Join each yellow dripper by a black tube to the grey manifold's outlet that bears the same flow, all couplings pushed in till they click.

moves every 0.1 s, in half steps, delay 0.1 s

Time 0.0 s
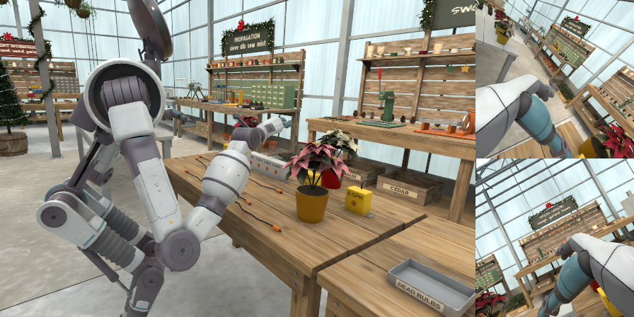C516 R539553560508531595591458506119t521486652i530630654m506630655e460623435 L422560699590538523526496403119t521513652i530370654m506370654e327616593

hold
R500494500 L500494500
R500480500e494490515 L500482500e514494501
R500460500501500498500e489476522 L500464500e524484501
R500446500e492464524 L500450500501500498500e526474505
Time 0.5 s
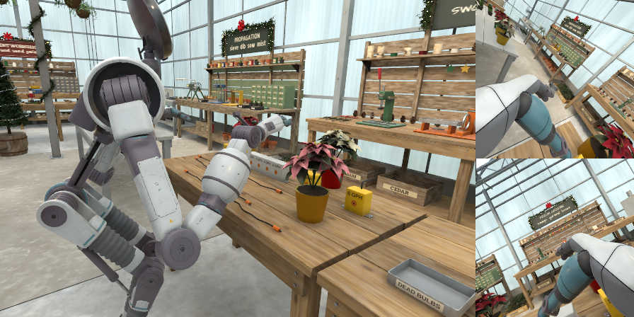C516 R539550560508530595590458506119t521486652i530630654m506630655e460622437 L422558699590538523526496403119t521513652i530370654m506370654e327616594

R500444500e499462522 L500444500e520470513
R500448500e500460517 L500448500e519468512
R500456500e493458510 L502456501e516468505
R500458500e490458507 L500460500e517468500
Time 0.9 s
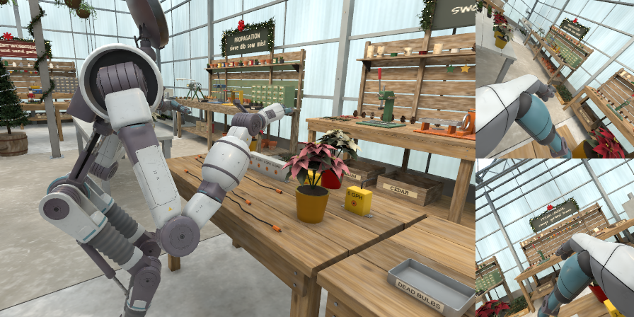C516 R539539560508530595590457506119t521486652i530630654m506630655e460614441 L422548699590537523526497403119t521513652i530370654m506370654e332610595

R500458500e491458508 L500456500e520468500
R500462500e487458508 L500460500e522470497
R500478500e476460502 L500474500499500502500e524472485
R500496500499500502500e477478500 L500492500e518484486
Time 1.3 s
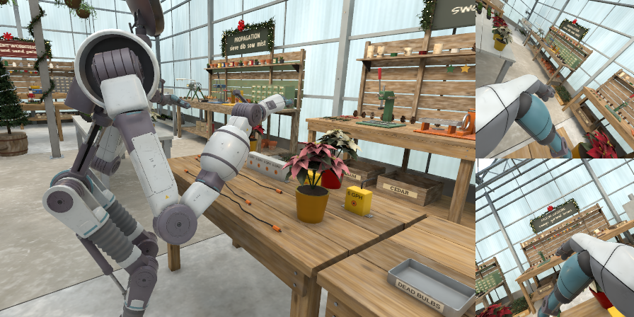C516 R539530560508530595590457506119t521486652i530630654m506630655e457606443 L422538699590537523526497403119t521513652i530370654m506370654e336604595

R500506500 Le509496492
hold
hold
L500498500
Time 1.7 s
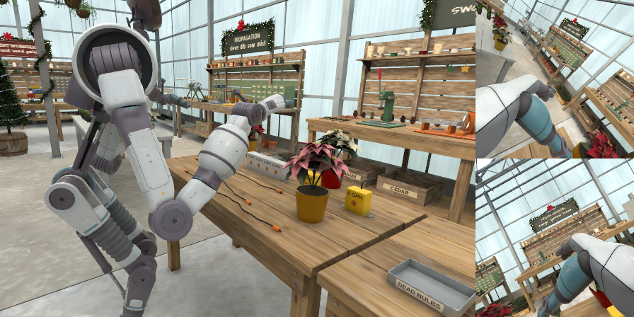C516 R539530560508531595591458506119t521486652i530630654m506630655e454603443 L422538699590538523526496403119t521513652i530370654m506370654e339602593

hold
Li499500500m500508500
Li496500500m500532494
Li493500499m501562471
Li493500499m502564445
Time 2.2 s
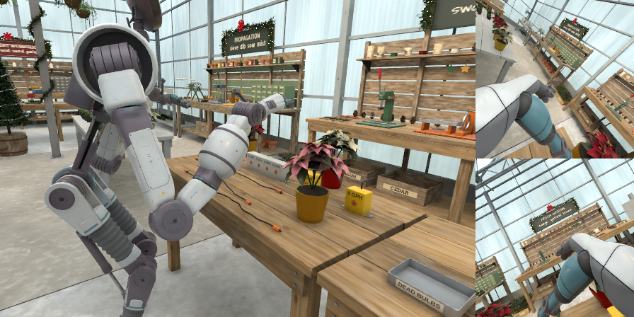C516 R539530560508531595591458506119t521486652i530630654m506630655e454603443 L422538699590538523526496403117t521514652i529371654m506382654e339602593

Lm502539452
Lm502513472
Lm501503491
Lm501501493
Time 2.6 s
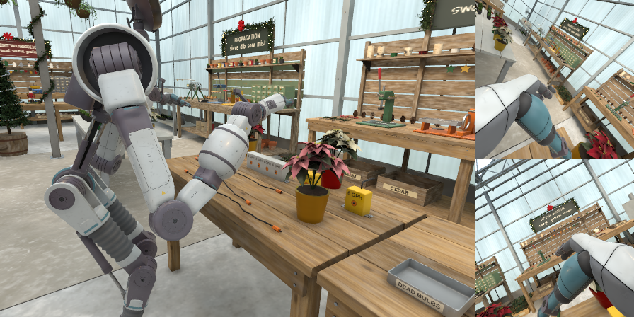C516 R539530560508531595591458506119t521486652i530630654m506630655e454603443 L422538699590538523526496403086t521514652i522371653m508444600e339602593

hold
Lm500500497
hold
hold
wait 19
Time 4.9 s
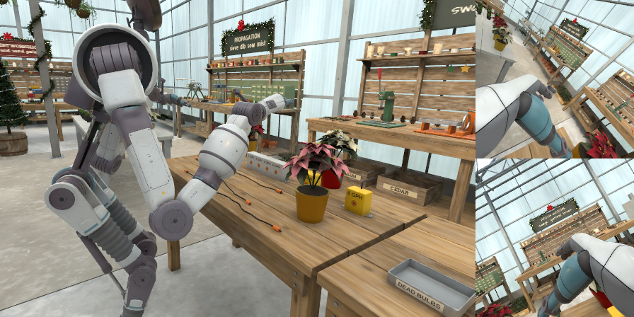C516 R539530560508531595591458506119t521486652i530630654m506630655e455603443 L422538699590538523526496403086t521514652i522371653m509445593e339602593

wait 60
R490506477499502502500 L532506504501508498500t500499500i500505501
R477510450499506502500 L566510509504518498500t500496501i500511502
R465512423502510497500 L600510513514528495500t500493502i500513502
R458508406510512490500 L620508513525532494500t500491501i500513501
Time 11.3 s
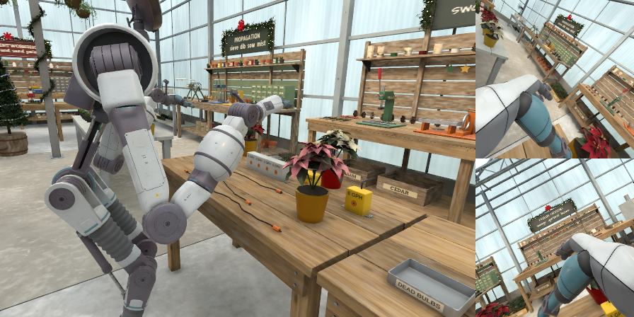C516 R536532553510531594591459504119t521486652i530630654m506630655e451603439 L431539700592537516517498402079t522511652i522379654m509445593e340602596

R457504397516514482500 L627500511542528491500t500489500i500511500
R459500399522514477500 L622492507557522491500t500489500i500511500
R464498408522512474500 L606486500566516489500t500490500i500511495
R469498419520510473500 L590484493570512487500t500490500i501511489
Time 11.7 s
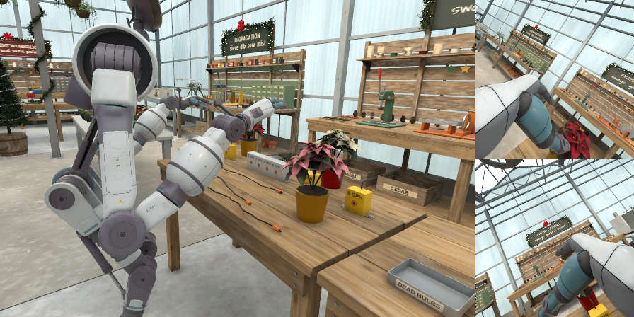C516 R528532532523518596584447490119t521486652i530630654m506630655e426603424 L457538702595529508499530405059t522498653i522394655m509445593e347603602

R473498430514512471500 L575484487571512486500t500491499i502510484
R477502435511514468500 L569486482570512487500t500490493i502508485
R477502440504514465500 L560490477567510488500t501489486i502508491
R478504443499514462500 L553494473567512488500t502489482i502509497
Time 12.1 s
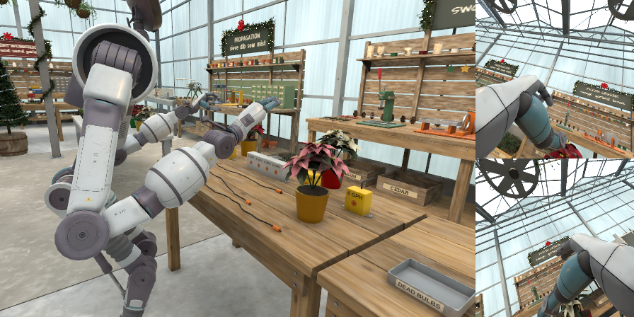C516 R522530518533503594570432478119t521486652i530630654m506630655e409596409 L473534699598517511495572431038t522485650i524408637m509445593e338595613

R480506447494514458500 L551500466567514488500t502491486i501506500e443382635
R480508450490516457500 L549504459567516491500t501492493i501505500e480398623
R479510454485514454500 L545508457569516492500t500491498i500504500e504412608
R479510459483512452500 L539512455569518492500t500492499e518418599
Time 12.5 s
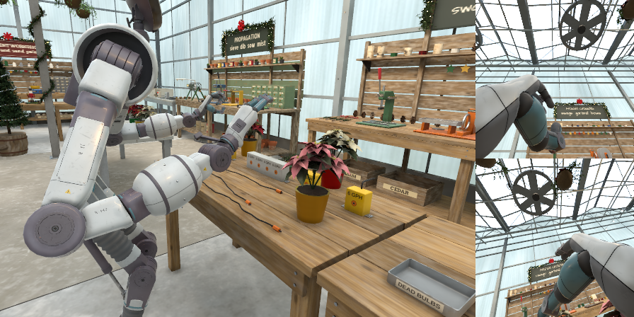C516 R518531506544497590544413476119t521486652i530630654m506630655e402587395 L484534691600505507497596473022t524473634i526416635m509445593e326574638

R479512462482510451500 L535518454569520492500t500494500i500502500
R479516464481508453500 L531524453568522493500t500498500
R480520470478504456500 L527528455568522496500t500499500
R482522471477502458500 L523534457568524496500t500502499i500502499
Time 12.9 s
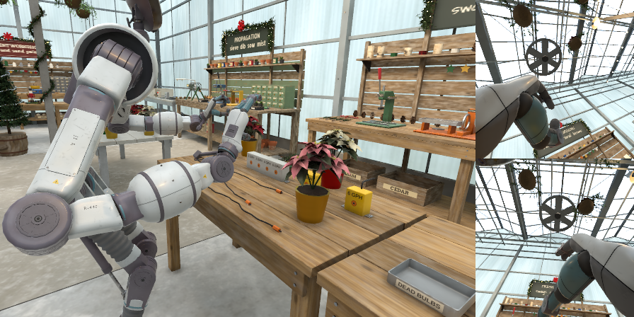C516 R513534499548494588510401488119t521486652i530630654m506630654e401577385 L491537681600498495503598521014t524466634i526418635m509445593e332560656

R485524474473502460500 L516542459568526499500t501497498i501506498m500500497
R489528474472504464500 L513548462567526501500t500498500i500500501m500501500
R495530476470504467500 L508552466567528501500t500496499i500502499m500500499
R500536480468506473500 L502556471566530502500t500500501i500497501m500500502
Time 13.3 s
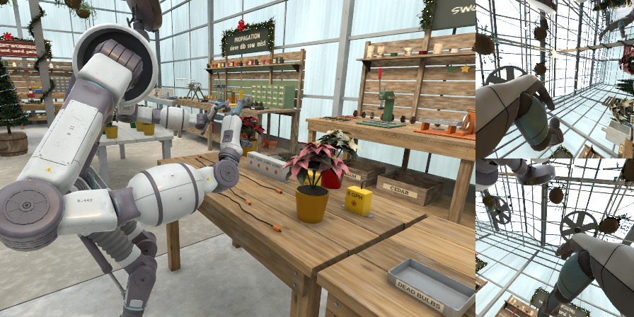C516 R510539493549497587483402506119t521486652i530630654m506630655e403568376 L494546672598503479511577563011t524465633i526421635m509446592e340547669

R506538479465510476500 L497560478566530505500i500498500
R508540479466514479500 L493566482565532507500m500500501e544408551
R511540478464514481500 L487568488564532511500e547406548
R516540479464512481500 L482570494563534513500
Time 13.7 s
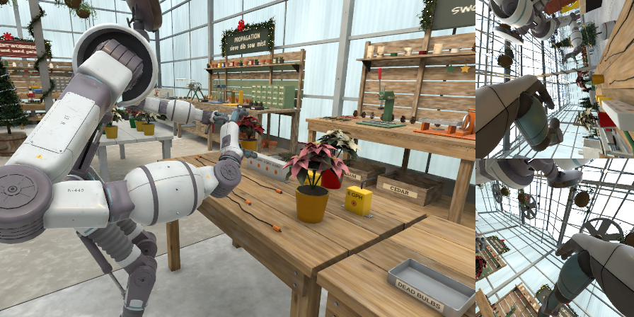C516 R511548489556509582468411532119t521486652i530630654m506630655e403559369 L493560667591518463527541587012t524465633i526419635m509446593e349532679

R518542479463512479500 L476570502562534517500
R518544479463512479500 L472570511561534519500
R518544479462510481500 L465568516560534523500
R521544478462510481500 L459566521558534526500
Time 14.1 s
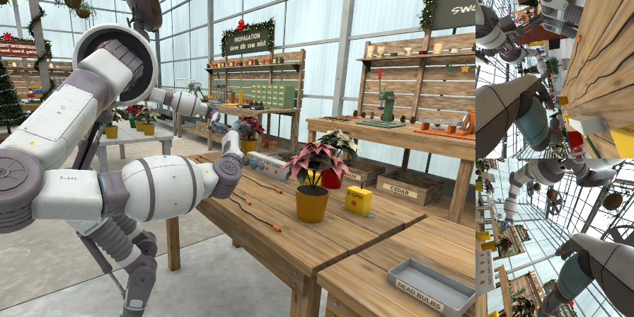C516 R515557484565520573459428556119t521486652i530630654m506630655e403550364 L487576667578545457546505589012t524465633i526419635m509446593e357517686

R526544479463508479500 L453562529556534532500
R527546478463508479500 L447562533553534535500
R528548479458506479500 L443556539551532539500
R534550478457506477500 L435552543550530543500
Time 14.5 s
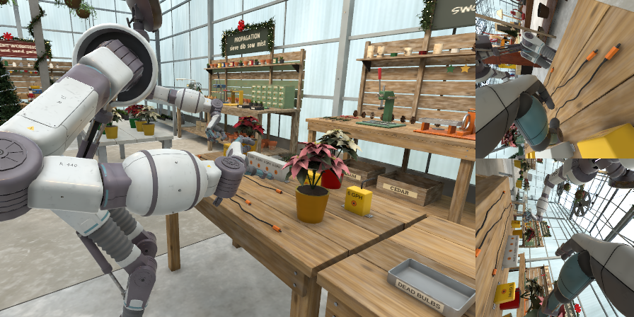C516 R521567479573528562454453575119t521486652i530630654m506630655e407542360 L476591674555575464567485573012t524465633i526419635m509446593e362515687

R541552476457506477500 L425546549548524549500
R546558475457504480500 L414544551546518552500
R552558477461504485500 L408538546539508552500
R552552481467502490500 L408534538531498546500
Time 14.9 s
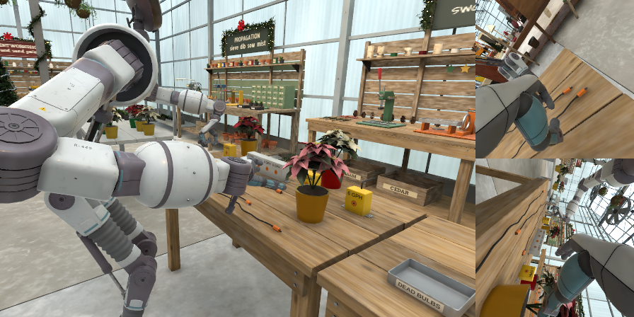C516 R530579473580533551451486586119t521486652i530630654m506630655e416531356 L458602685522597486582489556012t524465633i526419635m509446593e366517687

R542540487478502496500 L427526527521492536500
R529528492487500500500 L446518515513492522500
R515516496 L472510504506494512500
R504504498497500500500
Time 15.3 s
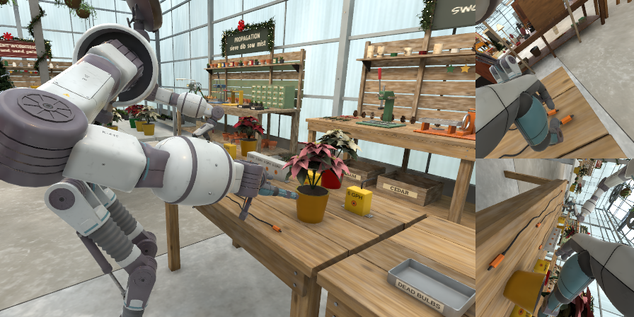C516 R539587470581537545451500587119t521486652i530630654m506630655e428524354 L443607691501600500581499559012t524465633i526419635m509446593e365516687

hold
L500500500
L500500500
Rt500497499i500505498m500502499
Rt499487494i500515492m500510495
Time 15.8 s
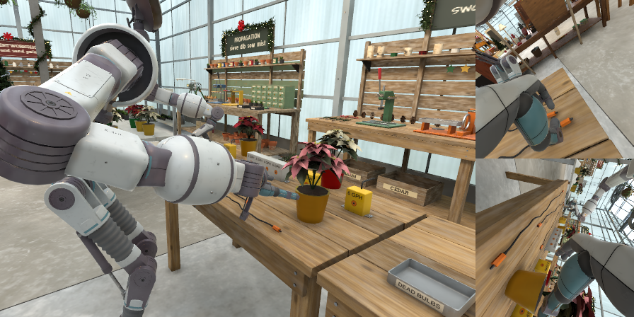C516 R539587470581537545452500587119t521486652i530630654m506630655e430523354 L442607691500600500580500559012t524465633i526419635m509446593e365516687

Rt500477486i500523485m500518488
Rt500475483i500526480m500525481
Rt500481484m500517485
Rt500490490i500510489m500513488
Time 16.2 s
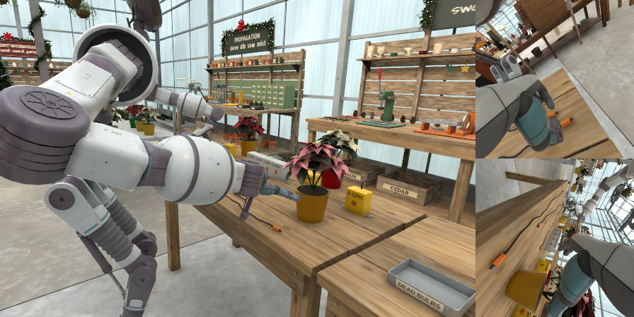C516 R539587470581537545452500587119t521465640i530650641m506648643e430523354 L442607691500600500580500559012t524465633i526419635m509446593e365516687

hold
Rt500499498i500501498
R502502501t500501500i500497503m500498502
R517508508t500505504i500493507m500494506
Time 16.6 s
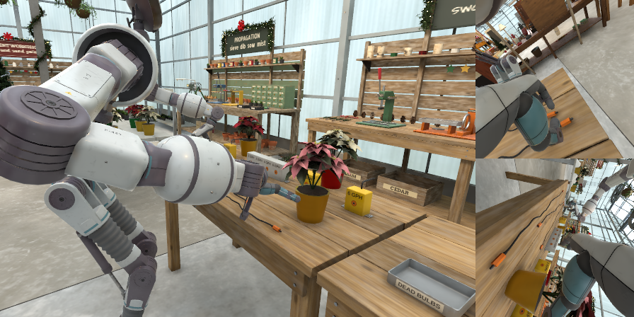C516 R539587470581537545452500587119t521455630i530660631m506660631e430523354 L442607691500600500580500560012t524465633i526419635m509446593e365517687

R534514515t500508508i500490509m500491509
R544518521t500511509i500489509m500490509
R546520522502502501500t500511508i500489509m500489509e540534517
R544520521t500511508i500489509m500489509e529548522
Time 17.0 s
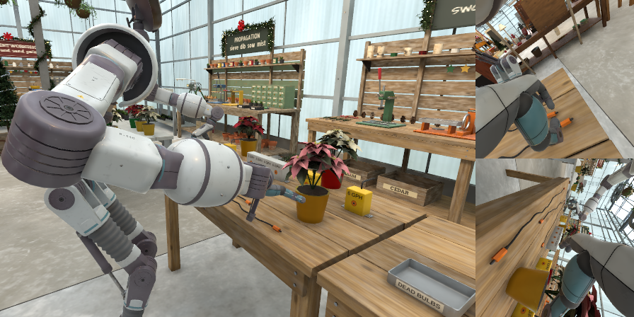C516 R544590473581537545452500588119t521463637i530650640m506652640e436526356 L442607691500600500580500559012t524465633i526419635m509446593e365517687

R545522524i500494504m500493505e530556527
R551522529t500505503i500494503m500495503e538552529
R554526528t500503501m500496502e543546530
R552522527t500503501e543538530
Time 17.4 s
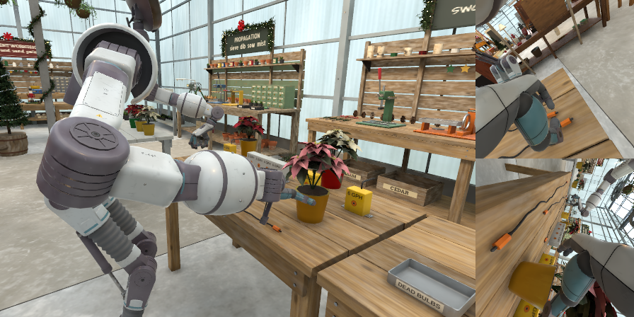C516 R554594478582537544453499588119t521474645i530640647m506641648e443537362 L442607691500600500580500559012t524465633i526419635m509446593e365517687

R546520525t500501501i500497501e538534529
R542520524t500510503i500489504m500493502e534532528
R537518521t500498499i500500501m500500501e531528526
R534514518t500501500i500502499m500499500e528524523
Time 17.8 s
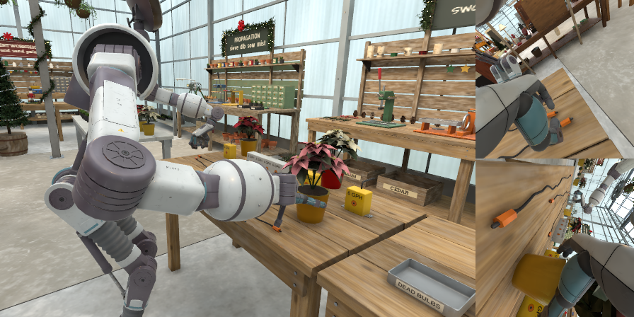C516 R565599483582537544453499588119t521479647i530635650m506637650e451545368 L442607691500600500580500559012t524465633i526419635m509446593e365517687

R529514514t500497499i500506498m500503499e523520520
R525510514e518518519
R514506508e512510511
Rm500501500e505502504
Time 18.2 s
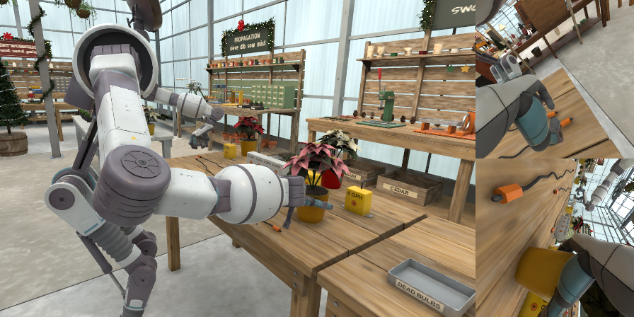C516 R571602487582537544453499588119t521479647i530638649m506637650e456550373 L442607691500600500580500559012t524465633i526419635m509446593e365517687

hold
hold
Ri500497501m500498501
Rt500503503i500494504m500495503
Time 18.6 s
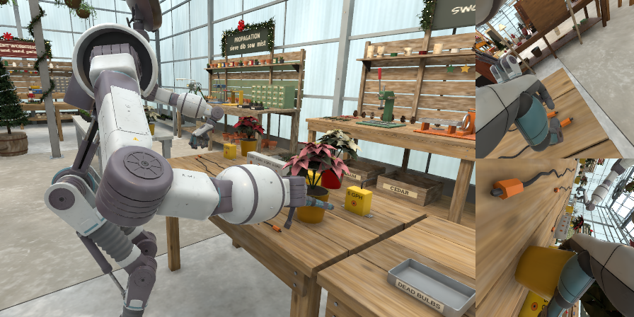C516 R572602487582537544453500588119t521479647i530638649m506638650e457550373 L442607691500600500580500560012t524465633i526419635m509446593e365516687

Rt500507505i500491505m500492505
Rt500510505i500489504m500490503
Rt500511504i500497501m500489502
Rt500501500m500489500
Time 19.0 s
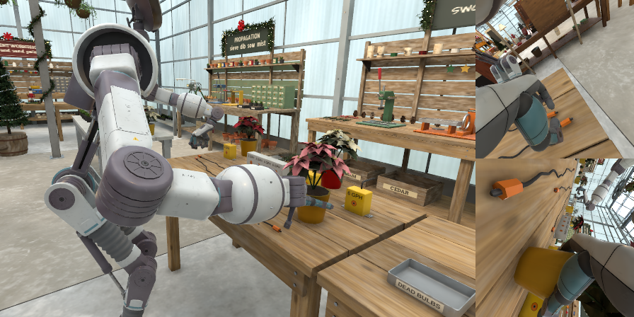C516 R572602487582537544453500588119t521485651i530628654m506629654e457550373 L442607691500600500580500560012t524465633i526419635m509446593e365517687

Rm500489500
Ri500501500m500489500
Rt500507502i500495501m500499500
Rt500518504i500489503m500499500
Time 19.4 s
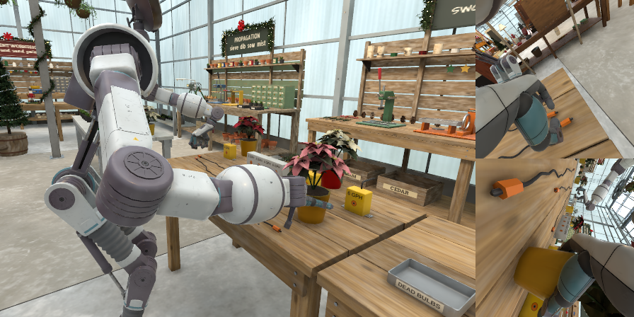C516 R572602487582537544453500588119t521485651i530631653m506618654e457550373 L442607691500600500580500560012t524465633i526419635m509446593e365517687

Rt500526505i500485504m500497500
R500496500t500520504m500493501
R500492500t500523503i499482503m500484499
R500486500t500522503
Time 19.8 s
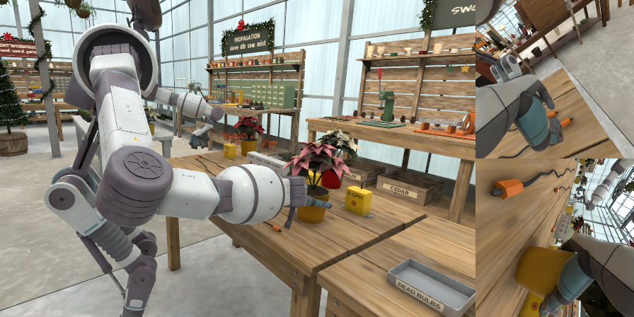C516 R572602487582537544453499588110t522493653i530626654m506620655e457550373 L442607691500600500580500560012t524465633i526419635m509446593e365517687

R500480500m500485499
hold
R498490499
Rt497522503i500488502
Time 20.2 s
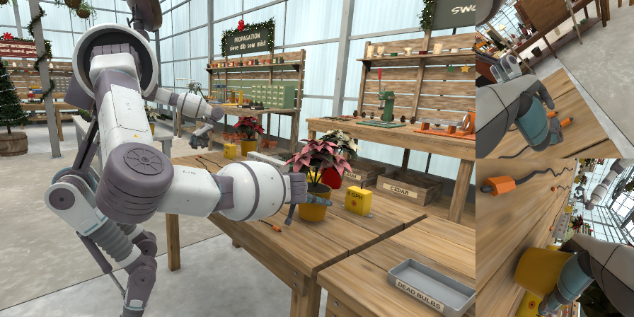C516 R572599487582537544453499588106t523494654i530621655m506619655e457548372 L442607691500600500580500560012t524465633i526419635m509446593e365516687

hold
hold
R510498487500504500500
R523498472500510500500
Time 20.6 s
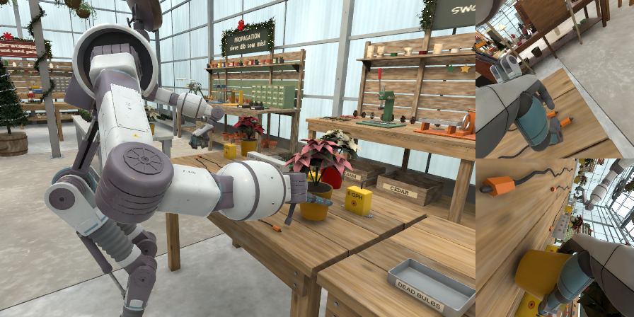C516 R572599487582537544453499588105t523494654i531620656m506620655e457548372 L442607691500600500580500560012t524465633i526419635m509446593e365516687

R538498456500516500500
R548500446500520500500t496522503i499490502m501484500
R555498437500524500500
R558498433500526500500
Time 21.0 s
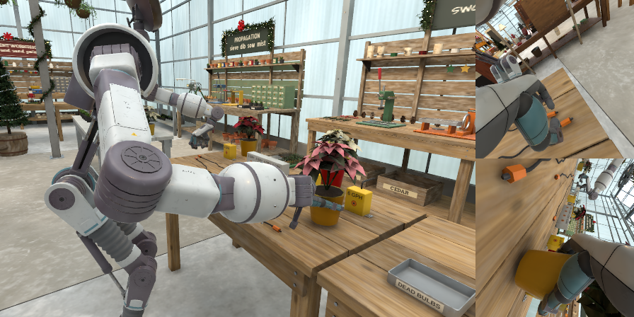C516 R581599477586537534464499593106t523494654i531620656m506620655e457547371 L442607691500600500580500560012t524465633i526419635m509446593e365516687

R559496432500526500500
R558498433500526500500
R552498441500522500500
R543500450499520502500
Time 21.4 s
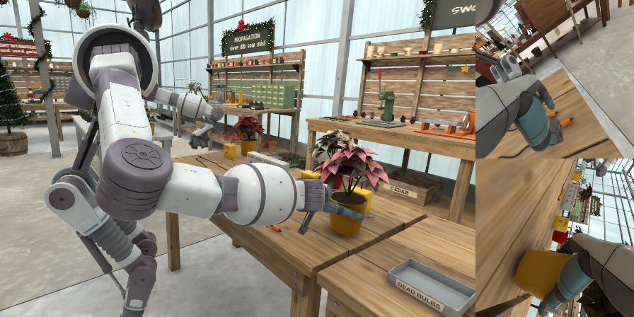C516 R594599462591538518481499598106t522494654i531620656m506620655e458546371 L442607691500600500580500560012t524465633i526419635m509446593e365516687

R533498463498516499500
R523496472498510499500
R510498487
R504494495500502500500
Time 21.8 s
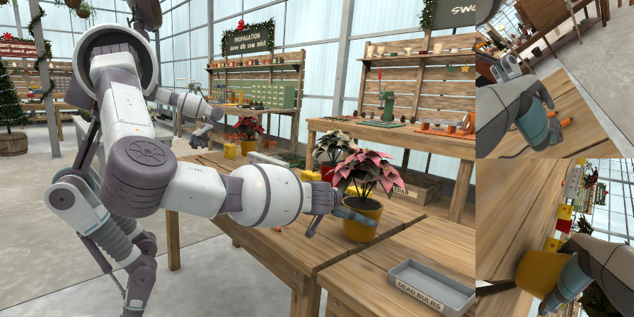C516 R600600454592538509490500600106t522494654i531620656m506620655e460544371 L442607691500600500580500559012t524465633i526419635m509446593e365517687

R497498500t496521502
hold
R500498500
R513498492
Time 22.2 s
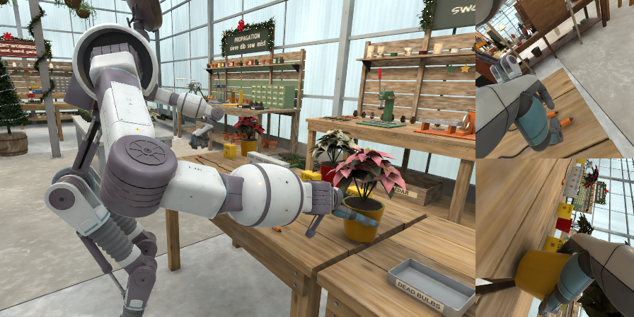C516 R600599454592538509491499600105t522494654i531620656m506620655e460544371 L442607691500600500580500559012t524465633i526419635m509446593e365517687

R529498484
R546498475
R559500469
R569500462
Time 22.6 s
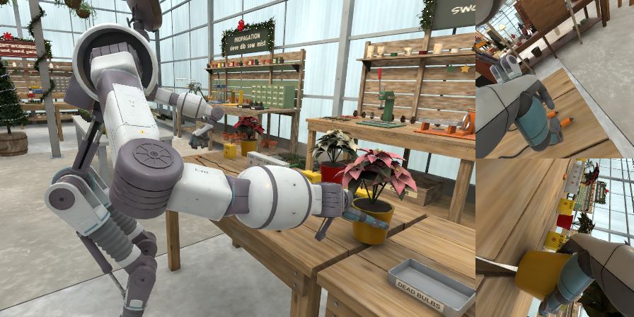C516 R608600450592538509491499600105t522494654i531619656m506620655e462546373 L442607691500600500580500559012t524465633i526419635m509446593e365516687

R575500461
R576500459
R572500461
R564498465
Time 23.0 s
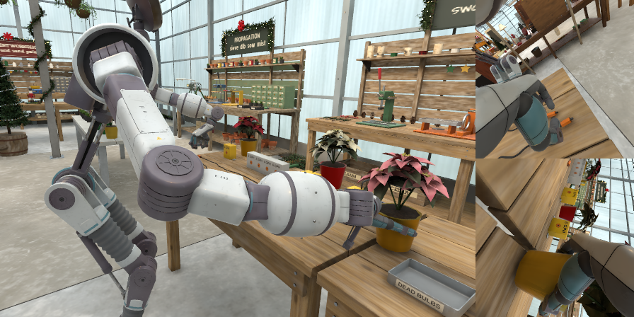C516 R623601442592538509490499600105t522494653i531619656m506620655e471551381 L442607691500600500580500559012t524465633i526419635m509446593e365517687

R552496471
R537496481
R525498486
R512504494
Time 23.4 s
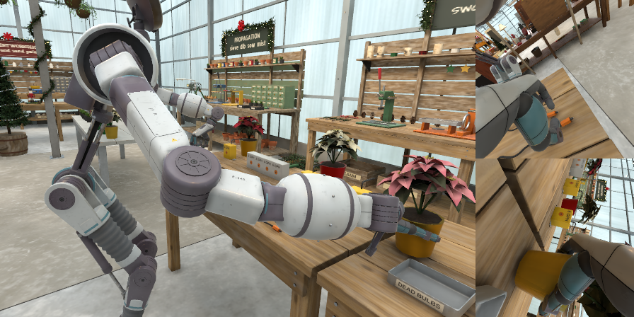C516 R634601436592538509491499600105t522494653i531619656m506620655e479553389 L443607691500600500580500559012t524465633i526419635m509446593e365517687

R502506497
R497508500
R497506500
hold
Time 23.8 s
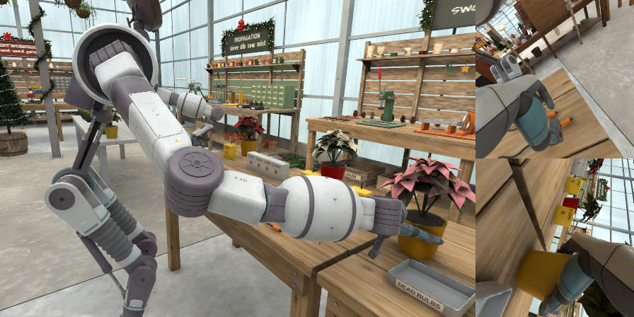C516 R635602436592538509491499600105t521494653i531619656m506620655e481554391 L442607691500600500580500559012t524465633i526419635m509446593e365517687

hold
hold
R500504500t500511502i499496501m500492500
Rt501500500i501500500m500499500
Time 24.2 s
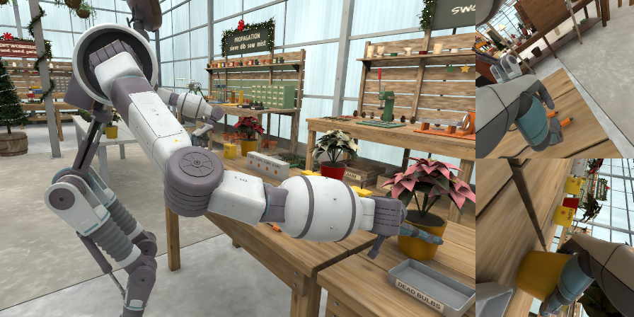C516 R635602436592538508491499600105t520494653i530619656m506620655e481554391 L442607691500600500580500560012t524465633i526419635m509446593e365517687

Ri500501500m500501500
Rt499500500
Rt499500500i500501500m501501500
Ri500501500m501501500
Rt500496499i500505499m500506500
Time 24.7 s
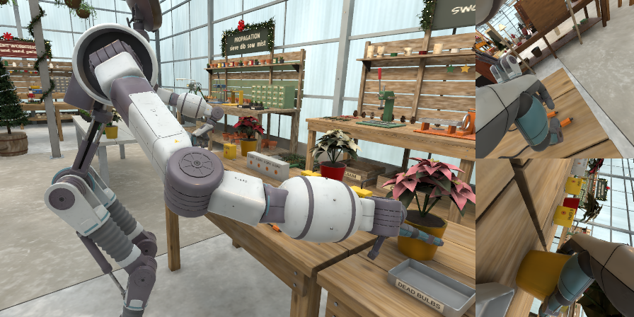C516 R634603435592538508491499600110t520491653i530622656m506622655e481554391 L442607691500600500580500560012t524465633i526419635m509446593e365517687

Rt501492498i500511496m500511499
R500500500t501488495i500518492m500513496
Rt501492496i500512494m500509496
Rt500497498i500507497
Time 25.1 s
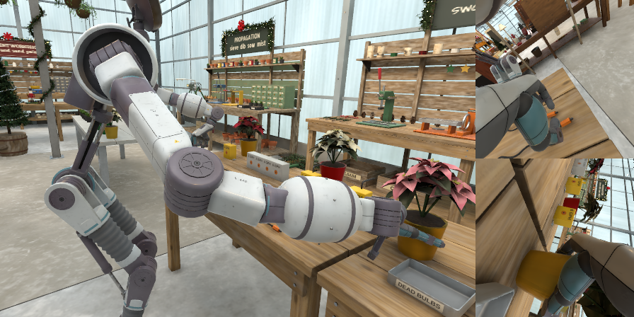C516 R634603436592538508491499600119t521482650i530632653m506633653e481554391 L442607691500600500580500560012t524465633i526419635m509446593e365517687

Ri500502498
Ri500502498
Ri500503498
R488496499i500504497e486504492
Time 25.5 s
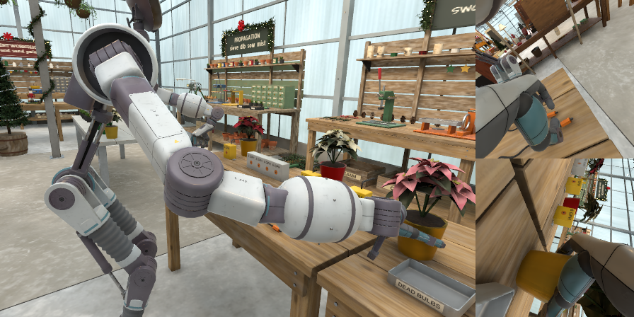C516 R634603436592538508491499600119t521481649i530631653m506636651e481554391 L442607691500600500580500560012t524465633i526419635m509446593e365517687

R468486496
R442476494i500505497
R420466490i500505497
R407462490
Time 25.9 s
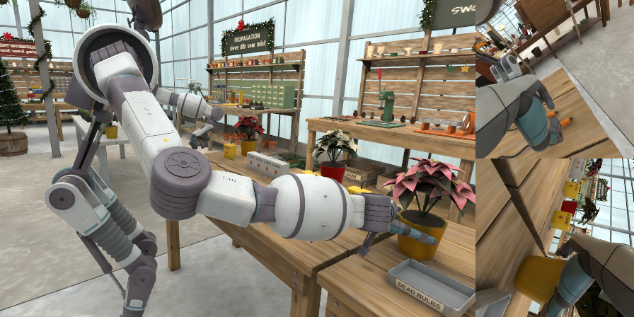C516 R626600435592538508492500600119t521481649i529631653m506636651e475552385 L443607691500600500580500560012t524465633i526419635m509446593e365516687

R406460489
R414466491
R430474493
R455482496
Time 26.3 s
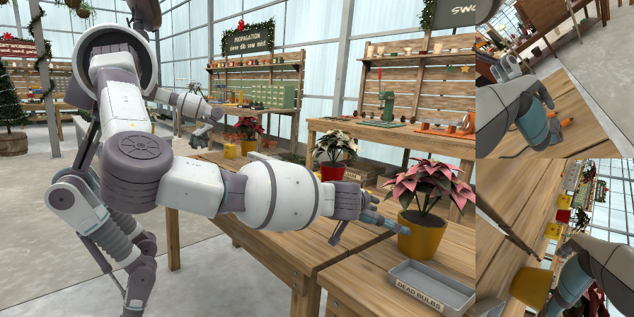C516 R607592433592538508492500600119t521481649i529631653m506636651e459542370 L442607691500600500580500560012t524465633i526419635m509446593e365516687

R481492498
hold
hold
hold
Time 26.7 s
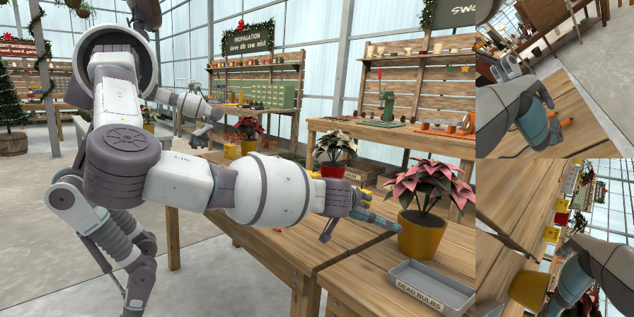C516 R603590433592538508491500600119t521481649i529631653m506636651e455538366 L442607691500600500580500560012t524465633i526419635m509446593e365516687

hold
Ri500507497
Ri499506497m500492501
R500500500t500502501i496503498m500461496
Rt500504502i494499500m501432474
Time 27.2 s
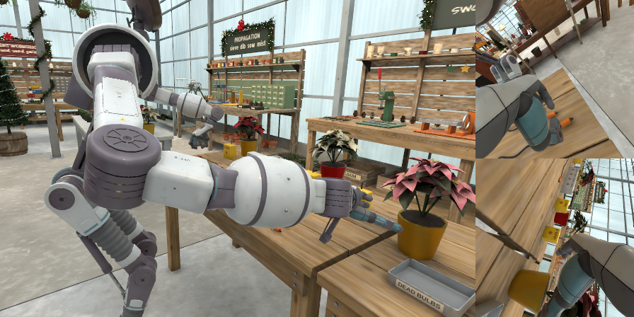C516 R603590433592538509491500600119t521481649i529632652m506631652e455538366 L442607691500600500580500559012t524465633i526419635m509446593e365517687

Rt500505503i494498500m502435451
Rm502459449
hold
hold
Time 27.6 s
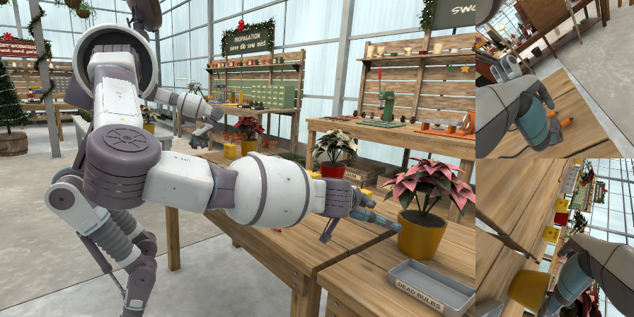C516 R603590433592538509491499600088t521485651i522630653m508557601e455538366 L442607691500600500580500559012t524465633i526419635m509446593e365517687

Rm500499496
hold
hold
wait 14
R475498516497498500500t500506502i499492502
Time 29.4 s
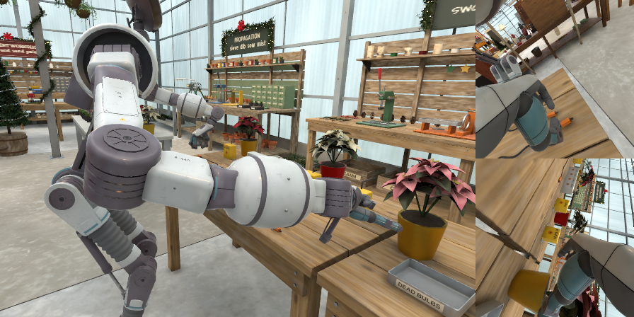C516 R603590433592538509491499600086t521486652i522630653m508555594e455538366 L442607691500600500580500560012t524465633i526419635m509446593e365517687

R451494535493492502500t500510502i499488502
R429490554482476507500t500512501i499486501
R419488567473460512500t500512500i500488500
R416492575468450516500t500510500i500490500e527424488
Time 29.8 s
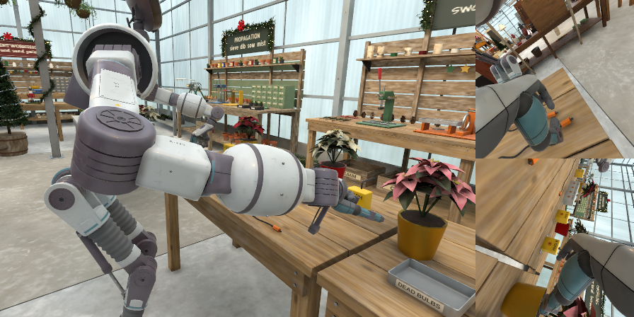C516 R595589440591540513484505599070t521495654i521617655m508555594e454530363 L442607691500600500580500559012t524465633i526419635m509446593e365517687

R418496579464448518500t500510500i500490500e527462500
R423500582461446518500t500510500i500490494e536498515
R431500585461446518500t501510496i502489488e548520526
R437502590463446519500t501510490i503490484e561546541
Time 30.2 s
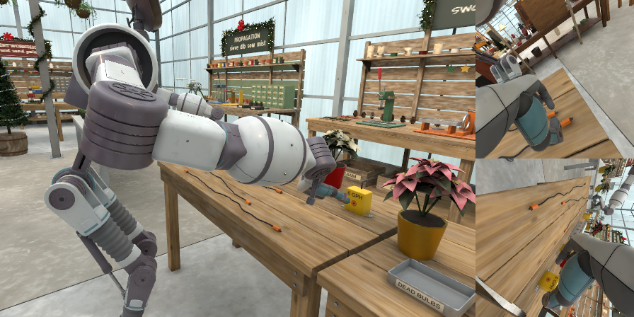C516 R577589457577555531449525583051t521508653i521603653m508555594e459520362 L442607691500600500580500559012t524465633i526419635m509446593e365517687

R442504597462446521500t502510484i503491486
R448508601460446520500t502508484i502491492
R453508605461446518500t501507489i501491497
R458512611461446518500t500508495i500495500
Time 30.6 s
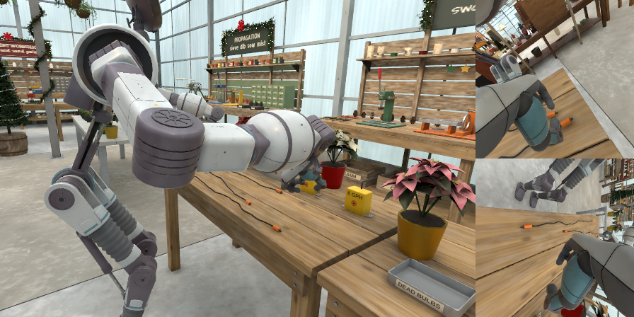C516 R562591479552575540417535544029t524522636i525589635m508555594e473531372 L442607691500600500580500559012t524465633i526419635m509446593e365517687

R463514615460446517500t500509498i501495500
R468516621460446517500t500509499i500496500
R472518624460446517500t500506500
R477522630460446517500t500501500
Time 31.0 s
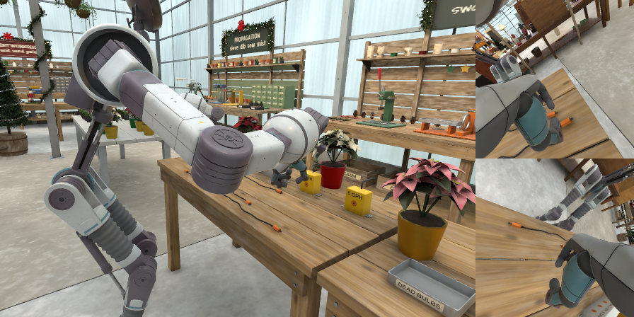C516 R553595502528590533405530500015t524532633i526582635m508555593e495543397 L442607691500600500580500559012t524465633i526419635m509446593e365517687

R480526633460448517500t500501500e599508690
R484526634461448515500e596472688
R488528632464450515500t501502499i501496499m500500498e592436687
R493528622469460511500t500501500i500499500m500500499e575424677
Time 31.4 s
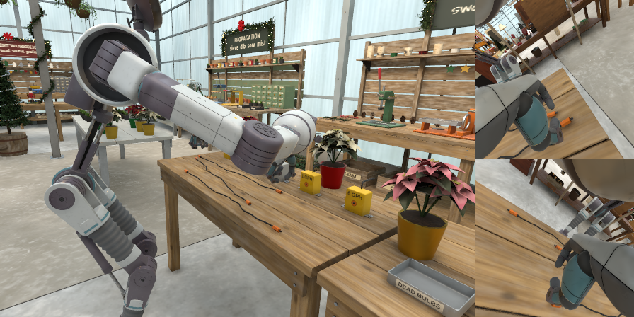C516 R548601528507599514410513458013t524534633i526581635m508555593e516544434 L442607691499600500580500559012t524465633i526419635m509446593e365517687

R497526610477470508500i500501500e551426661
R499520582486482505500m500500501e530440620
R499514554494492501500e515458576
R500508527e506478535
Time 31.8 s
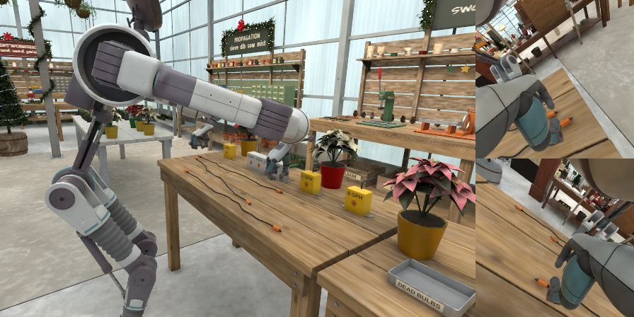C516 R547606548500600499419499441012t524535633i526581635m508555593e528530467 L442607692500600500580500559012t524465633i526419635m509446593e365517687

R500502510e503492510
hold
hold
hold
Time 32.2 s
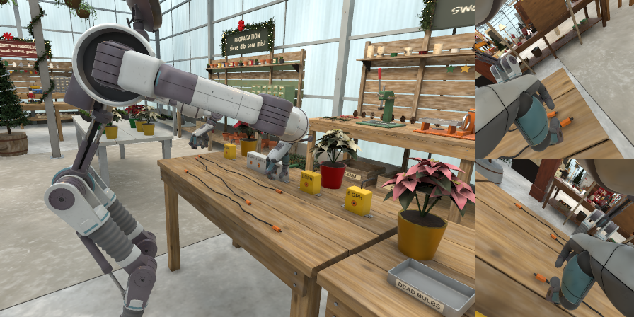C516 R547607550500600500420500440012t524535633i526582635m508555593e529527471 L442607691500600500580500559012t524465633i526419635m509446593e365517687

hold
R502520497e502494504 L502518501
R506538495e504486511 L504536501
R511548496e504486515 L507546500
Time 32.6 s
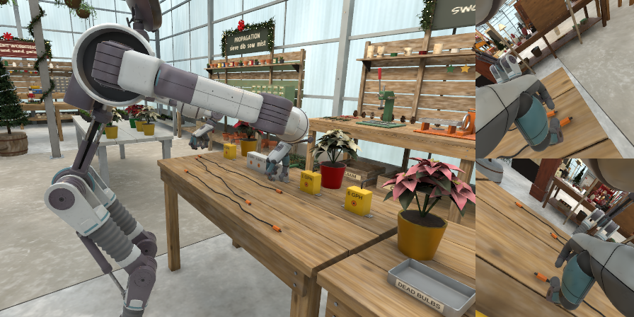C516 R547609549500600500420500441012t524535633i526582635m508555593e529526471 L442609691500600500580500560012t524465633i526419635m509446593e365517687

R512544497e502488517 L507542500501502498500
R507542498e499500514 L504538501
R502538497e497510508 L500534500
R500530497e496514505 L500528500
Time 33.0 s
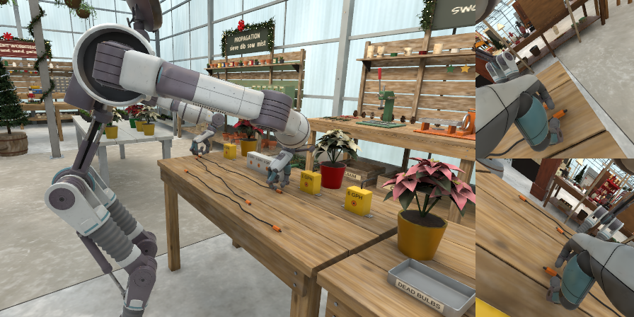C516 R549619549500600500420500440012t524535633i526582635m508555593e529525475 L444618692500600500581500559012t524465633i526419635m509446593e367524686

R501522498e496510505 L500522500
R500510500
L500504500
hold
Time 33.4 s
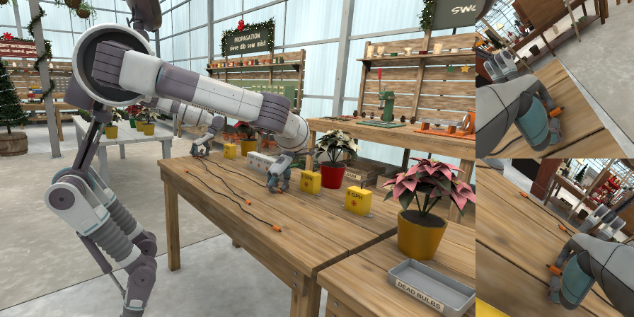C516 R549622549500600500420500441012t524535633i526581634m508555593e528526476 L444621692500600500581500559012t524465633i526419635m509446593e368527685

hold
Ri499500501 L500504500i499499501
Ri499500502 L500506500
hold
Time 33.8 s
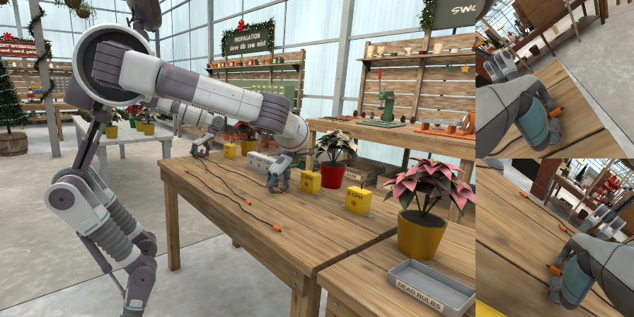C516 R549622548500600500420500440012t524535633i526581634m508555593e528527476 L443621692500600500581500559012t524465633i526420635m509446593e368527685

hold
Ri499501502
Li499498502
Rt500502500i500499501 Lt500498500i500500501
Rt500505500i500495500 Lt500495500i500504501
hold
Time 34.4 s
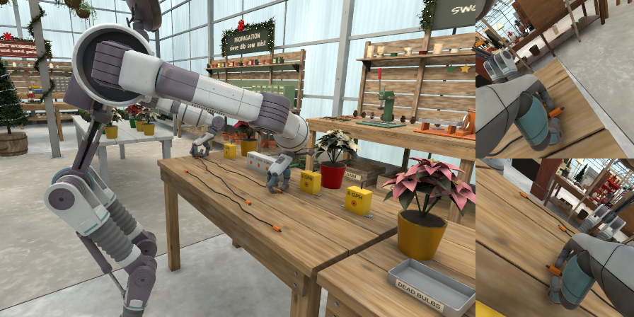C516 R549622548500600500420500440011t524536633i526580635m508555593e528526476 L443621692500600500581500559011t524464633i526420635m509446593e368527685

Ri500495500
Ri500496501 Li501504501
Rt500502500i500496501 Lt500498500
R502504501t500503500i500496501 Li501504501
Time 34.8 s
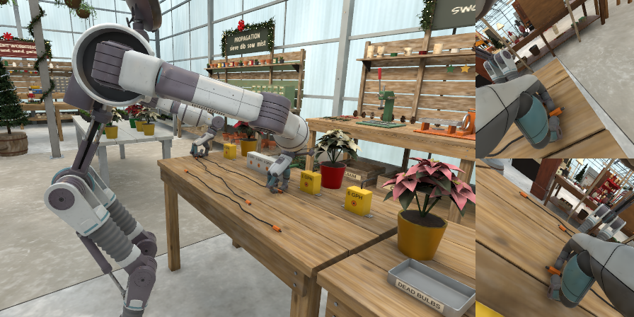C516 R549622548500600500420500440004t524540633i527574635m508555593e528527476 L443621691500600500581500559004t524460633i527425635m509446593e368527685

Rt500504500i500496501 Lt500497500i500504501
Rt500503498i500498499m500500499 Lt500496500i500501501
Rm500500498 L503506502t500497498i500502499m500500499
Rt501504498i501496498m500500497 Lm500500498
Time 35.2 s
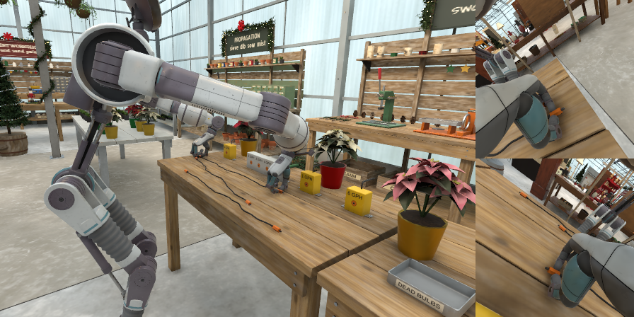C516 R549622548500600500420500441001t524542633i527572635m508555593e528527476 L443621691500600500581500559001t524458634i527427635m509446593e368527685

R502498501 L502502501t500497498i500504499m500500497
R502494501 L502494501500500500500
R502486501 L502486501m500500498
R500480500 L500480500
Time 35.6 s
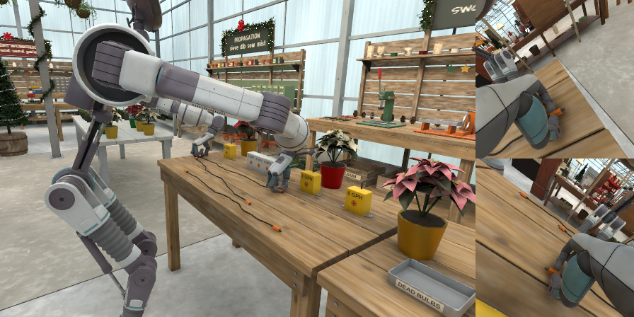C516 R549621549500600500420500440000t524543633i527571635m508555590e529526476 L444621692500600500581500559000t524457632i527429635m509446590e368527685

R499470502501494498500 L501472498501506498500t501497500
R496466505502486497500t500504499i500496499m500500498 L504466498505514496500t501496499i501503498m500500499
R496470509503478492500i500495498 L508468499506524495500i501504498
R496476512503470490500t501505498i501495498 L510474500509532494500t501495498i501505498m500500499
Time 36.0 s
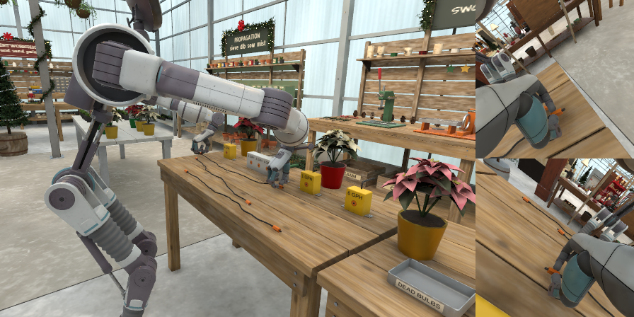C516 R549615549502600501424502435000t524543633i527571635m509555589e530523474 L444614692502600503585497553000t524457633i527429635m509446589e367523686

R492482517504466488500t501506498i501493497m500500499 L511482498510536493500i501506498m500500499
R491484518505464486500t501507498 L512484497510538493500t501494498i501506497
R490488520505464486500t501508497i501492496m500500499 L512486497510538493500t501493497i501507496m500500499
R487490520502466487500 L515488496512536491500
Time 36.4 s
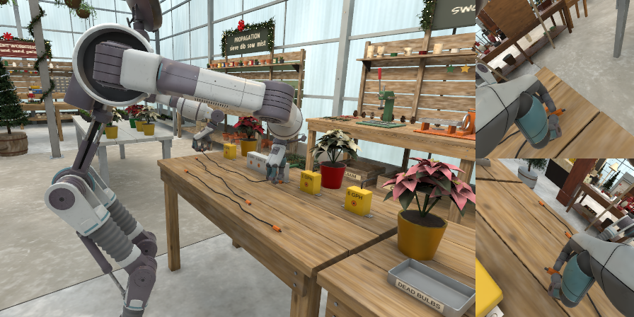C516 R548611553511599506443511419000t524543633i527570636m509555588e531518475 L447611692508599508595489529000t524456633i527429635m509446588e366519687

R488490523502466487500t501509496i502491495m500500499 L515490496510536490500t501492497i501508496m500500499
R486494525504464488500 L514494495509536492500
R487496528504464488500t501510496i502490495m500500499 L515496494512538491500t501491496i502509495m500500499
R486496529505466486500i502489494m500500499 L516498492512538491500
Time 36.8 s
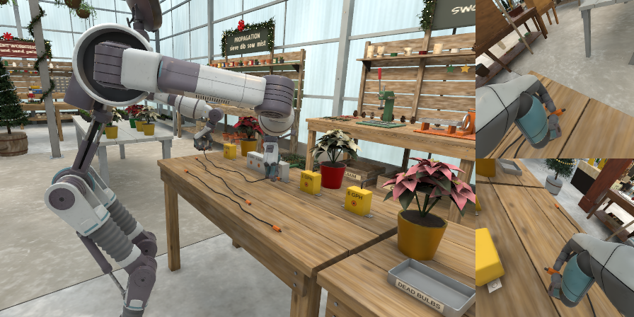C516 R546610558517598512467518407000t524544633i527570636m509555587e531514477 L451609691518598512598482502000t524456633i527429635m509446587e365515687

R483498530505466486500t502511495 L516498492512536491500t501489495i502511494m500500499
R481502531505466486500i502488493m500500499 L516500492510536493500
R480504533504464488500 L516502492510536493500
R481504536504464488500t502512494i503487492m500500499e500482523 L517504490510538490500t502488495i503512493m500500499
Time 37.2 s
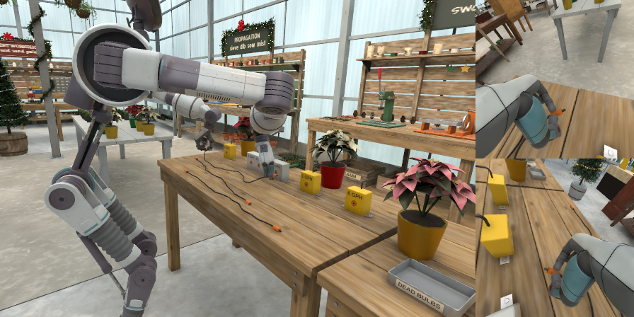C516 R542610565522595521493523403000t524544633i527570636m509555586e532511479 L454608689527595514594478474000t524456633i527429635m509446586e364512688

R479504537505466486500 L518504489510538490500
R478504539505466486500t502513494i503486492m500500499 L518504489512536491500t502487494i503513492m500500499
R475508539504464488500 L518506489512536491500
R476506545505464486500t501514493i499485491m500500499 L520508487510536490500i501515491m500500499
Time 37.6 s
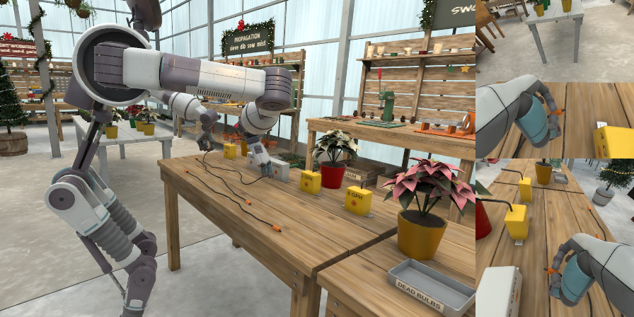C516 R538610574524592530520525405000t525544633i532569636m509555585e532508484 L459609687536592513582475448000t525455633i530429636m509446585e362509688

R476508545505466486500t502515492 L520508487510536490500t502486493
R473508545505466486500 L521510486512538491500
R471508548504466488500t505517491i496486490m500500499 L522510487510536493500t503484492m500500499
R471510548504468488500 L524510485509532492500
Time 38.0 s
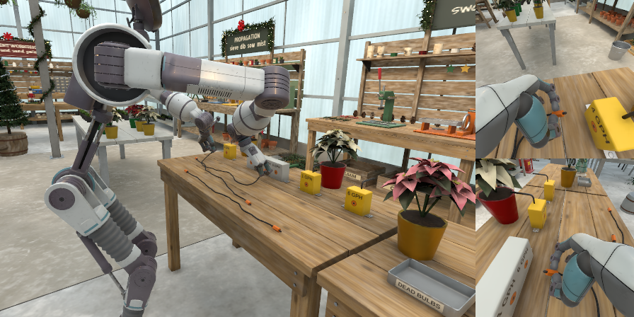C516 R533612584524589539546525415000t522544634i535567635m509555584e531507490 L464611684545589509563476426000t523456634i536432635m509446584e361507688

R475512546503476490500t506518490i498484489m500500499 L520510487508526493500t505483490i494514491m500500499
R479514537502484494500 L516512489504518495500
R489508522502492497500 L509508494502508497500t506482490i496516490m500500499
hold
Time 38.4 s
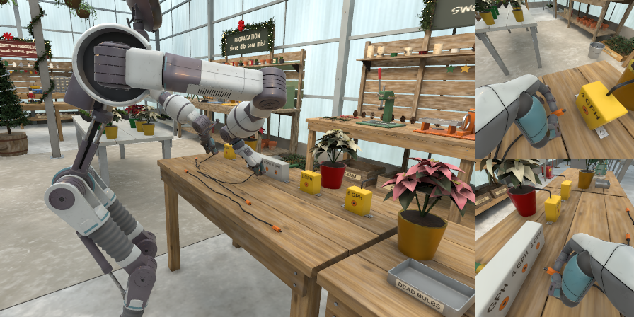C516 R528614593523587544560523423000t523544633i527570636m509555583e529508497 L468613681549587505549477416000t523455633i530430636m509446583e360508688

R500500500t505519490i504482488m500500499
Lt505481489i503518488m500499499
Rt505520489i504481487m500500498
Lt505480488i504519487
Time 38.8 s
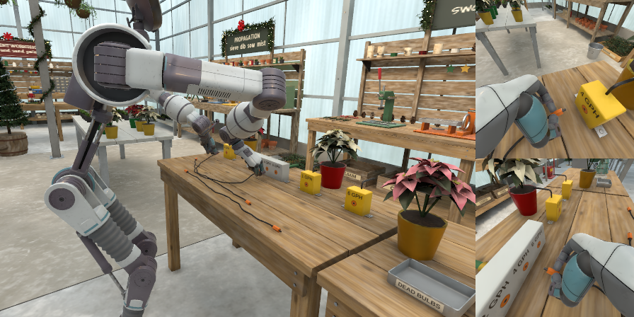C516 R528614593523587544560523424000t523544633i527570636m509555582e529509498 L468613681550587506549477416000t524455633i528430636m509445582e360508688

Rt505521488i504480486
hold
Rt505522488i504479485 Lt505478488i504520486m500500499
hold
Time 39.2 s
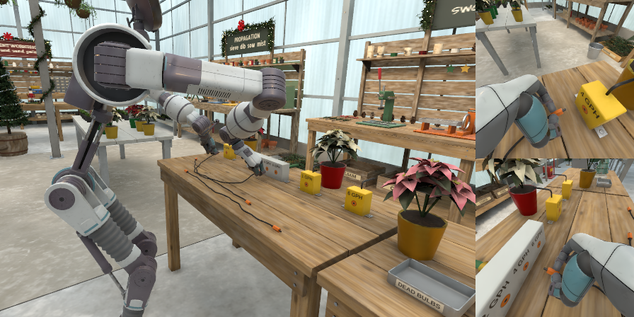C516 R528614593523587544560523424000t524544633i528570636m509555581e529509498 L468613681550587506549477416000t524455633i527430636m509445582e360508688

R503498502496500502500t506523487i505478484m500501499 L506500502499500504500t505478487i505521485m500500498
R508496509490500507500 L518500503498500516500
R512496517484502511500 L526498505496500525500t505477486i504522484
R511496518480502513500t506525486i505477483m500500499 L529498502497500528500
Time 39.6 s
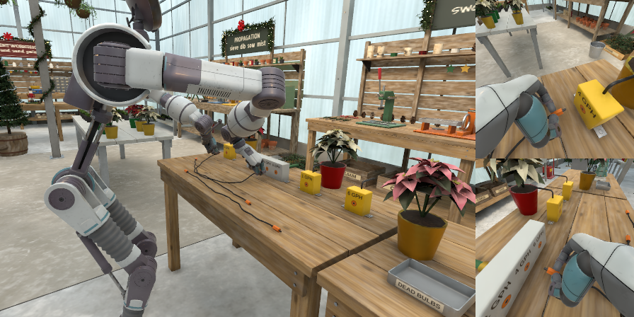C516 R529614594520589540559522423000t523544633i527570636m509556580e529508499 L470613682544590505550480416000t525455633i527430636m509445580e361512687

R510494517479502512500 L529498502496498525500t505476486i505523484
R508492516479502512500t507525485i506476482 L529498504496498522500
R511494516482502511500 L525498506498500516500t505475485i505524483m500500499
R517496518487500508500
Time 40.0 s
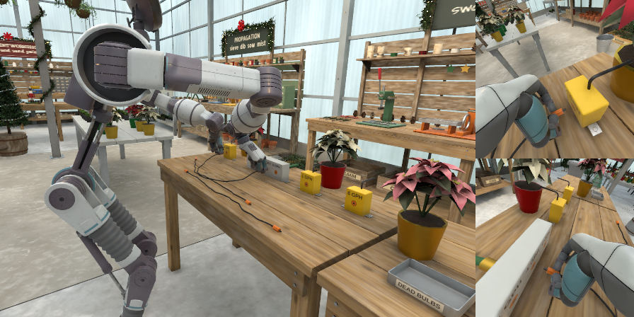C516 R531613597513596526556515419000t524544633i527570636m509556579e527507506 L475613683527596502554486417000t525455633i528430636m509445580e368525686

R515498514492500504500
R507498508
hold
hold
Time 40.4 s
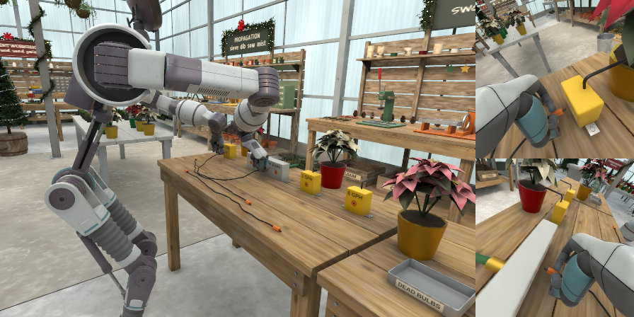C516 R533613599510597521556512418000t524544633i527570636m509556579e525507511 L476613683526597502554487417000t524455634i527430636m509445579e370528685

hold
R505502504501498498500 L505498504500502500500
R508502506502496497500 L510498507501504498500
R511500508 L513498510
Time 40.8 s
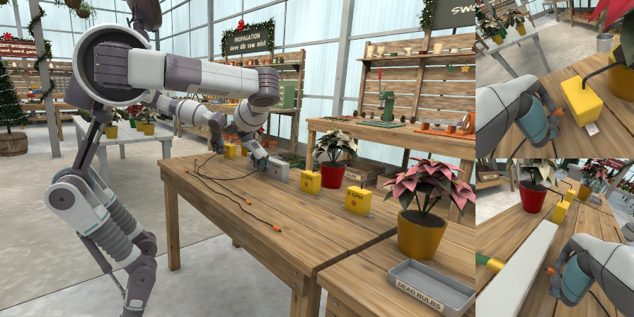C516 R533613599510597522557512419000t524544633i527570636m509556579e525507511 L476612683526597502553488416000t524455634i527430636m509445579e370528685

R512500507500498500500 L511500508500500500500
R511498508496502505500 L511498508498498506500
R510500507494504511500e496518505 L512498507493496510500
R511498508501506516500e501534486 L514498508485494506500
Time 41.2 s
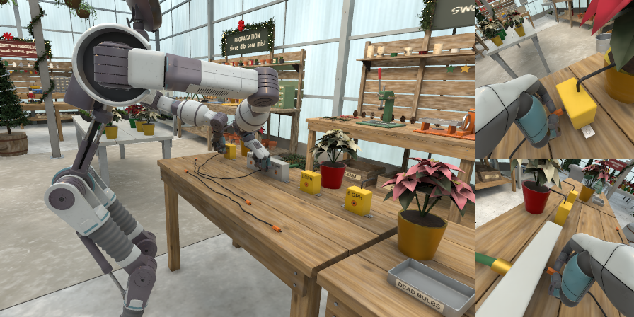C516 R535613601509597521557512419000t524544633i527570636m509556579e525507512 L479612685524597501553488416000t524455633i527430636m509445579e372529685

R514500508508508519500e506534472 L514500508479492502500
R517502508514510521500 L514502511475492496500
R516504509519508522500 L514504511472492494500
R518504509522508521500 L515504514471492488500
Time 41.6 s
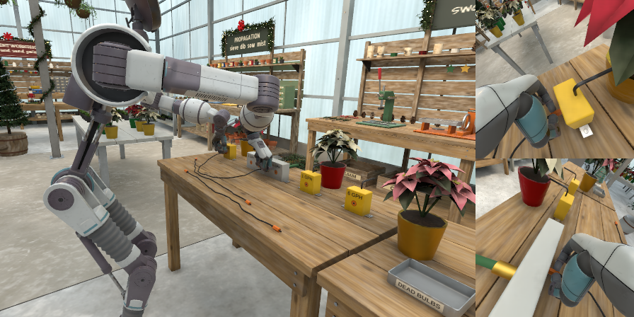C516 R536612602497596526549524417000t524544633i527570636m509556579e526513507 L480612685524596488558476422000t523455633i527430636m509445579e373530685

R519506512523506520500 L515504514472494487500
R519506512524506521500t505525485i506476483m500500499 L518506513474496485500t505475485
R519506512524504521500 L518506513472496484500
R519506512526502522500 L516506512469496484500
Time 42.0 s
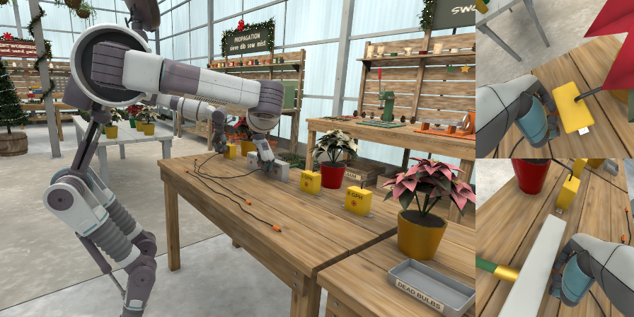C516 R536612602486590542541544420000t523545633i527570636m509556579e528517497 L481612685534590472558456431000t522455633i527429636m509445579e369524686

R516506512527502520500 L513506510469498484500
R514504511527502520500 L513504510470500483500
R514504511526500519500 L514504508473500482500
R514504511518500513500 L514504508483500490500
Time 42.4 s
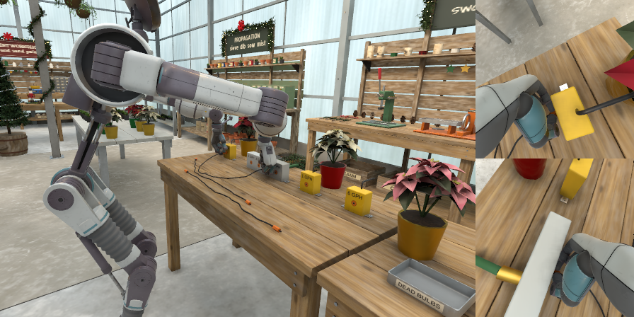C516 R537613603475578557532563429000t521546633i527571637m509556578e529523485 L481612685544578455553437443000t521454633i527429636m509445579e364517687

L515502506494500495500
hold
hold
R507502508 L509502504
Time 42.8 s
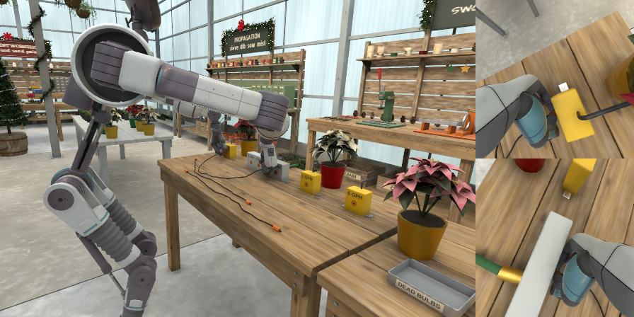C516 R537613603472574561529567432000t521546632i527571637m509556578e528526481 L482611685547574452551433446000t521454633i527429636m509445579e363514687

R502500501 L503500502
R498500499 L500500500
R497500498 L498500499
R502502501 L503500502
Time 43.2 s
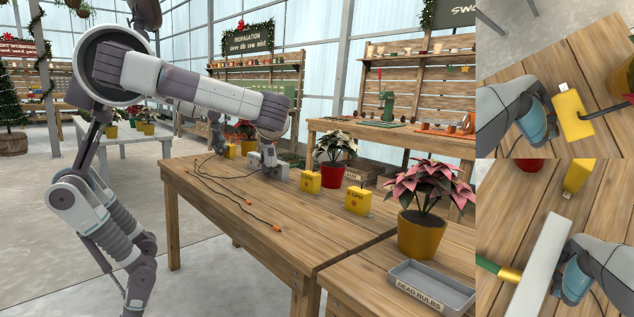C516 R537613603472574562529568433000t522545633i527571637m509556578e529525480 L481611685547574452550432446000t521454633i527429636m509445579e363512688

R506502505 L508500506
R508502506
hold
hold
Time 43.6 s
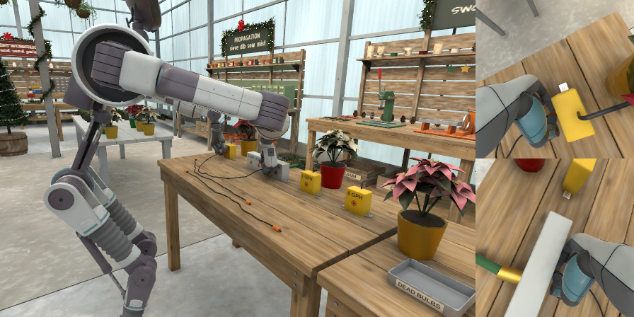C516 R537613603472574562530568432000t522545633i527571637m509556578e529526480 L481611685547574451550432446000t521454633i527429636m509445579e363513687

L506500505
Rt504519490i504480487 Lt505481490i504519488
R503502502t501507497i501493496 L505500504t502493497i502507496
R502502501t500499500i499500500 L503500502t500501500i499500500
Ri499501500 Li500499500
R499502502t501499500i500501500 L502502501t500502500
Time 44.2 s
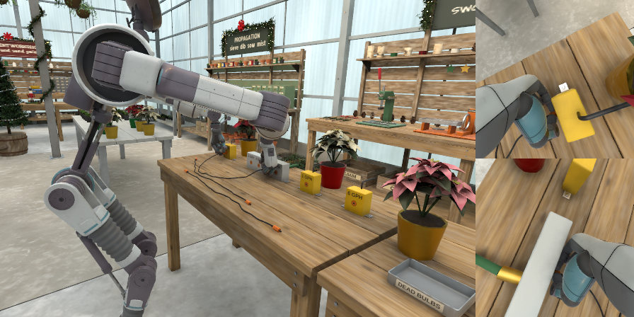C516 R537613603472574562529568432000t521545633i527571637m509556578e529526480 L482611686547574452550432446000t521455633i527428637m509445579e363512688

R492500497t501499500i500501500 L494500495i500499500
R486496489t501497500i500503500 L483498492t500504500i499497500
R483490480t501492501i499508499m500499504 L474490491t501508501i498492499m500501504
R483482472t502489501i499511498m500500507 L468482493t502509501i499491499m500501508
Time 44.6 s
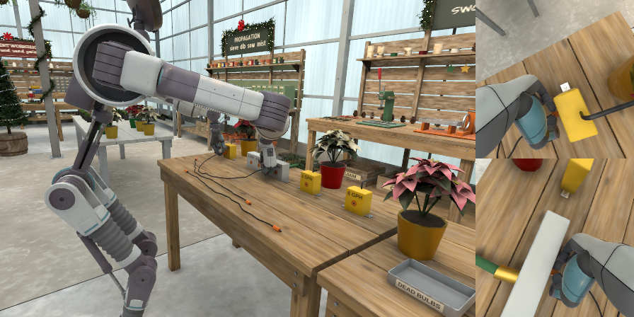C516 R535612602472574562529568432002t522542633i527574637m509556578e529525479 L480611685547574451550432446002t521458633i526426637m509445579e362510688

R481472466t501493500i499507498m500500507 L466468492t503506500m500502509
R475462461499502502500t501498500m500500508 L465460486499498502500t502502500i500498500m500500508
R470454440492514504500i500499500m500500507 L460454480502492507500m500500506
R464454418485526506500m500499506 L450454477505486514500
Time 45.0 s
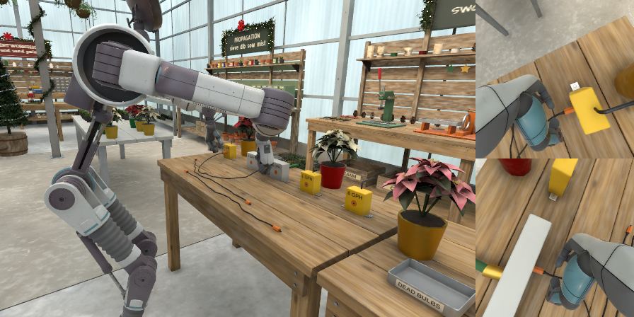C516 R531606594473574562528567431013t524535633i526582635m509555588e530523471 L473604682547574452552433447012t523465633i526418636m509446589e360494688

R464462405478540509500e504466448 L450460477507480520500
R467472405473548510500 L453468479509474524500m500500501
R471480406470552513500 L456480482510472527500
R471488403470552513500 L456486485510472527500t501500500
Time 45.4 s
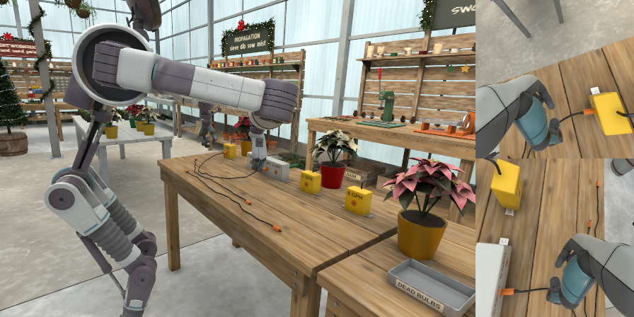C516 R524598574487582556502557418012t524535633i526581635m509554592e531516460 L462597678543583464568444453012t523465633i526419636m509446592e359480688

R474490398470552513500 L456490485510472527500
R477492395469554511500 L458492483510472527500
R478498396469554511500e493492452 L459498484510472527500
R478502400470552513500e492494451 L460502487512472527500
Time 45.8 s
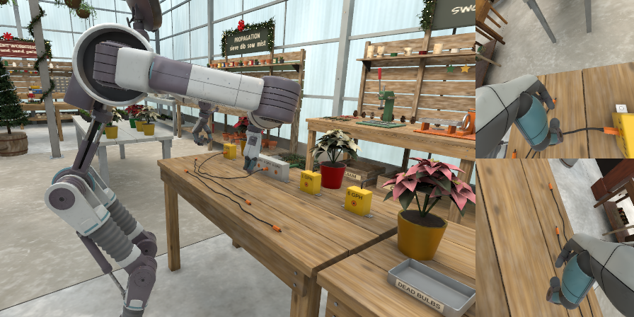C516 R519597553499591541464538415012t524535633i526581635m509554592e530514449 L452596675533592478586462466012t524465633i526419636m509446593e360481688

R480508407470552513500e489500452 L463508489511472528500
R485512411470554513500e488506453 L467512490510470527500
R487516420470554513500e487508458 L470518490510470527500
R489520429470554513500 L474522491511472526500
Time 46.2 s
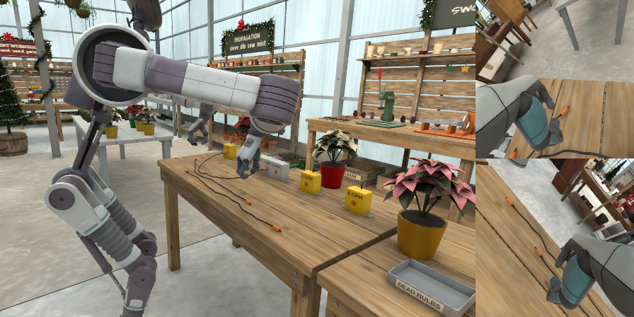C516 R515599532504598522432518429012t524535633i526581635m509554592e527514438 L444597674518598491597480483012t524465633i526419636m509446593e360493689

R491524438472548511500 L480526490511474526500
R493532450477542510500 L483532492509478522500
R497532468485528506500 L491534496506484515500
R497530480492516504500 L494532498504490511500e511538496
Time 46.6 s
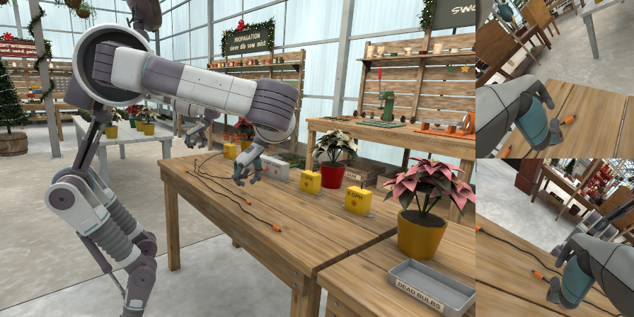C516 R513604520501600503411502454012t524535633i526581635m509554592e525517431 L439603672503600499600497499012t524465633i526419636m509446593e361514687

R497520490496506502500 L496520499e511516498
R500508497497502500500
hold
R500500500 L500502500
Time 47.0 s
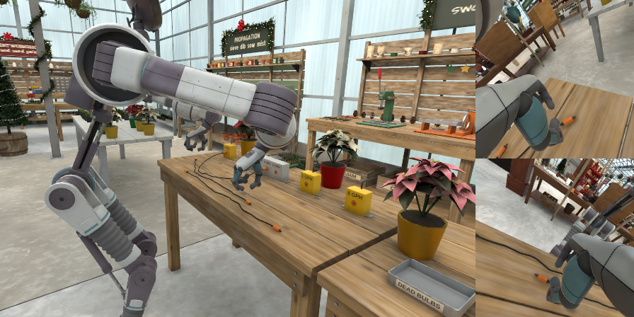C516 R513607518500600500409500458012t524535633i526581635m509554592e524519430 L438606672500600500600500502012t524465633i526419636m509446593e363519686

hold
hold
R503518500 L502518501
R504536498 L503538502
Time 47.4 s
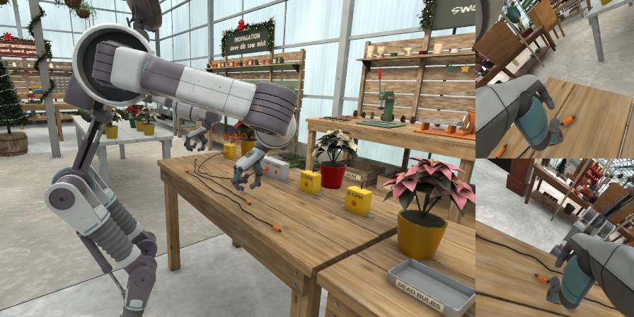C516 R513608518500600500409500458012t524535633i526581635m509554592e524519430 L438606672500600500600500502012t524465633i526419636m509446593e363519686

R505546496 L504550505500502500500e508526496
R510544497 L505546506e511514498
R507540498 L502540504
R504534498501498498500 L502536501
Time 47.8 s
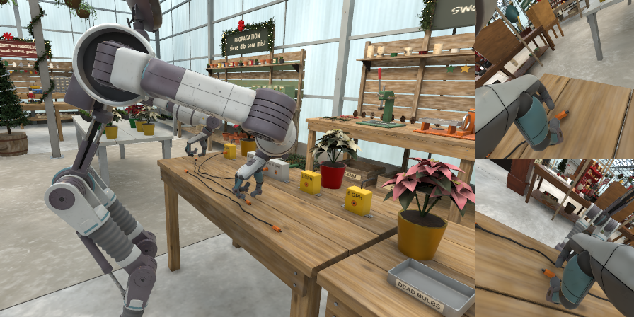C516 R515617517500600500409499458012t524535633i526581635m509554592e523523431 L439616673500600500600500501012t524465633i526419636m509446593e365524685

R498528499 L499530502
R500520500 L498522499
R500510500 L500510500
L500506500
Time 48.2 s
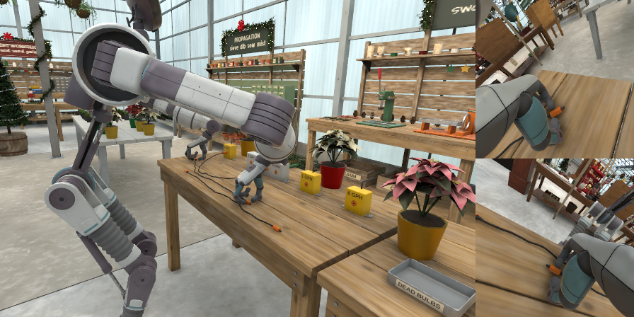C516 R515622517500600500410500457012t524535633i526581635m509554592e523526433 L439621673500600500600500501012t524465633i526419635m509446593e365527684

R500504500
hold
Rt500501500i500499501 Lt500499500i500501501
Rt500504500i500496501 Lt500495500i500504501
hold
Rt500504500i500496501 Li500504501
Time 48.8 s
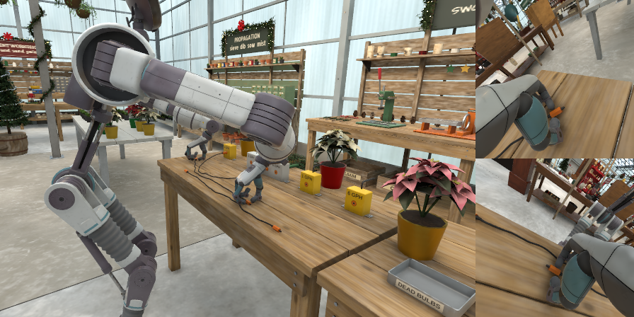C516 R514622517500600500410500457010t524536633i526580635m509554592e523526433 L439621673500600500600500501010t524464633i526420635m509446593e365528684

Ri500496501 Li501504501
Ri500496501 Lt500499500i501504501
Rt500503500i500495501 Lt500498500i501504501
Rt500503500i500495500 Lt500497500i500504501
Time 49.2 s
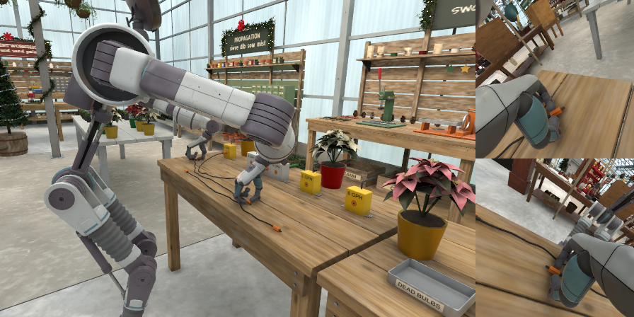C516 R514622517500600500410500457004t524540633i526575635m509554592e523526433 L439621673500600500600500501004t524460633i527426635m509446593e365527684

Rt500504500i500495500 Lt499500500i499499501
Rt500500499i500499499 Lt500498499i500502499m500500499
R504504501t501503498i501496498m500500499 Lm500500498
R504500501m500500498 L503500500t501496499i501503500
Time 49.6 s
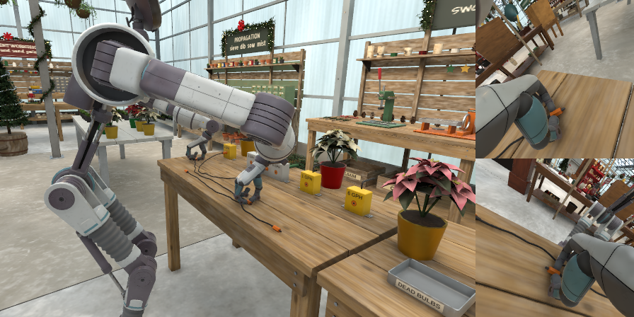C516 R514622517500600500410500457001t524542634i527573635m509554592e523526433 L439621673500600500600500501002t524459633i527428635m509446592e365527684

R503494500 L503494500i500503500m500500498
R501486498m500500498 L502486501
R500480500t500503499 L500480500500502500500i500504498
R508472503501494498500i500497499m500500498 L503472500501504498500t500497499
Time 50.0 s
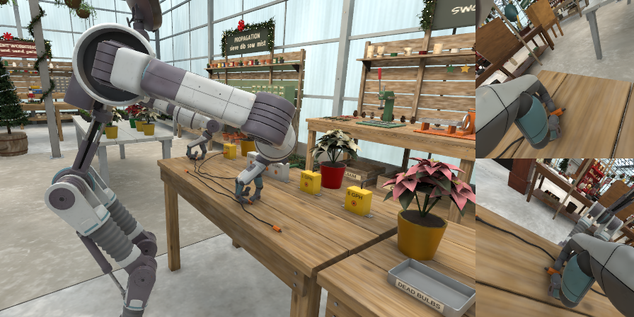C516 R515621517500600500410500457000t524543633i527571635m509554590e523526432 L439620673500600500600500501000t524457633i527429635m509446590e365527685

R514466505501486496500t500504499i500496499e511472508 L510466497504508495500i501504498m500500499
R523468510502476491500t501505498i501495498 L518468496503514492500t500496498i501505498
R529476512503468490500t501506498i501494498m500500499 L523476492504518491500t500495498m500500498
R533484513501464488500i501493497 L527482490506520492500i501506497
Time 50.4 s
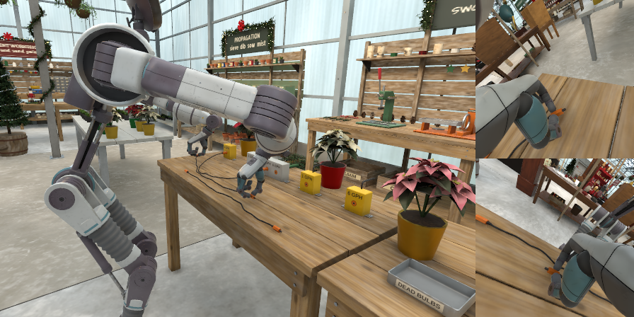C516 R518614518504600501414504449000t524543633i527571635m509554589e525521434 L441614673503600502600497495000t524457633i527429635m509446589e365523686

R536486512502462487500t501507497m500500499 L531484489507522490500t500494498i501507497
R535488514502462487500t501508497i502492496m500500499 L534488485507522490500
R536488512502464487500 L533490483507522490500t501493497i502508496m500500499
R536492512502464487500t501509496i502491495m500500499 L536492479506520489500t501492497i502509496
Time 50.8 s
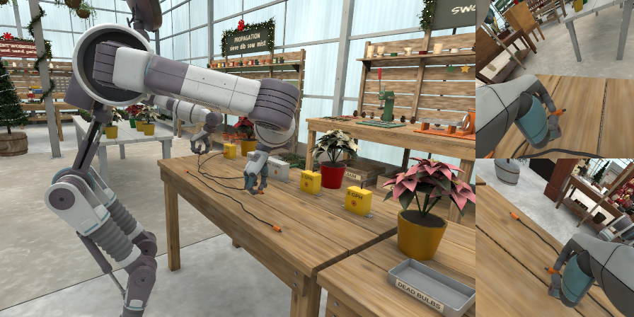C516 R525611521511599505432512428000t524544633i527571636m509554588e527517438 L448610671510599506597491479000t524457633i527430636m509446588e366524686

R536494512502464487500 L538492479506520489500
R538494513504462485500t501510496i501489494m500500499e508476513 L539494475507522490500t501491496i501510495
R538496513504462485500e507474510 L540496473507522490500
R536498512502464487500 L543498470508522489500t502489495i502510493m500499499
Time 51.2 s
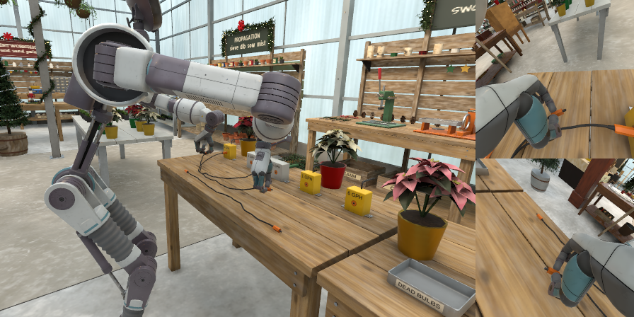C516 R533609524518598512455519413000t524544633i527571636m509554587e528512441 L456609666518598508592486464000t524457633i528430636m509446587e369529685

R537500511502464487500t502511495i503488493m500500499 L544500468506520489500
R537502511504464485500 L547500465506520489500i502512493m500500499
R537502511504464485500t502512494i503487492 L548502463507522490500e532518497
R536502512504464485500 L550504460508522489500t501488494i502513492m500500499e538518496
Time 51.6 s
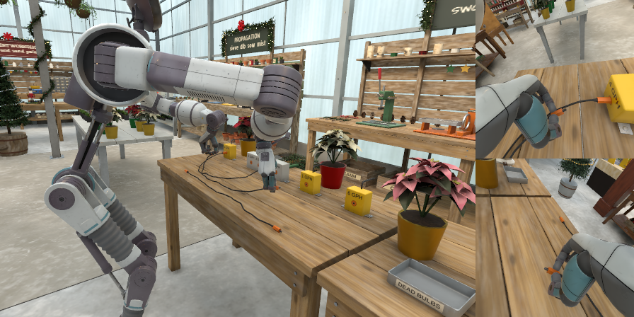C516 R542609527523595519481524405000t525544633i529571636m509554586e529509442 L466608660527596509585481450000t525456633i527430636m509445586e374536683

R536502512502462487500t501513494i501486491m500501499 L550504460507522488500e536516495
R537506511502462487500 L551506456506520489500t501486494m500500499e542520494
R539504512504464485500i501485490m500500499 L554504455507520490500i503514491m500500499e546522492
R537508511505464486500t502514493i502484490m500500499 L557506451507522490500e552520491
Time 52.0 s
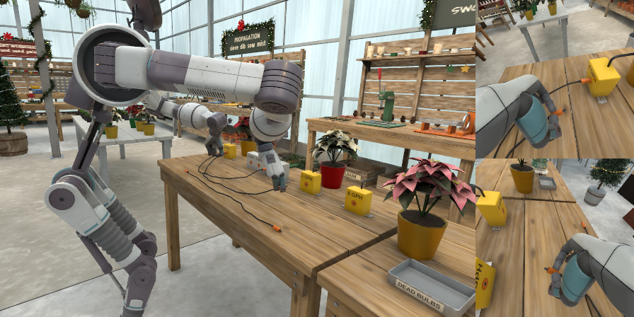C516 R549610530525593527510526404000t524545633i528571636m509555585e530506442 L477609651535593509574478436000t524456633i527430636m509445585e382539682

R537508511504464488500 L559508449506522489500t502485493i503515491m500500499e552516491
R538508509502464487500t502515493i503483490m500500499 L558508446506522489500e557512491
R540508510504464485500 L561508443506520489500t502484492i504516490m500500499e566506492
R540508510505464486500t502516492i503482489m500500499 L565508441506520489500e574504488
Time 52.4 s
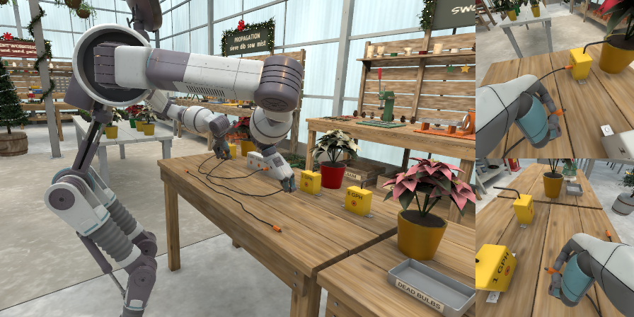C516 R557611532525590536537525411000t524545633i528571636m509555584e529504439 L489610641543590508562477425000t525456633i528430636m509445584e393543680

R537510511504468488500 L566510439506518492500i504517489m500500499e580500487
R533510510503478492500t503517491i504481487m500500499 L554510448505514494500t502483491i504518488e572494487
R525512506504486495500 L541510463502508494500e557490491
Rt503518491m500500499 L519508482500504497500e529494494
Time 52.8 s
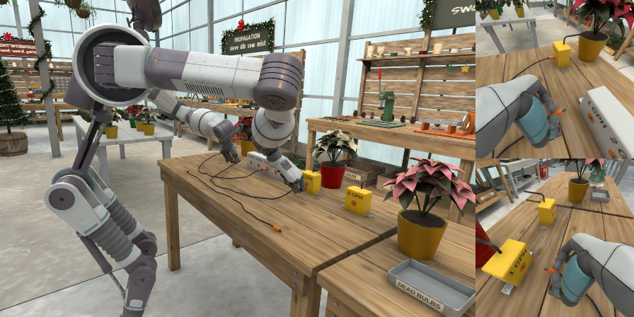C516 R565613535523587543558523422000t524545633i528570636m509555583e529503437 L502612628549587506550477417000t524456633i527430636m509445583e410543677

R503502500 Lt502482490i504519487m500499499
Rt503519490i505480486
Lt502481489i504520486m500500499
Rt503520489i505479485m500500499
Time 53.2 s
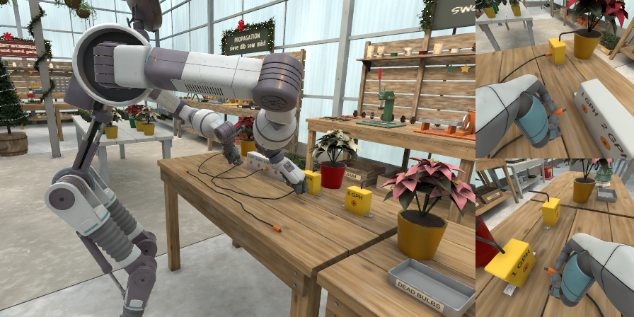C516 R567614536523586545560524424000t525544633i527570636m509555582e528503436 L505613626550586505549477416000t525456633i527430636m509445582e413543677

Lt502480489i504521486m500500499
Rt503521488i505478484
L500500500t502479488i504522484m500500499
hold
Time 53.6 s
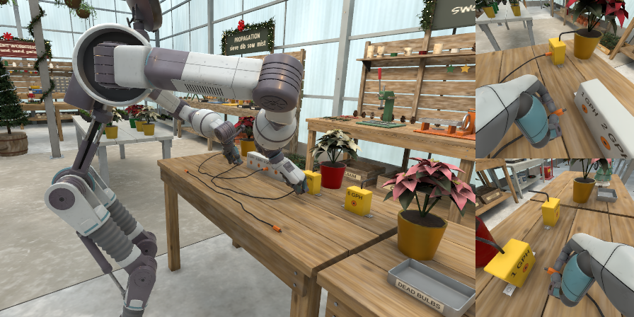C516 R567614535523586545560524424000t525544633i527570636m509555581e528503436 L505613626550586505548477416000t525456633i528430636m509445581e413543677

Rt503523487i505477483m500501499 Lt502478488i504523484m500500499
Lt503477487
Li505523483
Rt503524486i505476482m500500499
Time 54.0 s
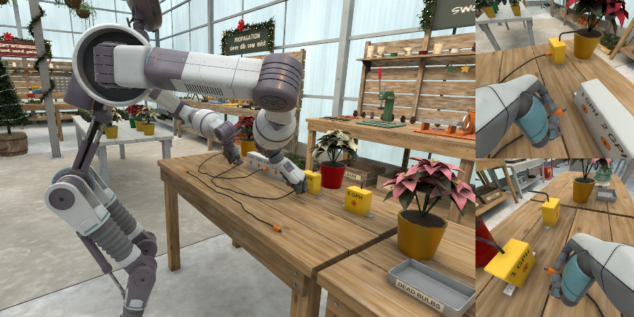C516 R567614535523586545560524424000t525545633i527570636m509556580e528503436 L505613626550586505548477416000t525456633i528430636m509445580e413543677

R504500508493500502500 L507500500500500507500t503476486i505524482m500500499e517490500
R510498517484500508500i505475481m500500499 L515498504498500513500e536478499
R516496525477502510500 L522498507498498519500e548470499
R512496527473502512500 L522500507498498523500e554468495
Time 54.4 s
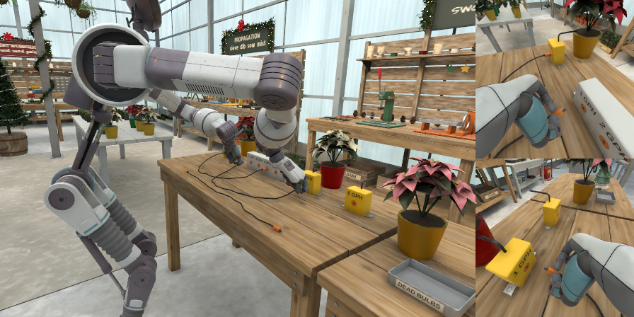C516 R567614537521589540560521423000t525545633i528570636m509556579e529502440 L506613626547588504549478416000t524456633i527430636m509445580e417541677

R514496528477500510500 L522498501496498525500e556468492
R518494526483500510500 L519496502496498525500e553466493
R514498515488500506500 L519498504497500520500e546470492
R507498508 L524496508496500515500e538476493
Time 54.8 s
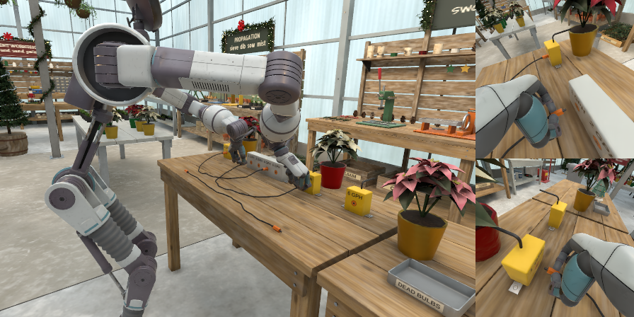C516 R571614542514596526558513419000t525545633i528570636m509556579e532500454 L510613627531595503554485417000t524456633i527430636m509445579e428534675

L518498509498500509500e522486497
Li506525481m500499499e511494498
hold
hold
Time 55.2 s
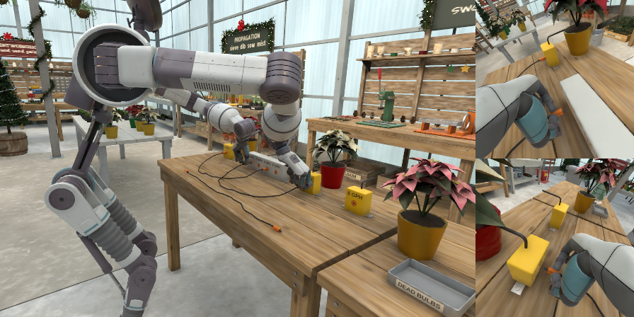C516 R571614542513596523558512419000t525545633i528570636m509556579e533500456 L513613628524597502555488417000t524456633i527430636m509445579e433531675

R503498502500502503500 L505500504499498502500
R508496506499504504500 L511500506496496505500
R512498507 L514498508
R511500508499502502500 L511498508
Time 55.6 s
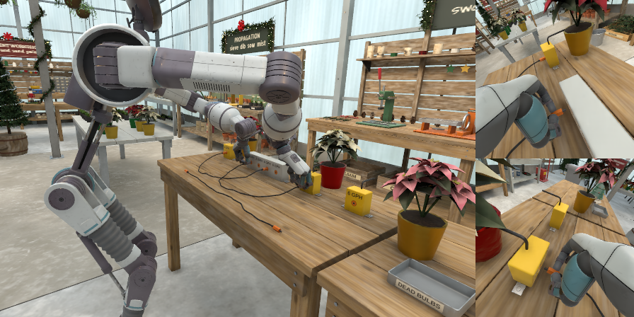C516 R572613543512597523556513418000t525545633i528570636m509556579e533500457 L514613629523597501556488418000t524456633i527430636m509444578e434531674

R510500507496502505500 L511500508498498503500
R511496508494504511500 L510498507494496505500
R511498508501506516500 L511500508488492503500
R513498510508508519500 L514502511481490498500
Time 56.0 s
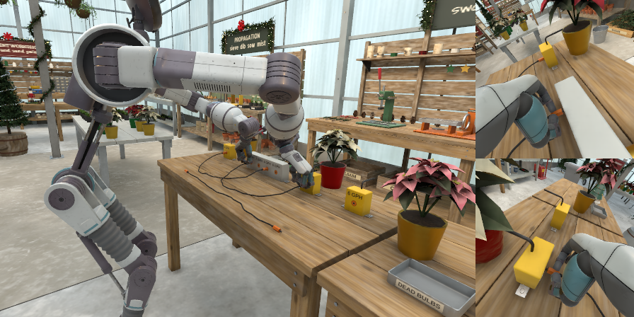C516 R574613544508598520554513417000t525545633i528570636m509556579e533501460 L516612630520598499558487419000t524456633i527430636m509444578e435530674

R514500508514508521500 L513502512476490492500
R516500509517508520500 L513502512473492490500
R516502509520506520500 L515502514472494487500
R517502510523506520500 L515504514472494487500
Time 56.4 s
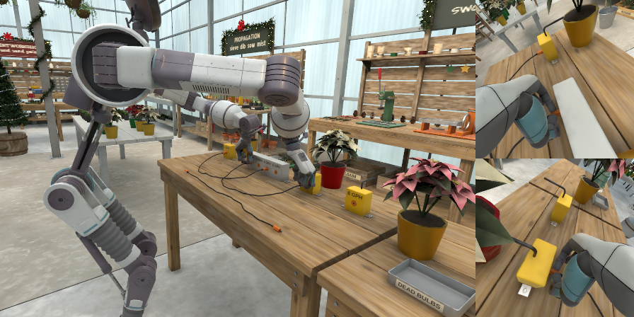C516 R574613545496596528546527416000t523545633i528570636m509556579e532503457 L517612630524596485562473426000t522455633i527430636m509444578e429530676

R517504510524506521500e494514468 L516504512472494487500
R517504510527504520500e494516468 L516504512472494484500
R516504512527502520500t507524485i505475482m500500499 L516506512470496483500t508476486i506525483
R514504511527502520500 L515506514470498483500
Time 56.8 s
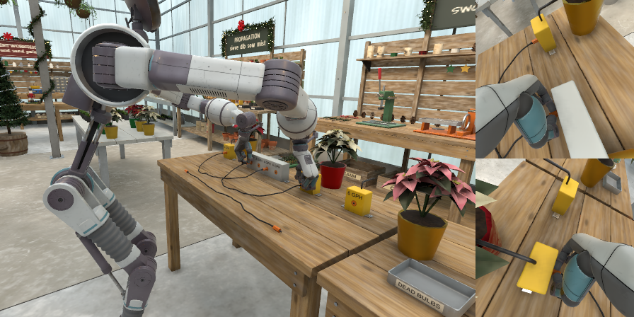C516 R575613546484588544537546420000t521545632i528571636m509556579e531506449 L518612630535589469561454436000t520455633i527429636m509444578e419529680

R513504510527500520500 L515504514470498483500
R512504511527500518500 L516504512473500482500
R510504510517500510500 L516502512483500490500
R509502512 L514502511
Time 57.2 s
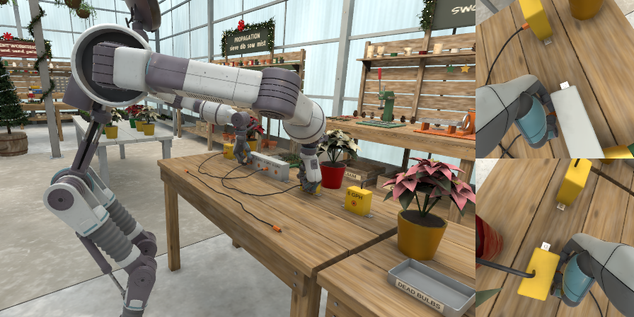C516 R576612546474576559529565430000t521546632i527571636m509556578e529511442 L518612630545576454555435447000t519454632i527429637m509444578e409528684

hold
hold
R509502512489500494500 L514502508510500507500
R508500513477500488500 L514502508521498516500
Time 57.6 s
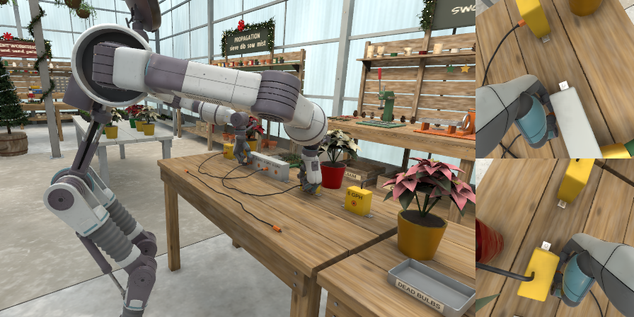C516 R576613546473574562528567431000t520546632i527571636m509556578e528512440 L519612630547574452554433449000t519454633i527429637m509444578e407527684

R508500513470500483500 L515502506527498520500
R508500513470500483500 L514502505527500520500
R509500512472500484500 L512502507527500518500
R510500513476500485500 L514502508524500515500e554500481
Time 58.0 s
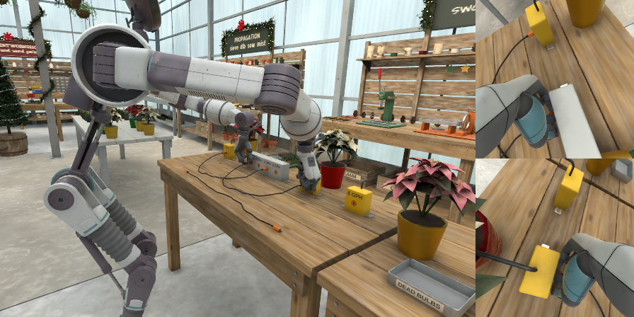C516 R576613546482586548533551421000t520546632i527571637m509556578e531507448 L519612630537586465562449440000t519454632i527429637m509444578e417529681

R512502511494500495500 L513504510506500505500
R513502510513498510500 L512506511486500492500
R514504508524498518500 L512506511475498484500
R514504508527500520500 L512506511472498481500
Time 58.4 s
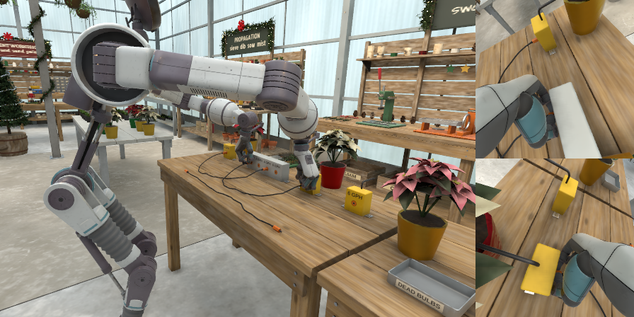C516 R576613546485589544535546419000t520546632i527571637m509556578e531506451 L519612631534589469563454438000t519454632i527429637m509444578e420529680

R513504510528500519500 L512508511472500481500
R513504510525500516500 L512508511473500482500
R513504512517500510500 L513506510484500488500
hold
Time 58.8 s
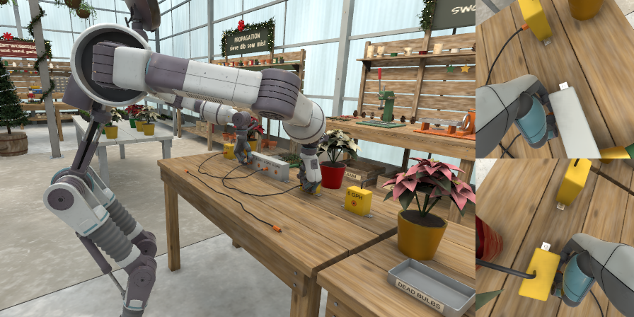C516 R576613547474576559528565429000t520546632i527571637m509556578e529512443 L519612630545576454556436448000t519454632i527429637m509444578e409528683

hold
R505500506e503492502 L508504506
R502500501 L503502502
R497500498 L500502500
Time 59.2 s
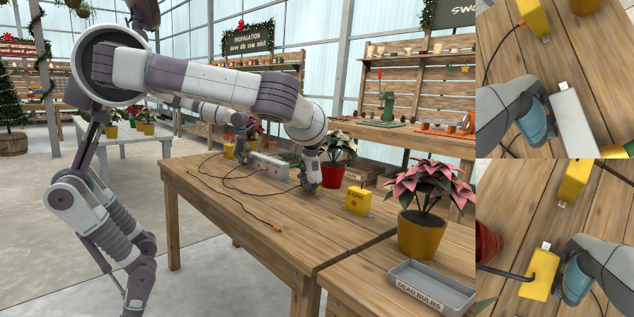C516 R576613547473574562527567431000t520546632i527571637m509556578e528512441 L519612630547574452555433450000t519454633i527429637m509444578e407528684

R497498498 L497502500
R502500501 L500502503
R508500506 L506502505
R508500506 L508502506
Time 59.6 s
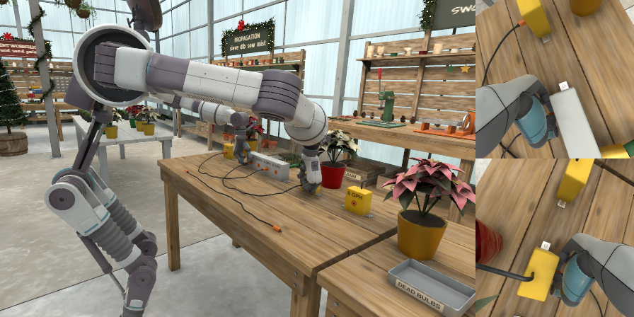C516 R575612546473574562527567431000t521546632i527571637m509556578e529512440 L519612630547574452555433450000t519454633i527430637m509444578e407527684

hold
hold
R505500504t505518490i504480487 L505502504t506482490i504520487
R502500501t502506497i501493496 L503502502t502494497i501507496
Rt500499500i501500500 Lt500501500i499500500
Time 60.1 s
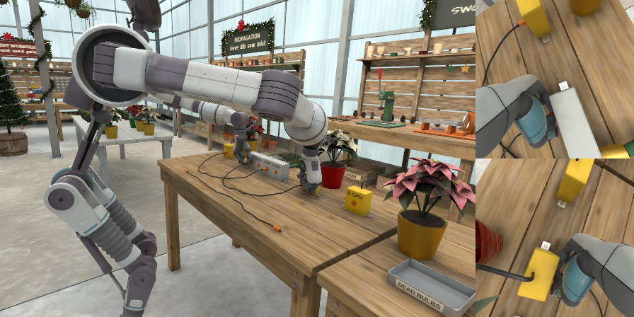C516 R575612546473574562527567431000t521546632i527571637m509556578e528512441 L519612630547574452555433450000t519454633i527429637m509444578e407528684

R500500500i500501500 L502502501i499499500
R495498496t500499500i500501500 L494500498t501501500i500499500
R488496489t500498500 L486498492t501501500i500499500
R483492480t500496500i500503500 L476492492t500503500i500497500
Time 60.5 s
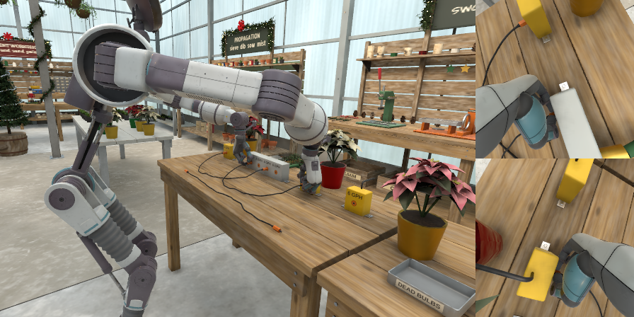C516 R575612546473574562527567431000t521545632i527573637m509556578e528512440 L518612630547574452555433450000t519456633i527428637m509444578e406527684

R480484473t501493500i499508499m500499504 L468482493t501507500i499493499m500501504
R478470466t502491501i499509499m500499507 L462468491t503510501i499491499m500502509
R470460460499502502500t503493501i499506499m500501509 L454460481499498502500t504507501i499493499m500502509
R457454440492512504500t502497501m500500508 L435454473498486509500t503503500m499501509e469468511
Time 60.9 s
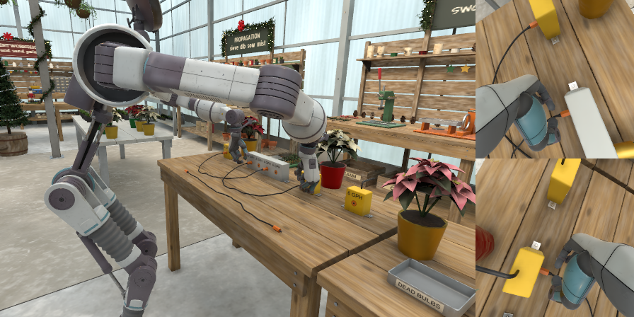C516 R571608540473574562527567431010t522537633i526581636m509555583e527509433 L511607628547574452555433450011t521464633i526420636m509446585e402525686

R446454419484526505500m499500507 L413454467502474517500m499500506e469468511
R441460403477540508500i500500499m499499505 L400460467504462525500e474476508
R440470397470548510500 L394470465503452532500e484486505
R442480394467552510500 L393478466503448535500t501500500m500500501
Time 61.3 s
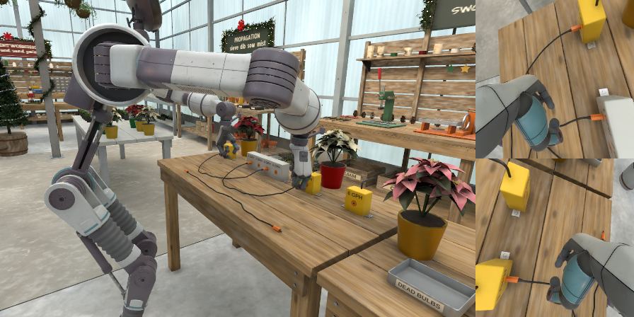C516 R560599522484580557508559419012t524535633i526582635m508554592e522501419 L493598622547581463572442463013t523465633i526418636m508446592e395519688

R445486393466552512500 L391486468503448535500
R445494391466552512500e477478458 L392492471503448535500
R445496391466552512500 L392496471503448535500
R446502392466552509500 L393502472503448535500
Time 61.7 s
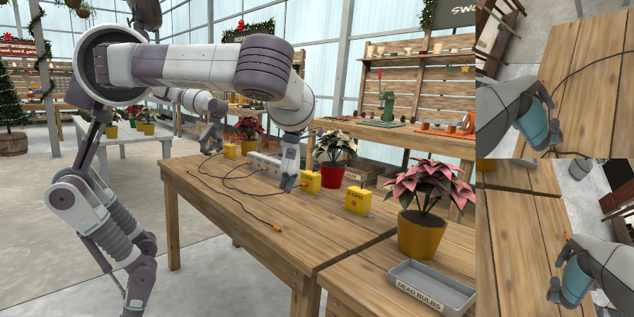C516 R549597500497591541472539412012t524536633i526582635m508554592e517496408 L470596617537591482592462494013t524465633i526418636m508446592e391517689

R451510395464554511500 L398508473503446535500
R457518405466554512500 L408514476503446535500
R463522417466554512500e489506484 L418520479503448535500
R470528430467550510500e496508495 L432528484503452532500
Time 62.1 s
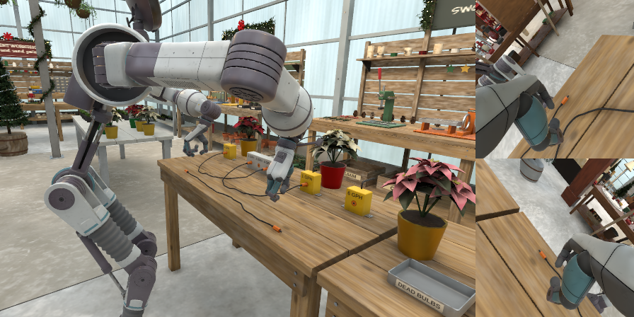C516 R539599478503598519438517424012t524536633i526582635m508554592e511496400 L448598612518598496594484529013t524465633i526418636m508446592e385517689

R477532445471544508500e500512500 L444532488501456528500
R483536462481530506500 L463534492500468520500
R491532478489516504500 L478532496500482513500
R497522490495506504500 L491520498
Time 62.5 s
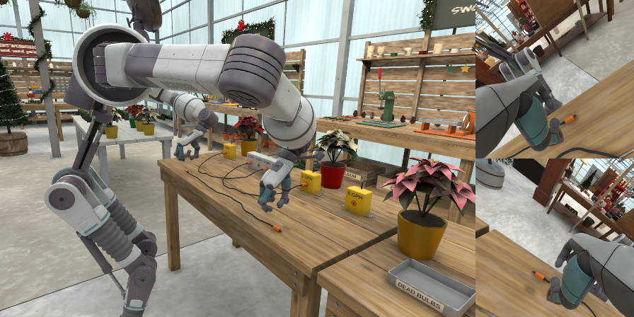C516 R534606467501600502419502442012t524536633i526582635m508554592e510498399 L438604610502600500584499554013t524465633i526418636m508446592e382518689

L497508500
hold
hold
R502518497 L499518502
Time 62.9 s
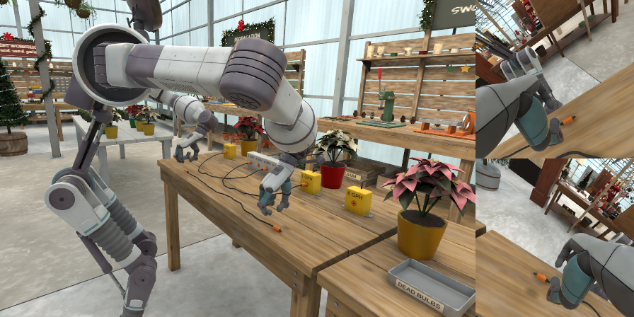C516 R534607466500600500418500443012t524536633i526582635m508554592e511500400 L437606610500600500583500555013t524465633i526418636m508446592e382519688

R506536495498502499500 L500538503e508508499
R509546494 L501548506500502500500
R512542494 L504546508
R506538495 L499542504
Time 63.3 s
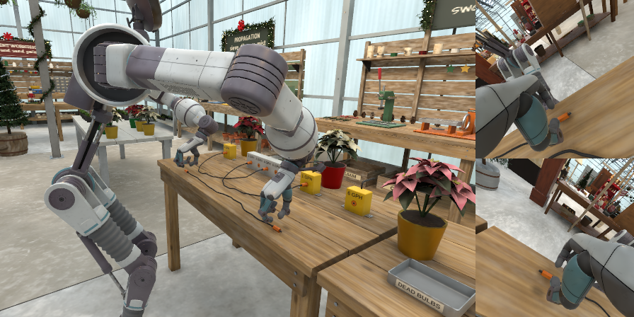C516 R536615465500600500417500444012t524536633i526582635m508554592e512503401 L437614611500600500584500555013t524465633i526418636m508446592e383520688

R502534497 L499536502
R500526500 L498528499
R500520500 L500520500
R500512500 L500510503
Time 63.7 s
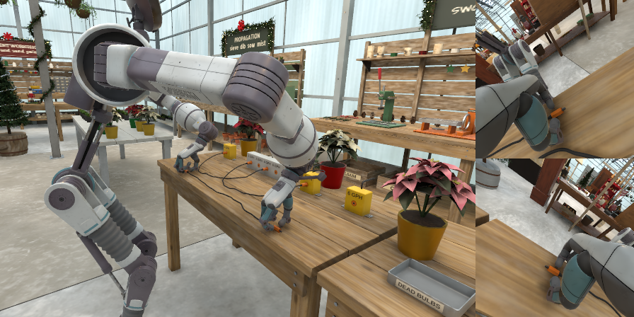C516 R536621464500600500417500444012t524536633i526582635m508554592e513506403 L437621611500600500584500554013t524465633i526418635m508446592e384524687

L500506503
Ri500500501 Li500501500
hold
Rt501501500i500499501 Lt500499500i500501501
Rt501504500i500496501 Lt500496500i500504501
hold
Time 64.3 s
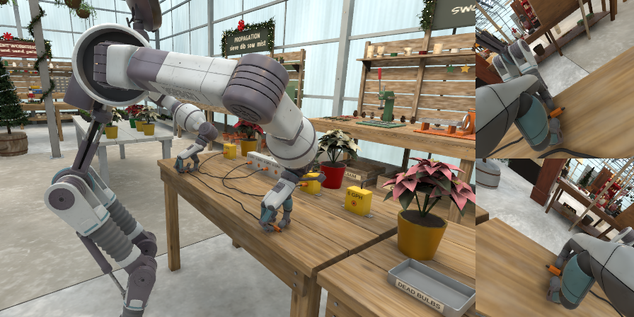C516 R536622464500600499417500444011t524536633i526581635m508554592e513507404 L437621611500600500584500555012t524465633i526419634m508446592e384524687

Ri500496501 Lt500496500i500504501
Ri500496501 Li500504501
Rt499501500i500495501
Rt499502500i500495500 Lt500498500i500504501
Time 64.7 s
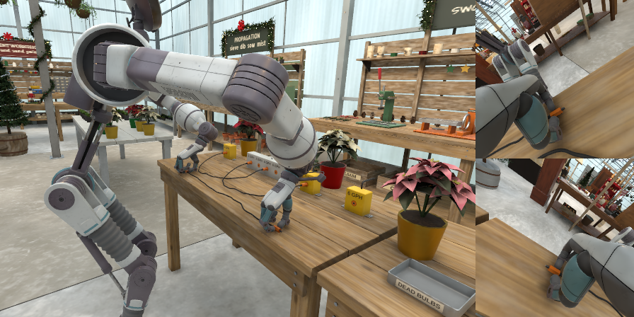C516 R536622464500600499417500444005t525540633i526576635m508554592e513507404 L437621611500600500584500555005t524461633i527424634m508446592e384524687

Rt500503500i501495500 Lt500497500i500504501
Rt500504500i500495500
Rt501503498i501497499 Lt500501500i500499501
Rm500500499 Lt500498499i500502499m500500499
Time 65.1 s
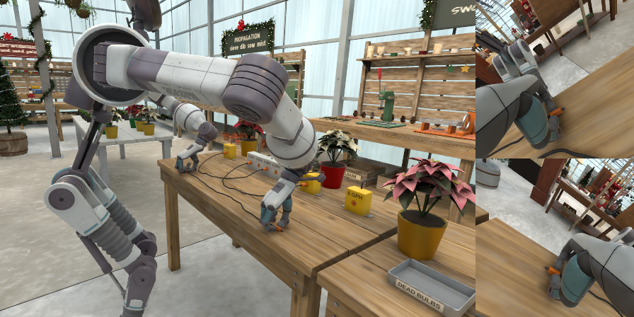C516 R536622464500600500417500444001t524541634i527571635m508554592e513507404 L437621611500600500584500555002t524459633i527427635m508446592e384524687

R502498501t501504498i501496499m500500498e502492501 L503500502t500497499m500500498
R503492500t500504499 L503494502
R502486501m501500498 L502486501m500500498
R500480500t500504499 L501480498501502498500i500503500
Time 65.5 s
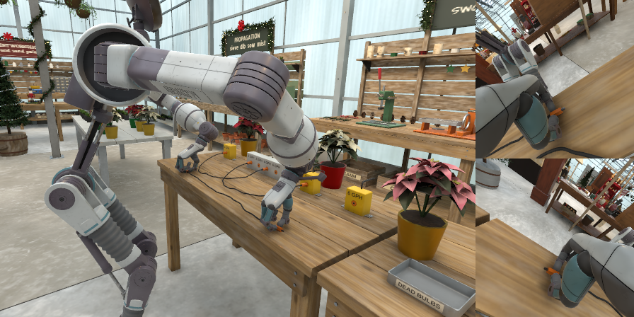C516 R536621464500600500417500444000t524543633i528570636m508554591e513506404 L437621611500600500584500555001t524458633i527428634m508446591e384524687

R508472503502492497500i500496498 L509470502504508498500
R518466506502484494500t501505498i501495497m500500499 L522466504504514498500t500497499
R532468511502476491500i501494497 L536468505507524498500t501496499i501503499m500500499
R542476514503470490500 L549476505511532496500i501504498
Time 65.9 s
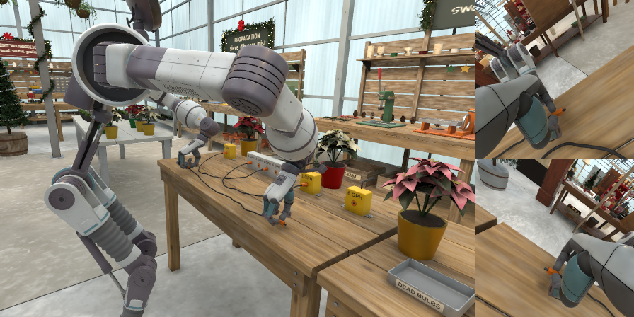C516 R539615465503600501422503438000t524543633i527570636m509554589e513503402 L440614612502600502588498548000t524457633i527429635m508446590e385523687

R548482516504464488500t501507498i501493497m500500498 L559480502511536496500t501495498i501505498m500500499
R550486517504462485500e510480513 L563484500512536494500t501495498i501506498m500500499
R548488516504462485500t501508497i501492496e510480513 L562486497514536495500t501494497i501506497e578522483
R548488516504464485500t501509496i502491495 L565488494514536495500t501493497i501507497m500500499
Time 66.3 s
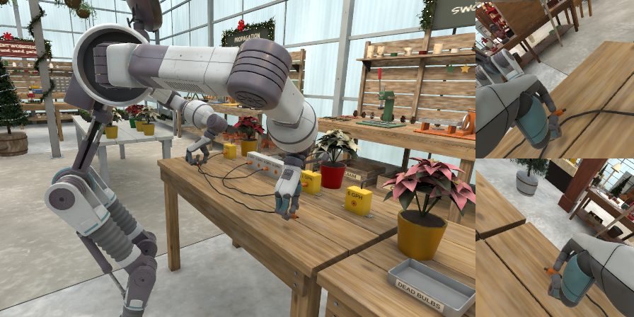C516 R549611469511599506441511420000t524543634i527570636m509555587e514499405 L452610612507599509597491524000t524457633i528430635m508446588e398528685

R549490515504464485500 L569490492512538494500t500492497i501507496
R549496515504464485500t501510496i502490494m500500499 L570496487512538494500e585512477
R551496516504462485500 L570496483513538492500t501491496i502508495m500500499e598488476
R551498516505462486500t501510495i501488493m500500499 L572496481513536492500e605470474
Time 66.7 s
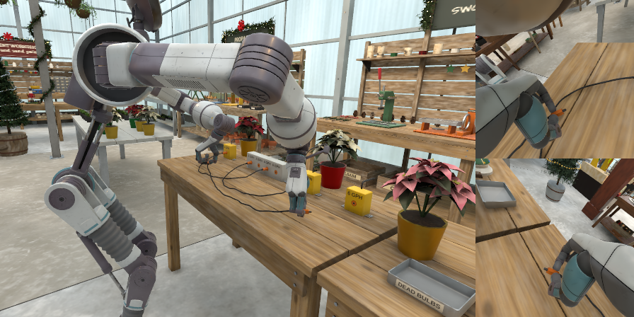C516 R560609473518598512466518408000t524544633i528570636m509554587e515497406 L466609611514598514599486496000t524457633i527430635m508446588e415532681

R551500516505464486500 L576498479512536494500t501490496i501509495m500499498e606462470
R549502515504464485500t502512495m500500499 L577500478512536494500e608456464
R549502515505462484500t502512494i503487492 L579502475512538494500t501489495i501510495e610450458
R549504515506462485500 L580502470512536494500e609444452
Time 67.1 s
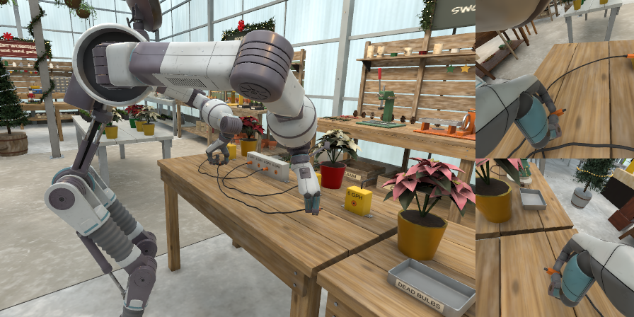C516 R571609476523595520494522403000t524544634i527570636m509555586e516495407 L483608607523596518594484469000t524456633i527430635m508445586e437524675

R549504515506464485500 L583504467512536494500t501488494i502511493e611440443
R552506514504464485500t501514493i502486491m500500499 L585504464512536494500e597454441
R552508514504462485500 L588506463512536494500t502487494i503513493m500500499e581478439
R554506515506462485500t501515493i502485491m500500499 L590506460512538494500
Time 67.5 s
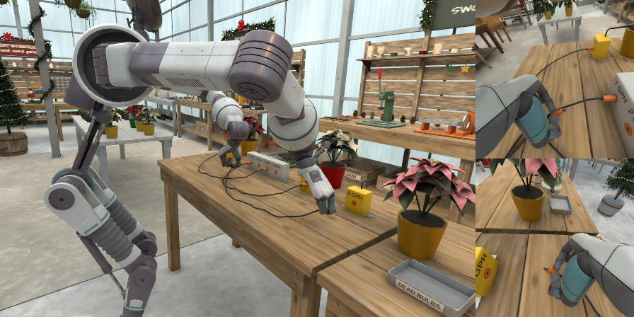C516 R582610480525592530522524406000t524544633i527570636m509555585e515496406 L501609599531593519581484444000t524456633i527430635m508445586e459513663

R550508513506464485500 L591508456512538494500
R550510513506464485500t502516492i503484490m500500499e496504495 L592508452510536493500t501486493i501514492m500500499
R550510513505466486500i502483489 L592506452509532494500
R548510513504472488500 L586508452508528496500t502485492i502515491m500500499
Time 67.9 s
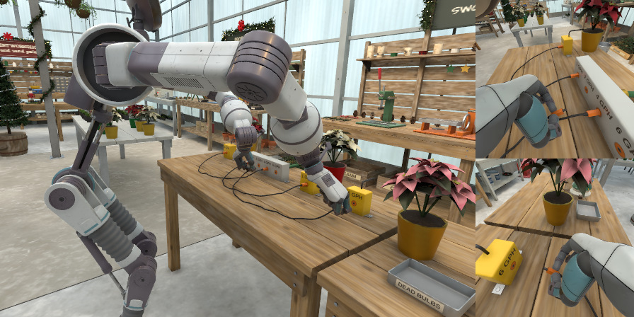C516 R592612484524589540549524416000t524544634i528570636m509555584e514496405 L520611590540590517563487424000t524456634i527430636m508445584e473512650

R537512511503482492500t503517491i504482488m500500499 L570512460505520496500
R526510509504490495500 L549512472502512497500t502484491i503516490m500500499
R512506504502496497500 L524508485
Rt502518490i504481487m500500499 L506502495500502497500
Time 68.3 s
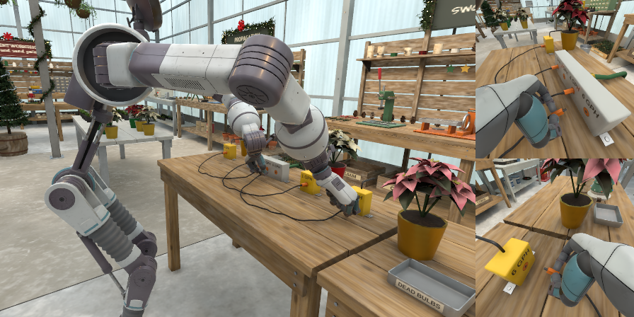C516 R599614486523587544560523423000t525544634i527570636m509555583e515498406 L534613583543589515553489416000t525456634i530430636m508445583e482512639

Lt502482490i500517489m500500499
Rt502519490i504480487
hold
Rt503520489i504479486m500501499 Lt503481489i504518488m500500499
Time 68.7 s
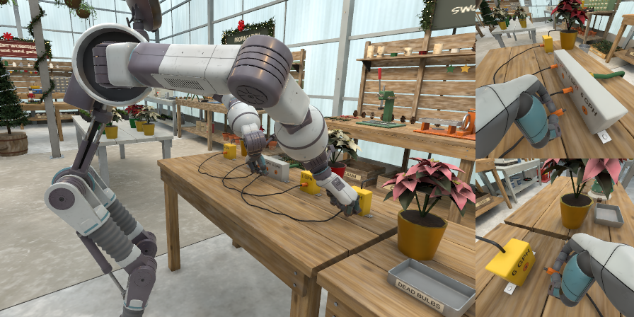C516 R599614486523587544560523423000t525544634i528570636m509555582e515498406 L534613583544589515552488416000t524456634i527430636m509445582e482512638

hold
R500500500t503521488i504478485 Lt503480488i504519487
hold
Rt503522488i505477484m500500499 Lt503479488i504520486m500500499
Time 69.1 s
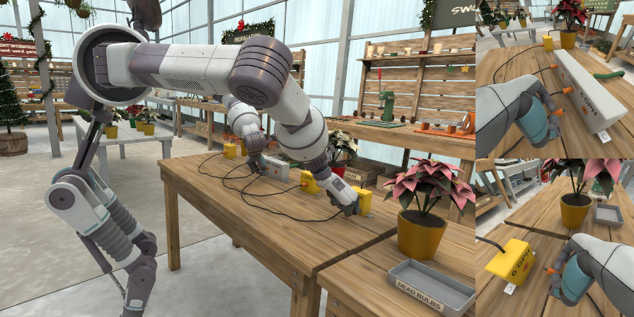C516 R600614486523587544560523423000t525544634i527570636m509556581e515498406 L534613583544589515552488416000t524456633i528430636m509445582e482512638

hold
Rt503523487i505477483m500500499 Lt503478487i504521485
hold
R505498506495498504500t503524486i505476482m500500499 L504500501501500506500
R512498514485498506500 L513498502502500514500t504476486i505522484m500499499
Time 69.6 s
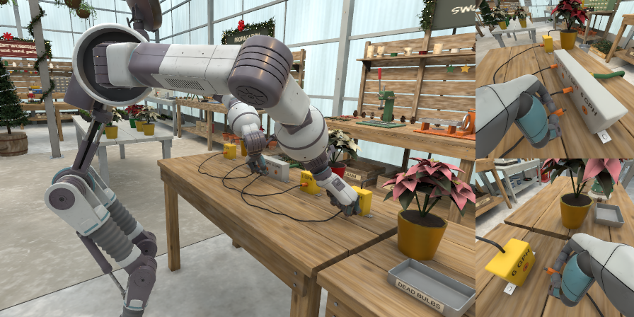C516 R600614486523587544560523423000t525544634i527570636m509556580e515498406 L534613583544589515552488416000t524456634i527430636m509445581e482512638

R516496522479500512500t504525485i506475481m500500499e528504549 L520498503502498521500
R516498525475500514500e529508554 L522500501504498525500
R516498525476500512500 L519500502505500526500t504475485i505523483m500500499e524486465
R520496523480500510500 L519496502504500525500e531468459
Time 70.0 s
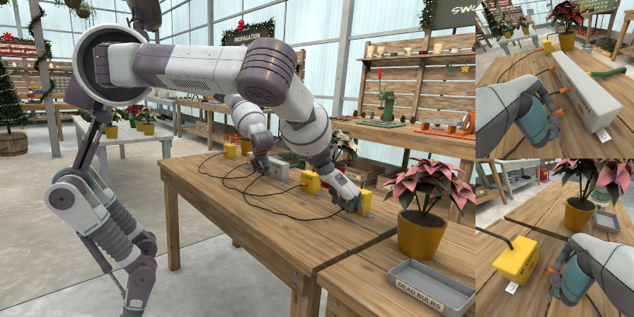C516 R602614489517593533559517421000t525544634i527570636m509556579e520498414 L537613583532593517554497416000t524456634i527430636m509444580e485512634

R515498516488500506500 L520496503502498521500e526470462
R507500508495500504500 L522496507502498517500
L518496506502500511500
L508500503
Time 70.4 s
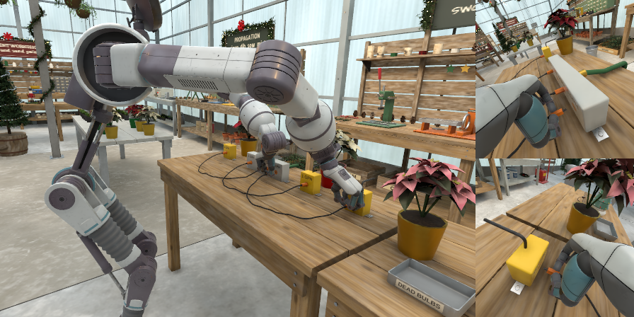C516 R605614492512596524558512420000t525544634i527570636m509555579e524497423 L540613584518597519554506416000t524456634i528430636m509444579e490507627

R500500500
hold
hold
hold
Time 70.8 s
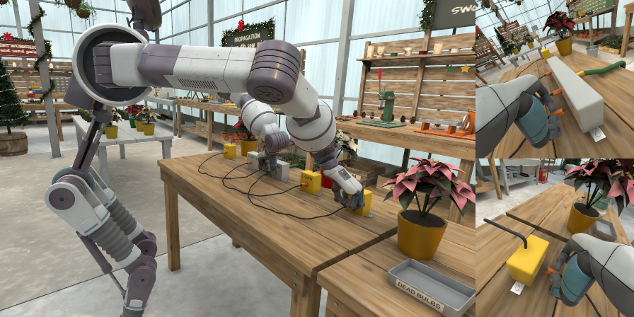C516 R605613492512597523558512420000t525544634i527570636m509555579e524498423 L541612584514597519554509416000t524456634i528430636m509444579e490507626

hold
R505498504 L506500502
R509496504 L511500506499498502500
R512498507 L514500508
R511500508499500502500 L512500507
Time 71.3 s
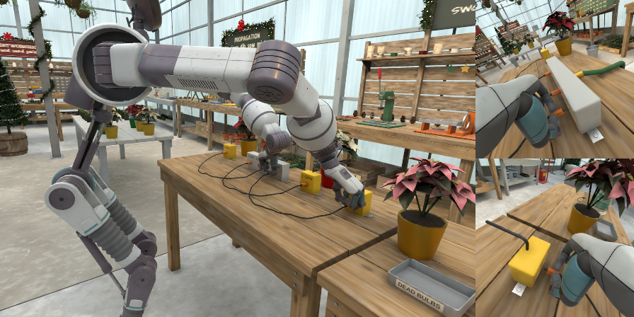C516 R606613493512597523558512420000t525544634i527570636m509555579e524498424 L543612585514597519555509417000t524456634i528430636m509444579e490507626

R511500508495502506500 L512498507496498505500
R511498508493504510500 L512498507494494508500
R513498510499506514500 L511498508489490504500
R513498510508508519500 L513500510486490499500
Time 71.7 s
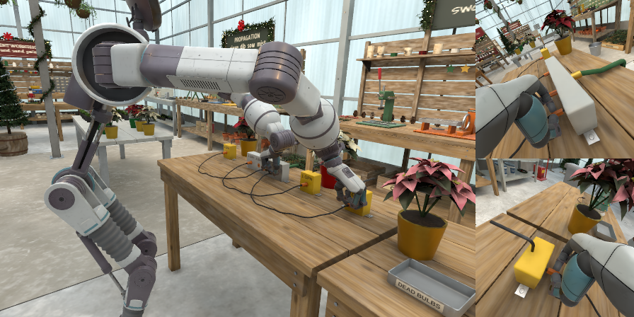C516 R607613494507598520556513418000t525544634i527570636m509555579e526498428 L545612586509598516556508418000t524456634i528430636m509444579e490508626

R516500509514510521500 L514502511481490496500
R517502510518508523500 L514502511478490493500i505524482m500500499
R517502510520508523500 L515504514477492490500
R519502512523506520500t505526484i506475482m500500499 L516504512478492489500
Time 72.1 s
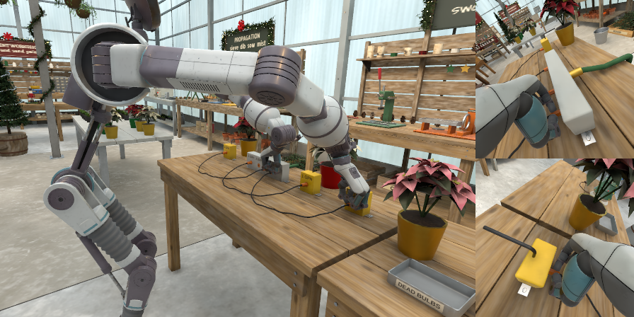C516 R608613495494595530548529417000t523544633i527570636m509555579e526500430 L546612586512599503562495422000t523455633i527430636m509444579e487508632

R517504510524506518500 L516506512477494488500i505524483
R517504510526504519500 L515506514477494488500
R516504512527502520500 L515506514478496486500
R518506513527502520500 L516506512476498485500
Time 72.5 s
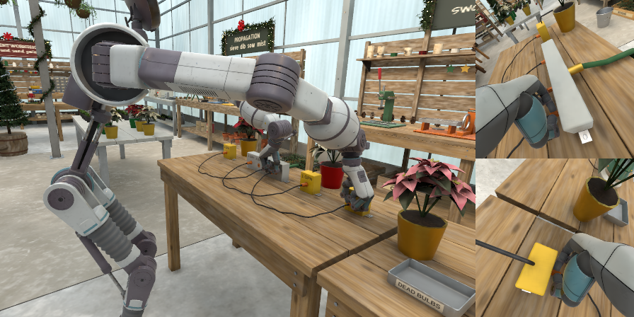C516 R609613495483587546539549422000t520545633i527570637m509555578e525504428 L547612586522597489564478427000t521455633i527430636m509444578e481509641

R518506513527502520500 L514506511475498486500
R515504514527500518500 L513504510477498488500
R514502515517500510500 L513504510486500492500
R510502513
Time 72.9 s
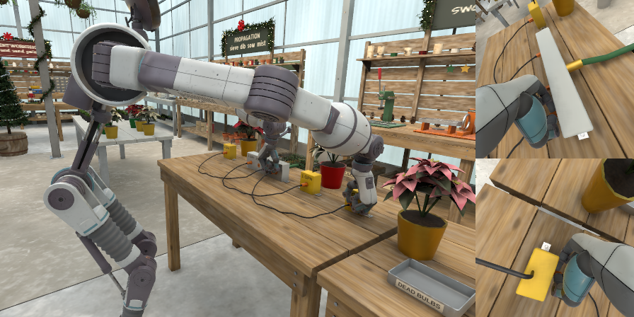C516 R609613496473575561530566432000t519545633i527570637m509555578e524510427 L547612587531592476563461433000t521455633i527430636m509444578e473510650

R507500510502498501500 L512504507
hold
hold
R506500509 L512504507508498509500
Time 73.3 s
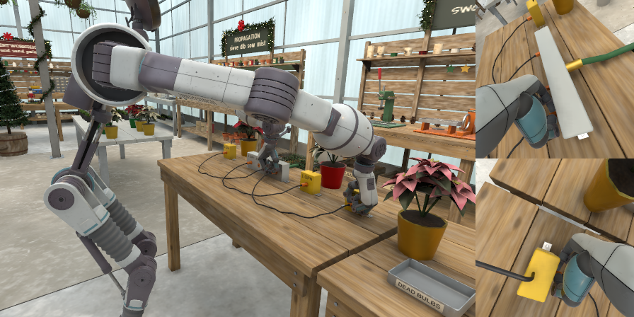C516 R610613496473574562530568433000t519546633i527570637m509555578e524511427 L547612587532592475562460433000t521455633i527429636m509444578e472510651

R504500505 L514504505520498517500
R503500502 L514504505526498519500
R503498500 L514502505528498519500
L512500507528498519500e549492435
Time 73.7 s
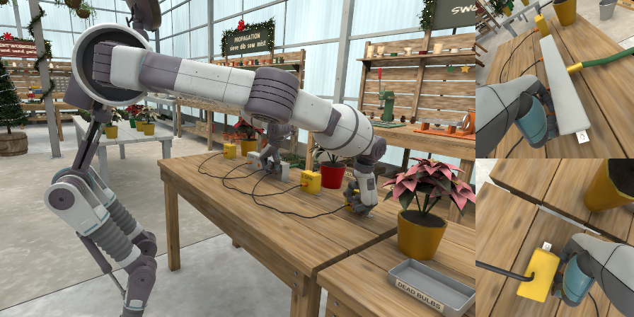C516 R609613496473574562530568433000t519545633i527570637m509555578e524511426 L548612587522597488566476429000t520454632i527429637m509444578e478510644

L512502507522500517500
L513502510505500504500
L512502511487500490500
L509504514475500484500
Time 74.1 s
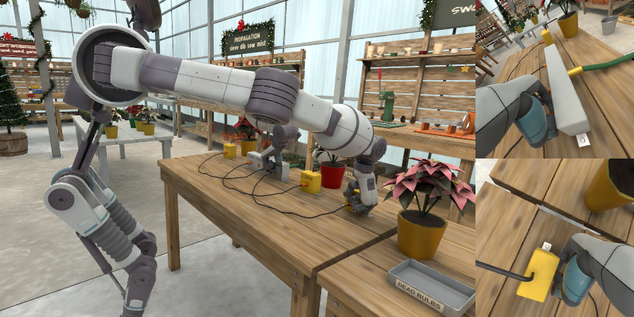C516 R609613496472573562530568433000t519545633i527570637m509555578e524511426 L548612587516599497567487427000t520454632i527429637m509444578e485509635

L510504513472500481500
L510504513472498481500
L510504510473498482500
L511504508483500490500
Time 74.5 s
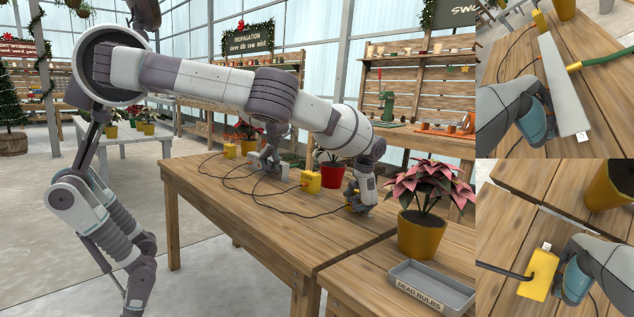C516 R609613496472574562530568433000t519546633i527570637m509555578e524511426 L548612587527595482565468431000t519454632i527429637m509444578e476510647

hold
hold
L508502506
R502500501 L503502502
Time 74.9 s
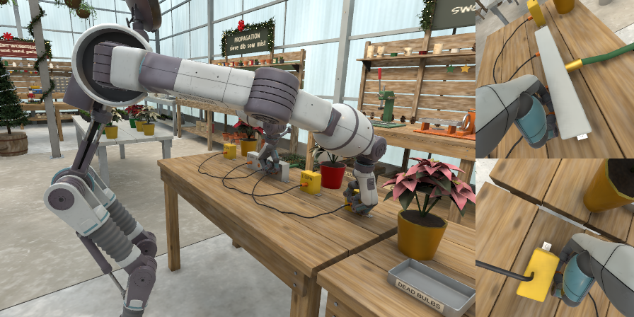C516 R609613496472573562530568433000t520545633i527570637m509555578e524511426 L548612587531592475563461433000t519454632i527429637m509444578e473510651

R498500499 L500502500
R497500498 L498502499
R502500501 L502502501
R506500505 L508502506
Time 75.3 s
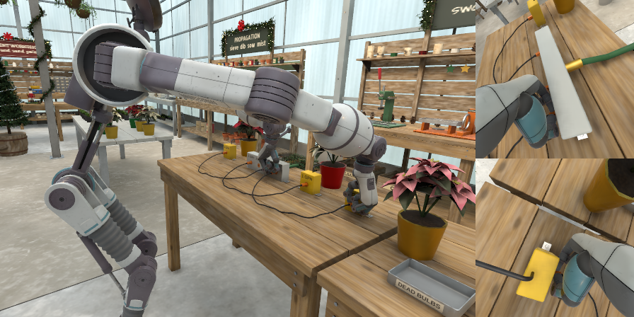C516 R609613496472574562530568433000t520545633i527570637m509555578e524511425 L548612587531592475563461433000t520454633i528429637m509444578e472510651

hold
R506500505 L508502506498500499500
hold
hold
R503500502t504513494i503486492 L506500502510500507500t504488494i502514492
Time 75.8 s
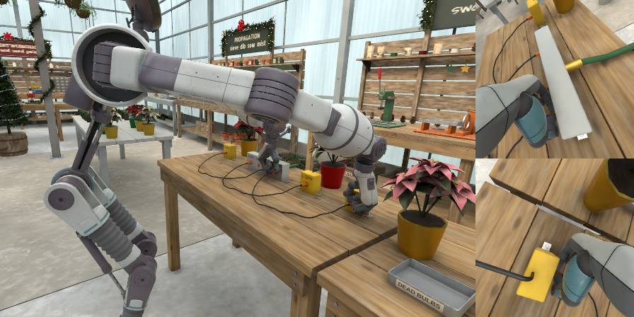C516 R609613496472574562530568433000t520545633i527570637m509555578e524511426 L548612587531592475563460433000t520454632i528429637m509444578e472510651

R502500501t500499500i500499500e502492501 L506500499521500516500t500499500i500501500
Ri499500500 L506500499527500520500t500501500i501500500
R500500500t500499500i499501500 L504500498527500518500i501499500
R492500497t500499500 L495500494519500512500t501502500
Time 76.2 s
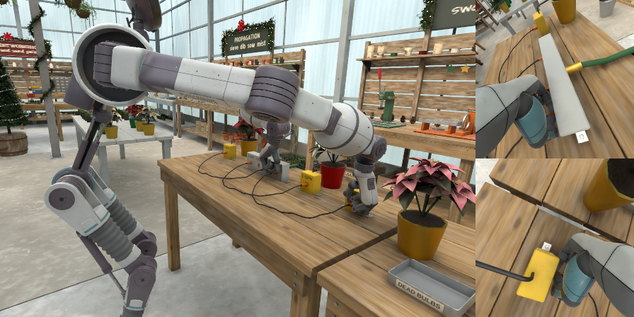C516 R610612496472574562530568433000t519545633i527571638m509555578e524510426 L548612587523596486566474430000t519454633i527428637m509444578e479509644

R486498489t500498500i500501500 L486498489i500499499
R483490480t500494500i499506499m500500501 L478490486t500506500i499495499m500500501
R482482474t502492500i499510498m500499507 L474478485t502510501i498490498m500501506
R477466470t503491500i499509498m500498509 L469462481t503509501m500502509
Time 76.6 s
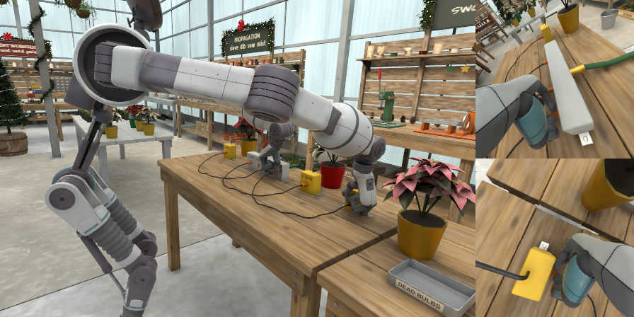C516 R607612494472574562530568433002t519542633i527573637m509555579e523509423 L545611586518598494567483428002t520457633i528426636m509444578e482509640

R465458473500502503500t504495500m500498509 L467456480t503505500i499495499m500502509
R450460477506508505500t503499500i500501500m499500507 L469466494i500499500m500500507e490476517
R432468481513518510500m499501505 L469482514t502500500i500501500m500499505e482480527
R405466476521530516500 L460488533498500499500m500499504
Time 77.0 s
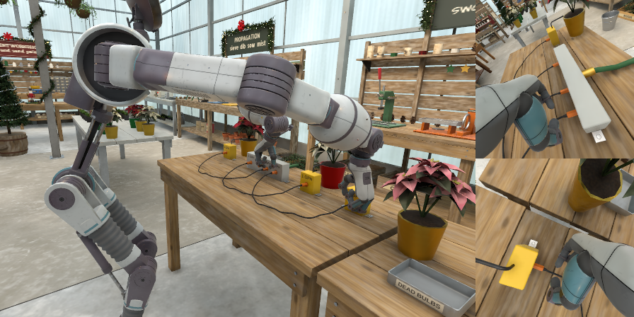C516 R601604489473573563528569433012t523535633i526582635m509553589e518504412 L539603583519598494567483428013t523465633i526418635m509447589e480504643

R386456472528540519500m500501502e418486383 L451486541498502496500
R379446464535548524500m500500501e401482375 L444480548498502493500
R383444462535554527500 L438480549496502492500
R400450460536554529500 L436484552495502494500
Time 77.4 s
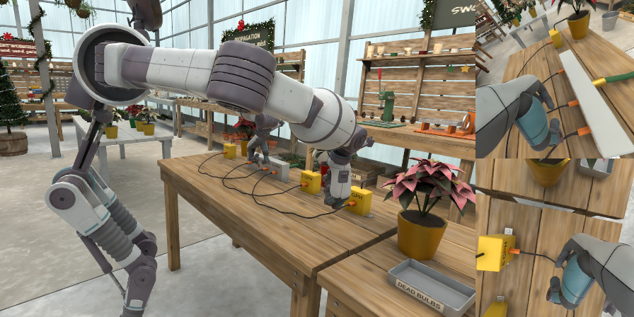C516 R580595484486557581502582443012t524535633i526581635m508554592e502501389 L530600591522597493566480427013t524465633i526419635m509446593e472501653

R421448463536554529500 L441478551496502492500
R440456460534554531500 L441484551498502493500
R455460456534556531500 L443484549498504493500e427480553
R472464454534554531500 L443484549498504493500
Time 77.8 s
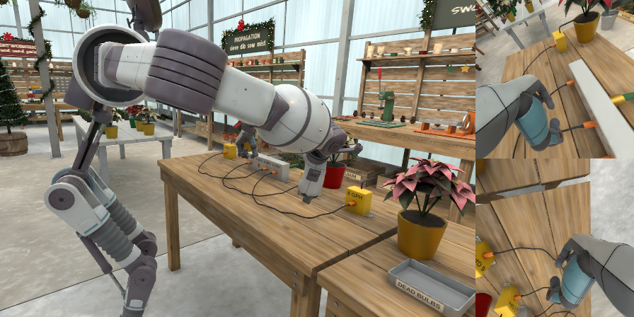C516 R563584477513536592467589470012t524535633i526581635m508554593e480500370 L517597601528595490563474427013t524465633i526419635m509446593e456498667

R485468451533554533500 L442482547498502493500
R500476447533554533500 L442484547498502493500
R513480447531554531500 L445482549498502493500
R525488444530554533500 L445484546498502493500
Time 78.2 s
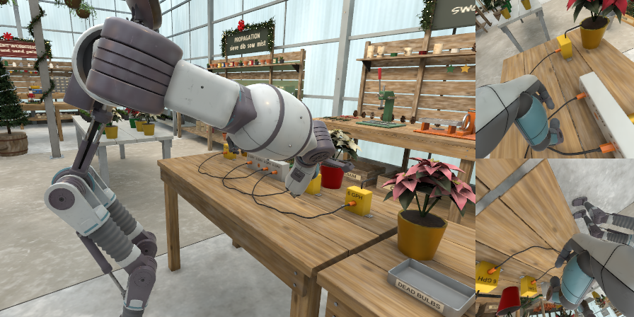C516 R560576467543521588443581509012t524535633i526581635m508554593e464499361 L505593611533593487559469426013t524465633i526419635m509446593e439495678

R533494443532552534500 L445486546498502493500e412490534
R543500440533552533500 L446486545498502493500
R553506437530552533500 L448484546498502493500
R561512436532552534500 L446484545498502493500
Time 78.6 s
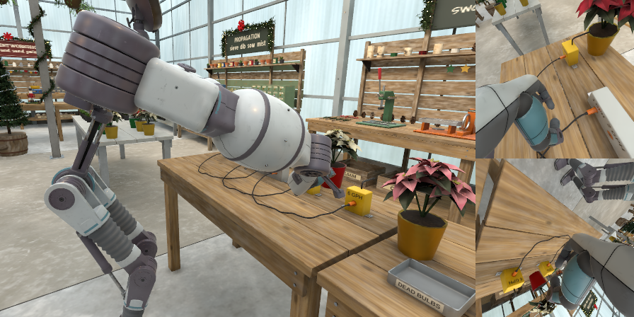C516 R568575454570517569437560549012t524535633i526581635m508554593e457498358 L494589621538591485556464426013t524465633i526419635m509446593e420494686

R567518435532550534500 L446484545498504493500
R572528434532550534500 L446484545498502493500
R577532435533550533500 L449484544498502493500
R579536439531548531500 L454486541
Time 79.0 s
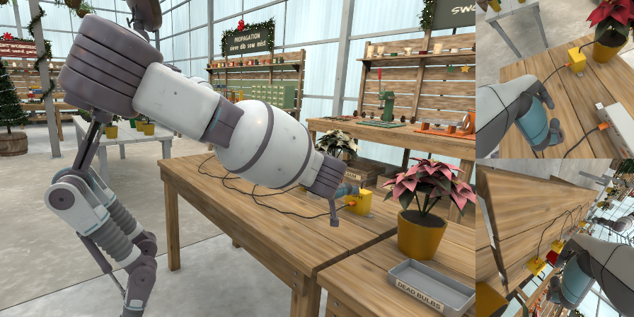C516 R582578439586524545449530581012t524535633i526581635m508554593e459499358 L483586630542589482553460425013t524465633i526419635m509446593e396494691

R573538447528540529500e538512519 L459488534500502497500
R557532461522530521500 L471492526
R539520475513520512500 L480494517
R517514488505512506500 L488498509
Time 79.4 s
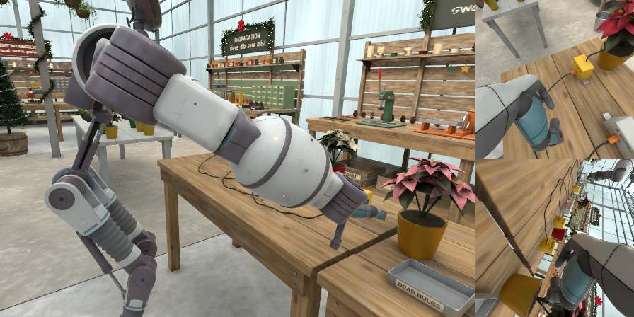C516 R597586427590535525472503596012t524535633i526581635m508554593e467502362 L475583638544588481551458425013t524465633i526419635m509446593e378495691

R505504496
hold
hold
hold
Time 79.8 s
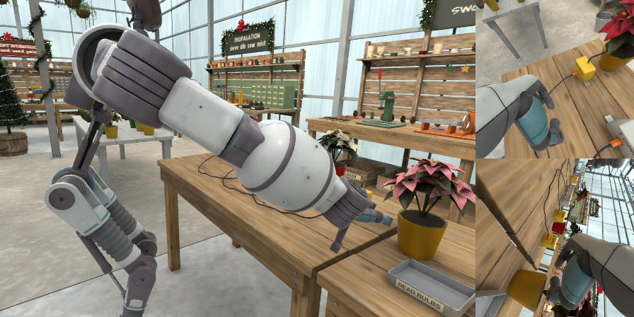C516 R600588425590537521477500597012t524535633i526581635m508554593e468503363 L473583639544588481551458425013t524465633i526419635m509446593e376495691

Rt500493507i499510504m500502506
Rt500471517i497534507m498516528
Rt498443512i501554503m497557546
Rt494432492i505562492m497588535
Rt497452485i506544488m500582512
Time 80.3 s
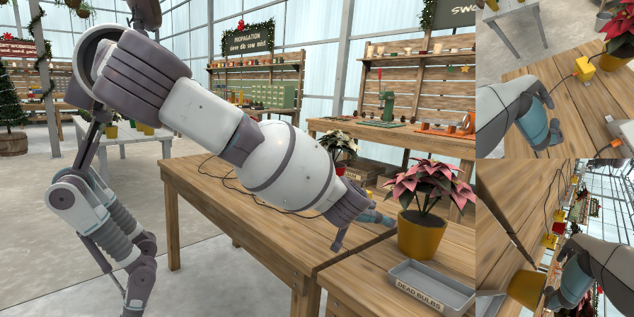C516 R600588426590537521477500597065t524507649i524614643m506571623e468503363 L473583639544588481551458425013t524465633i526419635m509446593e376495691

Rt497475484i504525490m501548495
Rt502492492m501524491
Rt502496496
Rt502498498
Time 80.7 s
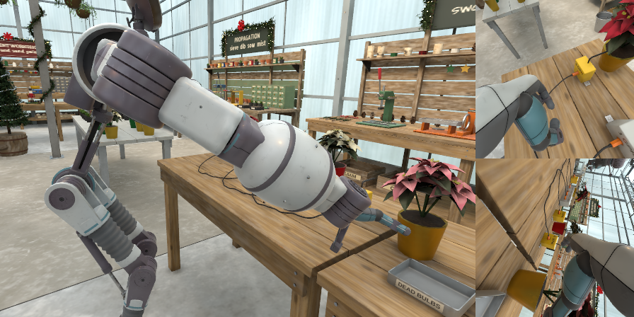C516 R600588426590537521477500597119t520457632i530659631m506653635e468503363 L473583639544588481551458425013t524465633i526419635m509446593e376495691

hold
R504502501t500502500i500497502m500499501
R519508504t500506504i500494506m500495505
R538514509t500508508i500491508m500492508
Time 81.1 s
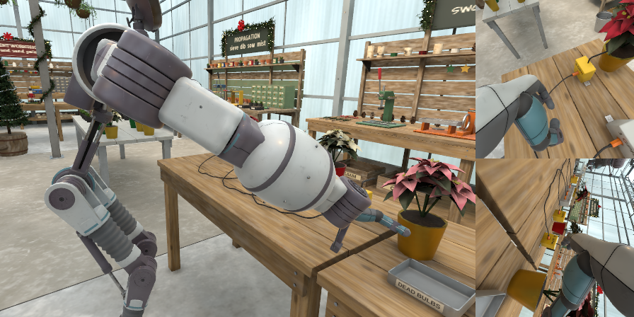C516 R600588426590537521477500597119t522456631i530660631m506660631e468503363 L473583639544588481551458425013t524465633i526419635m509446593e376495691

R556522515t500510510i500489510m500490510
R565526517t500511509i500489510m500489510
R567526518502500501500t500511507i500488509m500489509e560522543
R564524515i500494504m500489507e559520545 L500500500498500499500
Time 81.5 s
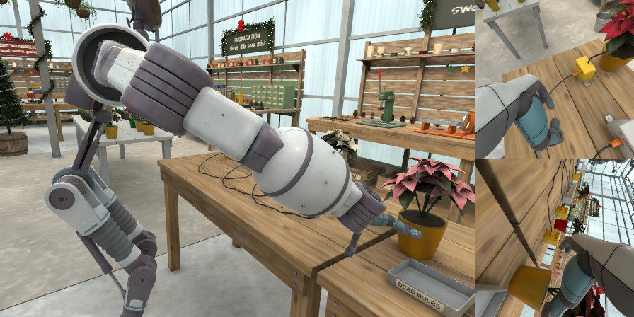C516 R610592428590537522476500597119t522467641i530648642m506649642e477508369 L473583639544588481551458425013t524465633i526419635m509446593e376495691

R559522515i500494504m500494504e555522544
R555522514t500503501m500496502e552524544
R552522514t500502501i500497502m500499501
R549520512t500501501i500495502m500498501
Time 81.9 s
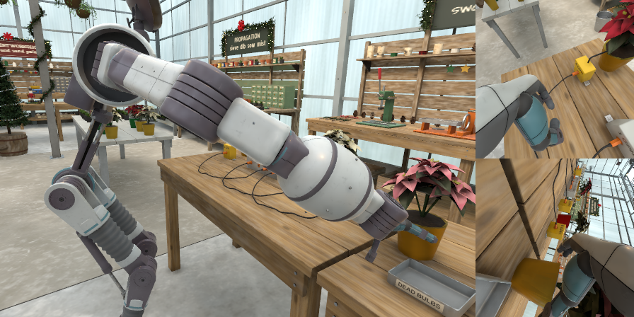C516 R623597431590538522476499597119t522476646i530640648m506639649e489512378 L473583639545587481551458425013t524465633i526419635m509446593e375495691

R542520511t500509503i500488504m500494502
R538516509t500498499i501500500m499500500
R534512508t500501500i500501499m500501500
R528512506t500497499i500507497m500503499
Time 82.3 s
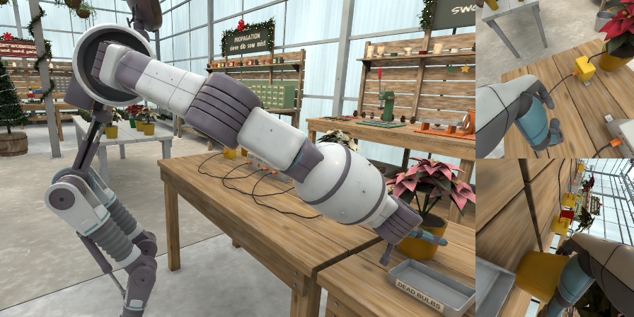C516 R632601433590538522476499597119t522481648i530631652m506635651e497517387 L473583639545587481551458425013t524465633i526419635m509446593e375495691

R515506504
R504502501
hold
R500500500
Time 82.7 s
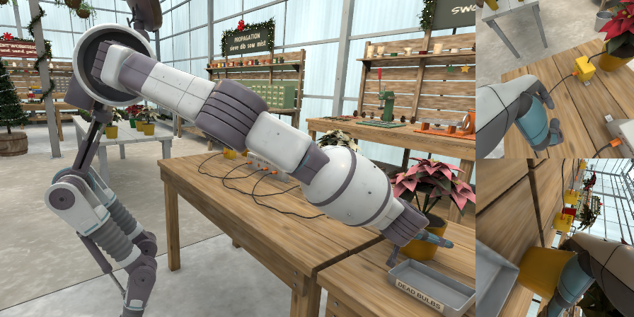C516 R636602434590538522477499597119t522478647i530638649m506638650e500519391 L473583639545587481551458425013t524465633i526419635m509446593e375495691

Rt500500501i500499501m500499501
Rt500504503i500495503m500495503
Rt500508505i500492505m500492505
Rt500510505i500490505m500490504
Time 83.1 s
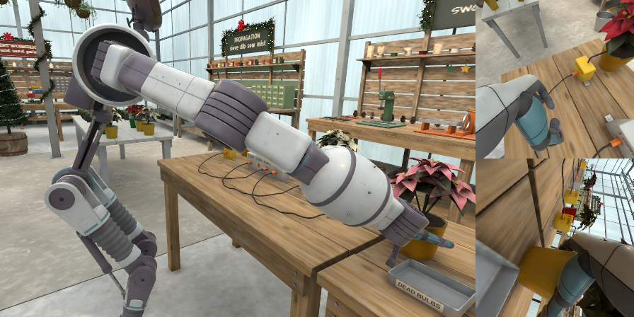C516 R636603434590538522477499597119t521478648i530637650m506637651e501519391 L473583639545587481551458425013t524465633i526419635m509446593e375495691

Rt500511504i500489504m500489502
Rt500511502i500499500m500489500
Rt500502501m500489500
Rt500497499i500498501m500501500
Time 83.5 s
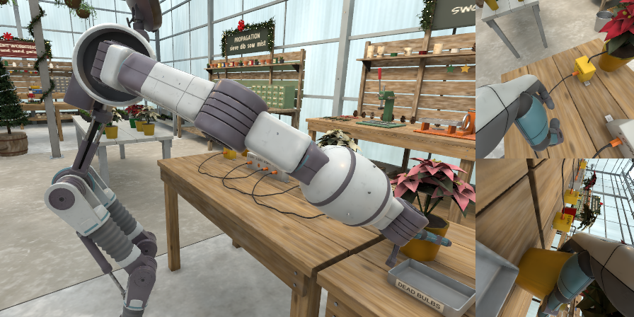C516 R636602434590538522477499597116t522490653i530627654m506624655e500519391 L473583639545587481551458425013t524465633i526419635m509446593e375495691

Rt500503501i500490503m500499500
Rt500516503i500484504m500496500
R500498500t500525504i500483503m500492500
R500496500i499487503
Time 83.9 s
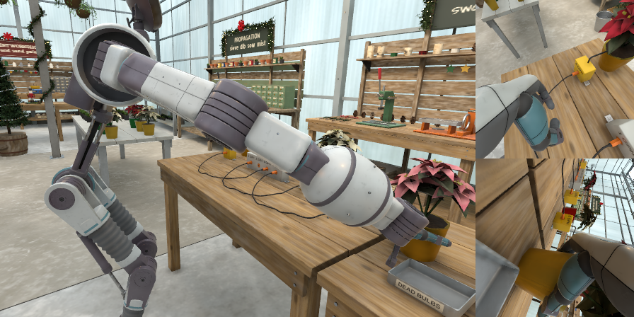C516 R636602434590538522477499597112t522490653i530623655m506622654e500519391 L473583639545587481551458425013t524465633i526419635m509446593e375495691

R500492500t499525504i499484501m500489500
R500484500
R500478500t499524504
Ri499487501m500488500
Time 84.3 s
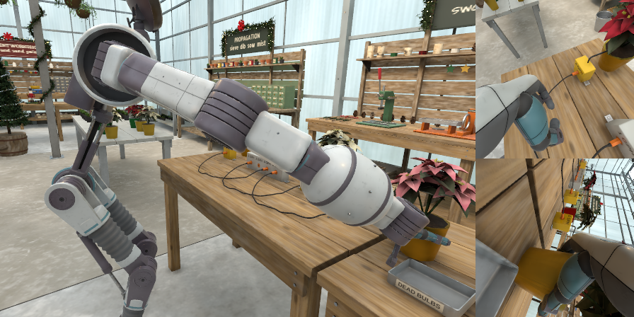C516 R636602434590538522477499597107t523493654i530620655m506621654e500519390 L473583639545587481551458425013t524465633i526419635m509446593e375495691

R497490500
Rt497524503
L500500500
R496498502
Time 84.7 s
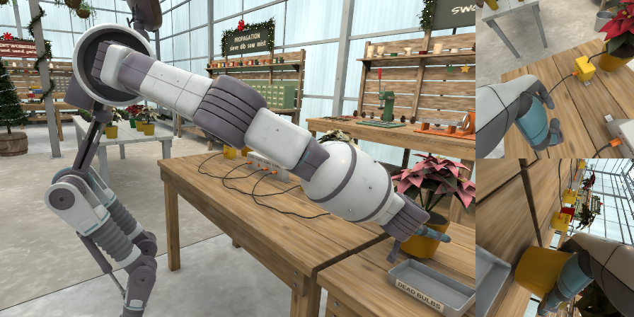C516 R636599434590538522477499597108t524493654i530621654m506622654e500518390 L473583639545587481551458425013t524465633i526419635m509446593e375495691

R481498506
R462496511500498500500
R440496520500494500500
R425496523500494500500t495522503i500486502
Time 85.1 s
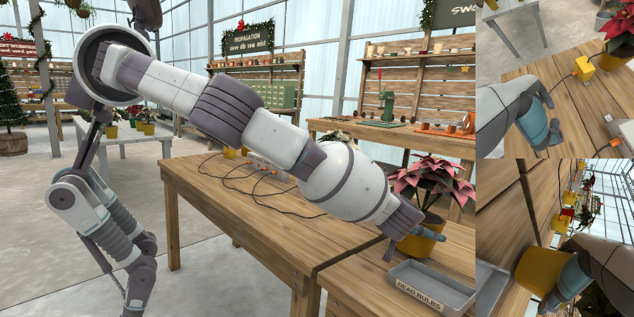C516 R633600435590538522476499597107t524494654i530621654m506622654e497517387 L474583639545587481551458425013t524465633i526419635m509446593e375495691

R414500531500492500500e455478453
R411500535500492500500
R410498540500492500500
R411498541500490500500
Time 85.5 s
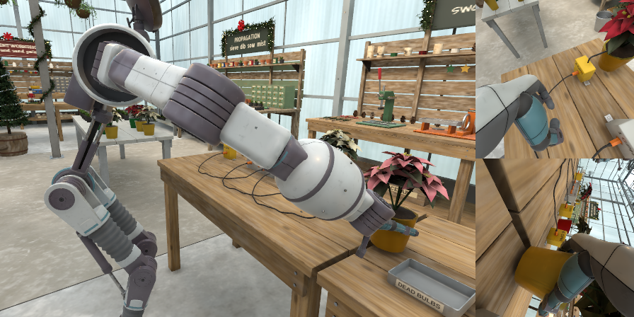C516 R616600442589538526472500596108t522493654i530620655m507622654e488513377 L473583639545587481551458425013t524465633i526419635m509446593e375495691

R413498545500490500500
R415500549502490501500
R417500553502490501500
R422500557501488498500
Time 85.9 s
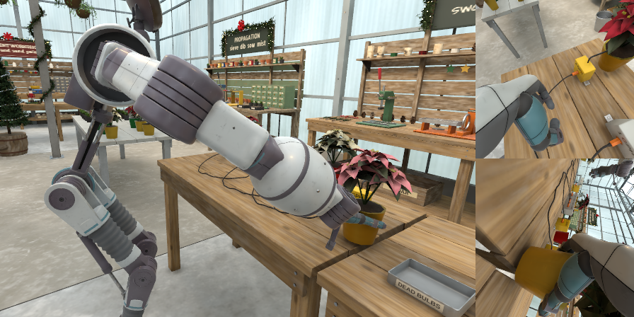C516 R598600451587538531467500594108t522493654i531620655m507622654e479511370 L473583639545587481551458425013t524465633i526419635m509446593e375495691

R426502562500488500500e489492492
R429502564500490500500
R435500569500490500500
R439504571502488501500
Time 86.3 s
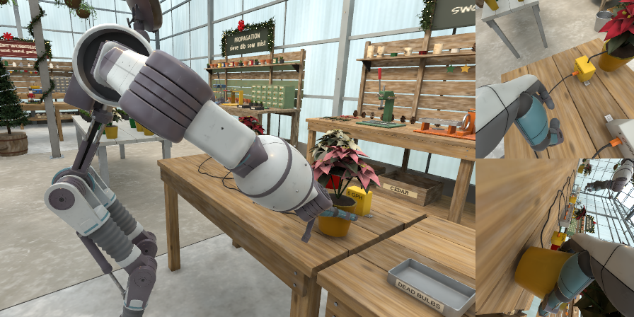C516 R582600464585537537460500592108t522493654i531620655m507622654e475509367 L473583639545587481551458425013t524465633i526419635m509446593e375495691

R452500567502490501500
R464502558500492500500
R475502544500494500500
R483500532502494501500
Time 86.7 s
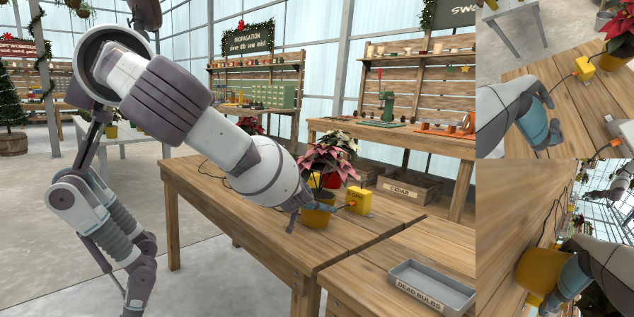C516 R572601478583537542455500589108t522493654i531620655m507622654e475512368 L473583639545587481551458425013t524465633i526419635m509446593e375495691

R491500516
R495502506t498522503i499487502
R498504499
R500504500
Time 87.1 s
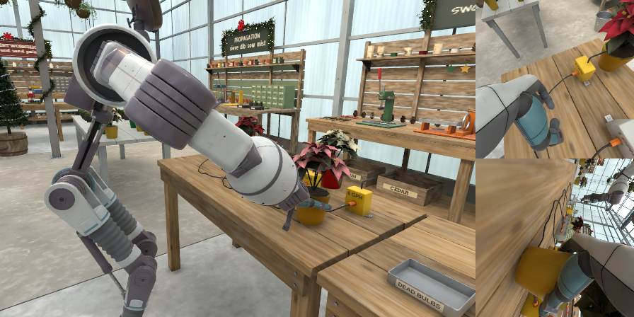C516 R569602482581538544452499588108t522493654i531620655m507622654e476513369 L473583639545587481551458425013t524465633i526419635m509446593e375495691

R500504500
hold
hold
hold
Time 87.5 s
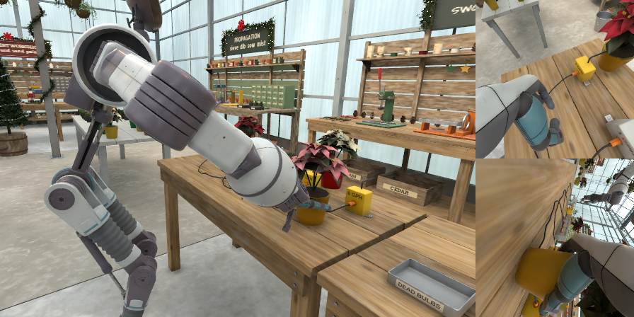C516 R569602482581537545452499588107t521494654i530620655m506622654e476513369 L473583639545587481551458425013t524465633i526419635m509446593e375495691

R502502501t500511502i500493501m500493500
Rt501500500i500499500m500499500
Rt500499500i500501500m500501500
hold
Rt500501500i500501500m500501500
Ri500501500m500501500
Rt501498499i500505500m500505500
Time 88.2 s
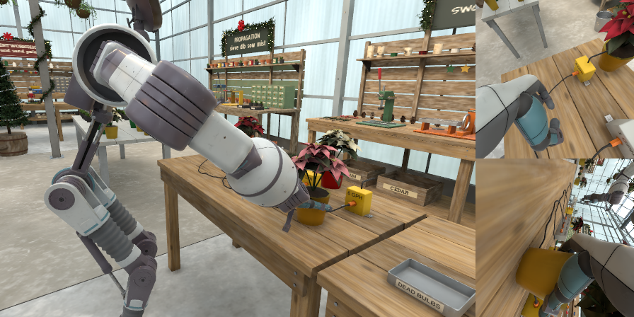C516 R570602482581538544452499588113t520490653i530623654m506624654e477513369 L473583639545587481551458425013t524465633i526419635m509446593e375495691

Rt501492497i500511498m500509499
Rt501487494i500514495m500511497
Rt500491496i500511495
Rt500497498i500505497
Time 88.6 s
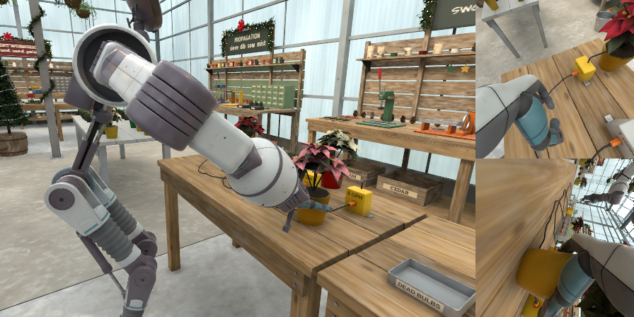C516 R570602482581538544452499588119t522484650i530632653m506632653e477513369 L473583639545587481551458425013t524465633i526419635m509446593e375495691

Rt501500500
R491496496t500501501
R475490486
R458480476
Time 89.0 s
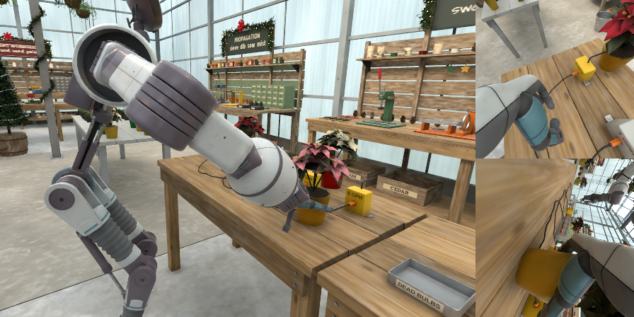C516 R569602482581538545452499588119t522480648i530633652m506636651e476513369 L473583639545587481551458425013t524465633i526419635m509446593e375495691

R444468468i500505497
R432460464
R429456461
R431454463
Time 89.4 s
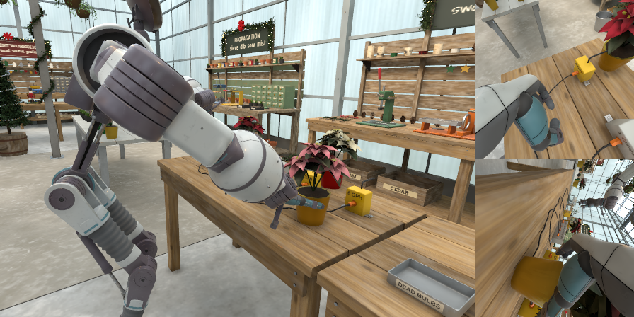C516 R558596476581538544453499588119t521481649i530633652m506636651e466507362 L473583639545587481551457425013t524465633i526419635m509446593e375495691

R437452465
R444454471
R457462477
R474474485
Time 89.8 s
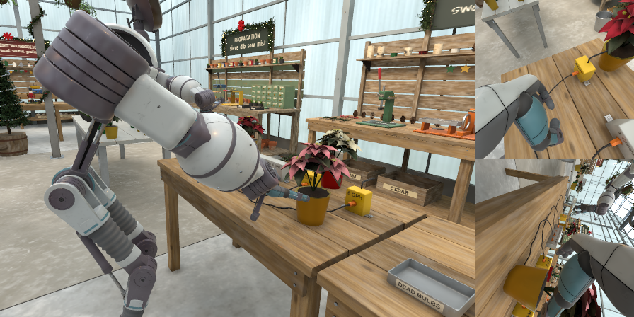C516 R544586469581538544453499588119t521481649i530633652m506636651e451498355 L473583639545587481551457425013t524465633i526419635m509446593e375495691

hold
R498498499
hold
hold
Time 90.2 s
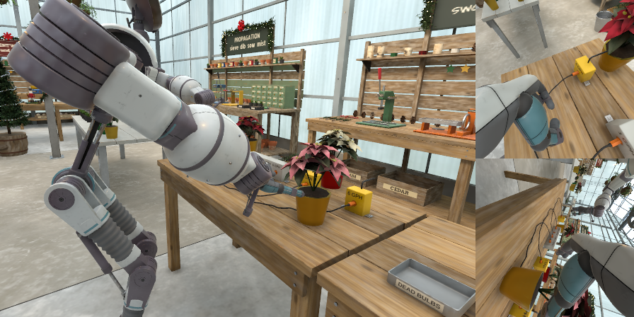C516 R541583467581538544452499588119t521481649i530633652m506636651e447495354 L473583639545587481551458425013t524465633i526419635m509446593e375495691

hold
hold
hold
hold
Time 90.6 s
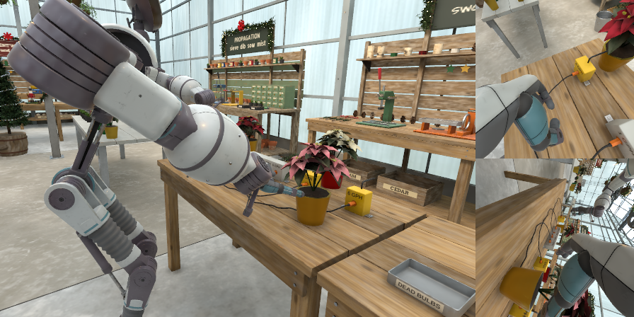C516 R541583467581538544452499588119t521481649i530633652m506636651e447495354 L473583639545587481551458425013t524465633i526419635m509446593e375495691

hold
hold
hold
hold
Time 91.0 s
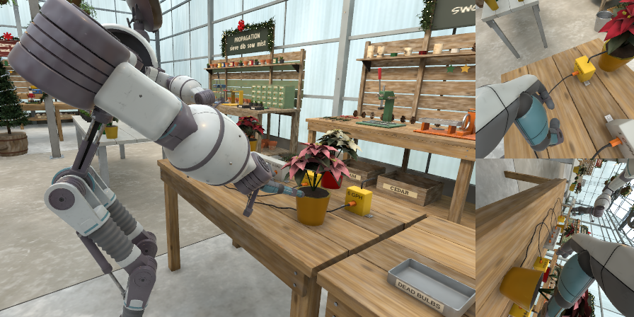C516 R541583467581538544452499588119t521481649i530633652m506636651e447495354 L473583639545587481551458425013t524465633i526419635m509446593e375495691

hold
hold
hold
hold
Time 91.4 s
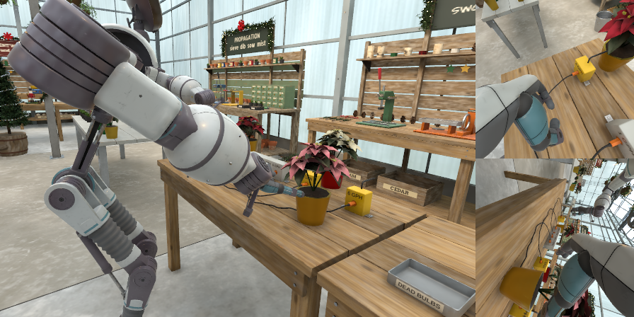C516 R541583467581538544452499588119t521481649i530633652m506636651e447495354 L473583639545587481551458425013t524465633i526419635m509446593e375495691

done
